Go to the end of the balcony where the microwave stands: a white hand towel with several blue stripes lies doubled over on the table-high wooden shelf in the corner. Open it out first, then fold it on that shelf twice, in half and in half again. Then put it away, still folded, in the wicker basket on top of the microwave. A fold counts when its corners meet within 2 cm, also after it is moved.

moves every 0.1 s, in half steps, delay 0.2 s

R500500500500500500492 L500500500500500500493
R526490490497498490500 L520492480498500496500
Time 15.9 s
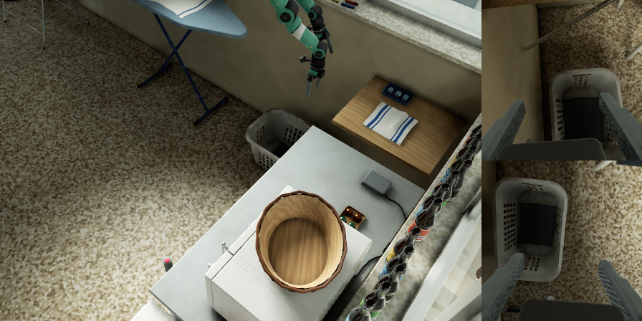C553 R598897664500600500437500422080e557793677 L624896730537588470437500422080e563805779

R568474474494494478487 L552478449492502491487
R603456458490490464500 L582464420488504486500
R622440450488488460492 L597454403485506483493
R620432449486488459500 L598450399487506485500
R612426450487488462492 L594446401487506485493
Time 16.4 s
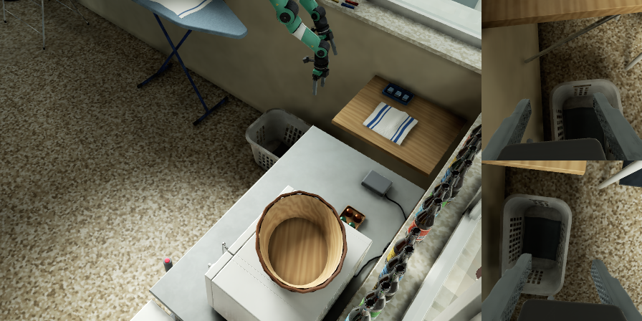C553 R608893660511599497440504420058e557793677 L632893723541585466436500423061e567806777

R605420449485488463500 L591444401488504486500
R598418452484488465492 L586442402488504486494
R591414454483488467500 L583438402490504487500
R583410455483490469492 L579436404490506490493
R575408455485490471500 L575432406492506491500
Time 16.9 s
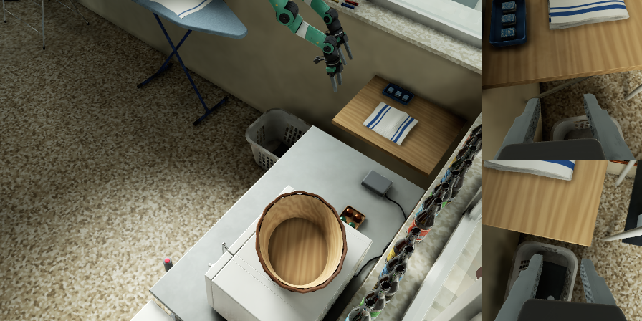C553 R628879651535593490448510415041e556793676 L649883704547577458434500425047e578807767

R569406457484490472492 L571430408492506491493
R562406459482488474500 L567428410493506492500
R557404463483488477492 L564428410493504492494
R549404462483488477500 L560426412494504495500
R544404463483490479493 L554424413494504495493
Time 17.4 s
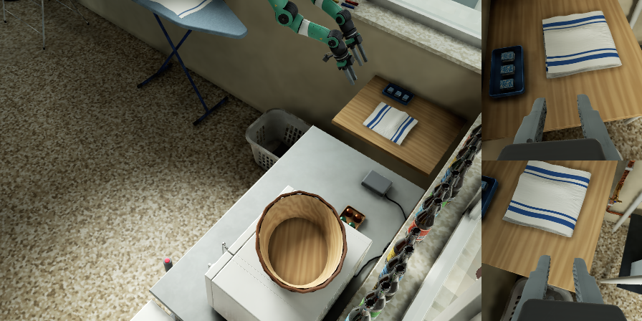C553 R642861642553583483456510410018e555793674 L663870686550572452431500428028e590805756

R537406465483490479500 L552420416495506496500
R530406470482490481491 L548418418496506495493
R522410474479490481500 L544416420498506496500
R516414477477488480500 L540416422497506498495
R508432483479490484500 L536416424
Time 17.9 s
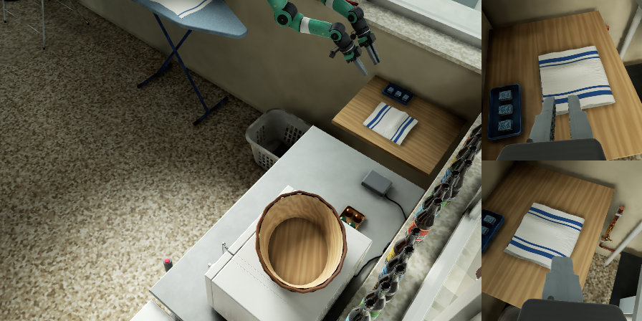C553 R650843636565573479464505407000e555793673 L674855669551569448429500430013e600800745

R503456490 L533414427498506499494
L527416432502506501500
R501494498 L520416437503506502500
L515432451
L507456468
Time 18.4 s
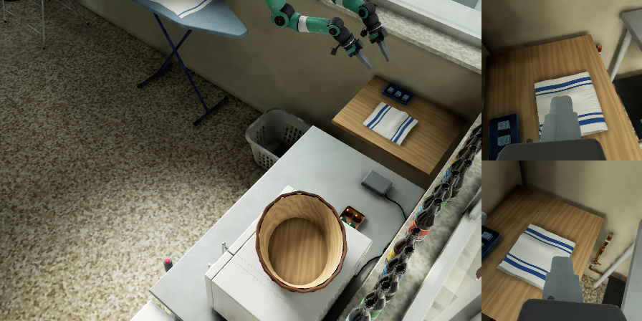C553 R651832633571565475469498405000e552795674 L680839655549568446426500433000e608792735

hold
hold
hold
hold
B501501500
B508507503
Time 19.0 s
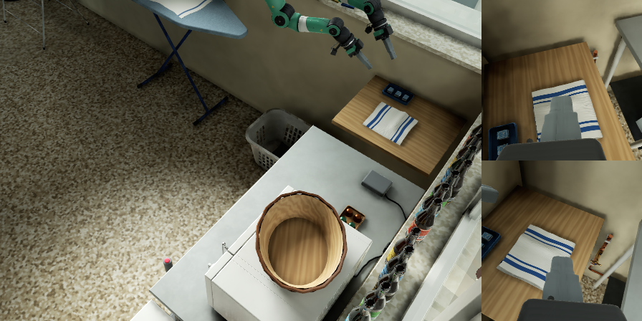C553 R652832633571565475469498405000e552795674 L681832650548569446425500434000e611787729

L502500501 B520516508
B529524512
B531526512
B522519508
hold
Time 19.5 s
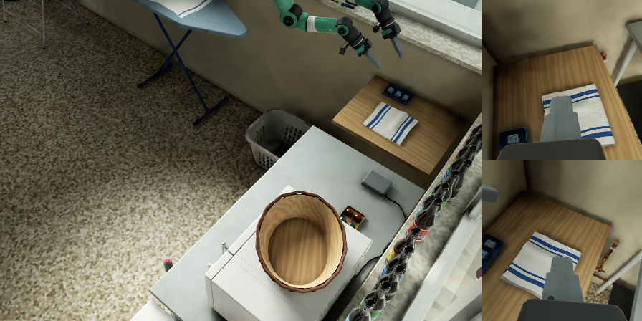C553 R664832636572565476471498404000e561795674 L694832653549569447427500432000e620787730

hold
L496502499502500501500
hold
hold
hold
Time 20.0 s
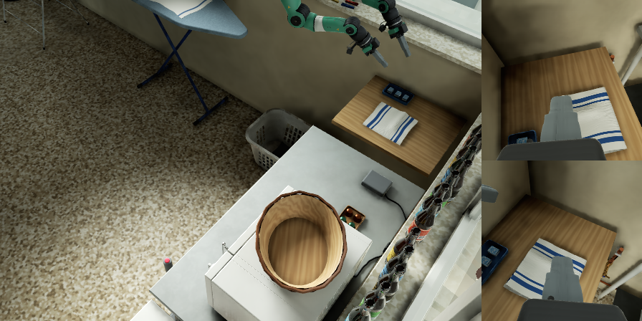C553 R670832637572565477472498404000e569795674 L699833655550569448427500431000e627787732

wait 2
R500506500 L500506500
R500514500e500514500 L500514500e500514500
R500526500e500526500 L500526500e500526500
R500536500e500540500 L500538500e500540500
R500546500e500550500 L500546500e500550500
R500556500e500556500 L500556500e500556500
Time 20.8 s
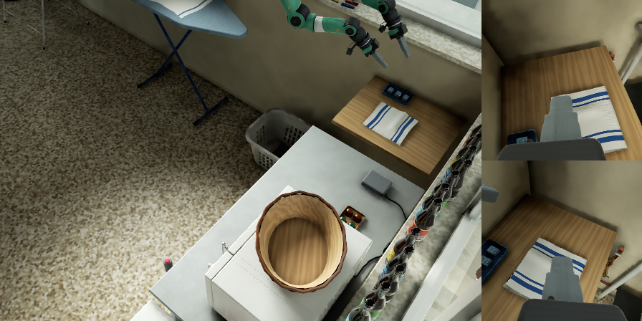C553 R670834637572565477472498404000e569796674 L699834655549570448427500431000e627788731

R500566500e500560500 L500566500e500560500
R500574500e500560500 L500572500e500560500
R500570500e500560500 L500570500e500560500
R500564500e500560500 L500564500e500560500
R500558500e500560500 L500560500e500560500
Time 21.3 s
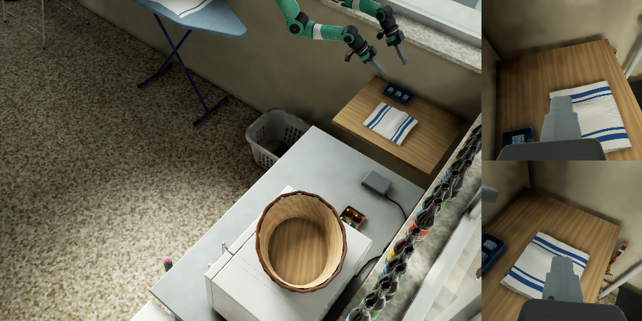C553 R670843637572565477472498404000e569807674 L699844655549570448427500431000e627798731

R500558500e500560500 L500558500e500560500
R500560500e500560500 L500560500e500560500
R500562500e500560500 L500562500e500560500
R500560500e500560500 L500560500e500560500
R500558500e500560500 L500558500e500560500
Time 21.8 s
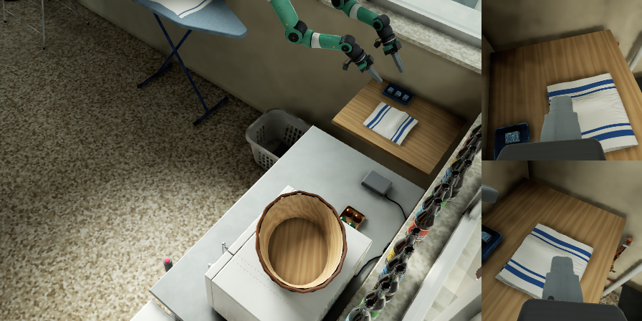C553 R670857637572565477472498404000e569818674 L699857655549570448427500431000e627809731

R500560500e500560500 L500558500e500560500
R500558500e500560500 L500558500e500560500
R500560500e500560500 L500560500e500560500
R500558500e500560500 L500560500e500560500
R500562500e500560500 L500562500e500560500
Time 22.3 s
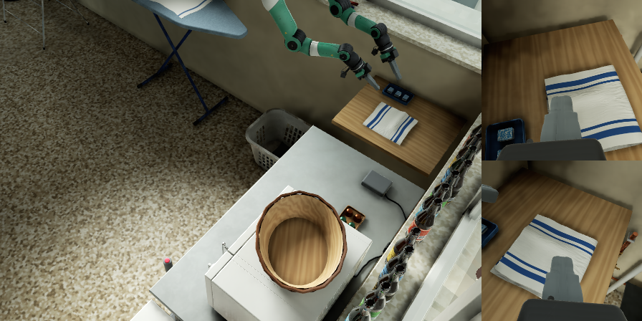C553 R670869637572565477472498404000e569829674 L699868655549570448427500431000e627821731

R500560500e500560500 L500560500e500560500
R500560500e500560500 L500560500e500560500
R500560500e500560500 L500560500e500560500
R500558500e500560500 L500558500e500560500
R500558500e500560500 L500558500e500560500
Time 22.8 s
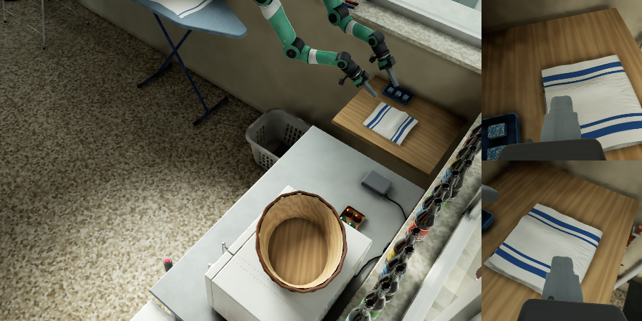C553 R670880637572565477472498404000e569841674 L699880655549570448427500431000e627832731

R500560500e500560500 L500560500e500560500
R500558500e500560500 L500558500e500560500
R500560500e500560500 L500560500e500560500
R500560500e500560500 L500560500e500560500
R500560500e500560500 L500560500e500560500
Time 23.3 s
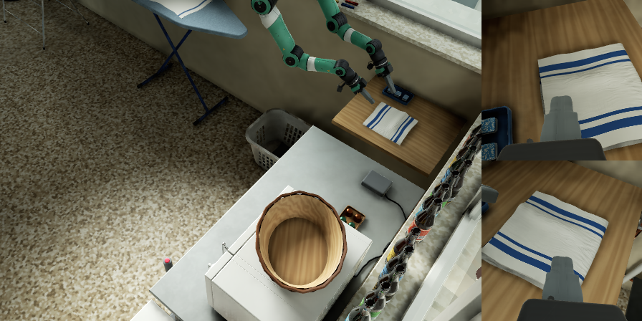C553 R670891637572565477472498404000e569852674 L699891655549570448427500431000e627844731

R500560500e500560500 L500560500e500560500
R500558500e500560500 L500558500e500560500
R500554500e500560500 L500554500e500560500
R500546500e500558500 L500546500e500560500
R500536500e500546500 L500536500e500548500
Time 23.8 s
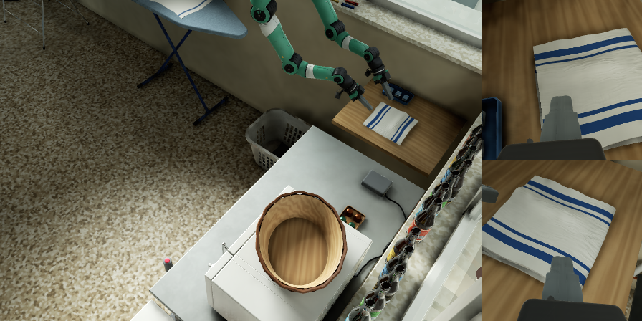C553 R670903637572565477472498404000e569864674 L699903655549570448427500431000e627855731

R500524500e500532500 L500524500e500532500
hold
hold
hold
hold
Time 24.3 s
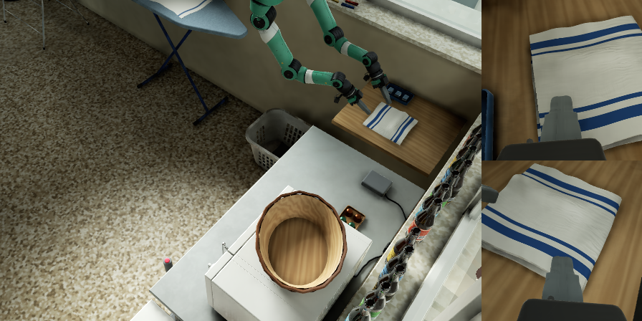C553 R670909637572565477472498404000e569872674 L699909655549570448427500431000e627864731

R504530488505500504500 L506528489498500499500
R509554479507500508500 L509552482497500498500
R510566477 L509564482
R508556483 L504558488
R502538494 L501538496
R500522497 L497524500
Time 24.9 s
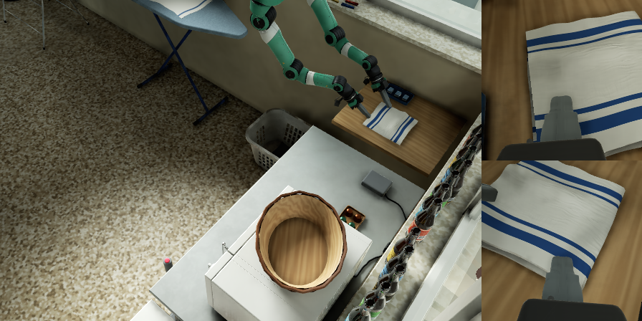C553 R671915635571568479472499404000e572870672 L700915653550569447427500431000e629861729

R498510493 L493510502
R495504486500498500500 L485506503
R492502471500496500500 L465504506
R492502458502492501500 L445504508
R497502442502488501500 L422502506
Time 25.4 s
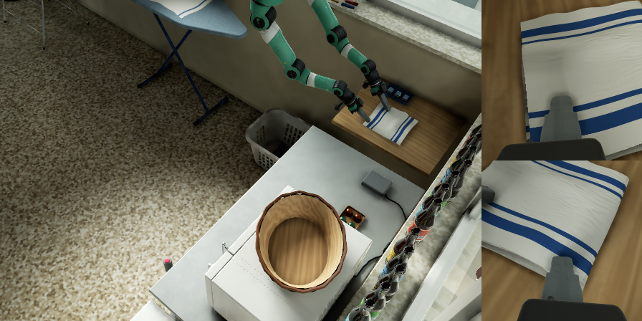C553 R671920633570568479472500404000e573869671 L700920653550568447427500431000e629860728

R501502433502486501500 L405502502
R505502435500484500500 L384502499
R503502447500482500500 L366502497
R503502470500480500500 L352502499498500499500
R503500492500480500500 L346502500495500496500
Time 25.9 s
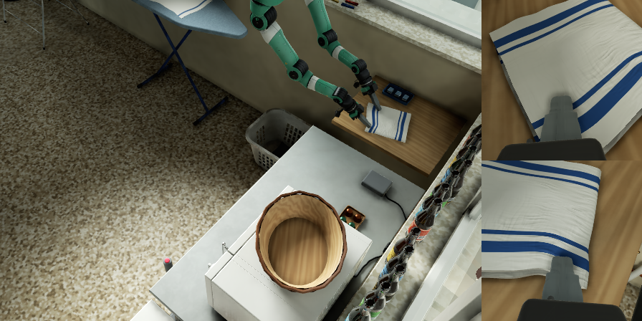C553 R671920625571568484478500402000e576863663 L689920653550568447427500431000e618870734

R507500513500482500500 L358502494493500492500
R514502528499484502500 L375502489493500492500
R519502535499484502500 L402502483495500494500
R522502537500486500500 L426502478495500496500
R520502530500490500500 L450502479
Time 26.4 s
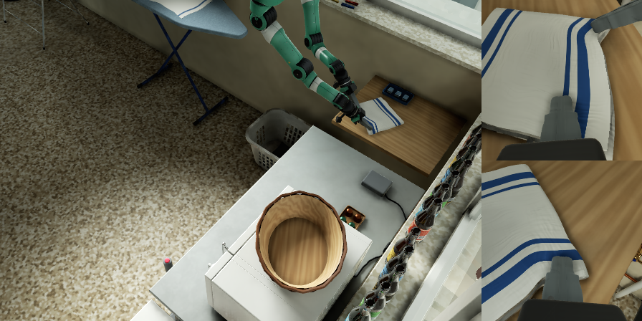C553 R672920621573568494492500400000e580856656 L660920652553565445427501431000e603878742

R512502524500492500500 L468502483
R506502515
L491502495
hold
hold
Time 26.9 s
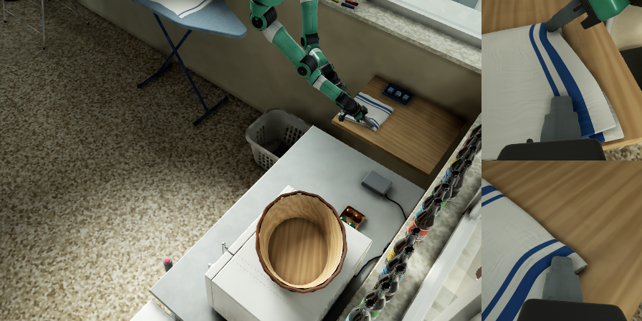C553 R676920626573568499499500400000e584851656 L650920649554563444428501431000e599879742

hold
R496486505500502500510 L501486506496500495511
R492468507 L504470511492500491500
R484458511500504500524 L509456517490500487524
R465462519498510496500 L523462536492498491500
R444476527498518493514 L540476556495496494520
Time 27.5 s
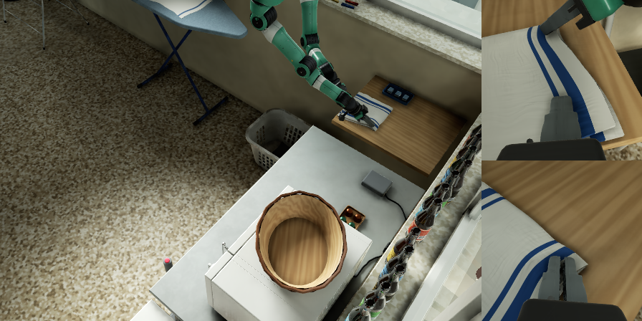C553 R676919627573568499499500400010e582854658 L649919649555561443428501431003e599879743

R423490541497524490500 L553490579498494499500
R408498550496528489514 L559498594500494500513
R401498553495528486500 L563500599500492503500
R400498554496528489513 L566500601500492503514
R399498556497528490500 L565500603500492503500
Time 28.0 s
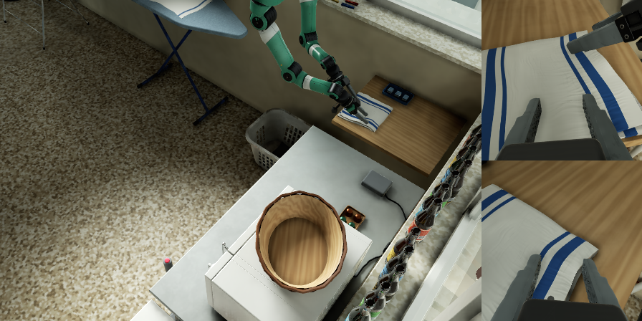C553 R665914633575566490488499401051e567872669 L656914660558557442429501430050e598882752

R400500554499528492500 L566500601500492503500
R420500542501524493500 L552500580
L532500550
R477498510
L506498505501498498500
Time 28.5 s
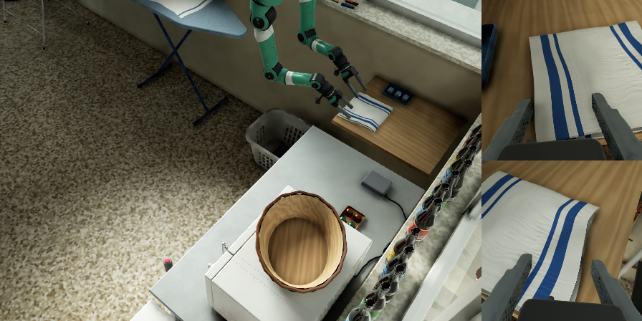C553 R647914643575561475470498405064e545883683 L669914679559559445432500426064e597884762

hold
hold
hold
R503518500502500504500 L499518504504500505500
R504534501505500506500 L498536506507500508500
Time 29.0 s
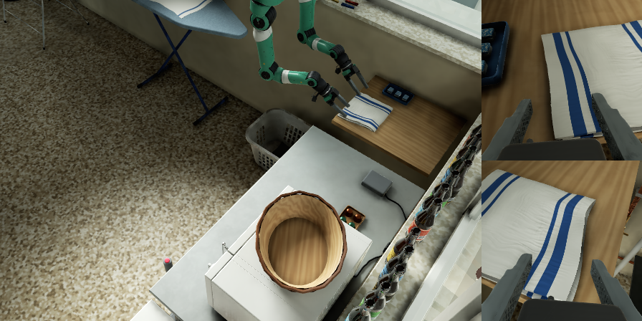C553 R644914644575560473467499406064e542884685 L670914681560559446433500426064e596884763

R504542501 L498542506
R503538502504500505496 L499538504505500506496
R500524503 L497524500
R501514506502500501486 L497512498500500503486
R504506508 L494506495
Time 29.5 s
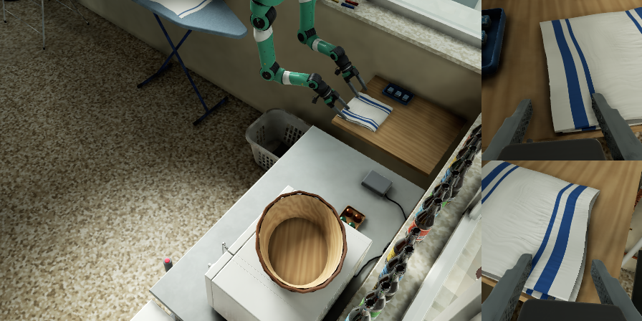C553 R644919644574562474467500406064e543883685 L670919682558562448433500426064e597884762

R501504511500502500490 L492504491500500500476
R503504515 L490504490
R503504515499500502490 L490502490503500500488
R505504516 L489502489
R503504515500500503490 L487502490502500501490
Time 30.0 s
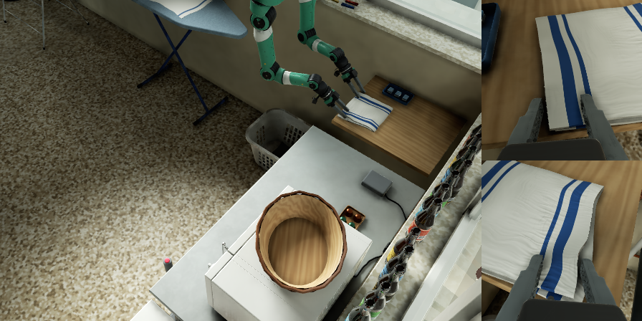C553 R645920645574563474466500406040e543883685 L669920681558562447433499426040e597884762

R504504518 L487502490
R504502518502500501490 L487502487500500500490
R504502518 L487502487
R504502518500500500494 L487504487500500500494
R504504518500498500494 L487504487500502500494
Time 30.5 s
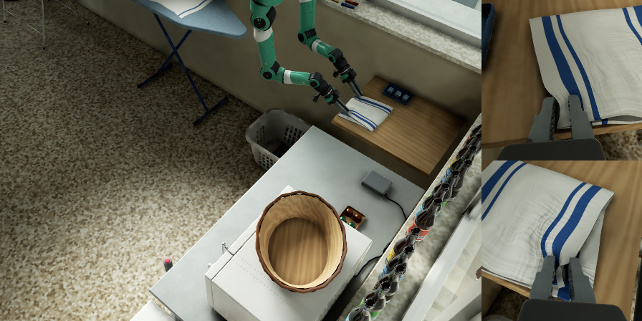C553 R646920649573563474466500406012e544883686 L667920679558563448433500426012e597884761

R505504519 L489504489
hold
R501502508 L494500495
R502488504500504500500 L498486496498504499500
R504470501498508499500 L501468496496508495500
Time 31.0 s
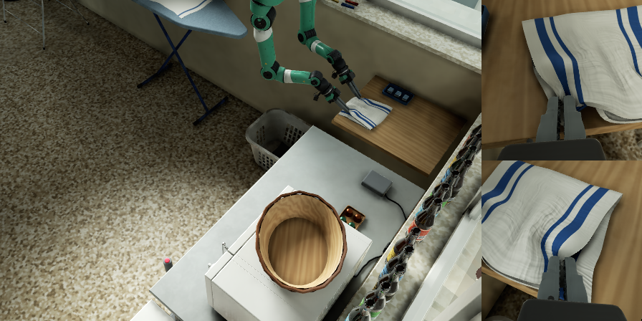C553 R647920651574562474467500406004e544883686 L665920677558562447433500426004e597884760

R508448496495510494500 L506448492492510491500
R512430491490510487500 L512432491490508487500
R514418488489506481500 L514418488487506485500
R514414488490504480500 L514414488485504483500
R510434490 L512432491487502487500
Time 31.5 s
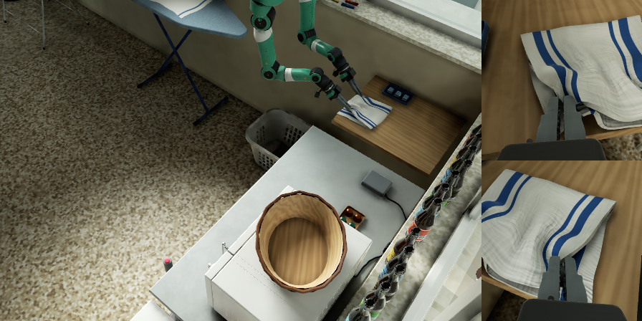C553 R648914651574560470463499407004e544883686 L666914676558559443430500429004e597884761

hold
R502484497498500496500
hold
hold
hold
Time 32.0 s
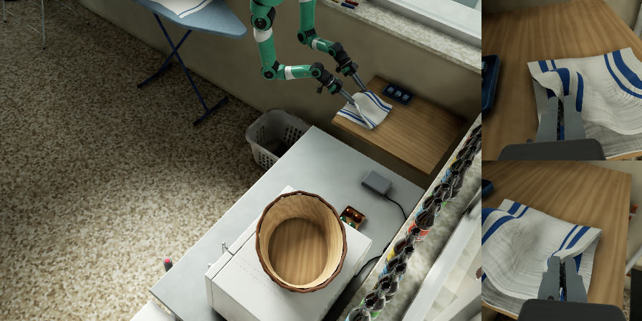C553 R650903649578552466461498408004e544883686 L668903674561550439429500430004e597884761

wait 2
R502494497 L502494497498500499500
R516460479496502492500 L523460487495498494500
R530420458493504482500 L547422475489496489500
R544386440488506476500 L568388464483494482500
R549370429488506473500 L577372459480494480500
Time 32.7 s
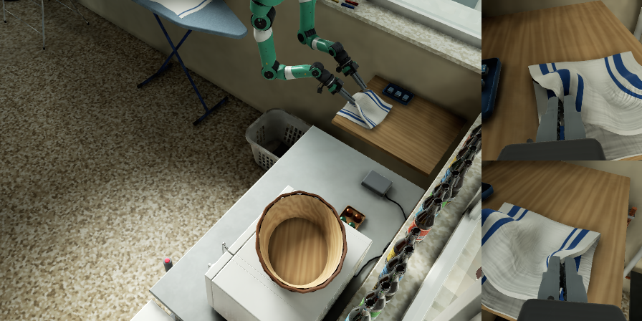C553 R651900648579550465461498408004e545883686 L669900673562548438429501430004e597884761

R551366428488508473500 L579368457480494480500
R551364428490508474500 L579366457482494481500
R552366429490508474500 L580366456482494481500
R555366429490506477500 L580366456483494482500
R559370430492504481500 L581370451485496483500
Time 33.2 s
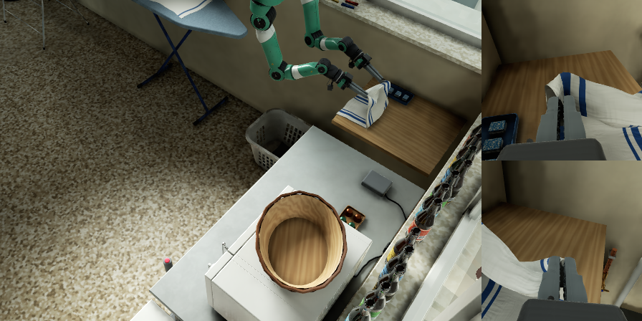C553 R660876635585534459457499410004e554880681 L683876665569533436432500427004e606881751

R565370432493504482500 L580372448487498487500
R573374432494502485500 L580374443489498489500
R576376435494502485500 L579374440489500489500
R579378434492500484500 L580376438490500487500
R579380434492500484500 L580378436490500487500
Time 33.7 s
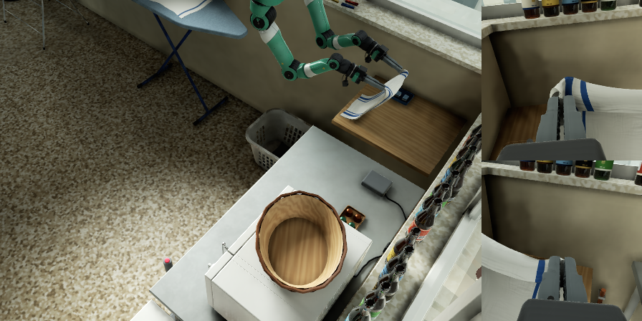C553 R672851622587521455454500411004e570871673 L699852656573520435434500425004e618872737

R581384434492500484500 L582384437490500487500
R583390432492500484500 L584388434489500489500
R585400432493500487500 L585398432489500489500
R587412430494500488500 L587408430490500490500
R579426434495500491500 L581424434492500491500
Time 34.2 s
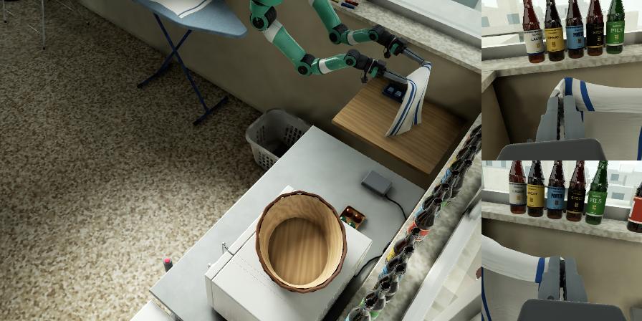C553 R688829609589510455454500411004e584855663 L714829643574510434433500425004e631855725

R571440441496500492500 L575436439493498492500
R541472466498500496500 L545470464497500498500
R501512498502500501500 L502510497502500501500
R464552527502502507500 L465550529505500506500
R438584551504502511500 L438582551508500509500
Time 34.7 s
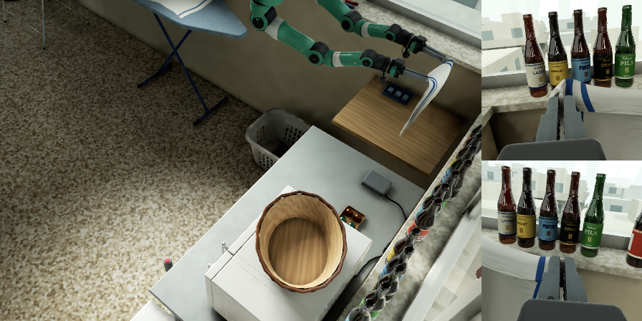C553 R701816598589503455455500411004e594832655 L728816632575503434434500425004e641830716

R426598559506500512500 L428598558510500510500
R424610563506500515500 L422612561511500511500
R421620563508500516500 L421620563512500514500
R422626561509500517500 L421626563512500514500
R422628561509500517500 L422628561513500515500
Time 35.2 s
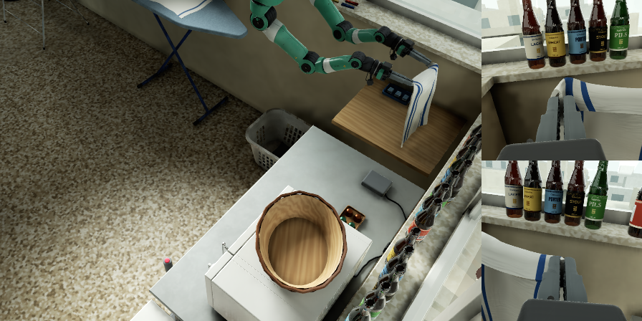C553 R691830606588510454454500411004e588849660 L719830640574510434434500425004e635848722

R424628563511500519500 L424630560513500515500
R424628563510500520500 L424630560513500515500
R425626561508500519500 L424630563513500515500
R424626560508500519500 L424628563513500515500
R424626560509500517500 L424626563513500515500
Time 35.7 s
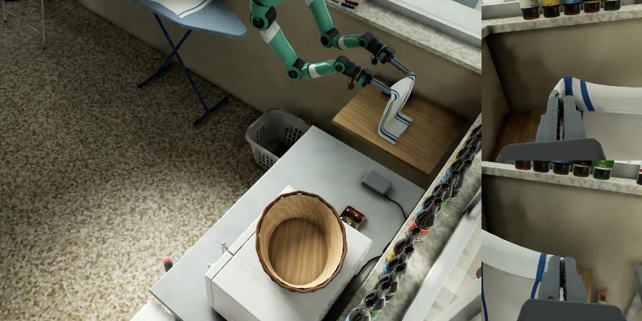C553 R675856619586524456454500411004e574867669 L703856652572524435433500425004e623867732

R422624561509500517500 L424624563513500515500
R421620563509498517500 L423620564513500515500
R421614563508496519500 L421616563513502513500
R420608564508494519500 L420610564513504513500
R420604564510494520500 L420606564515506514500
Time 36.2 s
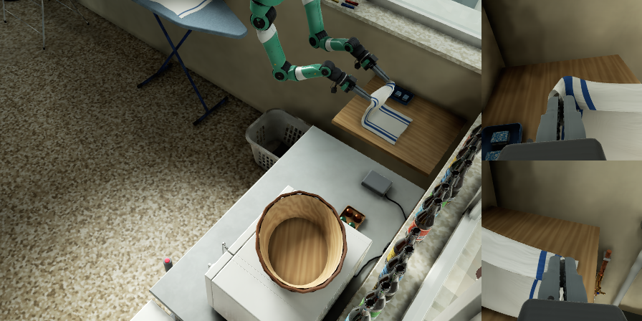C553 R661880631583537458455500411004e559878678 L688880665569536438433500425004e611878746

R420602564508492519500 L420602564515506517500
R420600564508492519500 L420600564515506517500
R420598564508492519500 L420600564515506517500
R421594563509494517500 L421596563513506515500
R428586558509496517500 L428588558515504514500
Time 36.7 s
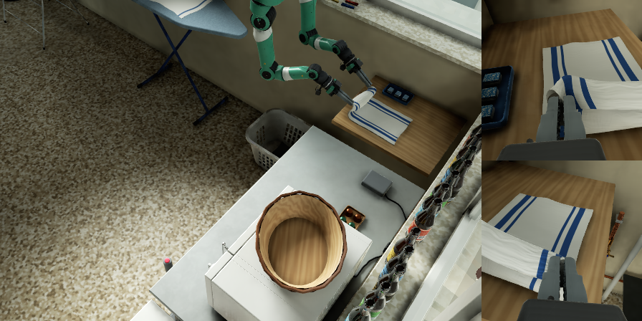C553 R645900644579549464459499409004e543884686 L673900677563548439431500428004e599884760

R435576551508496516500 L435576551513502513500
R443566544506498515500 L445566546511502511500
R452554539505498514500 L454554540510500510500
R466536527 L468538528
R482520514 L481520515
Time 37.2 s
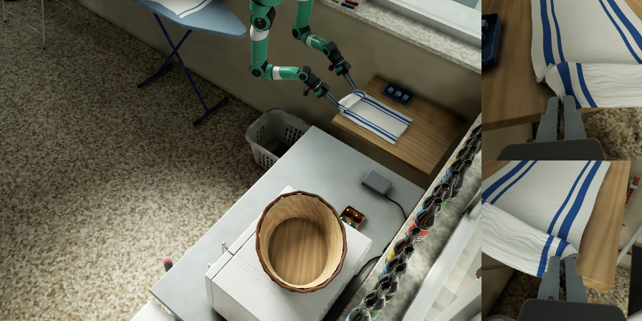C553 R632915654575559469461500408004e529885691 L660915687557559443429500430004e590885771

R494508505
R500502500502500501500 L499502502502500501500
hold
R500500500
hold
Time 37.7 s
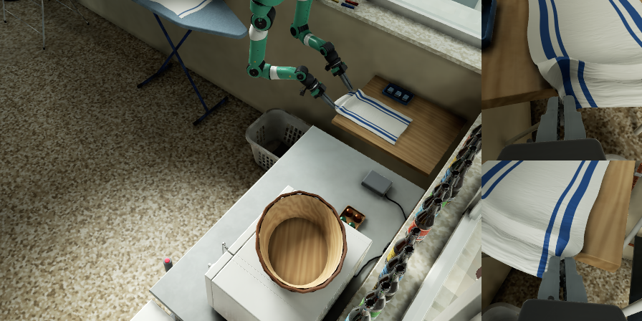C553 R629919657573561470462500408004e526884692 L656919690556561444429500430004e588884775

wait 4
L500500500500500500516
L504498505
L506496512500500500536
L508494519
L511490519498500499500
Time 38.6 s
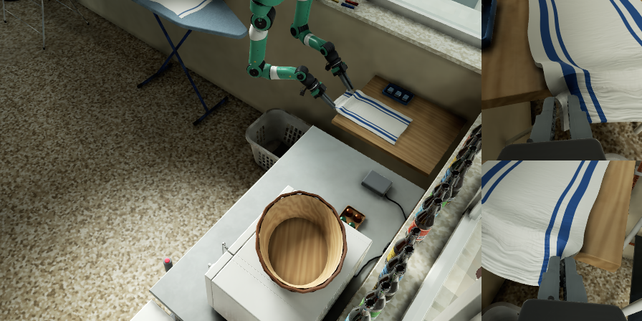C553 R629919657573562470461500408004e526884692 L657919690555562444429500430020e588884775

L522468502496500495489
L534448478492500491477
L554452446495502491500
R500500497500500500517 L570474423496502495475
R494498495 L581498406503504500500
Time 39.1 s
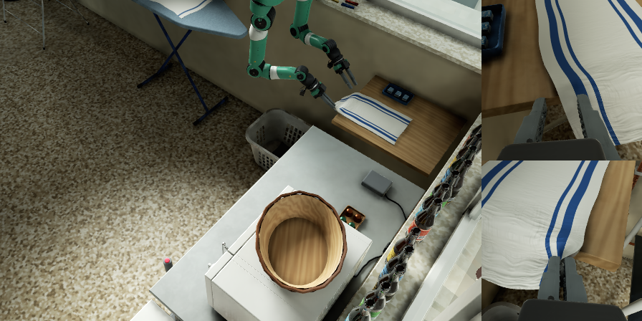C553 R629919657573562470461500408004e526884692 L660914691557559443429500430026e587884775

R489496491500500500537 L584512401505504504494
R483494489 L574524411508502509500
R485490486498500499500 L562536426510502513500
R505468481494498495488 L544546450510500513500
R531450473492498491476 L529548469510500513500
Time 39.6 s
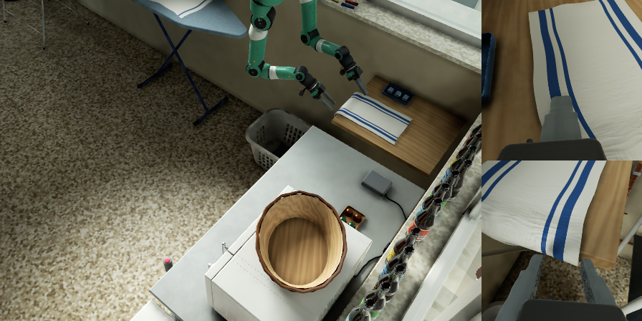C553 R628918655573562470461500408041e525884692 L675914674555560443428501431000e601883758

R570452465492494491500 L515536487
R599474457495490496477 L506522495
R618496455498488503500
R625510455501486508495
R613524458506488512500
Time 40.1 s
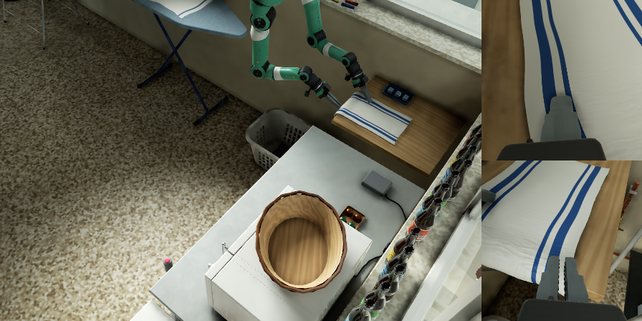C553 R637912650576558470464498407006e531885690 L680921669551567446428500431000e609880749

R592536465509490515500
R564546473511494516500
R541550479509496512500 L502502497
R537538475505498509500 L517502485
R543524467 L535502471
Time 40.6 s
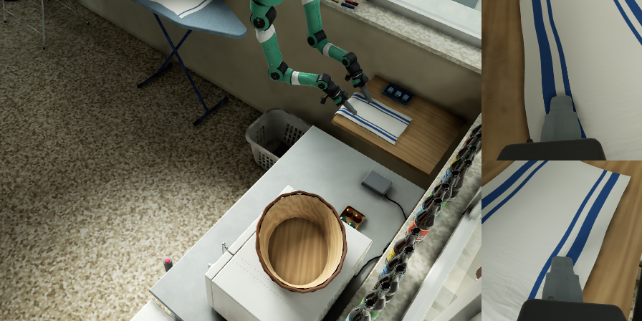C553 R656917642573565477471499404000e554880681 L680921669551567446428500431000e609880749

R553508458 L551502461
R557504453 L558502454
R558504451 L559502452
R554504456 L555502454
R540504468 L541502466
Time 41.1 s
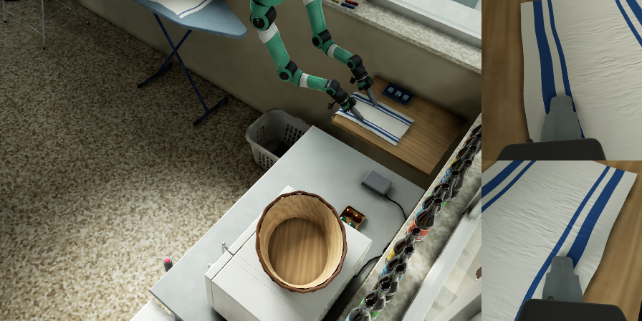C553 R665921636571567479472500404000e564875675 L687921663551567446427500431000e614876743

R523504480 L525502481
hold
hold
hold
hold
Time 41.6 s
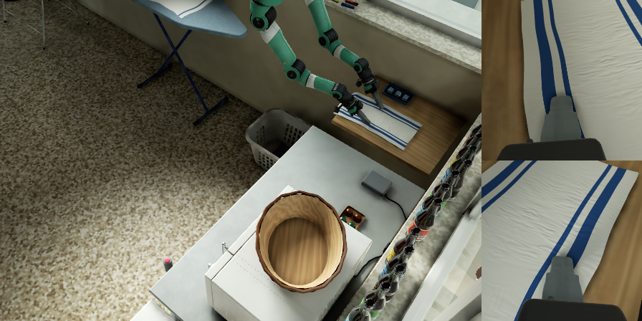C553 R671921631571567479472500404000e573868670 L693921658551567446427500431000e621870736

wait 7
R496498502500500500500 L499498502
R489474507496500495500 L492474507496502495500
R478450516490496490510 L483450515495506486510
R456442531471480492506 L466442532504518472506
R432452546450464499508 L449450546515534458507
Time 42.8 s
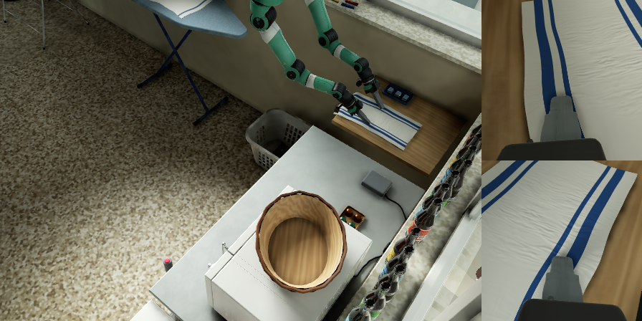C553 R671919631572566479472499404000e573869670 L693920658552566445427500431000e621870736

R416470556431452507500 L439468559528546448500
R408482560422446513500 L431482566535554441505
R407490562418444515503 L432488569539556437500
R407492562418442515505 L430492567540558438504
R407492562418442515500 L430492567540558438500
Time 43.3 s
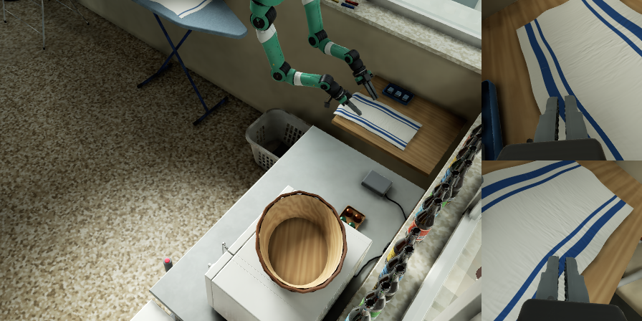C553 R658912640577559475496465406008e557879678 L683912667555558440417529453006e610879748

R407492562418442515503 L430494567540558438500
R407492562417442516500 L430494567542558436500
R407496562417444516516 L430494567542558436504
R414508560421446514500 L429494566542558436500
R423528554429452511534 L430498565540558438518
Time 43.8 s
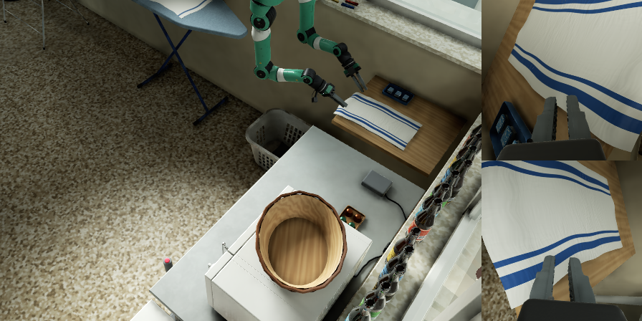C553 R640910651580554474532424443021e536884688 L670910680553552434428570497014e597884764

R446560537448466505500 L435514561538554441500
R470584520468480498500 L444534553532548446534
R488574509 L462564536521534460500
R496548502 L480582520508520476500
L494572508501508488500
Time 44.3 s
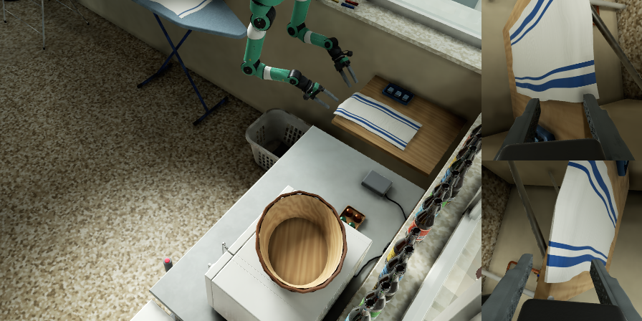C553 R628919660584548476546412486063e519884694 L657912692548550428466587536054e583884777

hold
hold
hold
L500502500
hold
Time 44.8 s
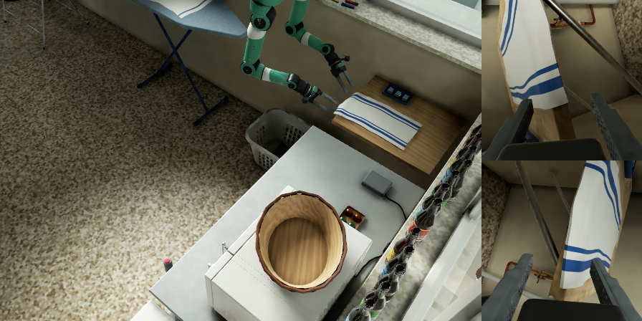C553 R628923660585547476545412487063e518883695 L656923694548547426475588539062e580883779

R505502496 L502504494
R523514483498500499500 L512516469498500499500
R546528467498500496500 L524528440497500498500
R559526457 L538526428
R558516454 L546514434
R543498465 L539496457
R527484478500500500484 L526482477500500500484
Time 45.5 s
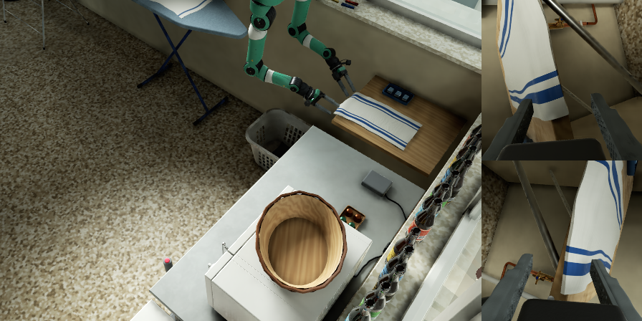C553 R633926656585546475544411487063e524884693 L658926687548546425475589539062e586884775

R511468489 L511468493
R500460497500500500466 L500460503500500500466
R492464501 L495464506
R493470499500500500474 L498468506498500499471
R493486499 L498486506
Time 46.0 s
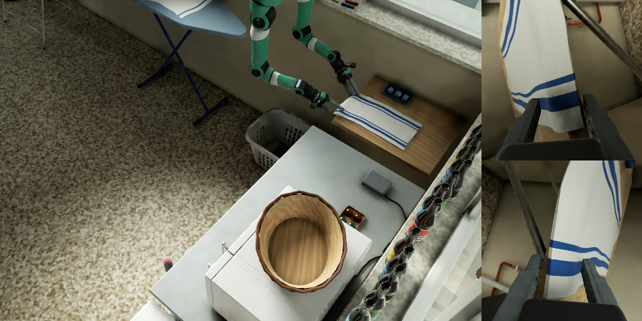C553 R638924652585546476544411487036e530885691 L663924682548546425475589539039e590885770

R494492498500500500486 L499492504498500499493
R493500502500500500500 L494500508500500500491
R492496504 L495496506
R496474502 L498474503
R496450502 L498450503
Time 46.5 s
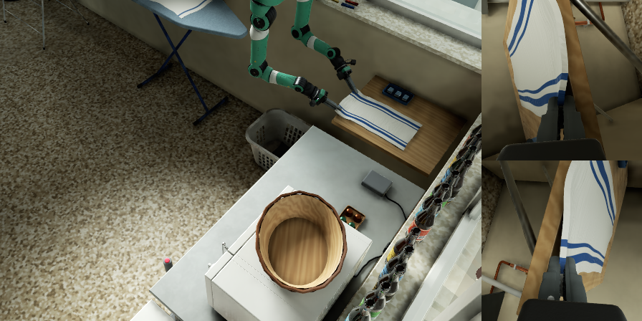C553 R636920652585546476544411487003e528884692 L662920684548545425475589538003e589884772

R491422508500500497500 L491422508497500498500
R485402513499500494500 L483402512495500496500
R478386518497500490500 L477386517492500494500
R474380520496500489500 L473380522491500495500
R472376524496500489500 L472374524488500493500
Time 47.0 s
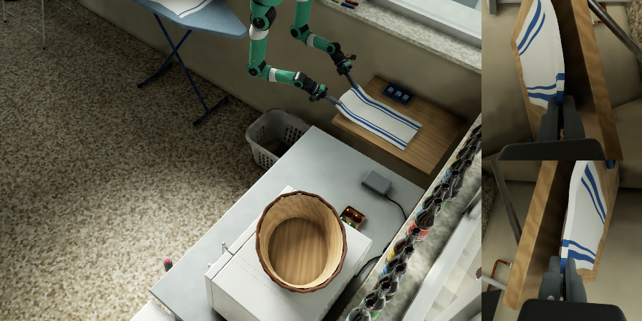C553 R635910653586545475543411487003e526884692 L661910685549544425476590537003e587884774

R472374524495500486500 L472374524487500490500
R472372524493500482500 L470372522485500486500
R473378522490500480500 L470380522482500484500
R479410517491500483500 L478410516485500486500
hold
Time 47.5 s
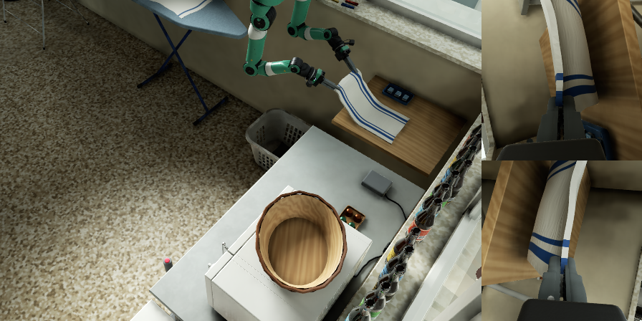C553 R630887657589538474536407490003e521884694 L656887689551537422480593531003e583884777

L495478504
hold
hold
hold
R500498500
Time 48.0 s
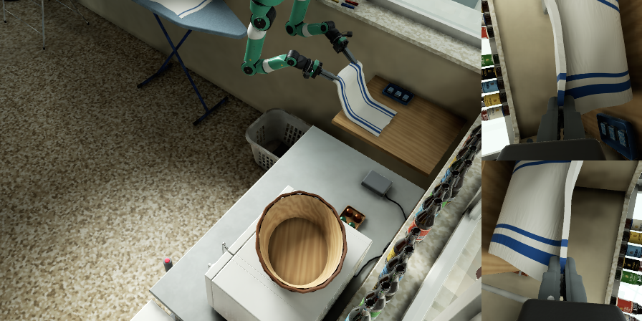C553 R627876659591530473530405493003e519884694 L653876691553529420486596525003e581883779

hold
L501500498498500499500
hold
hold
R500488500498500496500 L500488500497500498500
R500472500493500492500 L500472500496500495500
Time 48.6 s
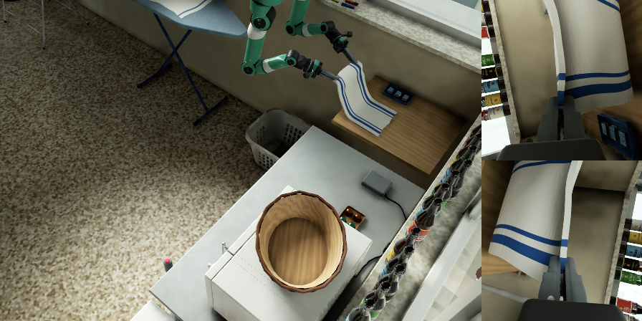C553 R627875659591530473530405493003e519884694 L653876691553529420486596525003e581883779

R518484486494502495500 L517486485498498496500
R541516466499506502500 L542520462504496501500
R564550446503508510500 L565558442509494507500
R577570433506512515500 L579578430516494512500
R579576430508512519500 L582586427519494515500
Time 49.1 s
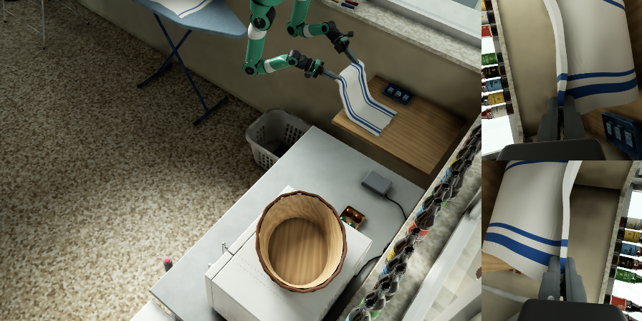C553 R630875657591528471528404495003e521884694 L656875689554528420487596525003e583884778

R578578431510512520500 L582588427521494516500
R578574431508508522500 L582584427519494515500
R577572433508506522500 L582580430520496513500
R574568433508502522500 L578574431522498514500
R573566435508502522500 L576572435522500517500
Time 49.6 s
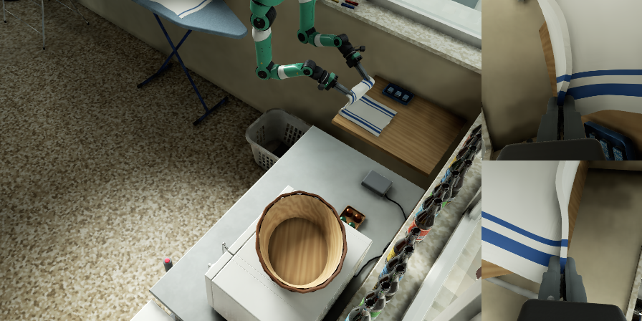C553 R645889644585540467539409488003e538884687 L671891674554541426477591535003e597884763

R570562438508502522500 L570570438524500518500
R568562439509502525500 L567568443525500520500
R564560443512500527500 L562566446527498521500
R559558447514500528500 L555564452528498522500
R554556450514500528500 L541550463523498520500
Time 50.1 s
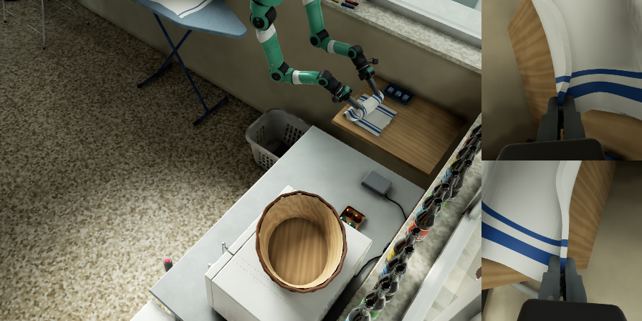C553 R659901632578554468551416482003e555880679 L685905662549557434468582547003e612878748

R550556455515500529500
R536544467512500524500
R520528480
L500502500
hold
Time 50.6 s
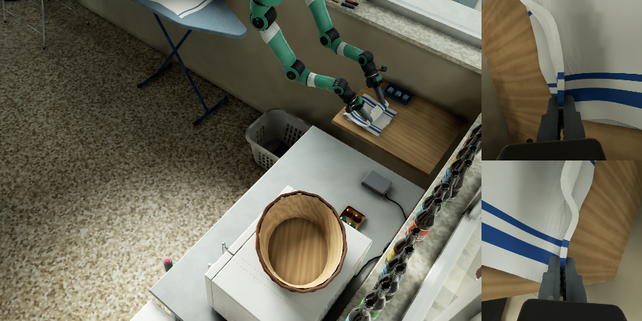C553 R669911623568569474564427476003e572868668 L692912656543568441460573556003e623869737

hold
hold
R511500493502500501500 L509500495
R517500488502500501510 L517500488502500501510
R519496485 L519498485
R515494487500500500523 L518494486500500500523
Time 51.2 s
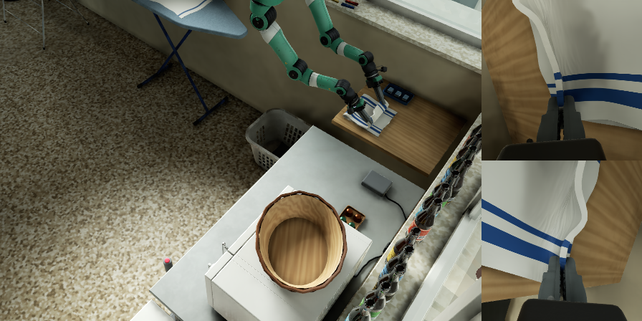C553 R670913622566571475566429475003e575866667 L692912656543569441460573556003e623869736

R512494491 L511496493
R511496493 L511494493
R522498484496500492500 L517496488
R534500476495500484500 L527498478498500499500
R543504467493500477500 L535502471497500498500
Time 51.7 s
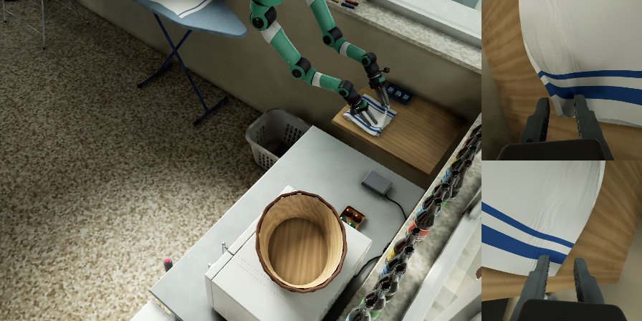C553 R673912620566571475566429475026e578862664 L695912654543569441460573556026e626866734

R545500464491502475500 L539504469495500496500
R532484472 L542502469495502496500
R518464483495504491500 L539500472494500498500
R505446494497506498500 L529482479492500497500
R500442500500506500500 L515464491492500494500
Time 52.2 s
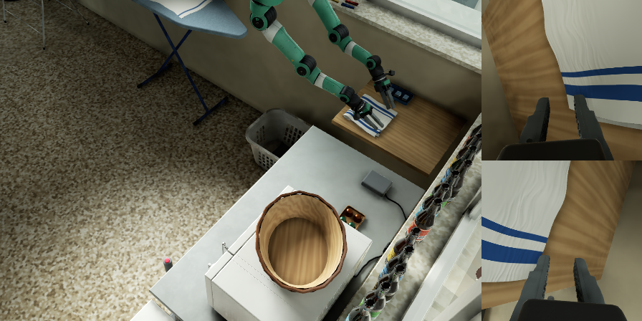C553 R680911614574561472556420478026e583855661 L702912648544567440461575554026e632858729

R497454500 L504446498491500493500
L498442503491500493500
L496456502
L499474502
hold
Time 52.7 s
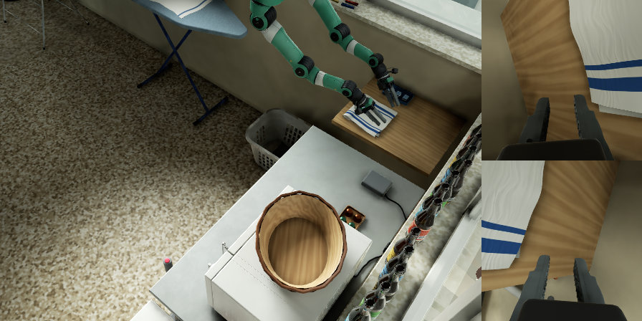C553 R680902614574560469555420477026e582858662 L704904647546561436464579550026e633856728

hold
hold
R476522504501494506489 L497522520503494502488
R454544507503490510481 L495546542506486505480
R433564509503484512500 L494568561509480507500
R429570511506484512487 L493574565511480509493
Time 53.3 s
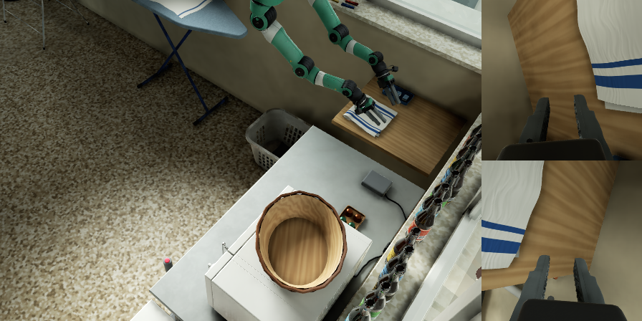C553 R680903614574560470556420477026e581858662 L704902647547561435464580549022e632859730

R441568508504486511500 L495570552508484506500
R458562505502490507500 L497562536506488505500
R476556504 L498556519
R489548501 L501544508
R500532500 L500530503
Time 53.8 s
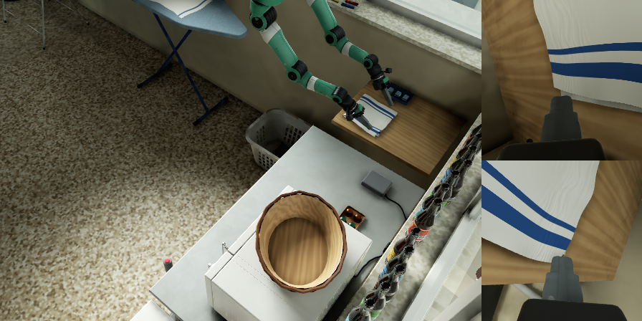C553 R668915616571566478563425480000e574865662 L703915657550566444455575549000e629864733

R507518498
R512508497
R512506497
hold
hold
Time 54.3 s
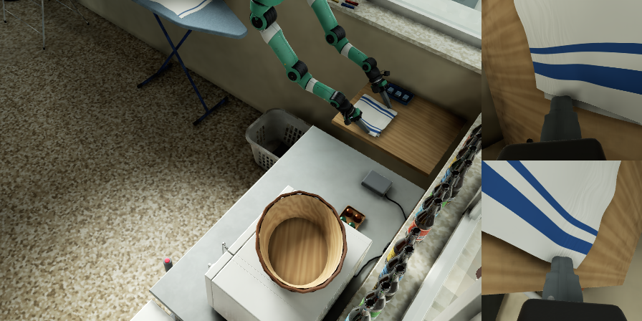C553 R668920615572566479564425481000e574864661 L703920658551566445454575548000e629863733

hold
hold
R499496502 L484478501
R497488500 L467452497
R494488498 L433440489
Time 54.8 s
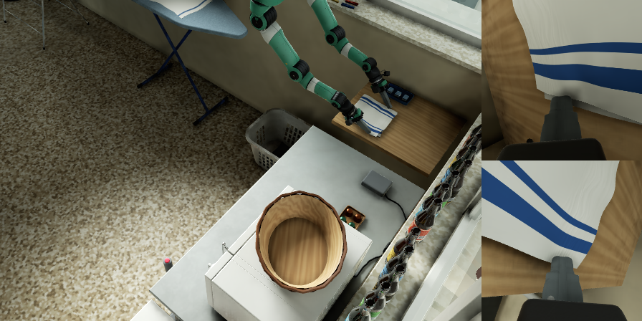C553 R669920615572566479564425481000e576862660 L703920658551566445454575548000e629863733

R492494494 L406444478
R493504492 L383464468497500498500
R495514496 L368480461495500494500
R498514499 L362490459492500491500
L359494457491500488500
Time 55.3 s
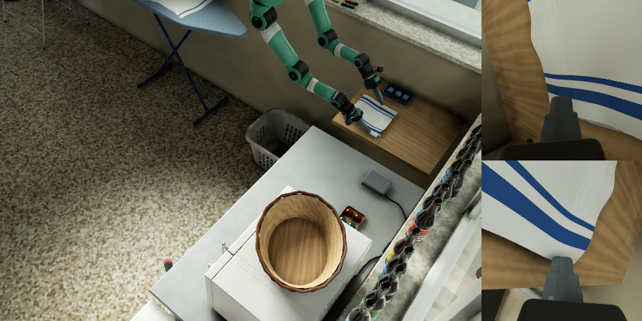C553 R668920614571567479564426481000e575863660 L689911655551566446455575548000e620870735

L360496455491500488500
L360498455491500488500
L360498455489500489500
L367502456489502489500
L398522465497502498500
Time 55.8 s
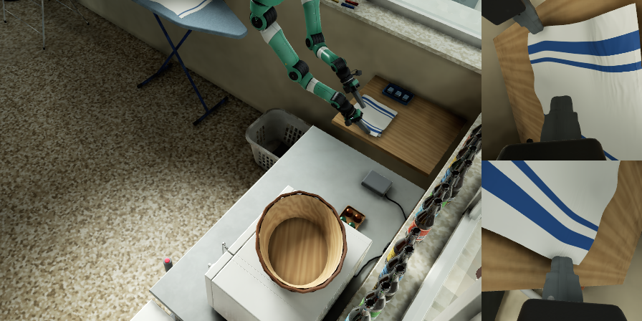C553 R668921614572567479564425481000e575862660 L662910647556559443460580544000e605876738

L438540472505502506500
L479546478512500514500
L502542481511500516500
L510534487511500516500
L511528493509500512500
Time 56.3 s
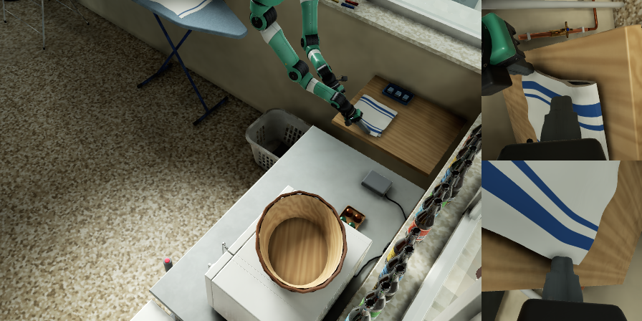C553 R668921614572566479564425481000e575862660 L647915641556560442460580544000e599876736

L503518500
L495512504
L491504508500500500500
L488502509497500498500
hold
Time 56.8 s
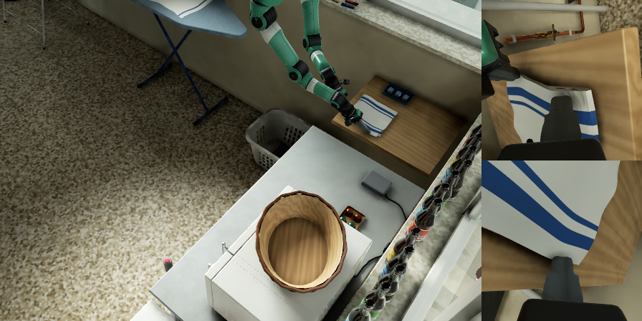C553 R668921614572566479564425481000e575862660 L648919640552566445455576548000e601874732

L494502505
hold
hold
R499484502 L504476505495500494500
R496464505 L515454514491500488500
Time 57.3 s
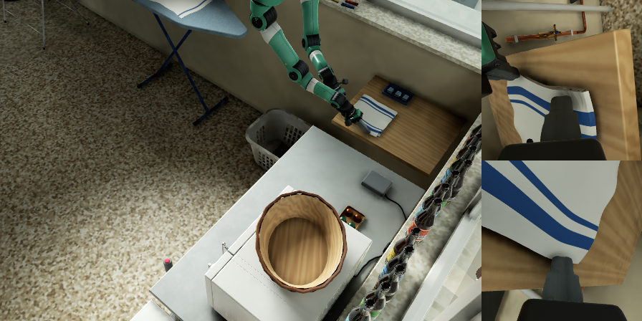C553 R668921614572567479564425481000e575862660 L647920641553564444456577546000e600875734

R488450519 L541450532491500488500
R479450534 L572460548
R469464557498500499500 L595476561500500497500
R464478573498500496500 L608486560503500502500
R468492584496500495500 L614496545505500506500
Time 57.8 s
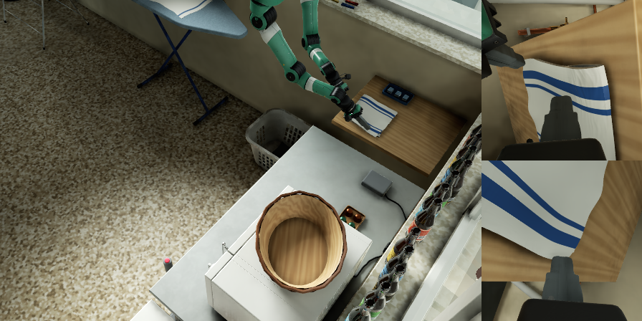C553 R666914617571567479564426481000e572866662 L653913645556559442460581544000e600877738

R473502590496500495500 L620502522507500511500
R480508591 L624506497509500512500
R483512593 L624510480510500510500
R485514595500498497500 L623512471
R486516590 L617516469
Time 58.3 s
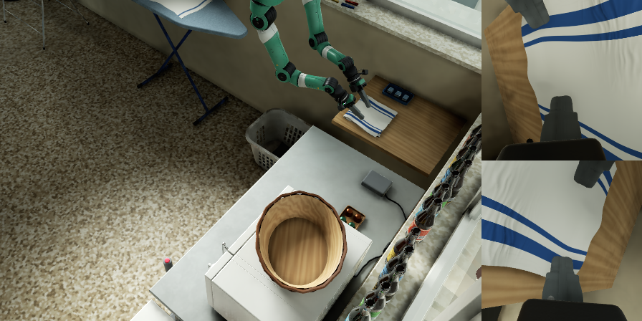C553 R661913633573564477562424483000e562876674 L675913651552564444456577547000e609875738

R490528565503500502500 L586526478
R493538538505500506500 L550538488
R498536516507500508500 L516536495
R498526503 L503526500
R500512497 L499514504
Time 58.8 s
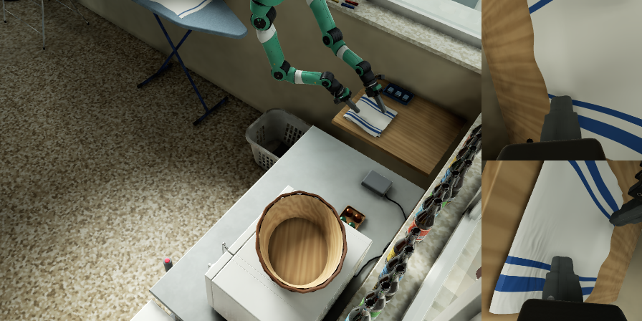C553 R659917647572566478563424482000e557879681 L693917646551567446455575549000e625862727

R499506489 L497506510
R497502480 L493504522
R498502466 L488502531
R516502444 L490502535
R533502424 L494502534
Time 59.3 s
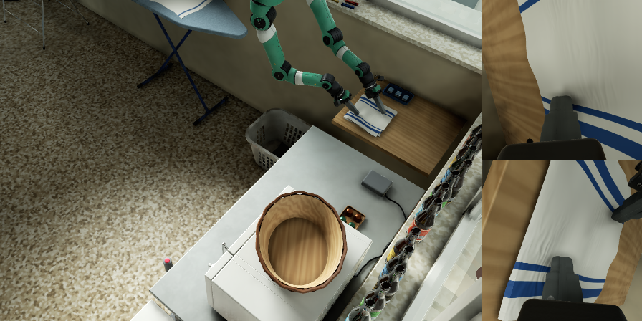C553 R659920646571567479564426481000e558879680 L693919647551566446455575549000e625862727

R552500414 L488502531
R560500415 L477502533
R560500432 L454502540
R554502453 L432502546
R546502480 L413502547
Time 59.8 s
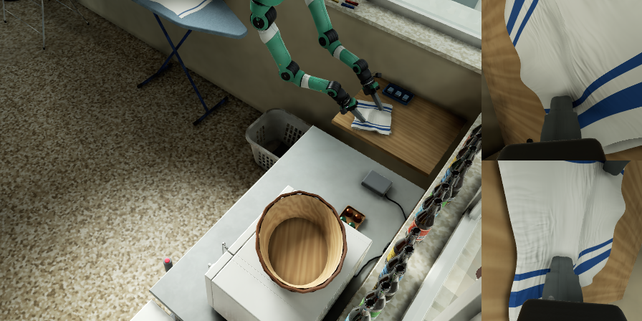C553 R665920633571567479564426481000e566873672 L691920654551566446455575549000e621869734

R534502501 L402502545
R524502518 L401502540498500499500
R514502528 L408502535497500498500
R507502530 L424502527
R498502529 L440502522497500498500
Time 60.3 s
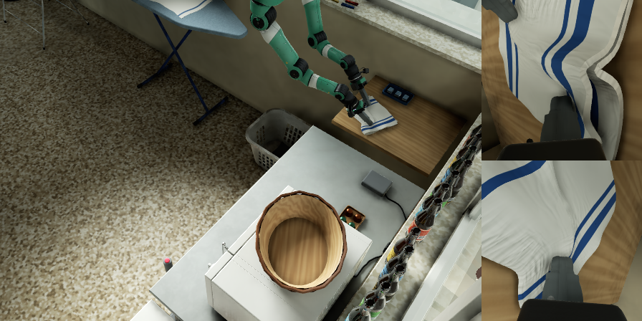C553 R674920628571567479564426481000e576865667 L675920662552566445455575548000e609878745

R485502529 L452502523497500498500
R474502530 L456502527
R464502533 L457502530
R463502532 L458502531498500499500
R468502526 L466502524500500497500
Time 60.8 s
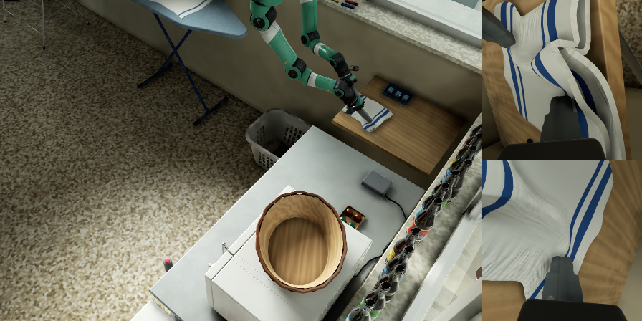C553 R672920634571567479564426481000e574868671 L664919667553564444456577546000e601882753

R475502519 L475504519498500496500
hold
L494502505
hold
hold
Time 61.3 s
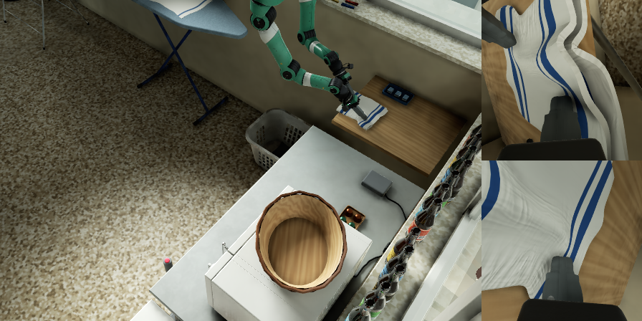C553 R668920638571567479564426481000e568873674 L659920671554562443458579545000e597884760

hold
R496472502498500499500
R488446506496500495500
R455442519493500489500
R416458534490500487500
R383486546491500488500
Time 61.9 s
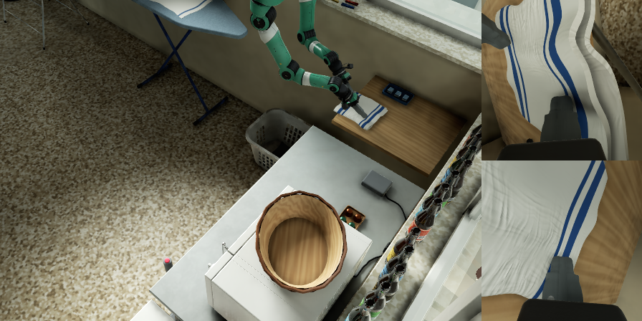C553 R667915638572566478563425481000e567874675 L659920671554562443458579545000e596884760

R372500551493500489500
R401504540
R440502522
hold
R493500502
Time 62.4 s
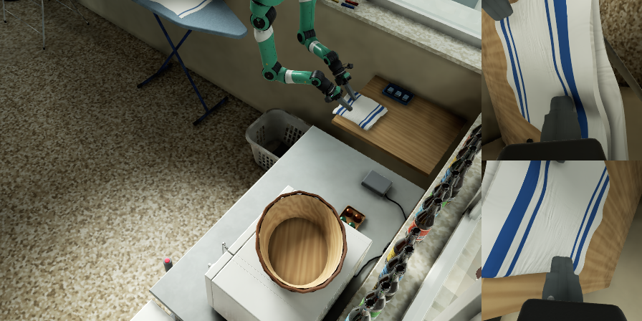C553 R647912646576560475558420485000e546883684 L659920671554562443458579545000e596884760

hold
hold
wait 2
R469496517501500496510 L499474504497516498500
R439490536500498490513 L495448516494528495510
R411484553499498484500 L481438548489532491500
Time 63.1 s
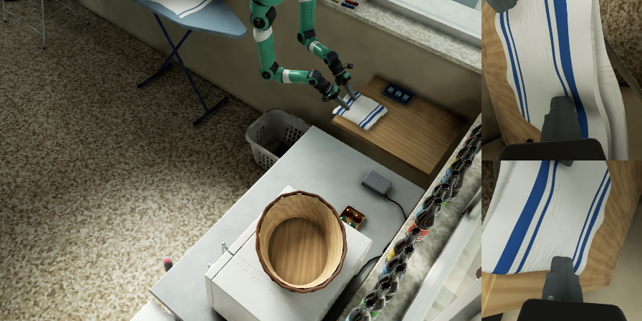C553 R646912647577559475558420485000e543883685 L659920671554562443458579545000e596884760

R402486558501498483529 L464448583486526492531
R414504550499500482500 L452476605483516489500
R431532540499500484540 L452506605481510488540
R458562525497500488531 L466548577481506488540
R477578513497500490500 L483578545486502489528
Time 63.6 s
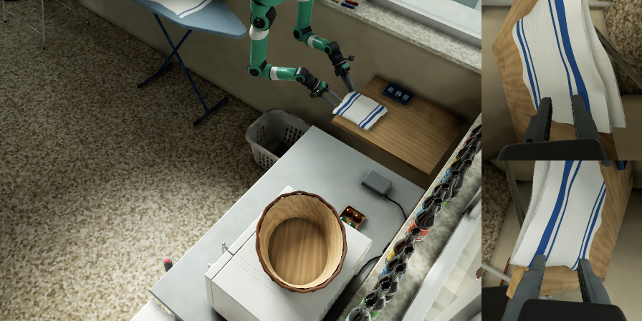C553 R632910655581553476551415486040e525884692 L655911681546556431468583546028e590885771

R493564502 L497572518
hold
L500520503
hold
hold
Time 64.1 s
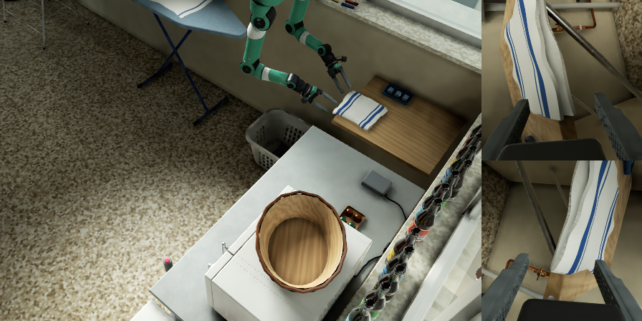C553 R626922658585547475545412487071e518883695 L651921691548547426475588539070e581883781

hold
R530518490500500497500 L520518467497500500500
R559534482 L540534438
R573534471 L557534426497500498500
R570520465 L560518432498500499500
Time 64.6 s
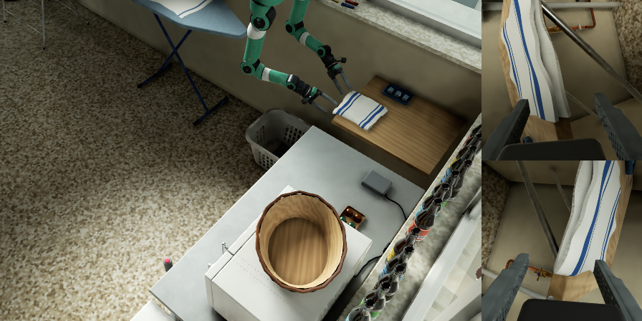C553 R628923658585547475545412487071e518883695 L651923689548547426475588539070e581883781

R545500471 L543498457
R525482481500500500484 L527482478500500500484
R510462490 L512464494
R498452496500500500468 L499452504500500500470
R492456501 L491456511
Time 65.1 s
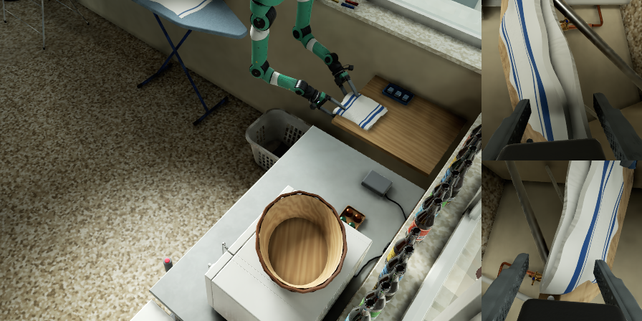C553 R638925652585546475544411487071e530885691 L660925679548545425475589538060e591885770

R489470501500500500460 L491464511498500499471
R490488503500500500472 L491488511
R492500501500500500474 L491502511500500500477
R494504501 L494504508
R496498499 L495498506
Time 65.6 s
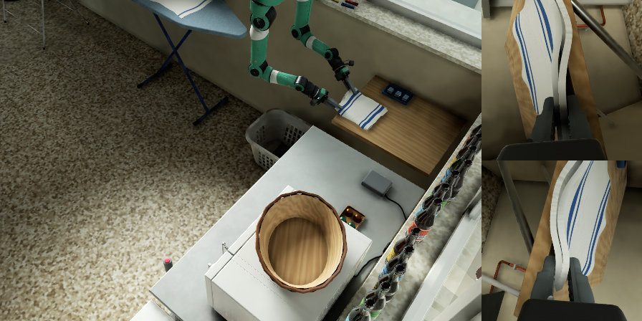C553 R637919652585546475544411487007e528885691 L659919681548545425475589538007e589885772

R496476502 L496476505
R496450502 L496452505
R492422507498500496500 L492422507498500499500
R489398511498500493500 L488398509495500496500
R483382515497500490500 L484380511492500494500
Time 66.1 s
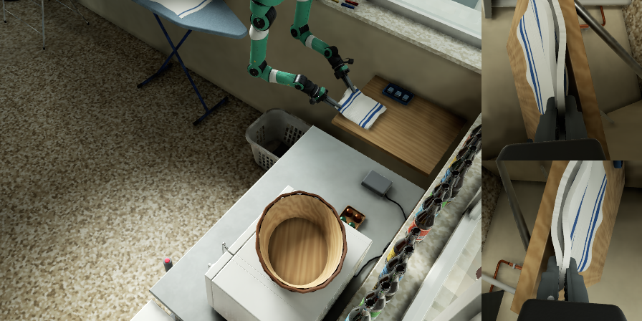C553 R636915653585546475544411487005e527884692 L658916682548546425475589538006e588884773

R479370517496500489500 L482370514491500493500
R478366518495500486500 L481364515487500490500
R477362517492500481500 L481362515484500488500
R478362518490500477500 L479364517479500484500
R478370518487498475500 L481370515479500481500
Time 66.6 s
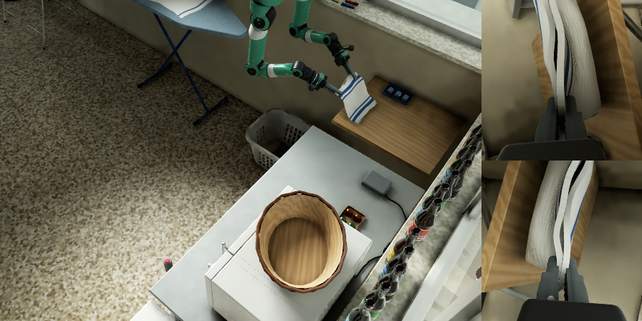C553 R633893655588540474539409489005e524884693 L655893684550540423479592534006e586884775

R485404513489498479500 L486404512482500484500
R489442507 L492442507
R496476502
L500492500
hold
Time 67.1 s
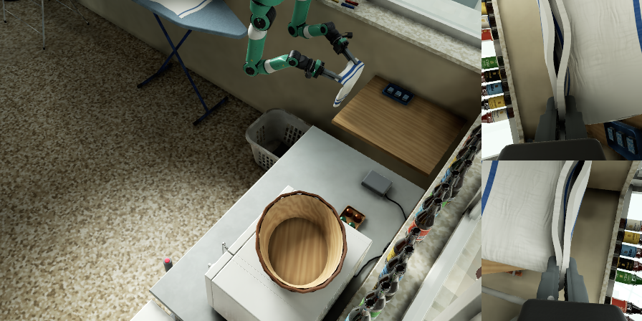C553 R629873658592527473527404495005e522884694 L652873687553527420487596524006e585884777

hold
hold
hold
L500500500498500499500
hold
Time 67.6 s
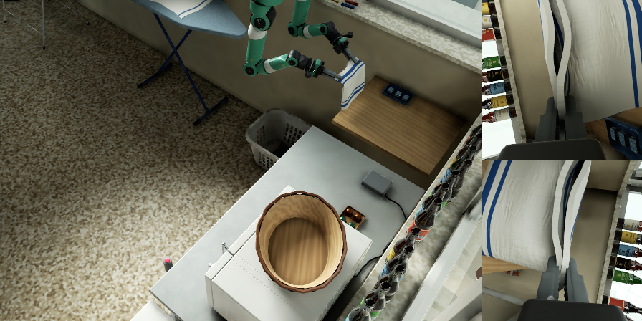C553 R629873658592527473527404496005e521884694 L652873687553527420488596524006e584884777

hold
hold
hold
hold
hold
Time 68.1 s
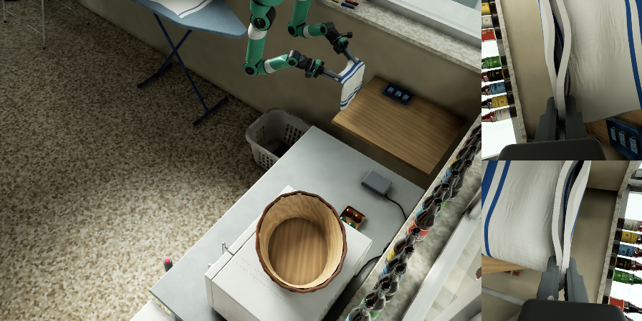C553 R629873658592527473527404496005e521884694 L652873687553526419488596523006e584884778

hold
hold
hold
hold
hold
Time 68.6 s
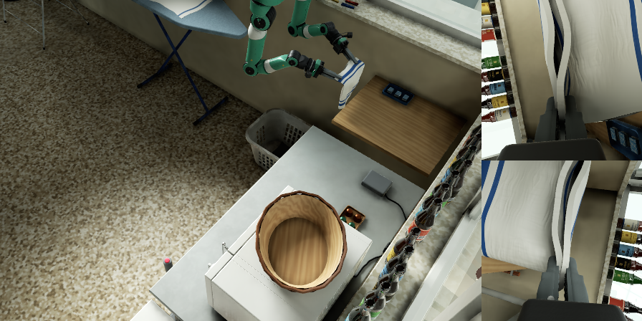C553 R629873658592527473527404496005e521884694 L652873687553526419488596523006e584884778

hold
hold
hold
hold
hold
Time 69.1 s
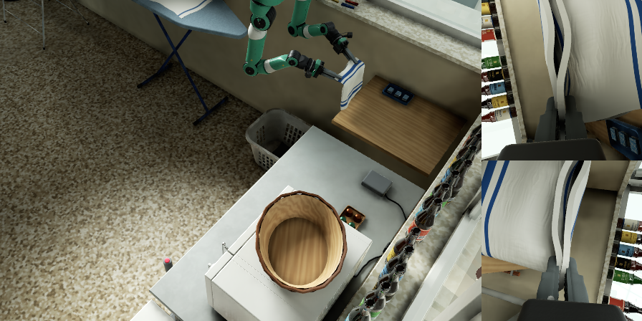C553 R629873658592527473527404496005e521884694 L652873687553526419488596523006e584884778

hold
hold
hold
hold
hold
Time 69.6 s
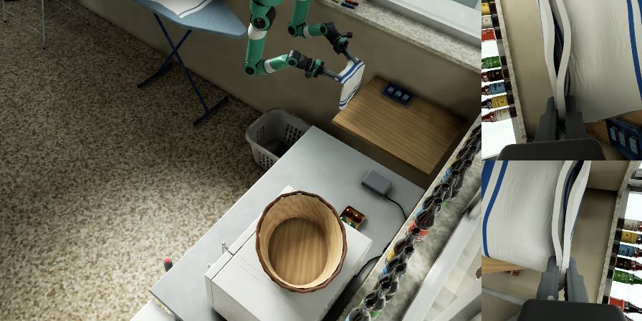C553 R629873658592527473527404496005e521884694 L652873687553526419488596523006e584884778

hold
hold
hold
hold
hold
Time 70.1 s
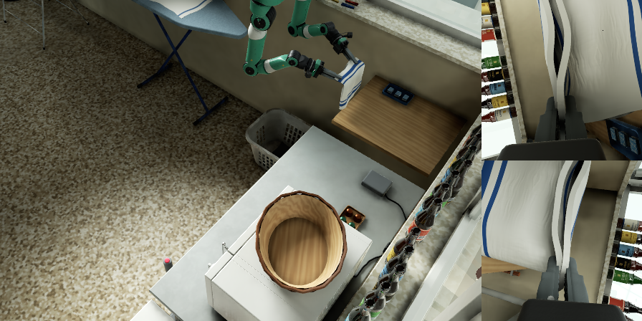C553 R629873658592527473527404496005e521884694 L652873687553526419488596523006e584884778

hold
hold
hold
hold
hold
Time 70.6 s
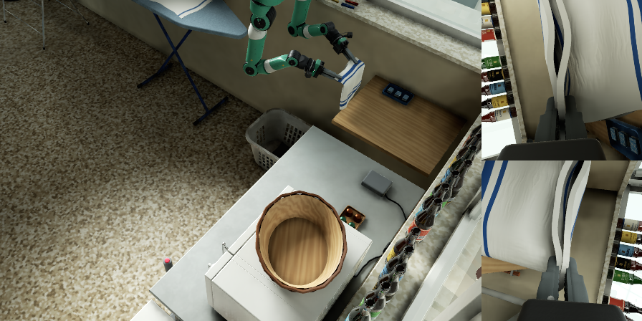C553 R629873658592527473527404496005e521884694 L652873687553526419488596523006e584884778

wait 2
R486504512500500503500 L486504512502500501500
R472512524502502504500 L472512524505500504500
R460534532505502509500 L460534532509500507500
R460558532509500515500 L461556531511500511500
R473586522511500519500 L474586520515500514500
R487608510511500521500 L487608510518500516500
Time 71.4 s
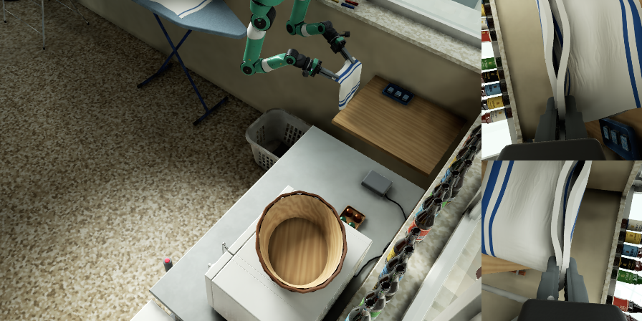C553 R625875661591530472529405494005e518883694 L648875690553530420486595526006e582883781

R496624505510500520500 L495626504519500515500
R501630498508500519500 L501630498516500512500
R514626488505500516500 L514626488514500511500
R530612475503500515500 L531612476513500510500
R555580454503500512500 L556580457511500509500
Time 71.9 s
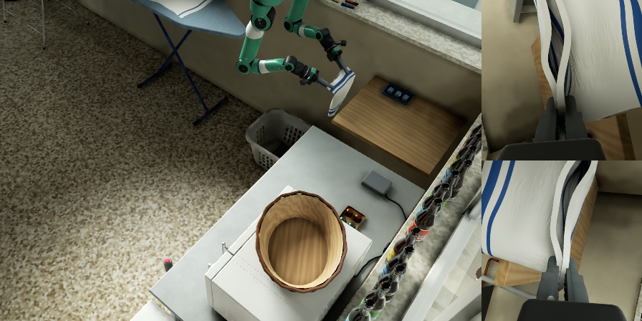C553 R623896663587542475540409488005e512882696 L646896691549542424477591535006e579882785

R575550439503500512500 L576548440511500506500
R586524428503500510500 L589524430509500505500
R593512422503500510500 L596512425509500505500
R596508422503500510500 L596506425506500505500
R596506422 L596506425506500505500
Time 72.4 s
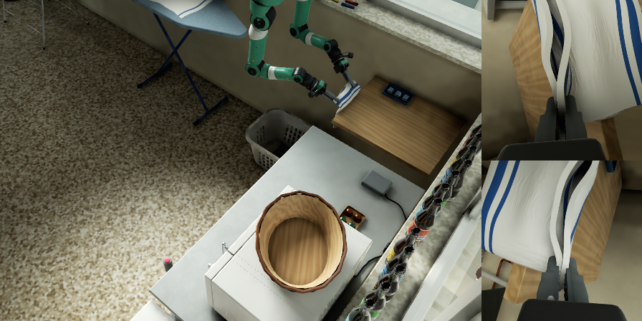C553 R635909654584549476547413486005e525884693 L658909682547549427474587541006e587884775

R596506422502500507500 L594504424506500505500
R594506424502500507500 L596506422506500505500
R593506422501500508500 L596506422506500505500
R590504426501500508500 L593504425508500503500
R573502438 L575502442
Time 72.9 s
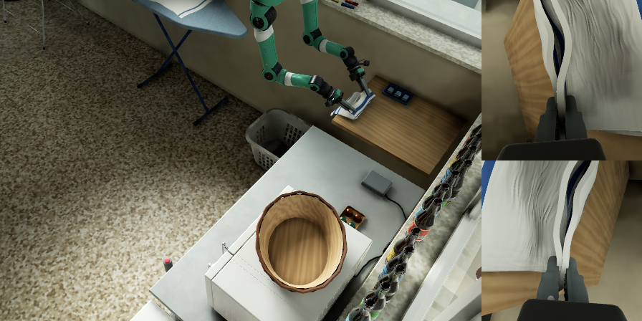C553 R653911639582553477551415485005e546883682 L676911667546553428471585544006e604882757

R554500456 L555498459
R535498471 L535498474
R522498482 L523498483
R505492494 L506492495
R487486510 L487488510
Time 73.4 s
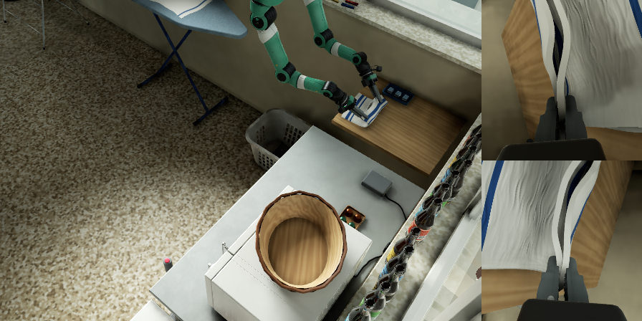C553 R665911629580556477553417485005e562876673 L688911657545555430470583547006e617875744

R464486527 L465486529
R450486542 L448486541
R442488546501502498500 L442486546498500499500
R443488547 L442488546
R457492535 L457492535
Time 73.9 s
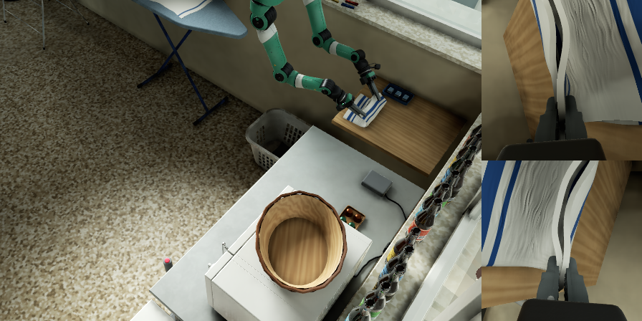C553 R661909632580556477553417485005e559877674 L684909660545555430470583547006e615877746

hold
hold
hold
hold
hold
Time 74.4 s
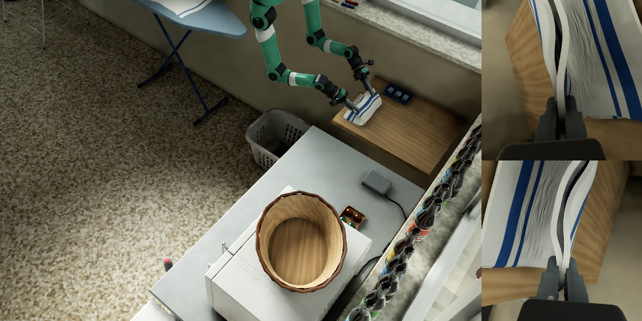C553 R655907637580555477552416484005e552881679 L678907666546554429471584546006e608881753

R489506507500500497500 L489506507498500499500
R482510514498500496500 L481510515496498499500
R473516522498500493500 L472516524492498497500
R469520527496498492500 L469520527492500497500
R469530527 L469532527
R470540525 L470542525497500498500
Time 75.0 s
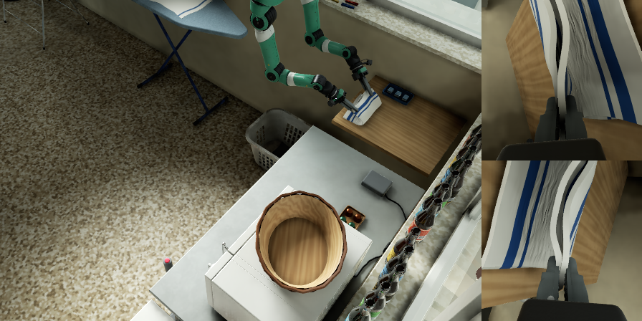C553 R653908639581553476551415485005e549882681 L676908667546553429471585544006e605882755

R477536520500500497500 L477538520
hold
hold
R500504500
hold
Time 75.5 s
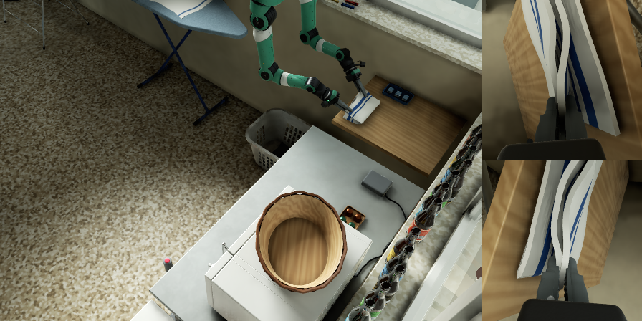C553 R648914643583550476548413486005e542884685 L671914672547550427473587542006e600884761

hold
hold
R500510500 L500506500
R501520498 L500512500500500500510
R500522500 L502510501500500500506
L503502500500500500515
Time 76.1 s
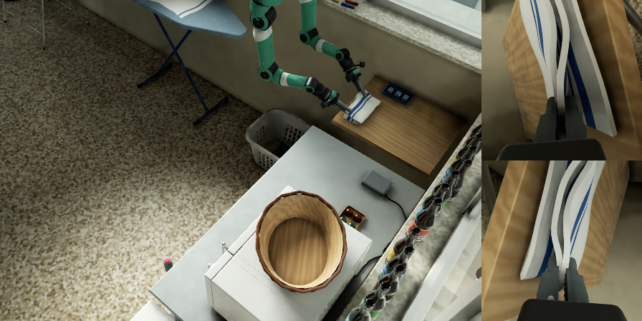C553 R648915643583550476548413486005e541884685 L671915672547550427473587542006e600884761

R500506500 L504494501
L506490502500500500513
L515492514
L523494526
L533496536
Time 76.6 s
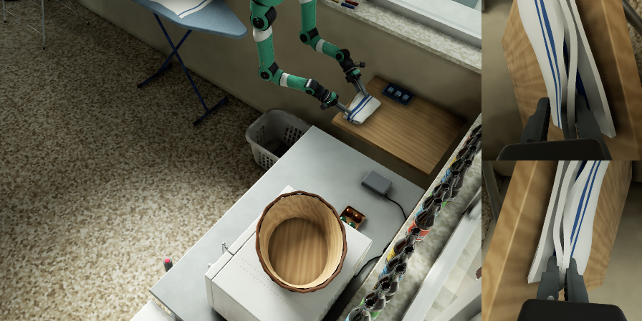C553 R648918643583550476548413486005e541884685 L671915672547550427473587542025e600884761

R500500500500500500510 L537498541
R500498500500500500506 L540498543
R500494500500500500518 L538494542500500500493
R500490500 L528476532
R498488503500500500511 L516456515500502500488
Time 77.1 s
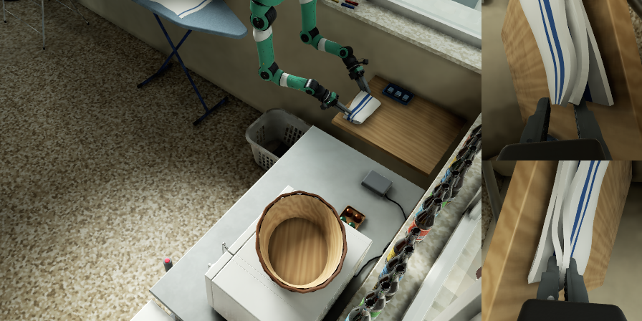C553 R648918643583550476548413486005e541884685 L677914678547550427473587542025e601884762

R483486512 L487456480501514498500
R465488529 L462468448503528500493
R449488539 L438490420504540498500
R447484542502502501488 L428504409502546497500
R466466527502506501500 L444508429500536497500
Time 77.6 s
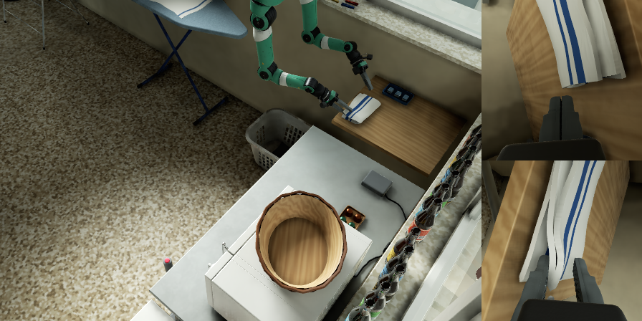C553 R646915645583550476548413486025e540884686 L678909679544550425475587544000e603883761

R491450511502514501484
R519454489500524503500
R537472478500536503500 L496500495
R546492470500544503500
R549504469502548501492
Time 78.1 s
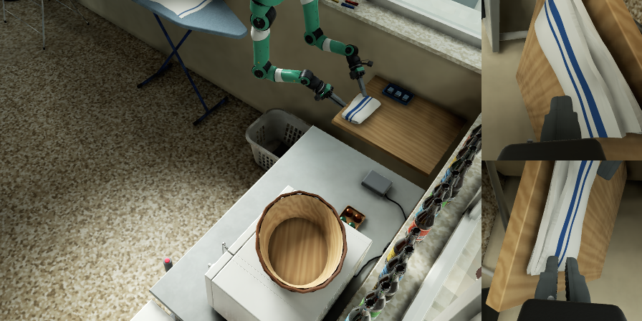C553 R641909649581551472548414483008e534885689 L669909667528550418486586548000e606882757

R550506468500548500500
R546506470498546499500
R534502478497534498500
hold
hold
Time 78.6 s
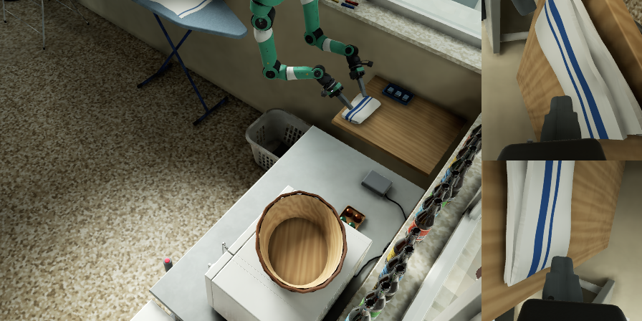C553 R650909644569552450542415470000e548883687 L669909667528550418486587548000e606882757

hold
hold
hold
R494518505503496502500 L522514507503500502500
R487534510505494504500 L542528515505500504500
R484548511 L546542515
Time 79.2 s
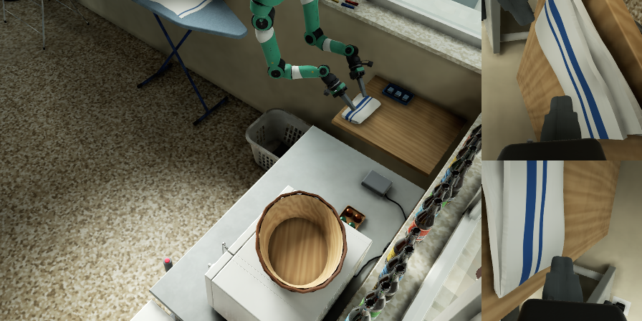C553 R652909642565551443538414467000e552881687 L669909667528550418486587548000e606882757

R488546509503494502500 L533548513504500505500
R489534507502494501500 L510538513502496504500
R489518507500490500500 L492524517502492501500
R486506512500486500500 L475510526502486501500
R479502517500480500500 L460504535502480501500
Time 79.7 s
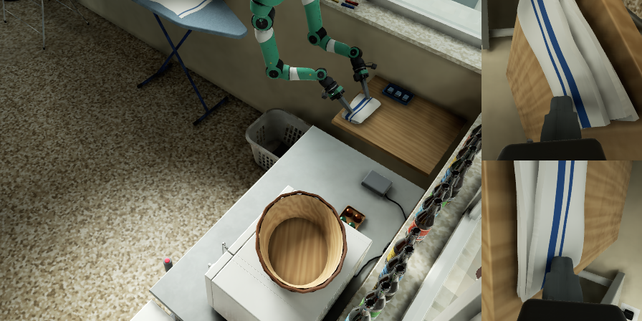C553 R650916644566553447541415466000e549882687 L675916669526552419484585550000e610881756

R473502522500476500500 L448504541502476501500
R471502521500474500500 L445502541500474500500
R475502519500476500500 L452502536500476500500
R481500515500482500500 L461496531500480500500
L472474524500484500500
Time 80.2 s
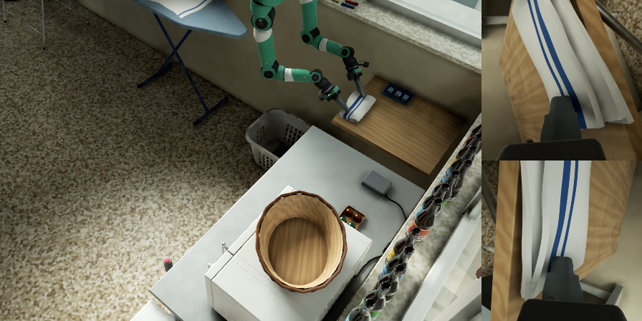C553 R646917647572553455545415472000e542884688 L669917675536553423477585548000e600884762

L472450524498484499512
L453446542497482498500
L428458561495478496540
L415490574492476494500
L419520572491474493540
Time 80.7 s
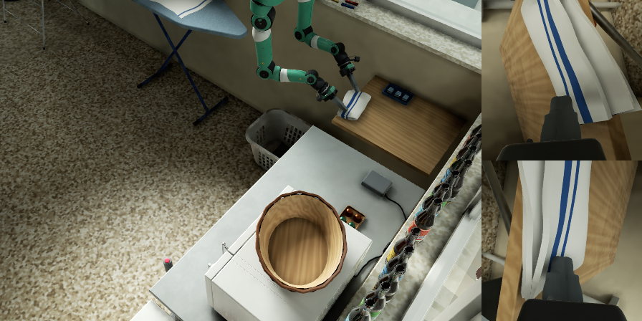C553 R644917648576553461547415476000e538884688 L662912680545552428472585545003e592885769

L446558550491476493540
L472582524492480494533
L489572504494488495500
L496546499
hold
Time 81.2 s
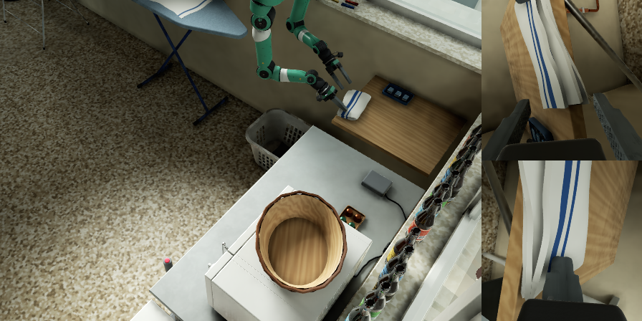C553 R644917649576553461547415475000e539884688 L650914692558548434469588536068e582882785

hold
L500502500
hold
L504502495500502500500
L530504475502510501500
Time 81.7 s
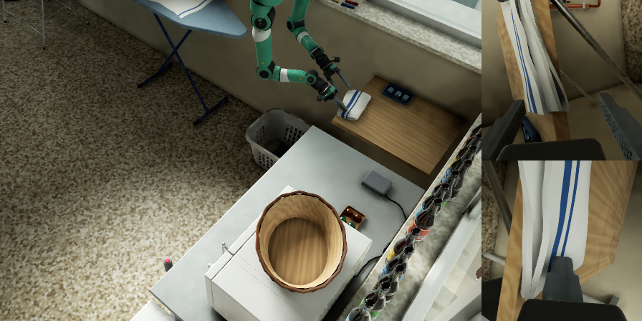C553 R644917648575553461547415476000e538884688 L649922692561545435469589533080e583883785

L559506450502518501500
L575500432502518501500
L572492429502512501496
L549478447503506502500
L528470466505502504484
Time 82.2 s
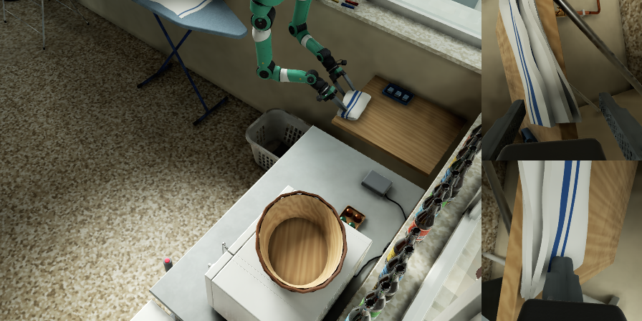C553 R644917648575553461547415476000e538884688 L657923685556546431471589536080e585884778

L512464484505502504500
L504462495505500504488
L501466498505500504500
L502468497505500504490
L505474494505500504500
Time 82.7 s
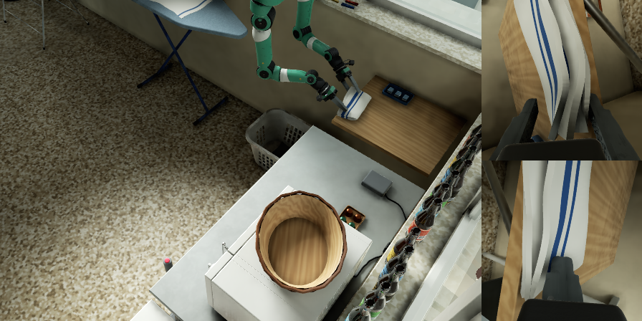C553 R644917649575553461547415475000e538884688 L661917679553549431470587539052e591885770

L506480492505500504488
L504490495505500504500
L501500498505500504486
L499506502505500504500
L498508503
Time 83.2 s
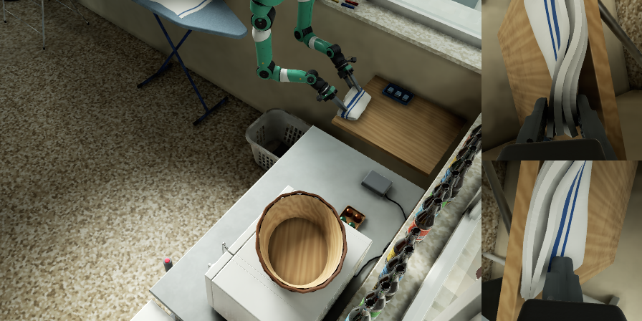C553 R644917648575553461547415476000e538884688 L662913678552553433468585542023e593885768

hold
hold
L499502502
L500502500500500500492
L500500500500500500492
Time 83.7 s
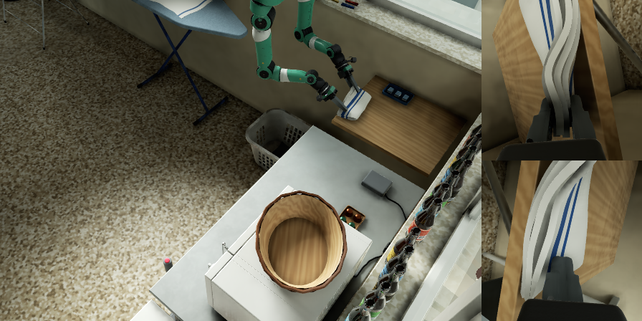C553 R644917649575553461547415475000e538884688 L662914679551555434467584543017e593885767

L500500500500500500492
L500500500500500500494
L500500500500500500494
L500500500500500500495
hold
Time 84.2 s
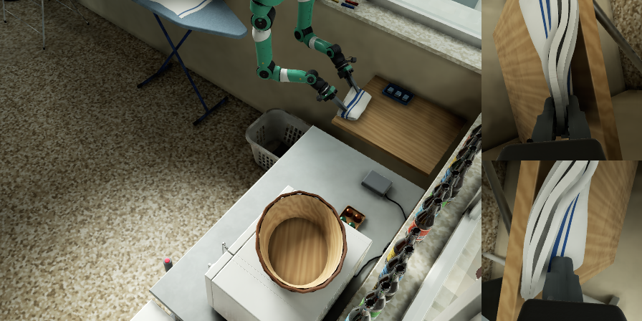C553 R644917648575553461547415475000e538884688 L662914679551554434467584543010e593885768

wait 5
L498508503489500491500
L495514506476500482500
L491520511467500474500
L489520514460500469500
L489518514460500467500
L492518514458500465500
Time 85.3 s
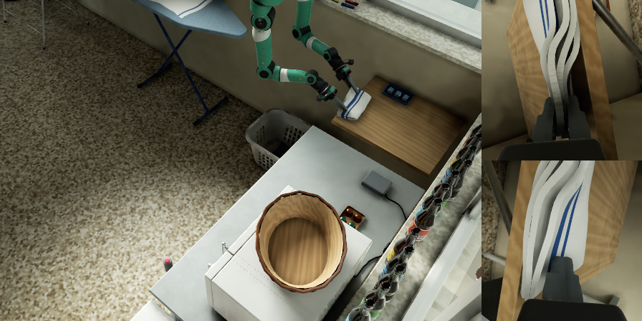C553 R644917649575553461547415475000e538884688 L661916679555542428474591533010e590885771

L491512511460500467500
L492508507460500469500
L496504505462500471500
L498504503462500471500
L498504503464500472500
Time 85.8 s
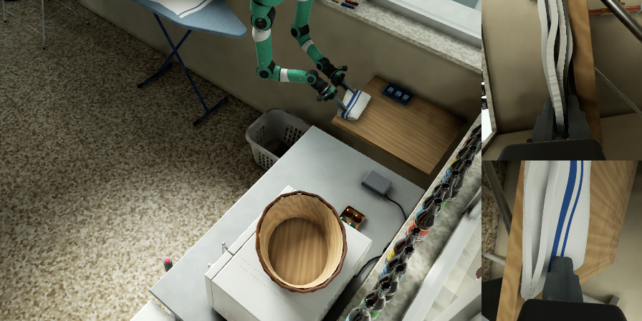C553 R644917649575553461547415475000e539884688 L660919681561511421493599509010e588884773

L496504505465500473500
L496500505473500479500
hold
hold
hold
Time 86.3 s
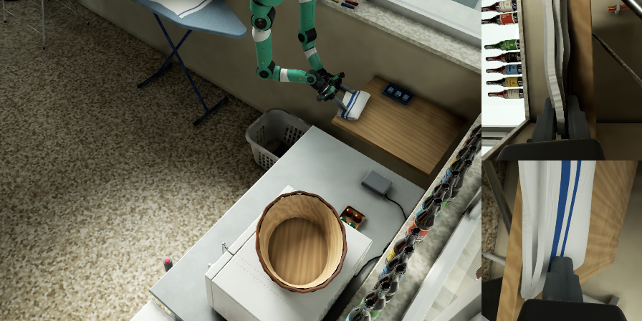C553 R644917648575553461547415476000e538884688 L659921682560484422510599487010e597884761

hold
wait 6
L499498502498500499510
hold
L498498503498500499514
hold
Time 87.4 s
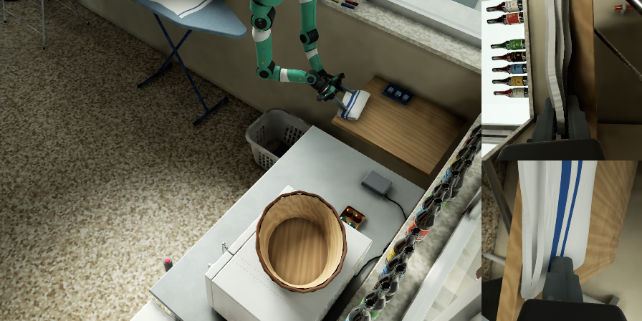C553 R644917649576553461547415475000e538884688 L659920682560482422511598486010e600883759

L499500502498500499521
L495502506502500501500
L494508508503500502528
L493508509505500504500
L491510511508500506511
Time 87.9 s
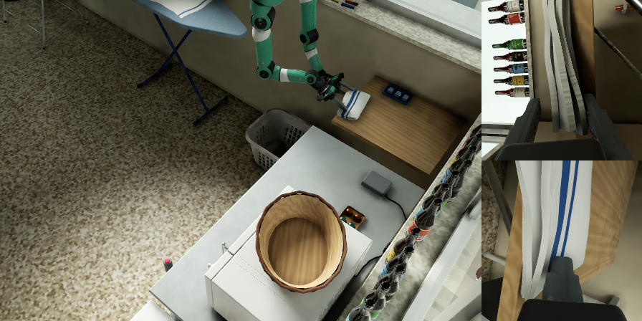C553 R644917648575553461547415476000e538884688 L658920683560481422512598485051e600883759

L488508516516500512500
L482506524524500518504
L478502528528500522500
L477500530530500523504
L477500530532500524500
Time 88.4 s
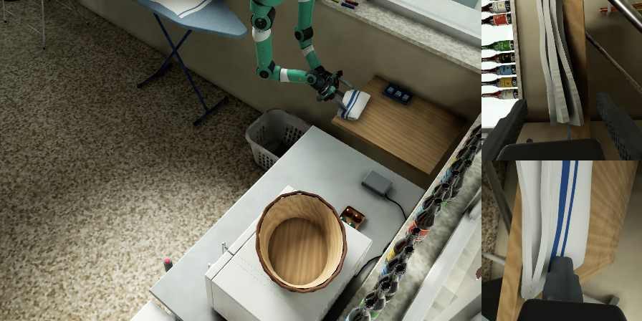C553 R644917649575553461547415475000e538884688 L656922686561493421504600494074e593885767

L479500527533500526500
L482498524536500528500
L484498521540500531500
L487496517541500532500
L488496516538500529500
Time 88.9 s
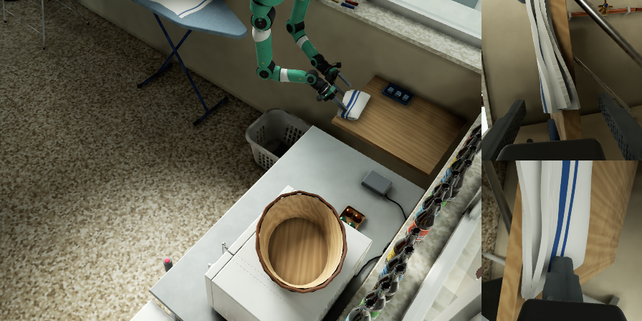C553 R644917648575553461547415475000e539884688 L652922691560520423488598516078e582883781

hold
L494500508514500511500
hold
hold
hold
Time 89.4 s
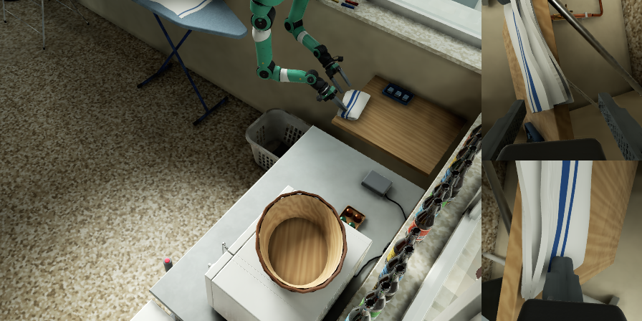C553 R644917648575553461547415476000e538884688 L651922693555543429474590534078e580882784

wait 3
L500500497
hold
hold
L500502500
hold
hold
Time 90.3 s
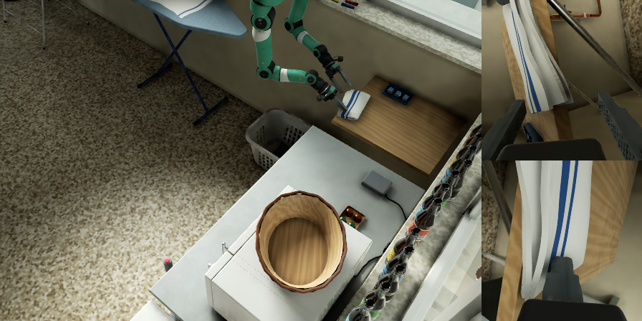C553 R644917648575553461547415476000e538884688 L650922693555544429473590535078e580882784

L500500500
L500498500500500500460
L501472493503504502460
L503438482508510506460
L516426459509516507460
L530434438511522509460
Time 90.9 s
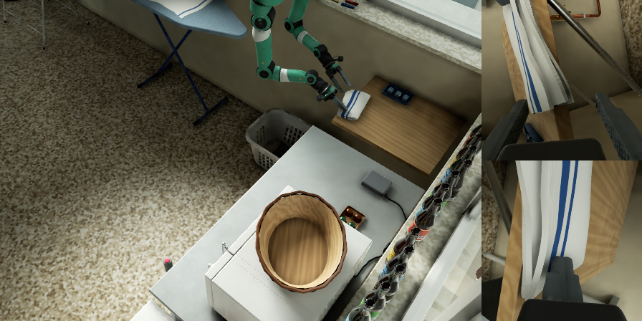C553 R644917649575553461547415476000e538884688 L650920693555544429473590536066e580882784

L545458419509524507462
L554474410508524506470
L550496422506522505500
L539518439503518502500
L526534460502514501500
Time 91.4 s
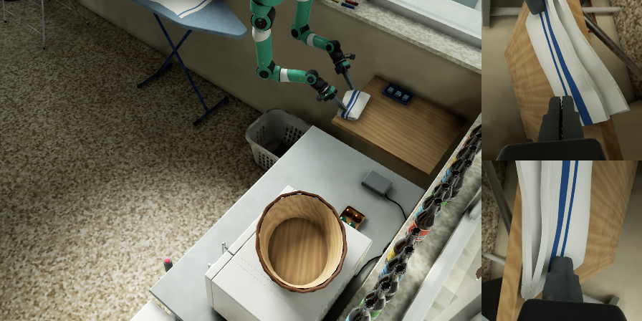C553 R644917648575553461547415476000e538884688 L656911682544551426474586544001e588884773

L518542473
R504502495500498500500 L517534481
R513502490 L519522482
R528502476 L530510475
R547500463499496502500 L544504466
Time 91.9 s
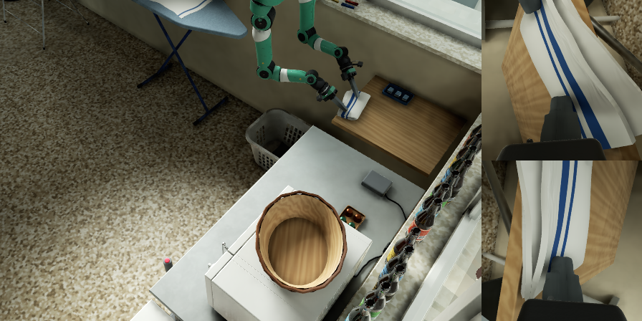C553 R644917648576553461547415476000e539884688 L662916673536553423477585547000e597884764

R559500452 L557500456500496500500
R566500447500496500500 L564500450
R562500449500496500500 L558500451
R551500456 L549500459501496498500
R536500470 L534500473
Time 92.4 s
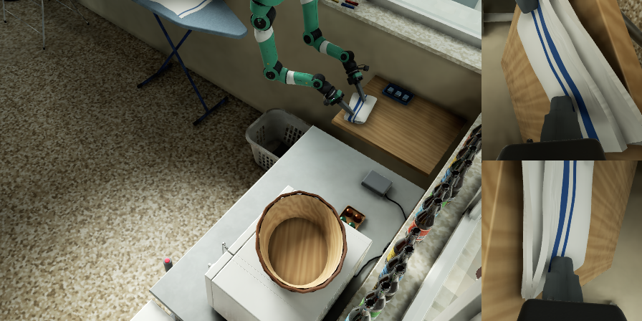C553 R653917641576553463548415477000e547883685 L671917665537552423477585547000e604882757

hold
hold
hold
hold
R504500498500498500500 L500502500502498501500
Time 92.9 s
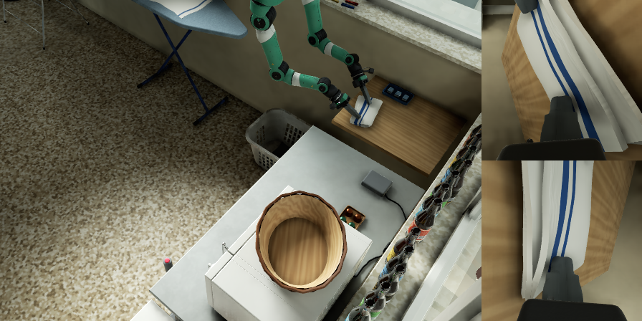C553 R659917636577553464548415478000e555880681 L676917661538553424477585547000e610880751

R507502498500494500500 L498502503502496501500
R511502496500490500500 L492502507500492500500
R516502495500486500500 L489502511500490500500
R521502496502482501500 L482502514500486500500
R526502495502478501500 L478502516500482500500
R531500496500474500500 L475502516500480500500
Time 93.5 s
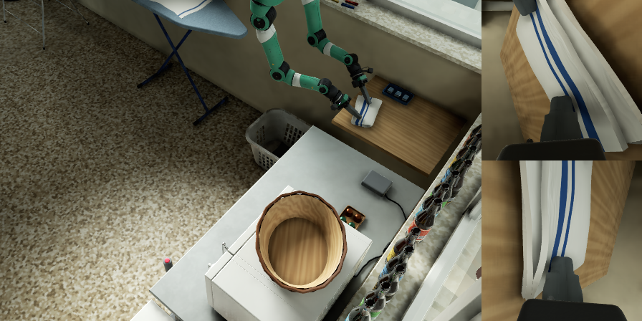C553 R660917636578553467549415479000e556880680 L676917662541553426475585546000e609880752

R532500497500472500500 L472502516500478500500
R533500500500472500500 L471502515500478500500
R534500501500474500500 L471502511500478500500
R532500504500476500500 L474500508499480502500
R528500504500478500500 L478500506499482502500
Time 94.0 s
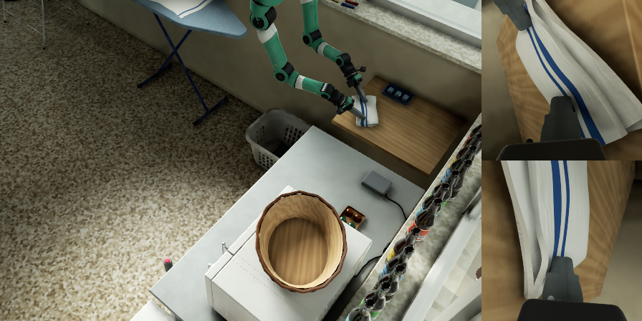C553 R666917635582553480552415487000e561877675 L671917665550553431469585543000e603882755

R521500506500484500500 L482500504
R515500504500488500500 L488500503500492500500
hold
hold
L497502500502498501500
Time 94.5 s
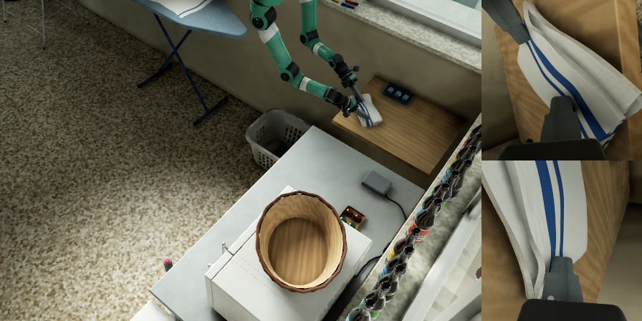C553 R671917636584553491553415494000e566873670 L667917666557552437465585539000e599883756

hold
hold
L500500500500500500500
hold
R500502503500498500500 L497500500
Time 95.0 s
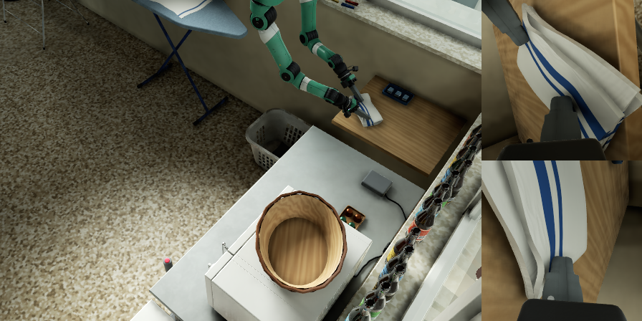C553 R671917636584553492553415495000e567872670 L667917666558553438464585539000e599883756

R502502504500496500500 L492500501
R505500506500492500500 L483502502500498500500
R507500511500490500500 L475502503500496500500
R511500516500486500500 L468502503500494500500
R513502520500484500500 L463500502500492500500
R513502523500480500500 L462500501502492501500
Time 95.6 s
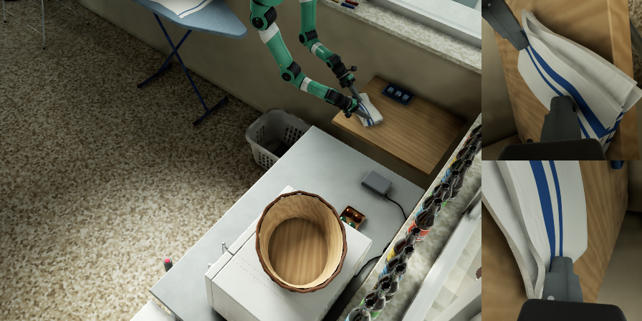C553 R672917637585553496553415497000e568872669 L665917666559553438464585538000e598883757

R512502524500480500500 L461500498502492501500
R509500525500482500500 L464502497500492500500
R507500523500484500500 L468500496
R505500519500488500500 L474502498500494500500
R503500515500490500500 L481500498
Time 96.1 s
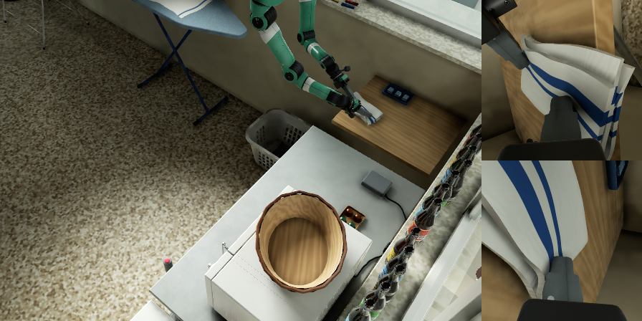C553 R674917641585553506553415504000e571869667 L658917666562553442462585536000e596884758

hold
R501502506
hold
L498502499
hold
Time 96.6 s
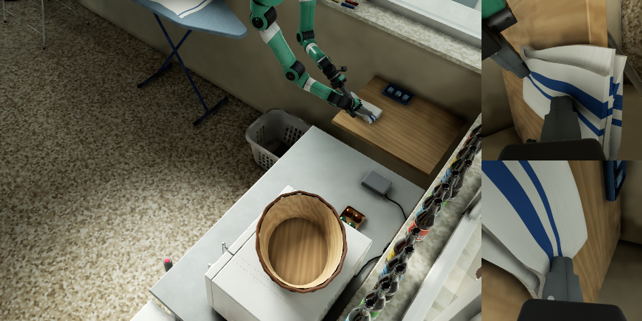C553 R675917643584553510552415506000e572868666 L655917666563553443461585536000e595884758

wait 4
R488474503500502500500 L499484504
R475454506500508500500 L500468510
R450452512499522502500 L506462525500504500500
R430468519502534501500 L514468541500508500500
R415488525500544500500 L524482557500512500500
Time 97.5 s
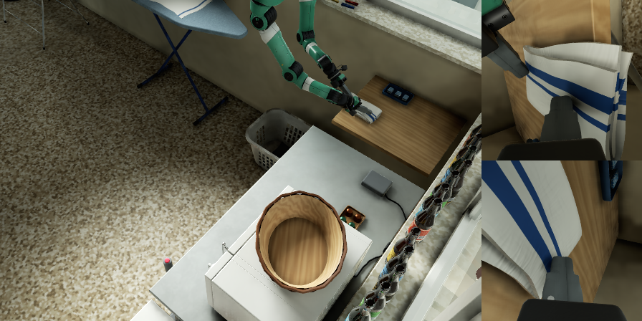C553 R673913644584553509553415506000e570870667 L655915666563553443461585536000e595884758

R407498529501548498500 L528490565500514500500
R404500529500550500500 L531496567500516500500
R404502529500550500500 L531498567500516500500
R404502529500552500500 L530506563500514500500
R405506528500550497500 L526516555498512499500
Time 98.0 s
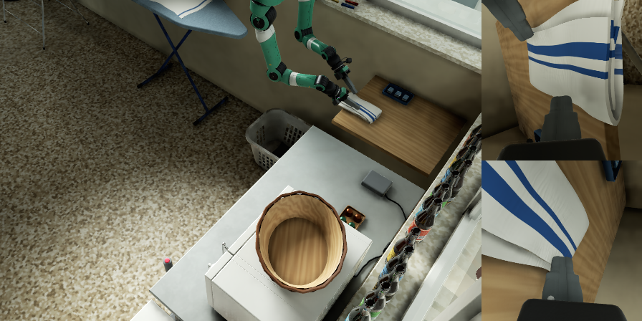C553 R657911649583554485553416490000e552881681 L659912677558553438464585539000e593884766

R414518527500548497500 L515530539498508499500
R428534525500544497500 L506542522
R451552521498536499500 L498550509500502500500
R475564516498528499500 L496550502
R490552510 L497538500
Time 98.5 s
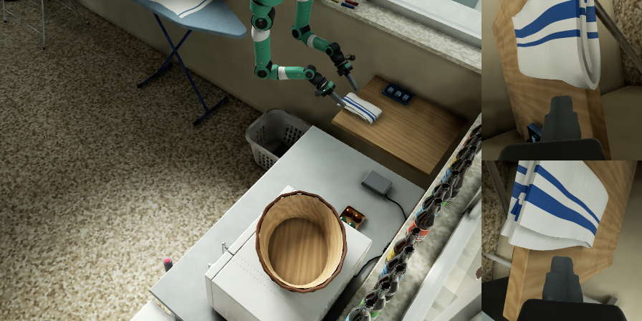C553 R640915654574554460547416474000e535884689 L663916685553553434467585541000e590885771

hold
hold
hold
L500502500
hold
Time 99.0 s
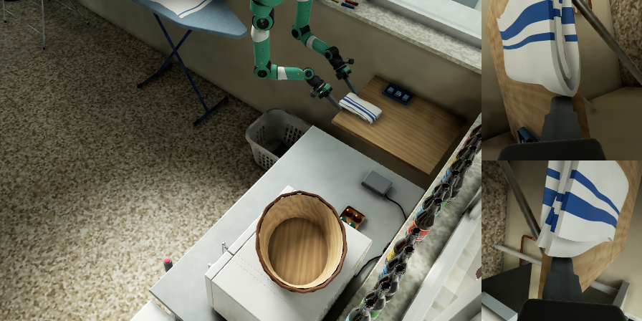C553 R638922656570553452544415471000e534885690 L662922685553553434466585541000e589885772

hold
R503500502 L498500499
R505500506 L498500496
R508500509 L496500495
R509500512 L496500495
R510500513 L496500495
R510500513 L496500495
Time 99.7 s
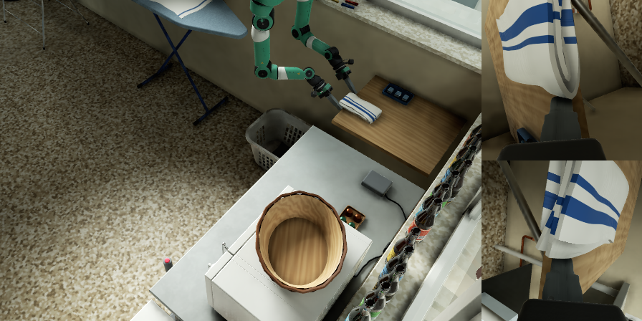C553 R639922657570553452544415471000e535884690 L662922685553553434466585541000e589885772

hold
hold
hold
hold
R491498493 L499498514500500500510
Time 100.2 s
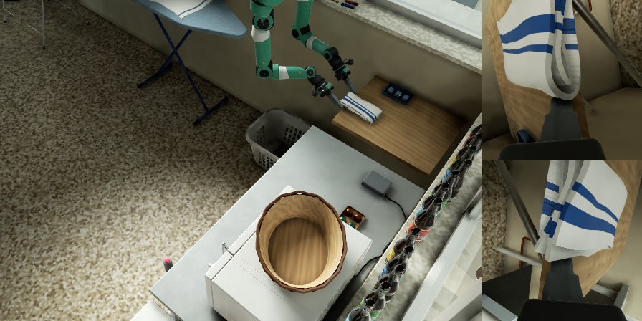C553 R640922658570553452544415471000e536884690 L661922684553553434466585541000e590885772

R479496484 L494496528498500499514
R465488480500496500500 L473496545
R455478483500494497500 L451496548498498496522
R450470486500490497500 L432498533496496495500
R449466488498490496500 L424500510495494494530
R449466488498490496500 L427502479494494495500
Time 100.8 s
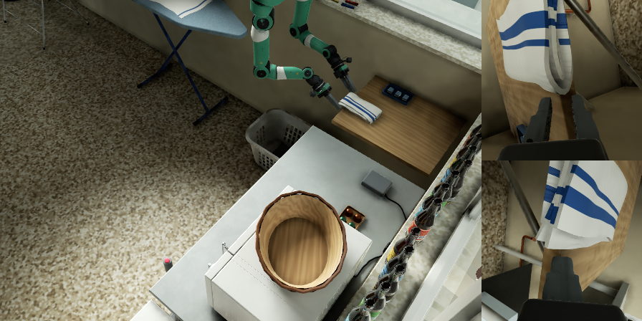C553 R636921656571553454544415471000e532885690 L659921689554552434467585541028e586884776

R450466486497490498500 L437502454494494495531
R449464488497490498500 L444502439495492496500
R451466488498490499500 L449502435495492496500
R463474492500492497500 L462500451
hold
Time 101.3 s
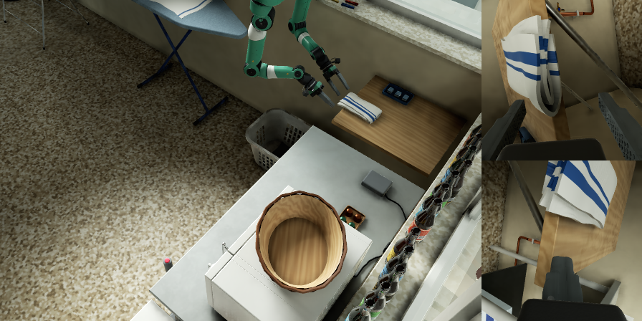C553 R626915654575551458545414475000e520884692 L646922687558549435468587537080e586883782

L491498488
hold
hold
hold
L531500473497496498500
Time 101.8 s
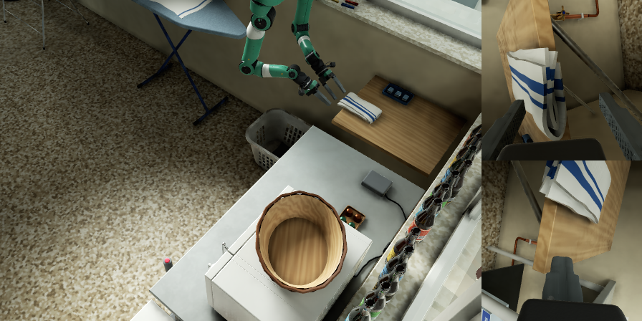C553 R622911653577550461544413477000e516883695 L641922680560547435468588535080e589884779

R500500500 L560500448494492495500
L575498432
L570494435497496498490
L549488457
L527484475500500500470
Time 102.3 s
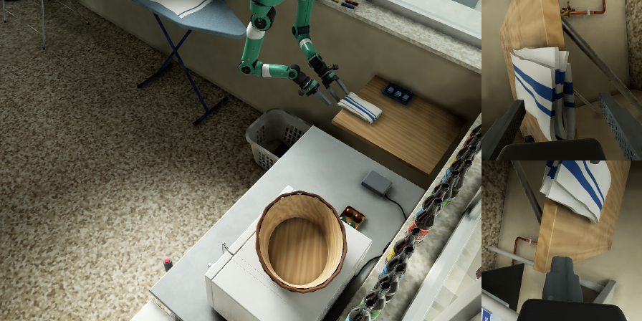C553 R622911653577550460544413477000e516883695 L647922674563544436469590532080e591885772

L509484492
L499488502500500500475
L492492507
L496492505498500499490
L495500506500500500490
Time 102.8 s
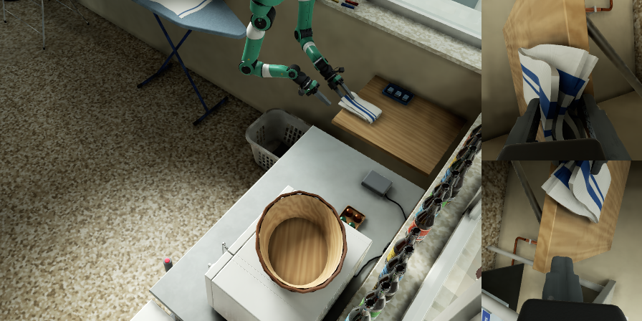C553 R622911653577550461545414477000e516883695 L653920669563544436469590531037e593884765

L492504507
hold
hold
hold
hold
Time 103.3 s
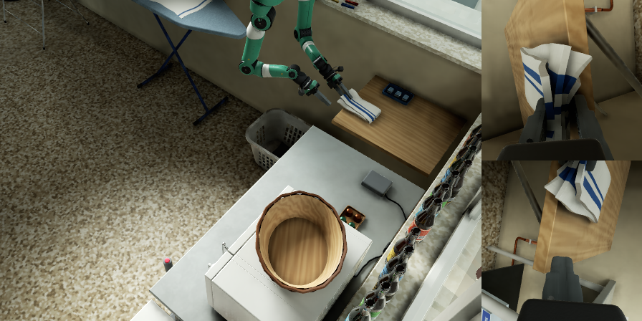C553 R622911653577550461544413477000e516883695 L652919670563544436469590531026e592885767

L500496500500500500510
L501492498
L499492502498500499500
L495492506497500498500
L491496508495500496500
L489496511495500496500
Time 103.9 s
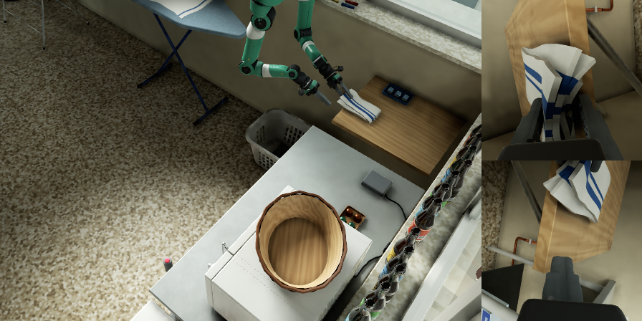C553 R622911653577550461544413477000e516883695 L652919670563544436469590531036e592885767

L489498511495500496500
L490500510496500495500
L492500507
L495500504
L499500502498500499500
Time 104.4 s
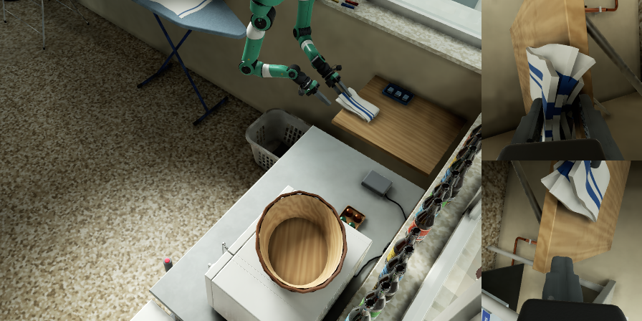C553 R622911653577550461544413477000e516883695 L650918672564541435471591529036e591885770

hold
hold
hold
hold
R538500507499488502500
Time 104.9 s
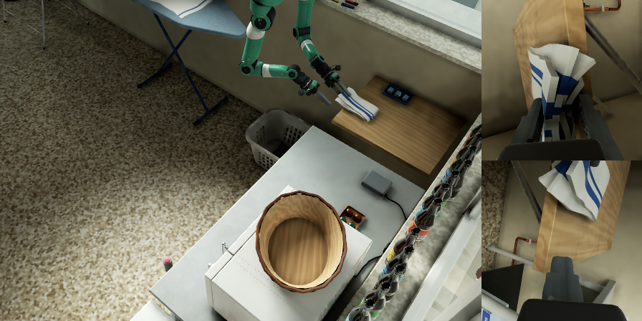C553 R622911653577550461544413477000e516883695 L649918673565539434473592528036e591885770

R576500513500474503500
R611498520500464503500
R625496521500458503500
R626496524500458503500
R623498524502458504500
R615506521502462504500
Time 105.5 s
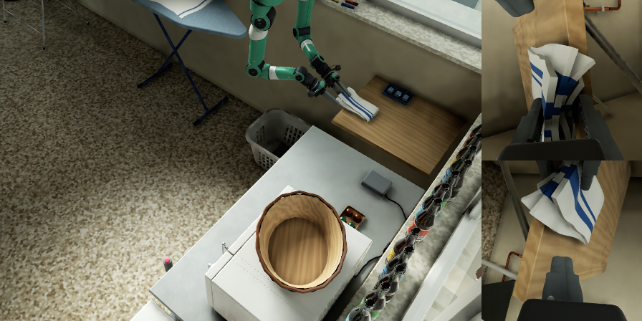C553 R635911655581551472549414484000e527884691 L649918673565539435473592528036e591885770

R601516517500468503500
R574530512502478501500
R551538506 L499500502500500500503
R528532504 L496500502498500499500
L494500505497500498500
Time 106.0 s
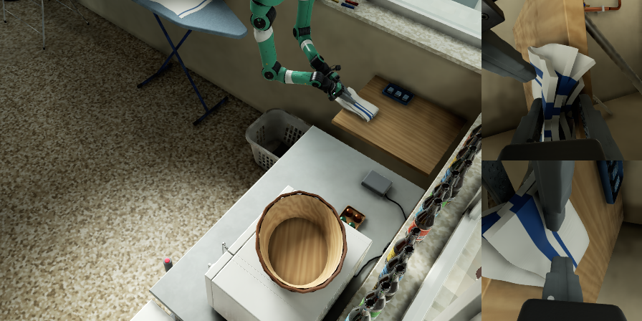C553 R656913659584553492553415496000e547883684 L649918673565539435473592528036e591885770

L492500507495500496500
R500504500 L490500510495500496500
L490500510495500496500
L490500510496500495500
L491500508
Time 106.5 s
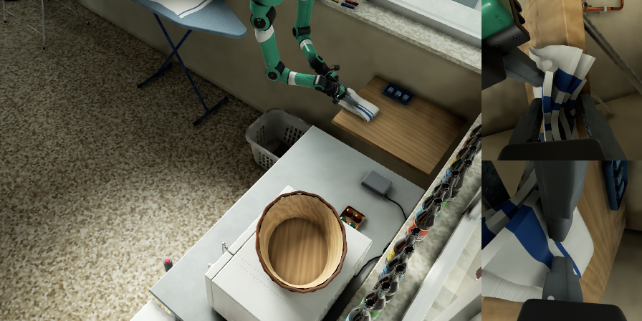C553 R660917659585553494553415496000e550882683 L648918674565537434474593526039e591885772

L494500508
hold
hold
hold
hold
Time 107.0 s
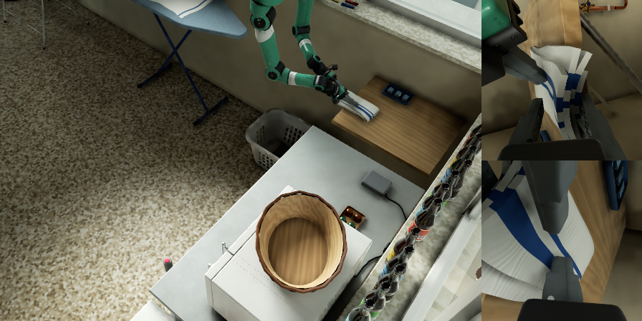C553 R660917659585553494553415496000e550882683 L647918675566534433476594525039e590884774

hold
L502502501500500500515
L502506501500500500533
L503512502
L503518500500500500538
L504524498
L502528497
L504526495
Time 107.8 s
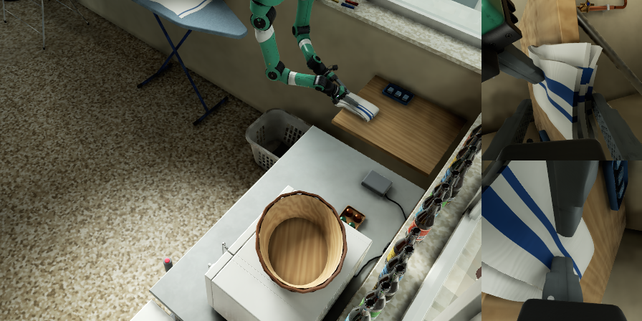C553 R660917659585553494553415496000e550882683 L647919676566534433476594525071e590884774

L504520495
hold
L502506497
hold
hold
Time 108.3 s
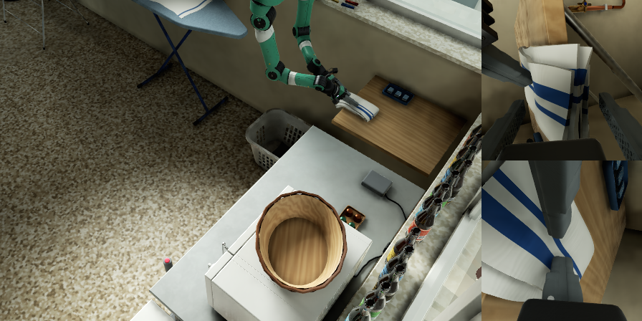C553 R660917659585553494553415496000e550882683 L648923675566534433476594524080e591885772

hold
L511502486
L522502474
L528500466
L529498469500500500496
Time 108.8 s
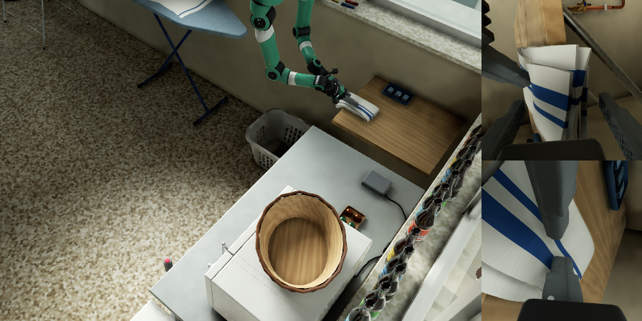C553 R660917659585553494553415496000e550882683 L649924674566534433476594525080e591885771

L517494481
L508490493499500502487
L495488506
L486486515500500500488
L483482515
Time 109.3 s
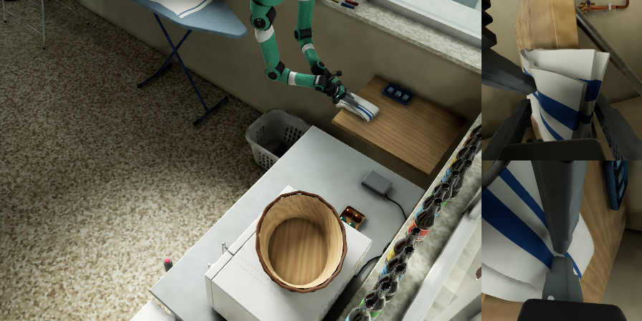C553 R660917659585553494553415496000e550882683 L653923669566534433476594524066e593884766

L483480515500500500488
L489480511
L490482510
hold
hold
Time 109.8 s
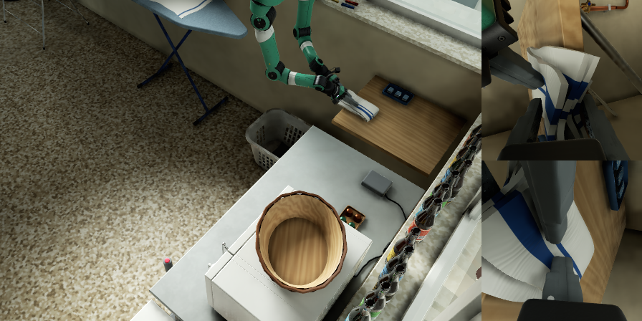C553 R660917659585553494553415496000e550882683 L650920672566534433476594524042e591885770

hold
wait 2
R493482499483492502510
R486466499468482503514
R474466498448474505500
R464478497438468508522
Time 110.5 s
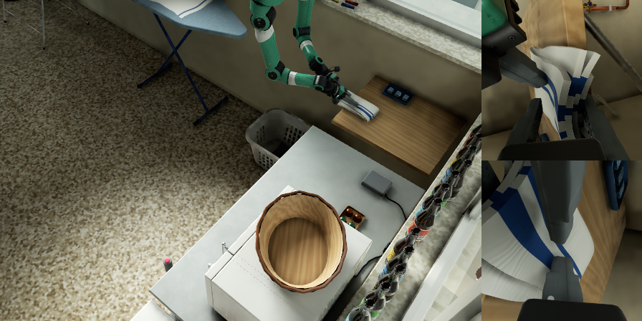C553 R660917659585553494553415497000e550882683 L649919672566534433476594524042e591885771

R460492497430466509500
R456502499426466511508
R456504499426466511500
R456508499427466509506
R460514499433468509500
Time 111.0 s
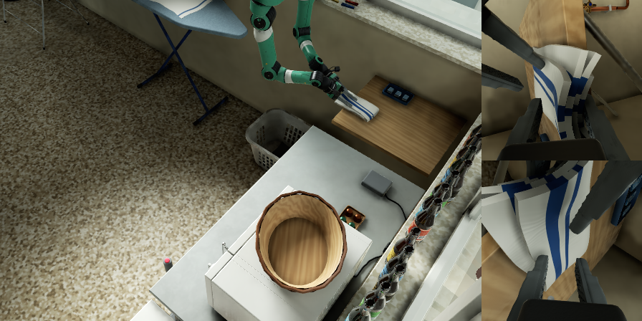C553 R653913659583554490554425539031e544883685 L649919672566534433476594524042e591885771

R466522499444474507500
R476530502461482505500
R486532505
R495526504
hold
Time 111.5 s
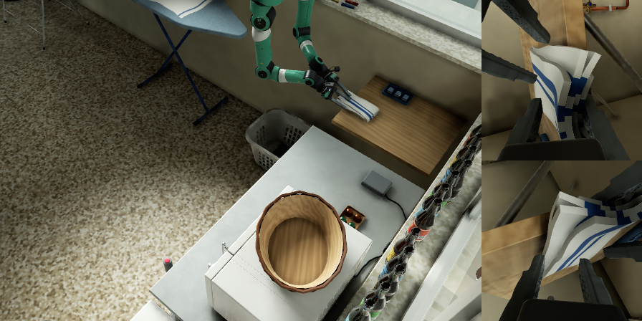C553 R646916659583553483546453575037e537884688 L649919672566534433476594524042e591885771

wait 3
R500502500
R500504500500500500495
R500504503503502500500
R500504503506504499491
R502502504508506499500
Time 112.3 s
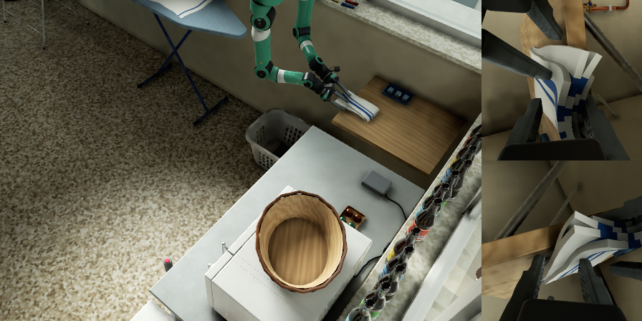C553 R645919659583553482545456578036e536884689 L649919672566534433476594524042e591885771

R502498504511506499493
R502498507511506499500
R502498504511506499500
R500500503508506499500
hold
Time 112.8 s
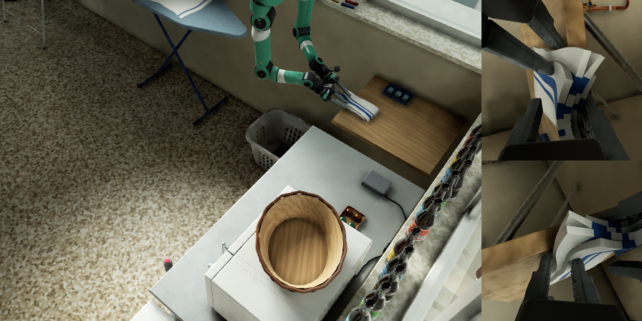C553 R645919660583553482547452574021e536884689 L649919673566534433476594524042e591885771

R500500500
R500500500500500500503
hold
hold
R500500500500500500497
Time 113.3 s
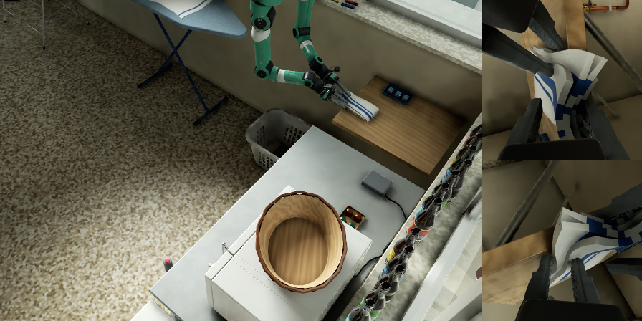C553 R645919660583553482548449571023e536884689 L649919672566534433476594524042e591885771

hold
hold
R498500499
R497500498497498500500
R495502494
R493502492
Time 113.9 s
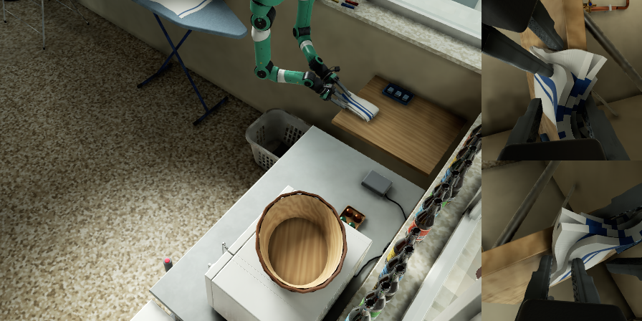C553 R645919660583553482548449571021e536884689 L649919673566534433476594524042e591885771

R493502492500500500503
R493502492500500500500
R495502494
R496502495500500500497
hold
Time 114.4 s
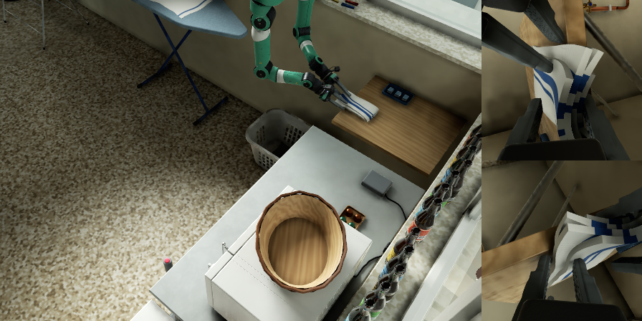C553 R644919659583553482547450572024e535884689 L649919672566534433476594524042e591885771

hold
R498500499499500502496
R500500500499500502509
R500500500
hold
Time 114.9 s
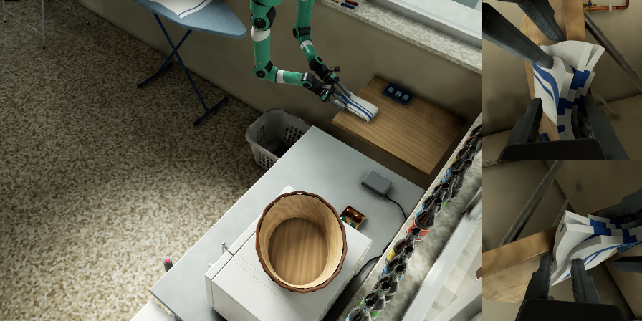C553 R644919658583553482547450572020e535884689 L649919673566534433476594524042e591885771

hold
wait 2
L502504497500500500512
L502510494500500500526
L506516489
R500500500501500498497 L510520487500500500520
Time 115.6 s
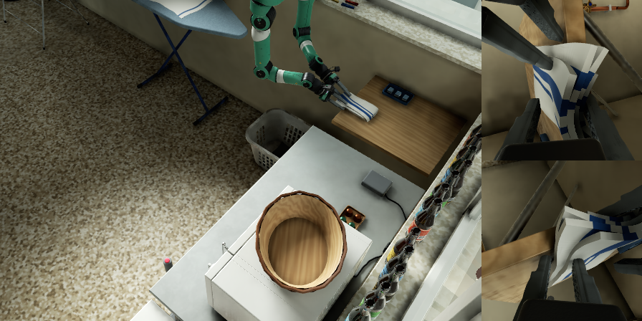C553 R644919658583553482548450573023e535884689 L649919672566534433476594524053e591885771

R502500501504504498500 L514522485
R502500501510506497500 L514520485
R502500504514508498494 L513518487
R500500503515510497500 L509514489
R500500503
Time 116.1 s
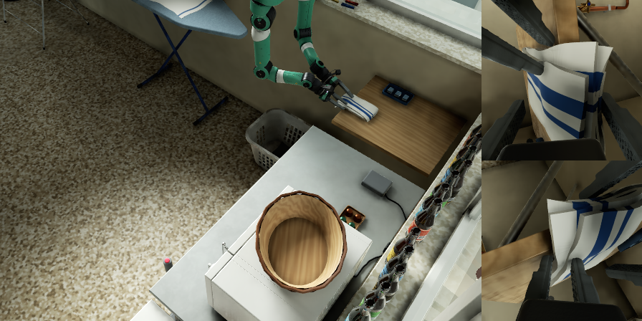C553 R644919659583553482548448570015e535884689 L651923670566534433476594524080e592885767

L504506498
R502500501503502500500
hold
hold
R500500500
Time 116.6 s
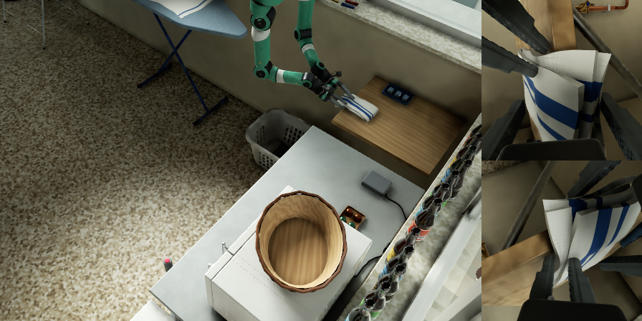C553 R644919659583553482550443565015e535884689 L652924669566534433476594524080e593884765

hold
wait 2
L505500506
L510500510
L510498510
L502494507500500500492
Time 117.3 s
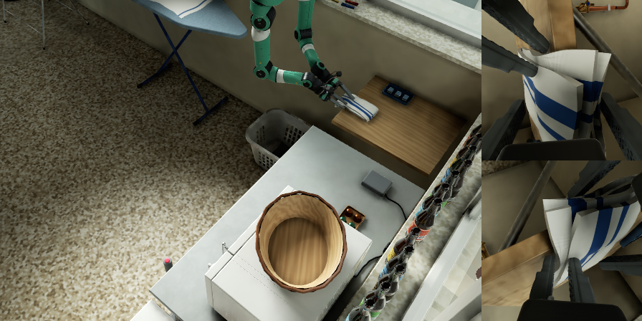C553 R644919659583553482550443565015e535884689 L653924669566534433476594524080e593884765

L493492502
L488490503500500500482
L484486505
L482484507500500500490
L483482509
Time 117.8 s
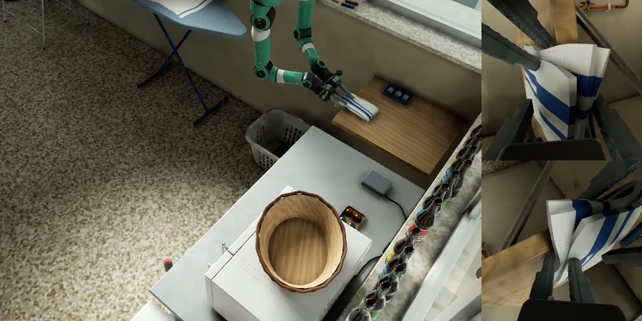C553 R644919659583553482550443565015e535884689 L653923670566534433476594524062e592885767

R500500500500500500503 L483482509500500500490
L487482510
L489484507
hold
R500500500500500500497
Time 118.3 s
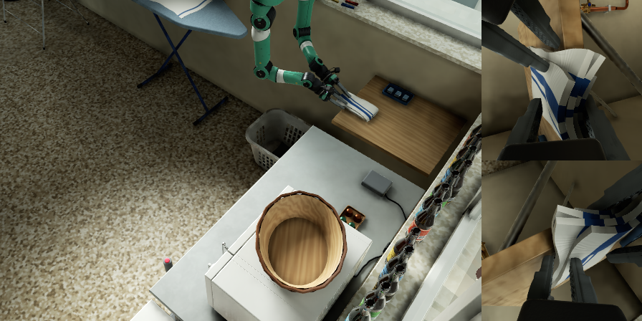C553 R644919659583553482550443565018e535884689 L649920672566534433476594524042e591885770

hold
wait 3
R494486498505502496507
R488472496513504493509
R478466498528508484500
R474470505542514475500
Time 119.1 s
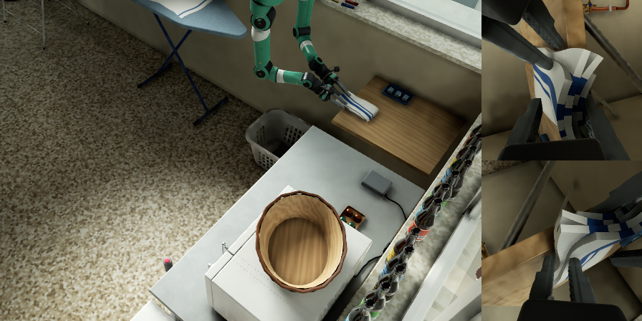C553 R644919659583553482550443565015e535884689 L649919672566534433476594524042e591885771

R473480512554516466500
R474486518559518462500
R476490522563518460500
R478494528563516460500
R480498533565514462500
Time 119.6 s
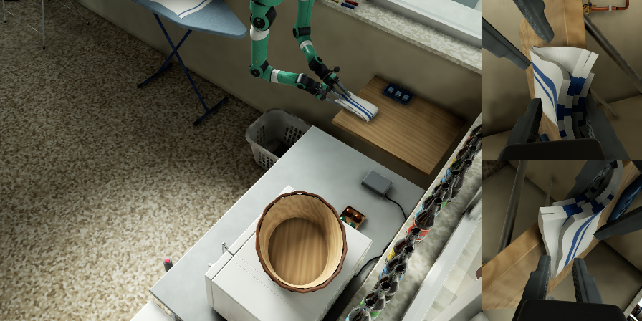C553 R640914660590543488544421543024e528885691 L649919672566534433476594524042e591885771

R483500535561512464500
R487500523546510473500
hold
R498500503
hold
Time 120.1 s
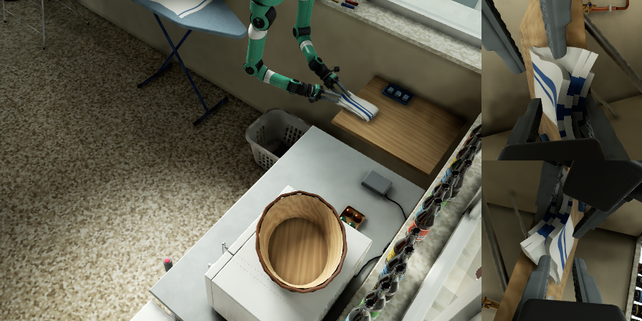C553 R636913666597524493524403504024e522884694 L649919672566534433476594524042e591885771

hold
hold
R502506501502500504500
R502514501501500508500
R503518502501500508500
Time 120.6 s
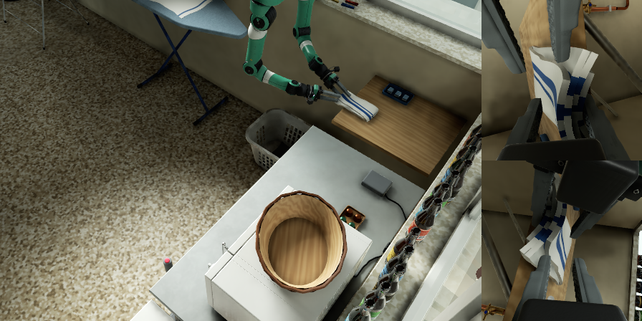C553 R636913667598521493521402499024e521884694 L649919672566534433476594524042e591885771

R505520504501500508500
hold
hold
hold
hold
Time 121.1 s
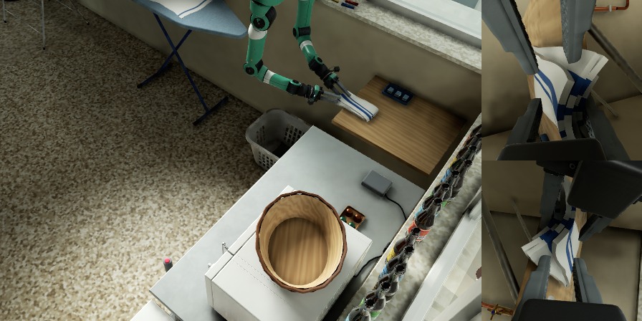C553 R636916667596525493525403498024e522884694 L649919672566534433476594524042e591885771

hold
R504502505
R507502511
R510500513
R512498514
R512496514
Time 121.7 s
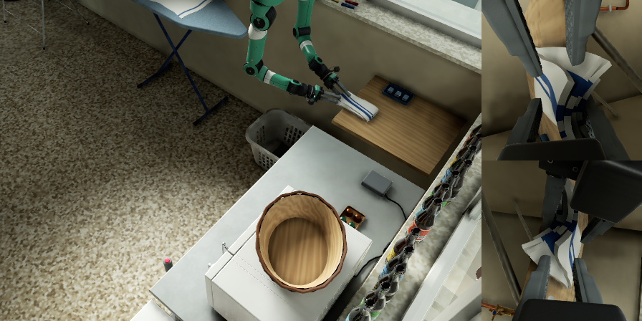C553 R637916667596526493526403498024e522884694 L649919672566534433476594524042e591885771

R509492515500500500496
R509492515
R509490515
hold
hold
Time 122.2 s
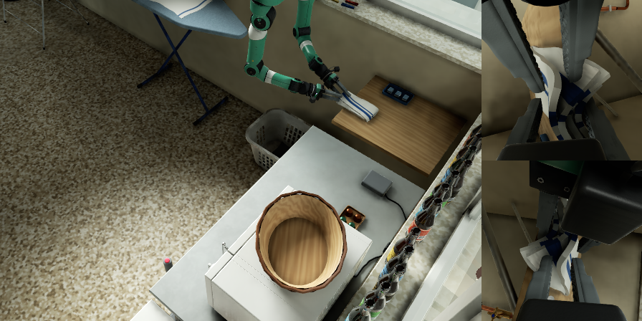C553 R639916670596526493526403498020e523884693 L649919672566534433476594524042e591885771

hold
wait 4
R503498500
R506496499
R511494499
R513492500
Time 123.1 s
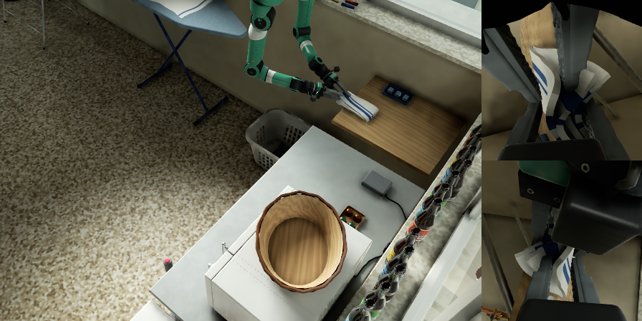C553 R640915672596526493526403498020e523884693 L649919672566534433476594524042e591885771

hold
R506496499
R503498500
hold
hold
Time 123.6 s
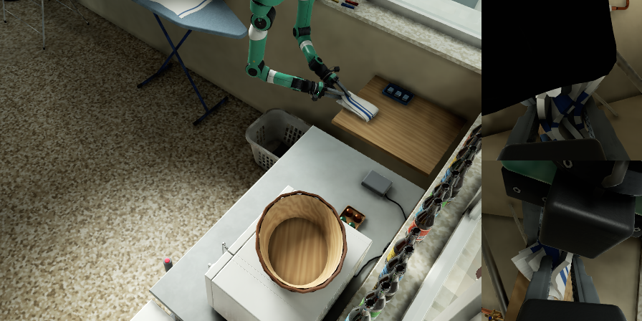C553 R641914671596526493526403498020e524884692 L649919672566534433476594524042e591885771

hold
R500500500500500500480
hold
hold
hold
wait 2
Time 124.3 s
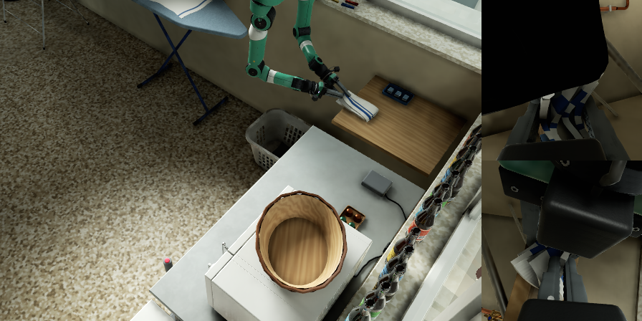C553 R642914671596526493526403498003e525884692 L649919672566534433476594524042e591885771

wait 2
R493500492
R485502486
R480504480
R479506478
R485504483
hold
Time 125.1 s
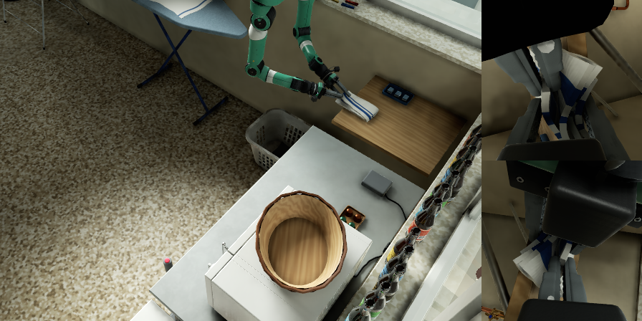C553 R640914670596526493526403498003e524884693 L649919672566534433476594524042e591885771

hold
hold
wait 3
L499500502500500500490
L498500503500500500478
L495502506
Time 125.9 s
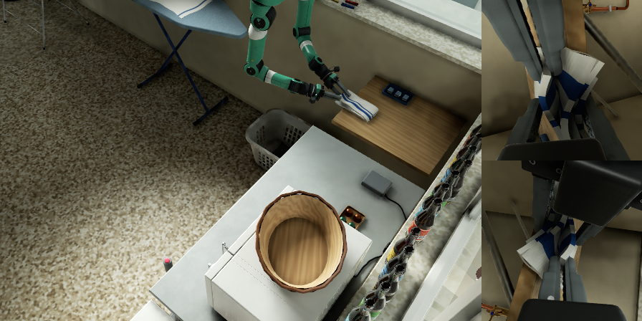C553 R638914668596526493526403498003e523884693 L649919672566534433476594524042e591885771

L495502506500500500469
L494502505
L494504505
L495504506
hold
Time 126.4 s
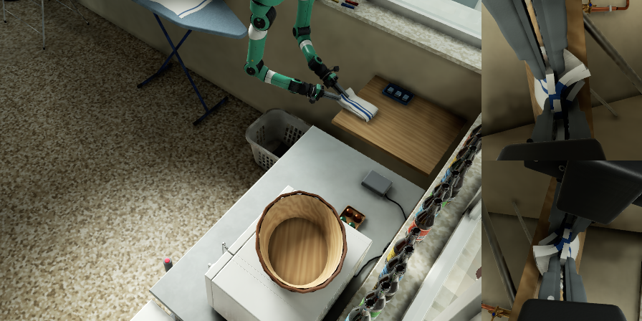C553 R638915668596527494527404498003e523884693 L648919673566534433476594524011e591885771

L496504505
hold
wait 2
R504490495498502499511
R505488496498502499515
R505486496
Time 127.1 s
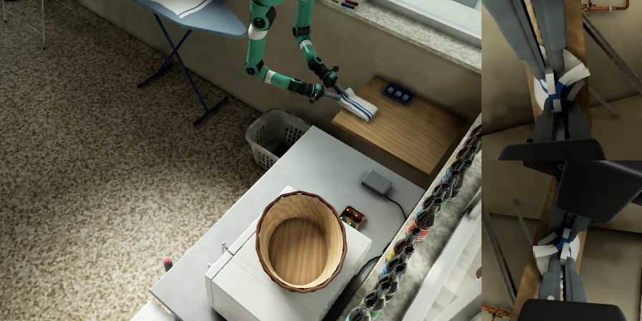C553 R638915668596527494527404498003e523884693 L648919673566534433475594524011e591885772

R500492500
R485492496
R467492490
R448492482500504503500
R436492475499506507500
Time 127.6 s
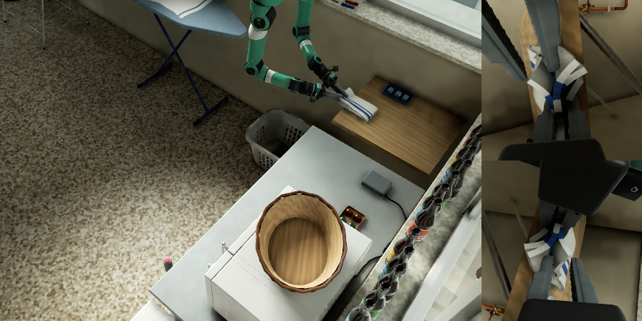C553 R638913667596527493526404498018e523884693 L648919674566534433476594524010e590885772

R423492466501512508500
R414490454501518508500
R406488442501524506500
R400486433500530503500
R398486429500532500500
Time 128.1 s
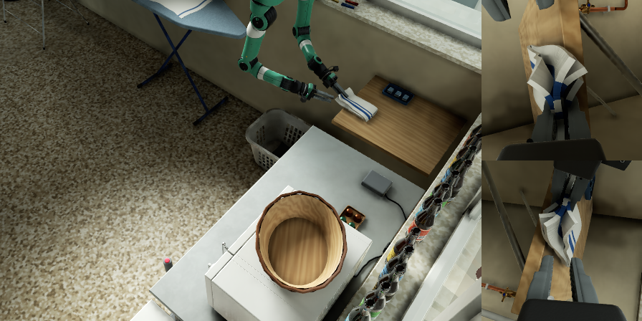C553 R624911662594531487530405496018e515882699 L648919674566534433475594524010e590885772

R403488430500532500500
R428490447
hold
hold
hold
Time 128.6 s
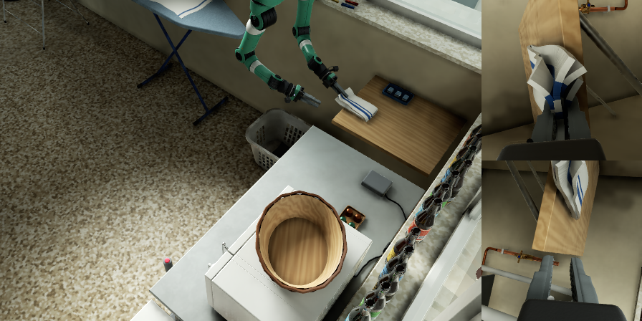C553 R607909650590532471530405490018e511879712 L648919674566534433475594524010e590885772

R498500499
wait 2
R500496500 L500496500
R500490500e497488500 L500488500e500490500
R500480500e497478500 L500480500e500480500
R500470500e498466499 L500468500e501466498
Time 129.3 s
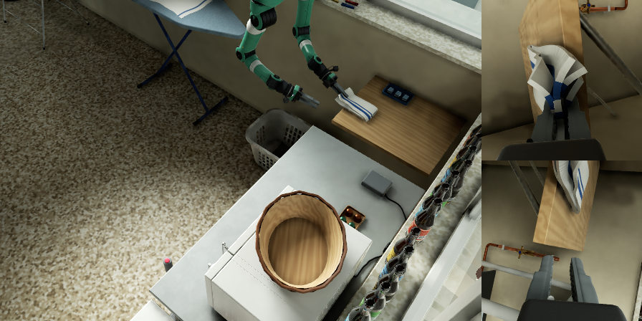C553 R605908649590531469530405490018e512878714 L648919674566534433476594524010e590885772

R500460500e498456499 L500460500e501458498
R500450500e500448500 L500448500e500450500
R500440500e499444502 L500438500e500444500
R500430500e499440502 L500430500e499442502
R500430500e497440500 L500430500500500497500e499440502
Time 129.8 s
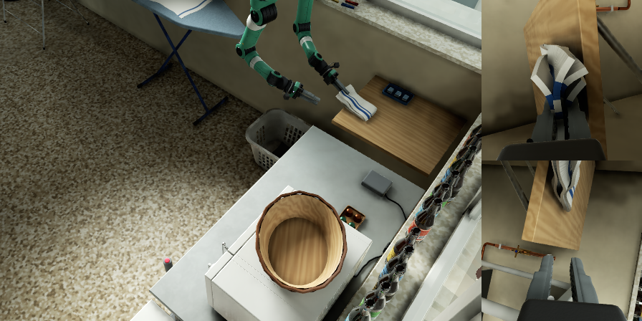C553 R605902649590531469530405490018e512872714 L648912674566535433475594524010e591879772

R500432500e497440500 L500432500e499440502
R500438500e497440500 L500436500e500440500
R500440500e497440500 L500438500e500440500
R500440500e498440499 L500440500e500440500
R500440500e498440499 L500438500e500440500
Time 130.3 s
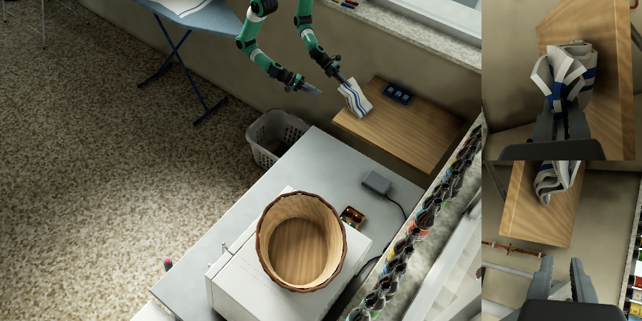C553 R605889649590531469530405490018e512861714 L648899674566534433476594524010e590867772

R500442500e498440499 L502440501e500440500
R500440500e498440499 L502440501e500440500
R500442500e498440499 L502442501e500440500
R500438500e498440499 L500440500e500440500
R500440500e498440499 L500440500e500440500
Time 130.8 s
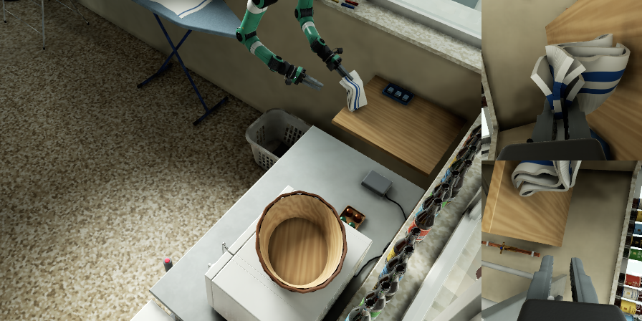C553 R605877649590531469530405490018e512850714 L648888674566534433476594524010e590856772

R500438500e498440499 L500436500e500440500
R500440500e498440499 L501438498e500440500
R500442500e498440499 L501440498e500440500
R500440500e498440499 L500440500e500440500
R500442500e498440499 L500440500e500440500
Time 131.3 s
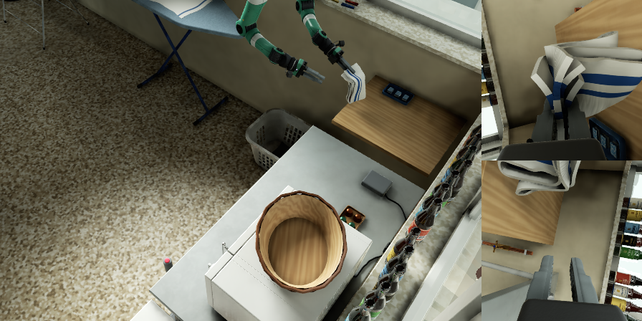C553 R605866649590531469530405490018e512838714 L648876674566534433476594524010e590845773

R500440500e498440499 L500438500e500440500
R500442500e498440499 L500440500e500440500
R500442500e500440500 L500440500e500440500
R500440500e500440500 L500440500e500440500
R501440498e500440500 L500440500e500440500
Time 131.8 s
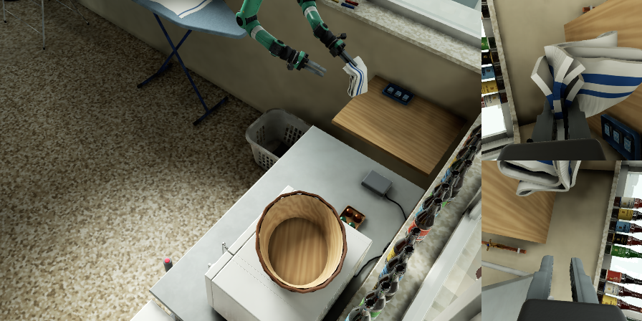C553 R605855649590531469530405490018e512827714 L648865674566534433476594524010e590833772

R501438498e498440499 L500438500e500440500
R501440498e498440499 L500440500e500440500
R500440500e497440500 L502440501e500440500
R500440500e497440500 L502438501e500440500
R500440500e499440502 L502438501e500440500
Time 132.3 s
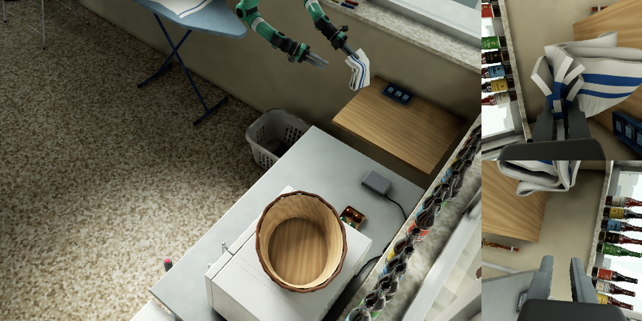C553 R605843649590531469530405490018e512815714 L648854674566534433476594524010e590822772

R500440500e499440502 L500438500e500440500
R500440500e499440502 L500440500e500440500
R500444500e498440499 L500444500e501440498
R500452500e498440499 L501450498e501440496
R500462500e498450499 L501460498e501450496
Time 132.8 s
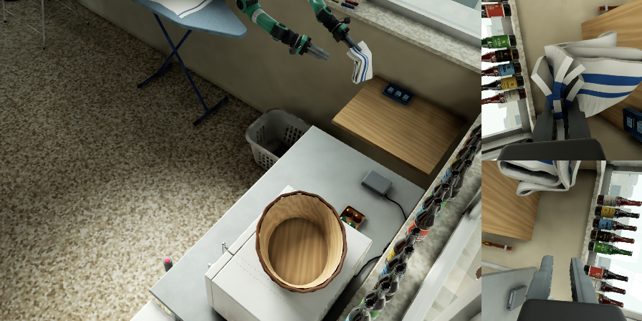C553 R605832649590531469530405490018e512804714 L648842674566534433476594524010e590810773

R500472500e498464499 L500472500e500464497
Re500480500 L500482500e500480500
R500490500 L500490500
hold
hold
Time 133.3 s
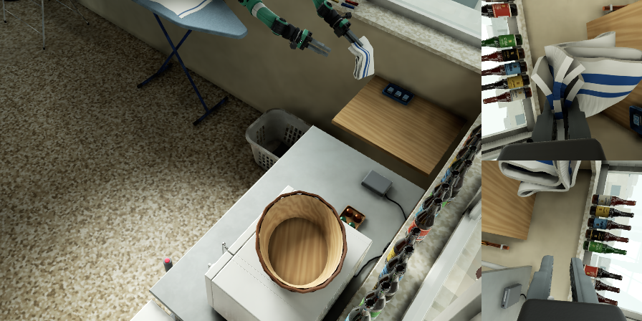C553 R605826649590531469530405490018e512795714 L648836674566534433476594524010e591801772

hold
hold
hold
hold
B500497500
B500492500
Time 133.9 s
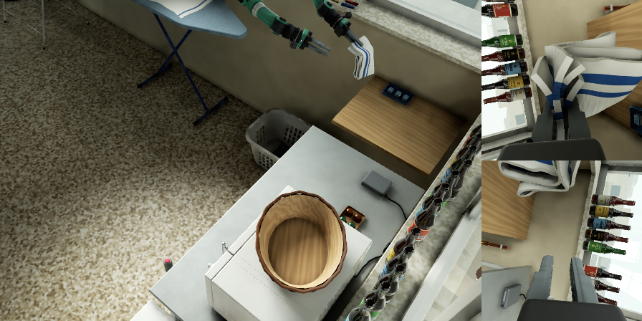C553 R605825649590531469530405490018e512795714 L648836674566534433476594524010e591801772

B499485500
B499477500
B499470500
B499463500
B499457500
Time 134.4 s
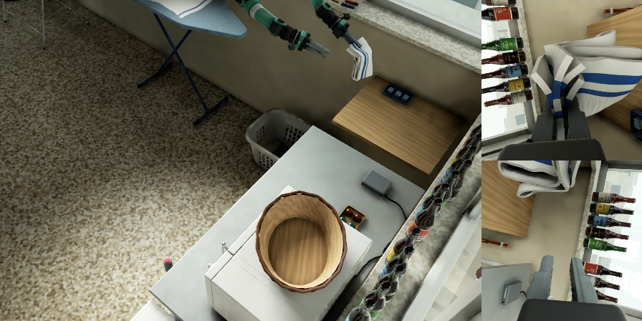C553 R602825645590531469530405490018e509795710 L645836670566534433476594524010e587801768

R498500499 B498451500
B498445500
B498440500
B498435500
B498431501
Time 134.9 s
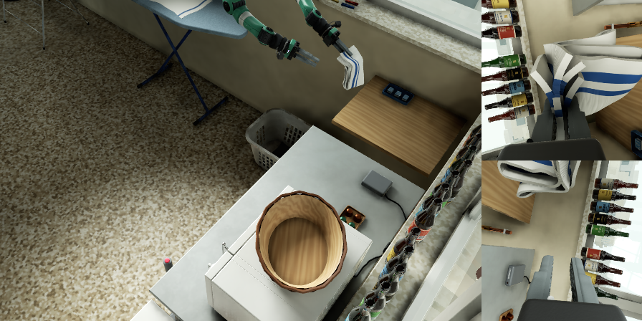C553 R588825628590531469530405490018e495795693 L631836653566534433476594524010e573801751

B498428501
B498425500
B498423500
B498421500
B498420500
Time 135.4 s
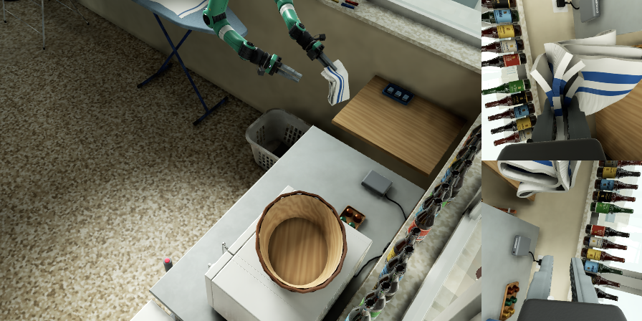C553 R569825604590531469530405490018e473795666 L611836629566534433476594524010e552801724

B497420500
B497421500
B497422501
B498424500
B498426500
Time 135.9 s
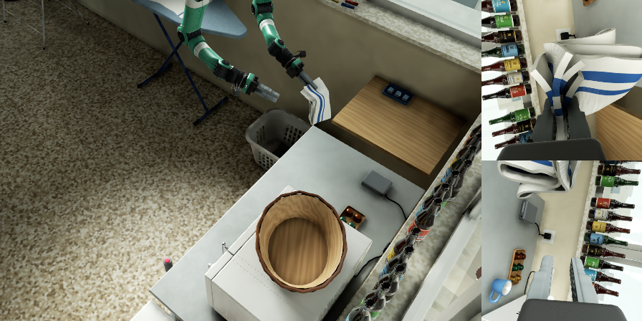C553 R542825570590531469530405490018e448795636 L584836595566534433476594524010e527801694

B498429500
B497433501
B498438500
B498443500
B498448500
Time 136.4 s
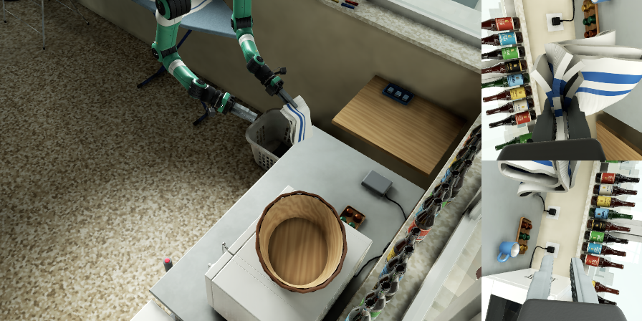C553 R519825542590531470530405490018e426795607 L561836567566534433476594524010e504801666

B498454500
B499460500
B499467500
B499474500
B499481500
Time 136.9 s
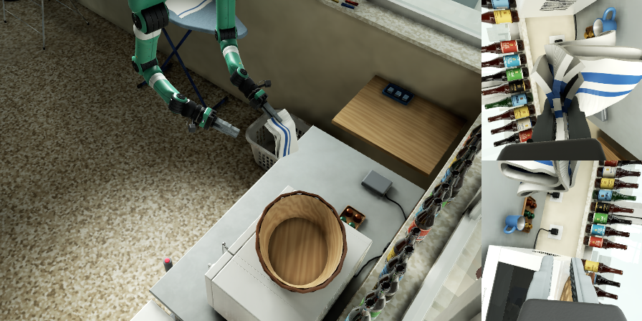C553 R503825523590531470530405490018e410795588 L545836548566534434476594524010e488801646

B500488500
hold
B500499496
B500500489
B500500480
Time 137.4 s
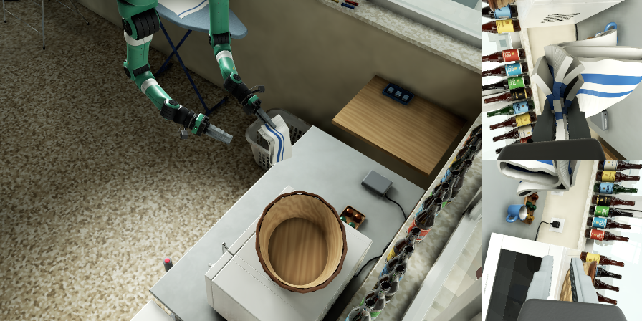C553 R498825516590531470530405490018e404795581 L540836541566534434476594524010e483801639

B500500471
B500500463
B500500455
B500500448
B500500441
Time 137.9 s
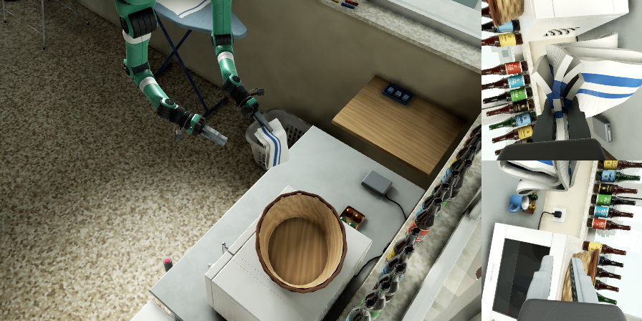C553 R493825513588531464529405488018e403795585 L537836536562534430477594526010e486801637

B500500435
B500500429
B500500424
B500500419
B500500415
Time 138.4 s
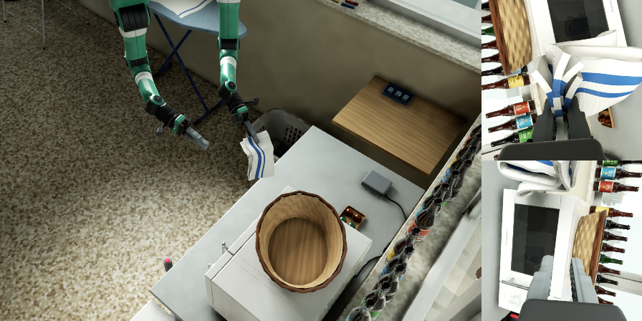C553 R473825507578531446526405482018e402795595 L521836519545534418483594530010e493801629

R500500500500502500500 B500500412
B500500411
B500500410
L500500500501502498500 B500500409
B500500408
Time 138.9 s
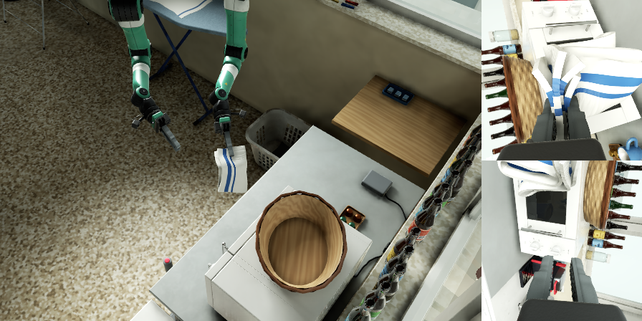C553 R446825505559531425519405475018e403795611 L496835503520534408493594533010e501801616

B500500409
B500500412
B500500415
B500500418
B500500422
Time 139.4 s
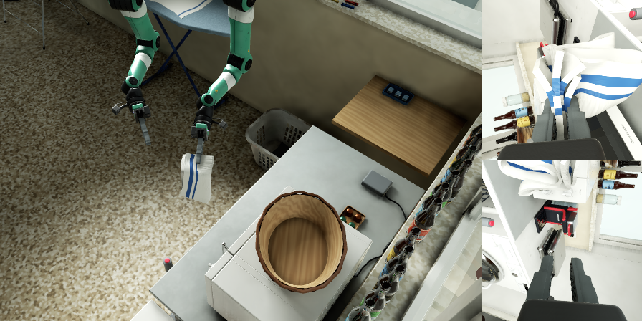C553 R418825511533531411511405471018e410795625 L464835494490534407503594534010e505801601

B500500427
B500500432
B500500438
B500500445
B500500452
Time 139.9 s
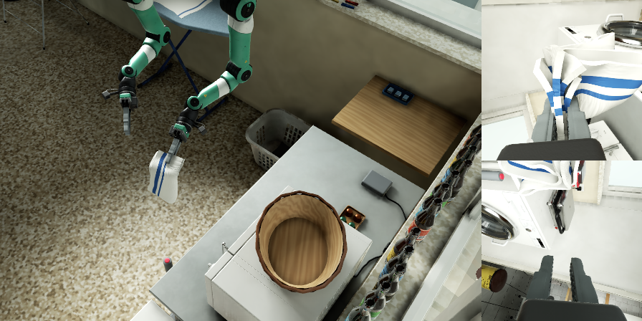C553 R397825524508531405503405469018e419795636 L437835495466534412512594532010e504801587

B500500460
B500500468
B500500476
B500500484
hold
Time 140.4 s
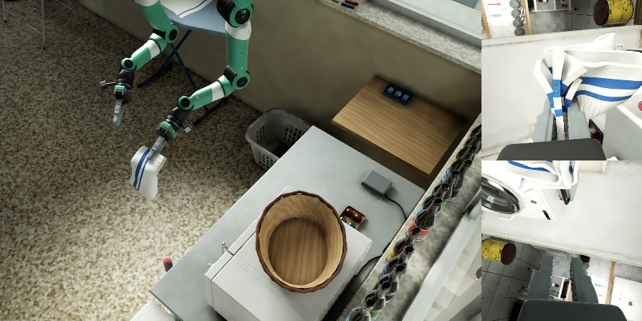C553 R386825533493531405498405469018e425795641 L421835499452534419517594529010e502801579

hold
hold
B500500500
hold
hold
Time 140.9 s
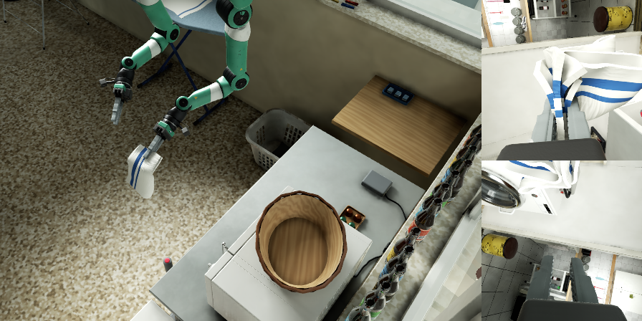C553 R384825535490531406497405469018e427795642 L418835500450534420518594529010e501801578

hold
hold
hold
hold
L524472473496496499500
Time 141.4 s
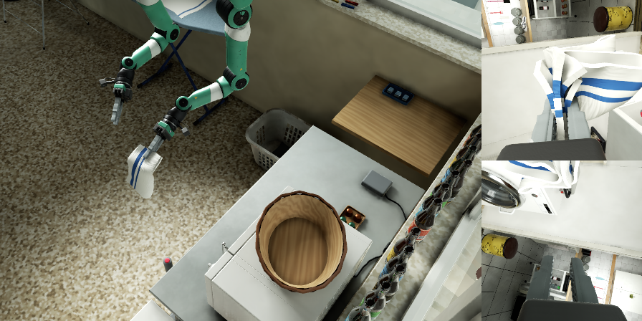C553 R384825535490531406497405469018e427795642 L418835500450534420518594529010e501801578

L550444445492490501500
L572418419490484503500
L582408410488482503500
L585404406488482503500
L585402406485482503500
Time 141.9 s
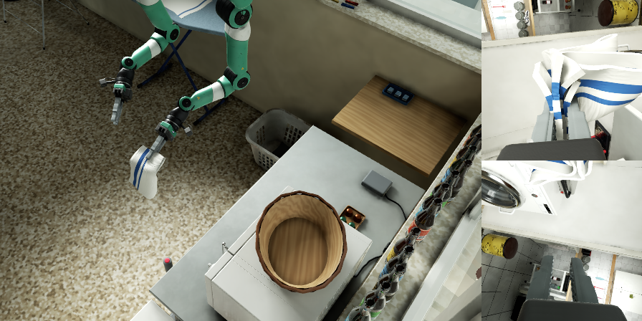C553 R384825535490531406497405469018e427795642 L423830494452532418516595527010e502801579

L585402406485482503500
L585402406485482503500
L585402406485480503500
L585402406485480503500
L587404408485480503500
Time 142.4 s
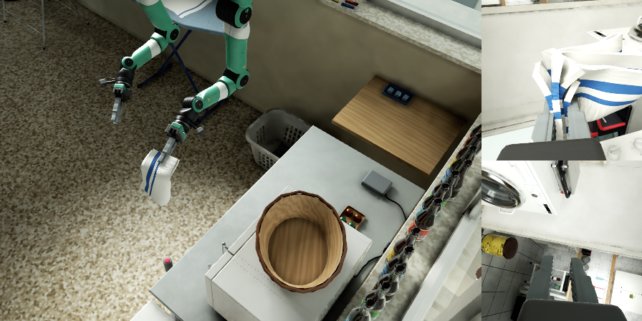C553 R384825535490531406497405469018e427795642 L439812476461524411511597522010e500801579

L589404407486482505500
L592408410488482503500
L595410409488482503500
L601418411488480503500
L607422413490480503500
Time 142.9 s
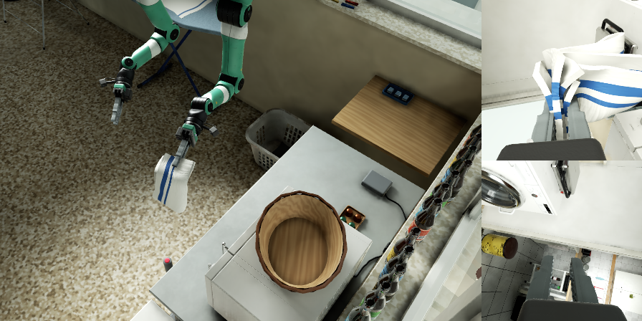C553 R384825535490531406497405469018e427795642 L455794458472516405506599515010e496801570

L614430418490480503500
L618436422493482502500
L627448427493482502500
L632458430496482502500
L639470438499482502500
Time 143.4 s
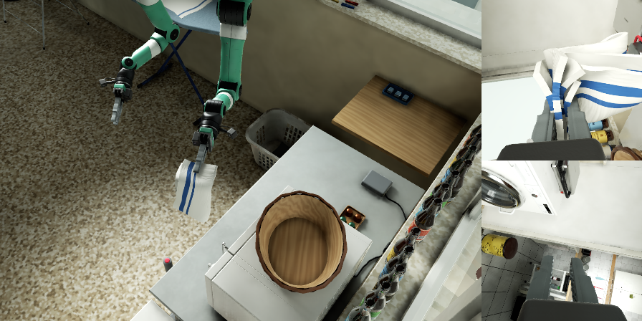C553 R384825535490531406497405469018e427795642 L475779442483511402503599510010e495798557

L642480443502482501500
L644486447503484500500
L646490448503484500500
L645492450504486501500
L642496450507486501500
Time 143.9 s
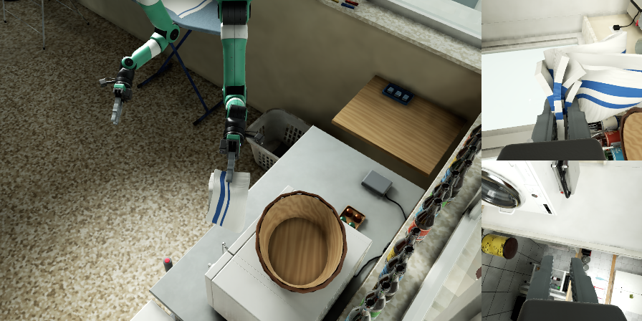C553 R384825535490531406497405469018e427795642 L501773429494511401501599511010e501794545

L641498452512486501500
L638502452514486501500
L635504453516488502500
L634508454519488502500
L627516457519490502500
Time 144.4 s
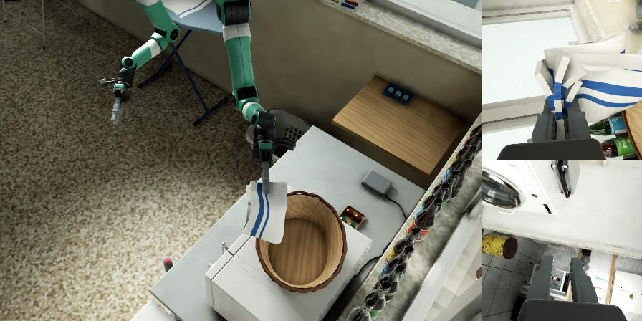C553 R384825535490531406497405469018e427795642 L525773421502515401500599515010e511787534

L616528461522490502500
L588550467523492503500
L558570477524494501500
L531586486523496503500
L513588493522498502500
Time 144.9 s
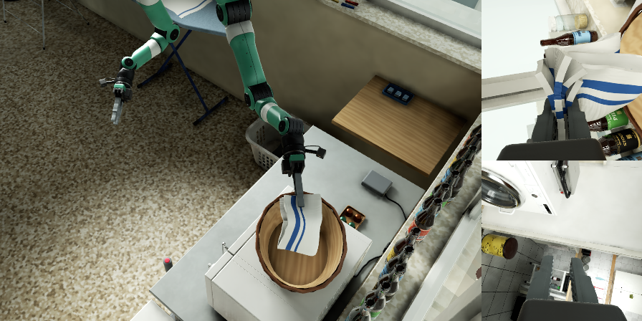C553 R384825535490531406497405469018e427795642 L551776411508528404498596528010e523775524

L505566496516500502500
L501538498512500501500
hold
hold
hold
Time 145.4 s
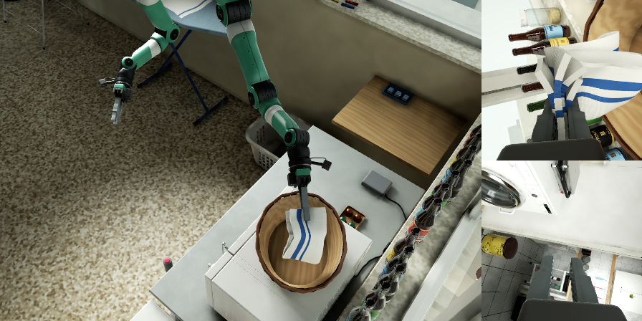C553 R384825535490531406497405469018e427795642 L556790409509539408497592539010e525770521

hold
hold
L500502500502500501500
hold
hold
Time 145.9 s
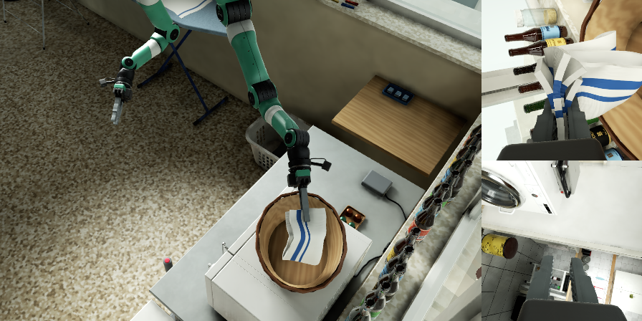C553 R384825535490531406497405469018e427795642 L555790409509540409497592540010e525770521

L500500500
hold
hold
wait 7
L504524488506500502500
L507550481510500503500
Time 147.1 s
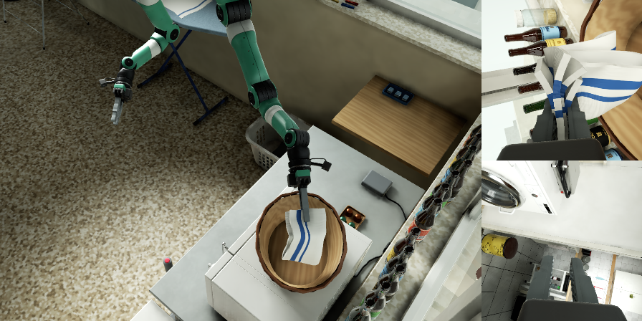C553 R384825535490531406497405469018e427795642 L555791409509540409496592540010e525770521

L509570482516498502500
L505574494520498503500
L498562519522500502500
L497548540523500503500
L495540559522500502500
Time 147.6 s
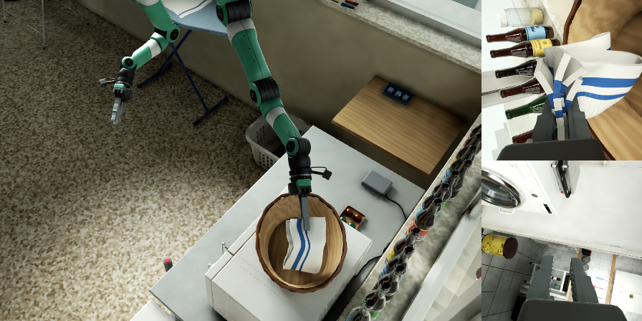C553 R384825535490531406497405469018e427795642 L556800407509547412495589546010e526763517

L495534569520500503500
L493536571516500502500
L494540566512500501500
L494550556513500500500
L496556545514500501500
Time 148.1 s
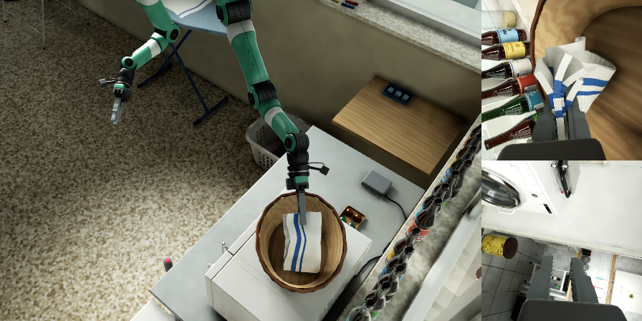C553 R384825535490531406497405469018e427795642 L555808418508557418494582557010e525772522

L496562535519500502500
L498562526520500503500
L497562520522500502500
L498556516523500503500
L499552512526500502500
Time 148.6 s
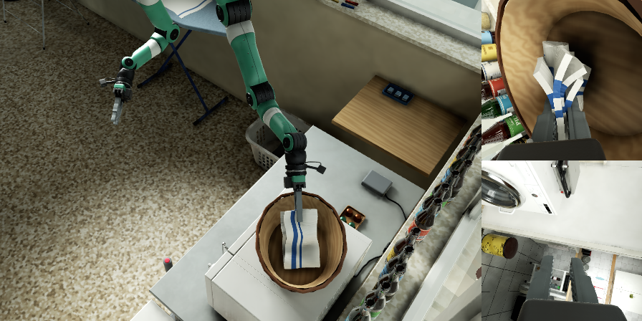C553 R384825535490531406497405469018e427795642 L555818426508564424493576564010e523778527

L498548509528500504500
L500544510530500503500
L499538512530500503500
L499532517530500503500
L497528520526500502500
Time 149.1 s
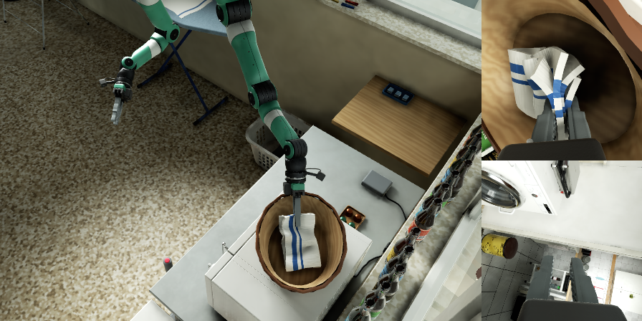C553 R384825535490531406497405469018e427795642 L554828428506576435492565575010e525772523

L498518519519500502500
L497510513
hold
hold
L499500502503500500500
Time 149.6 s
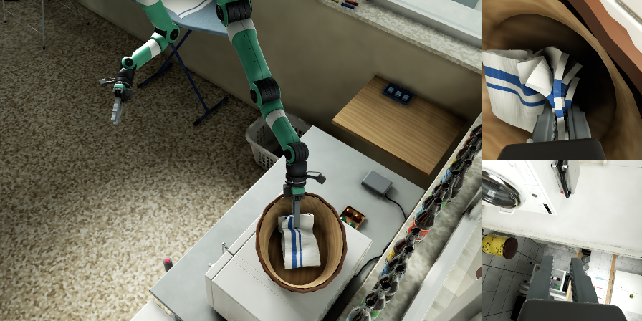C553 R384825535490531406497405469018e427795642 L554832430506583445491555583010e526764517

hold
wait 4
L499500502502500501512
hold
hold
hold
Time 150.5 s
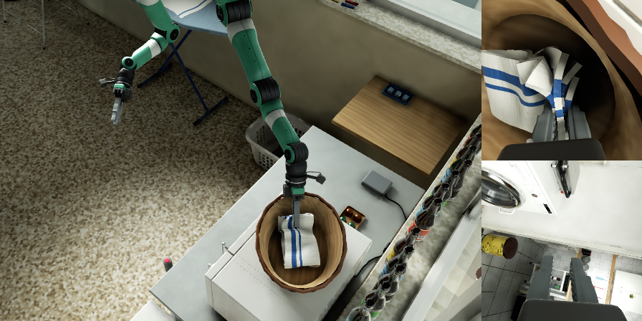C553 R384825535490531406497405469018e427795642 L554832431506584446491555583010e526764517

hold
hold
hold
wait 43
L500500500500500500509
hold
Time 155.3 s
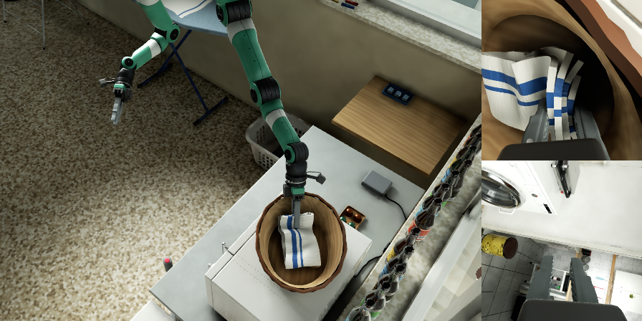C553 R384825535490531406497405469018e427795642 L554832431505584446491554584022e526763517

hold
hold
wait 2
L501498496496500499500
L502490491490500497500
L501484488481500498500
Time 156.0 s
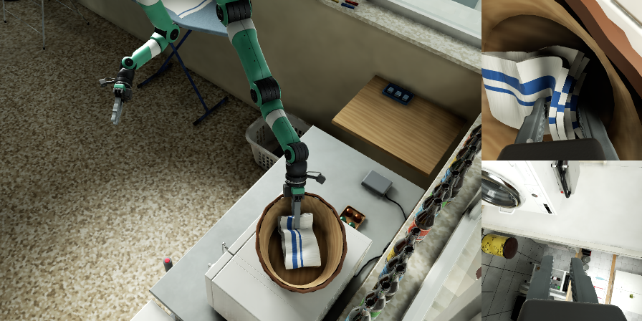C553 R384825535490531406497405469018e427795642 L554832431505584446491554584031e526763517

L502476491474500498500
L501474498470500497500
L499470507468500496500
L499468514468500496500
L497462520470500497500
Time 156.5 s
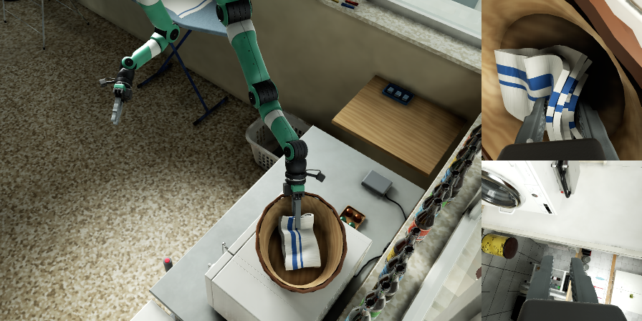C553 R384825535490531406497405469018e427795642 L554829429506577437492563577031e525771522

L498458526470500497500
L496452532470500497500
L496444538467500497500
L495434542465500496500
L495440536470500497500
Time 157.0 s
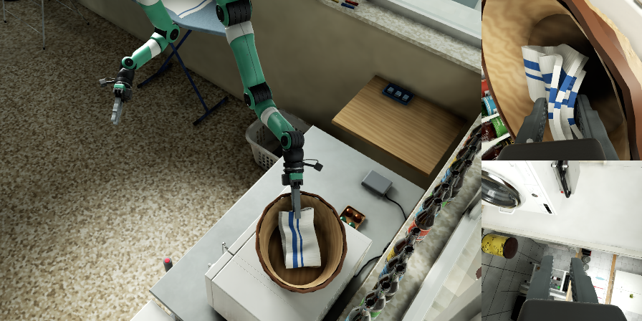C553 R384825535490531406497405469018e427795642 L554822433508563423494578563031e521784535

L496458525
hold
hold
hold
hold
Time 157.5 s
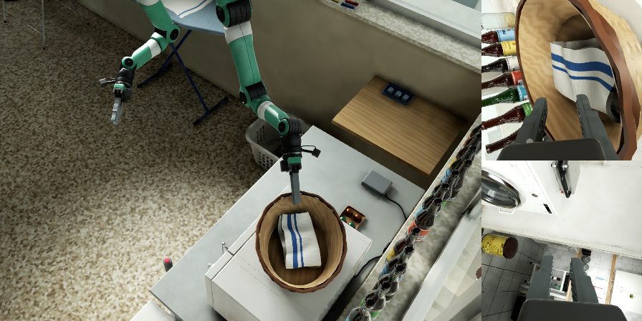C553 R384825535490531406497405469018e427795642 L553813439509549413495587549031e518791545

hold
hold
hold
L500500497
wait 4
L510474513488494499485
L524450528477486497477
L549440545469476494500
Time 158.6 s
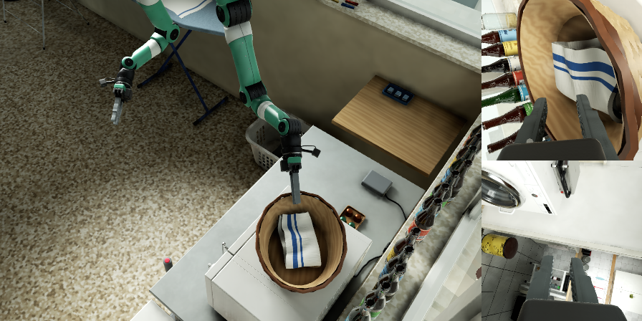C553 R384825535490531406497405469018e427795642 L553812439509549413495587548031e518791545

L570446557471470495474
L592464561478466496500
L600478560485464496500
L580490544
hold
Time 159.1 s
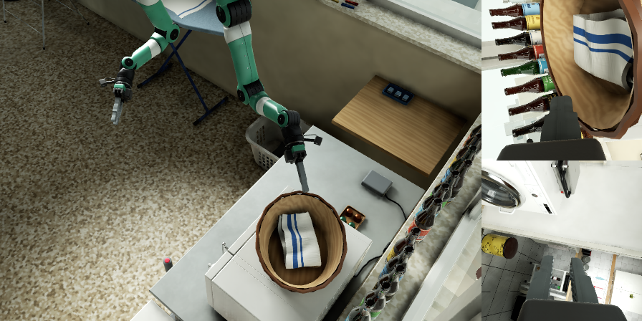C553 R384825535490531406497405469018e427795642 L562804446523535409492594534000e515795552

L520498510498492499500
hold
hold
L500500500
B501500500
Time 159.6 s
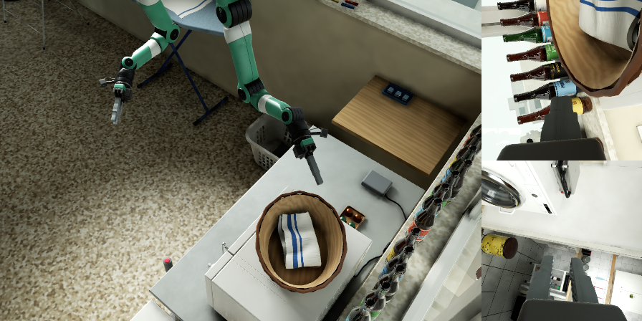C553 R384825535490531406497405469018e427795642 L572802452534531411489595529000e516796555

B507498500
B518495500
B532491500
B545487500
B556485500
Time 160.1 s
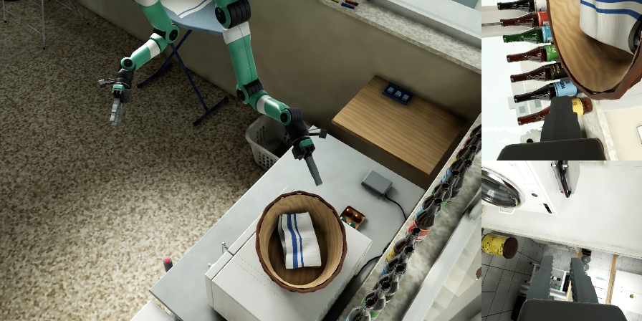C553 R382825534490531406497405469018e425795639 L571802450534531411489595529000e514796552

B563483500
B566482500
B566482501
B562483501
B555485501
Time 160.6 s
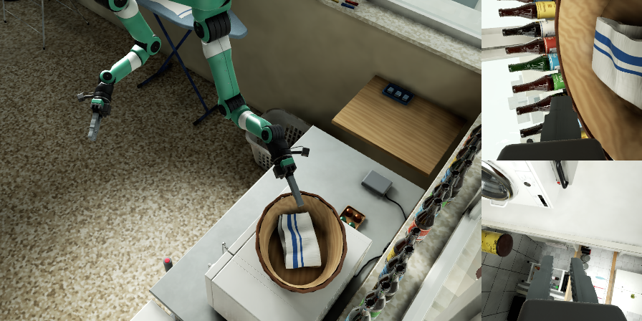C553 R364825512490531406497405469018e407795618 L552802428534531411489595529000e496796531

B545488500
B533491500
B519495500
hold
hold
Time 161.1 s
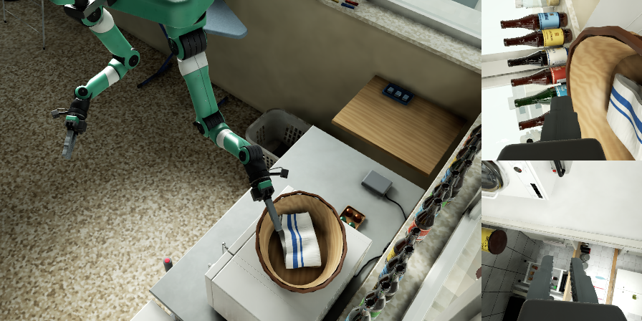C553 R347825490490531406497405469018e390795597 L536802407534531411489595529000e479796510

hold
hold
hold
L524516506508496503500
L550534511517492508500
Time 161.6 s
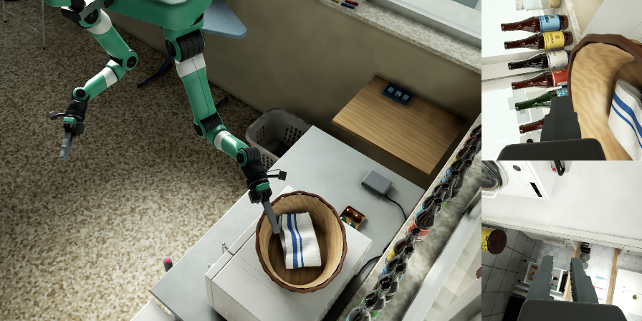C553 R347825490490531406497405469018e389795596 L535802407534531411489595529000e478796509

L573548516524490511500
L582556518526488512500
L584558519527488514500
L581560520529488512500
L565568515532490514500
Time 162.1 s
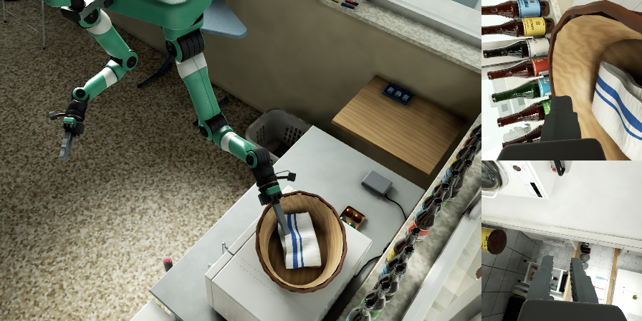C553 R347825490490531406497405469018e389795596 L545809408537542417482591539000e483794506

L544578511533494516500
L524584506533496516500
L510580503529498515500
L503570502526500512500
L500558500521500512500
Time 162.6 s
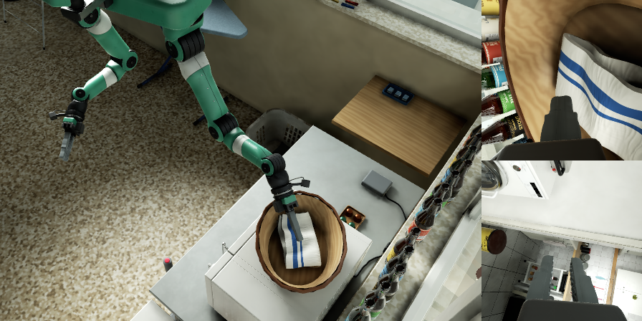C553 R347825490490531406497405469018e389795596 L555823411536562430472579555000e491787499

L500544500518500509500
L500532500515500507500
L500520500511500506500
L500512500
L501506496
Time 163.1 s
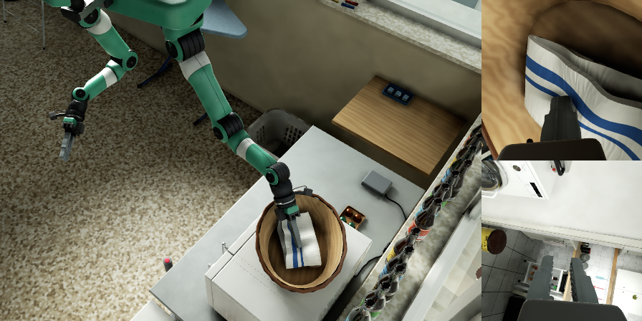C553 R347825490490531406497405469018e389795596 L556833411531572438467569565000e496782494

L500504490
L503500482
L503500480
L503500482
hold
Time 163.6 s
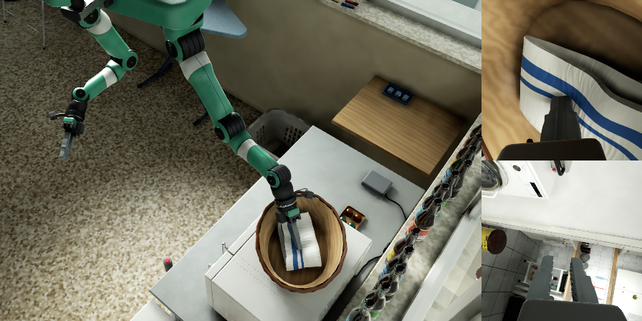C553 R347825490490531406497405469018e389795596 L556834410530574440466567566000e497779491

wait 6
L502500501
hold
hold
hold
L502500494
L503500487
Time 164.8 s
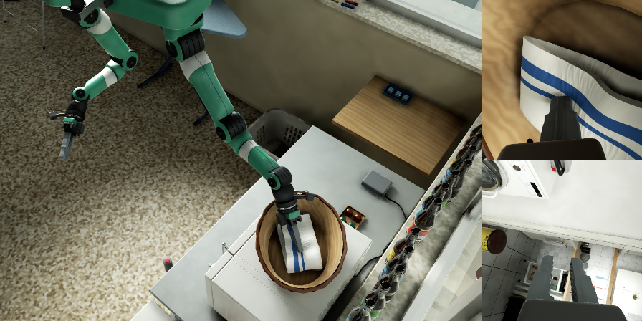C553 R347825490490531406497405469018e389795596 L556834408530574440466567566000e498777489

L505500481
L506500476
L506500476
L504500478
L502500484
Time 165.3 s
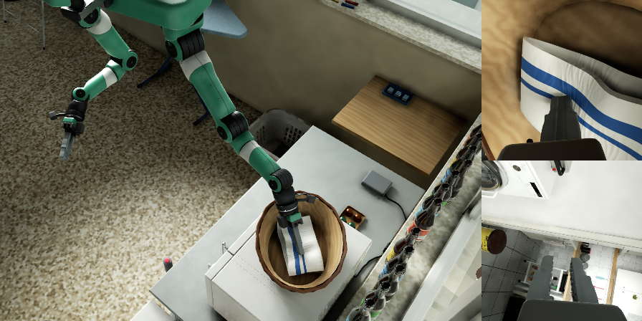C553 R347825490490531406497405469018e389795596 L557834405530574440466567566000e500774487

hold
hold
hold
hold
L500492500502500501500
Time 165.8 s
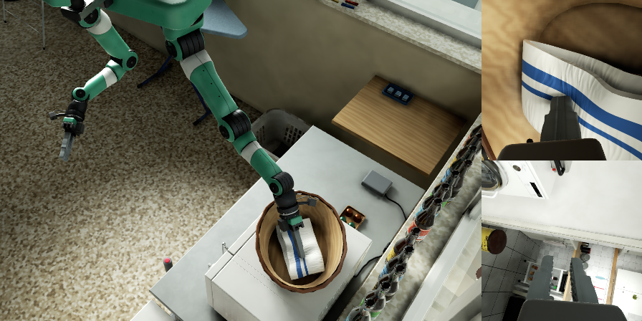C553 R347825490490531406497405469018e389795596 L557834402530574440466567566000e501769484

L500484500
L500466500500500500500
L500452503495500496500
L499436512484502488500
L496428522474506478510
L493428538470512470506
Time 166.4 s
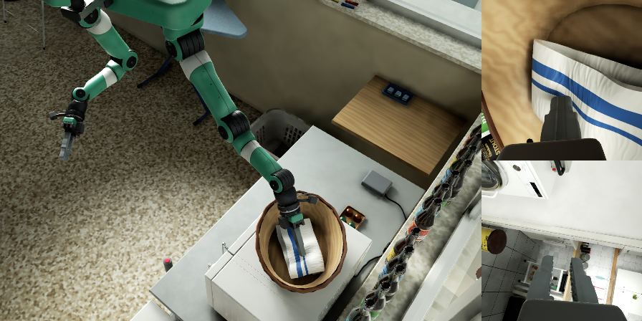C553 R347825489490531406497405469018e389795596 L557829402531574440467568566000e501771485

L490432553470516464507
L486444570476520459500
L484456586480522457510
L481466597484524455500
L481472599485524453518
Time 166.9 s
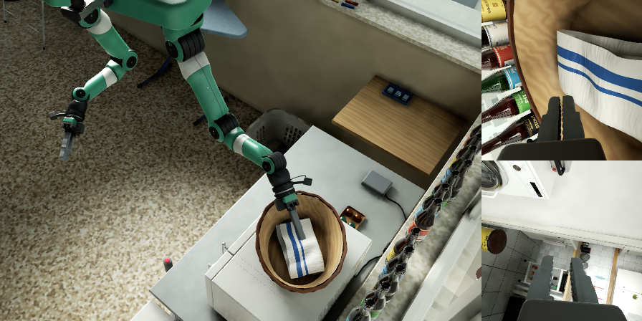C553 R347825490490531406497405469018e389795596 L556817411538555426487583555002e492787499

L480474601485524453500
L481478597487522455500
L487484573490516467500
L493490542
hold
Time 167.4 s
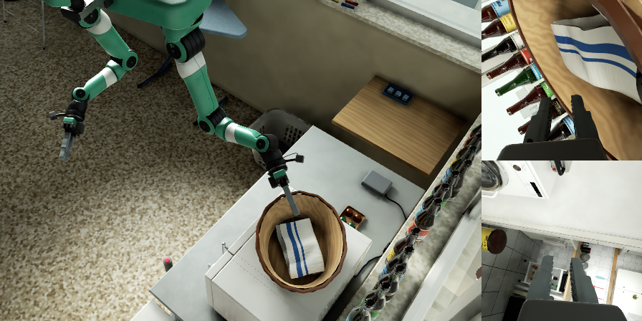C553 R347825490490531406497405469018e389795596 L552811430539536415520586546020e481797516

L499498504500502497500
hold
hold
hold
L485480509488500509513
L469462517477500517524
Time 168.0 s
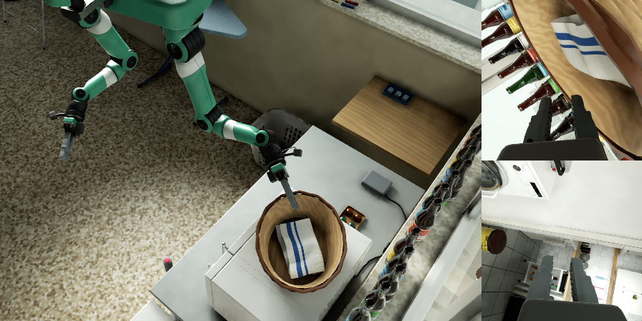C553 R347825490490531406497405469018e389795596 L552811433538533414527586544020e478798520

L454444527468500526500
L443440532465500529523
L429440536462502529500
L415444538462506529507
L405446541462508529500
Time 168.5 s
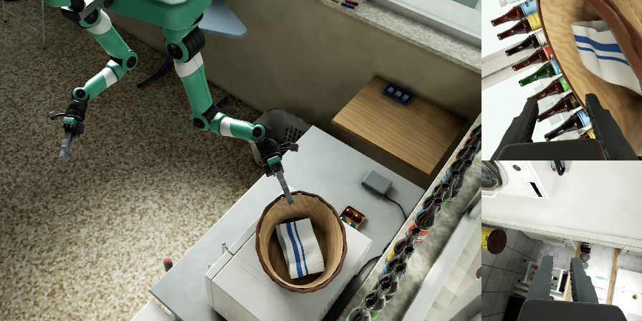C553 R347825490490531406497405469018e389795596 L546804437536525410517593533053e474800524

L403450541464510527500
L426464531473508519500
hold
L482490507
hold
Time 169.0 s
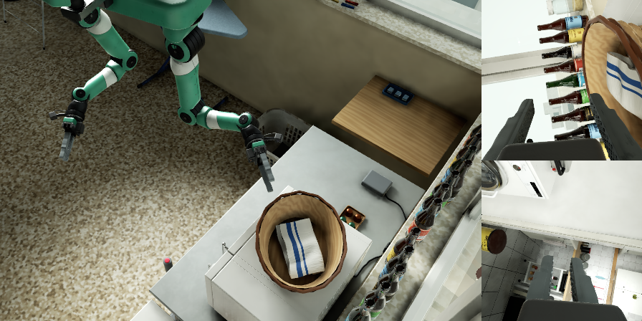C553 R347825490490531406497405469018e389795596 L530794444529509405500600510060e460801532

hold
hold
hold
hold
hold
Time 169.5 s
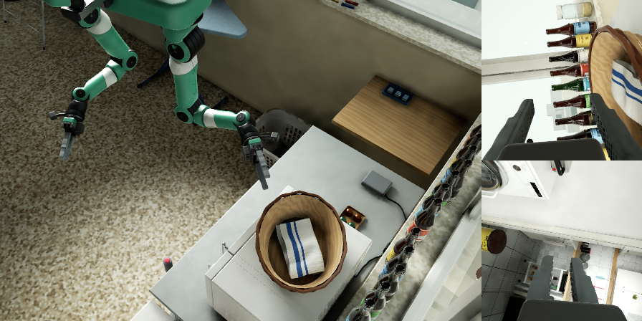C553 R347825490490531406497405469018e389795596 L527793445528507404498600506060e458801533

hold
hold
hold
hold
hold
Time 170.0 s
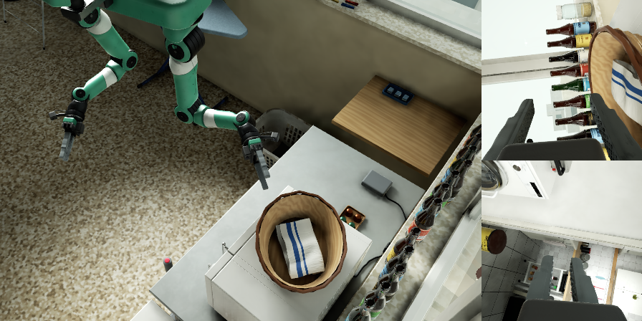C553 R347825490490531406497405469018e389795596 L527793445528507404498600506060e458801532

done
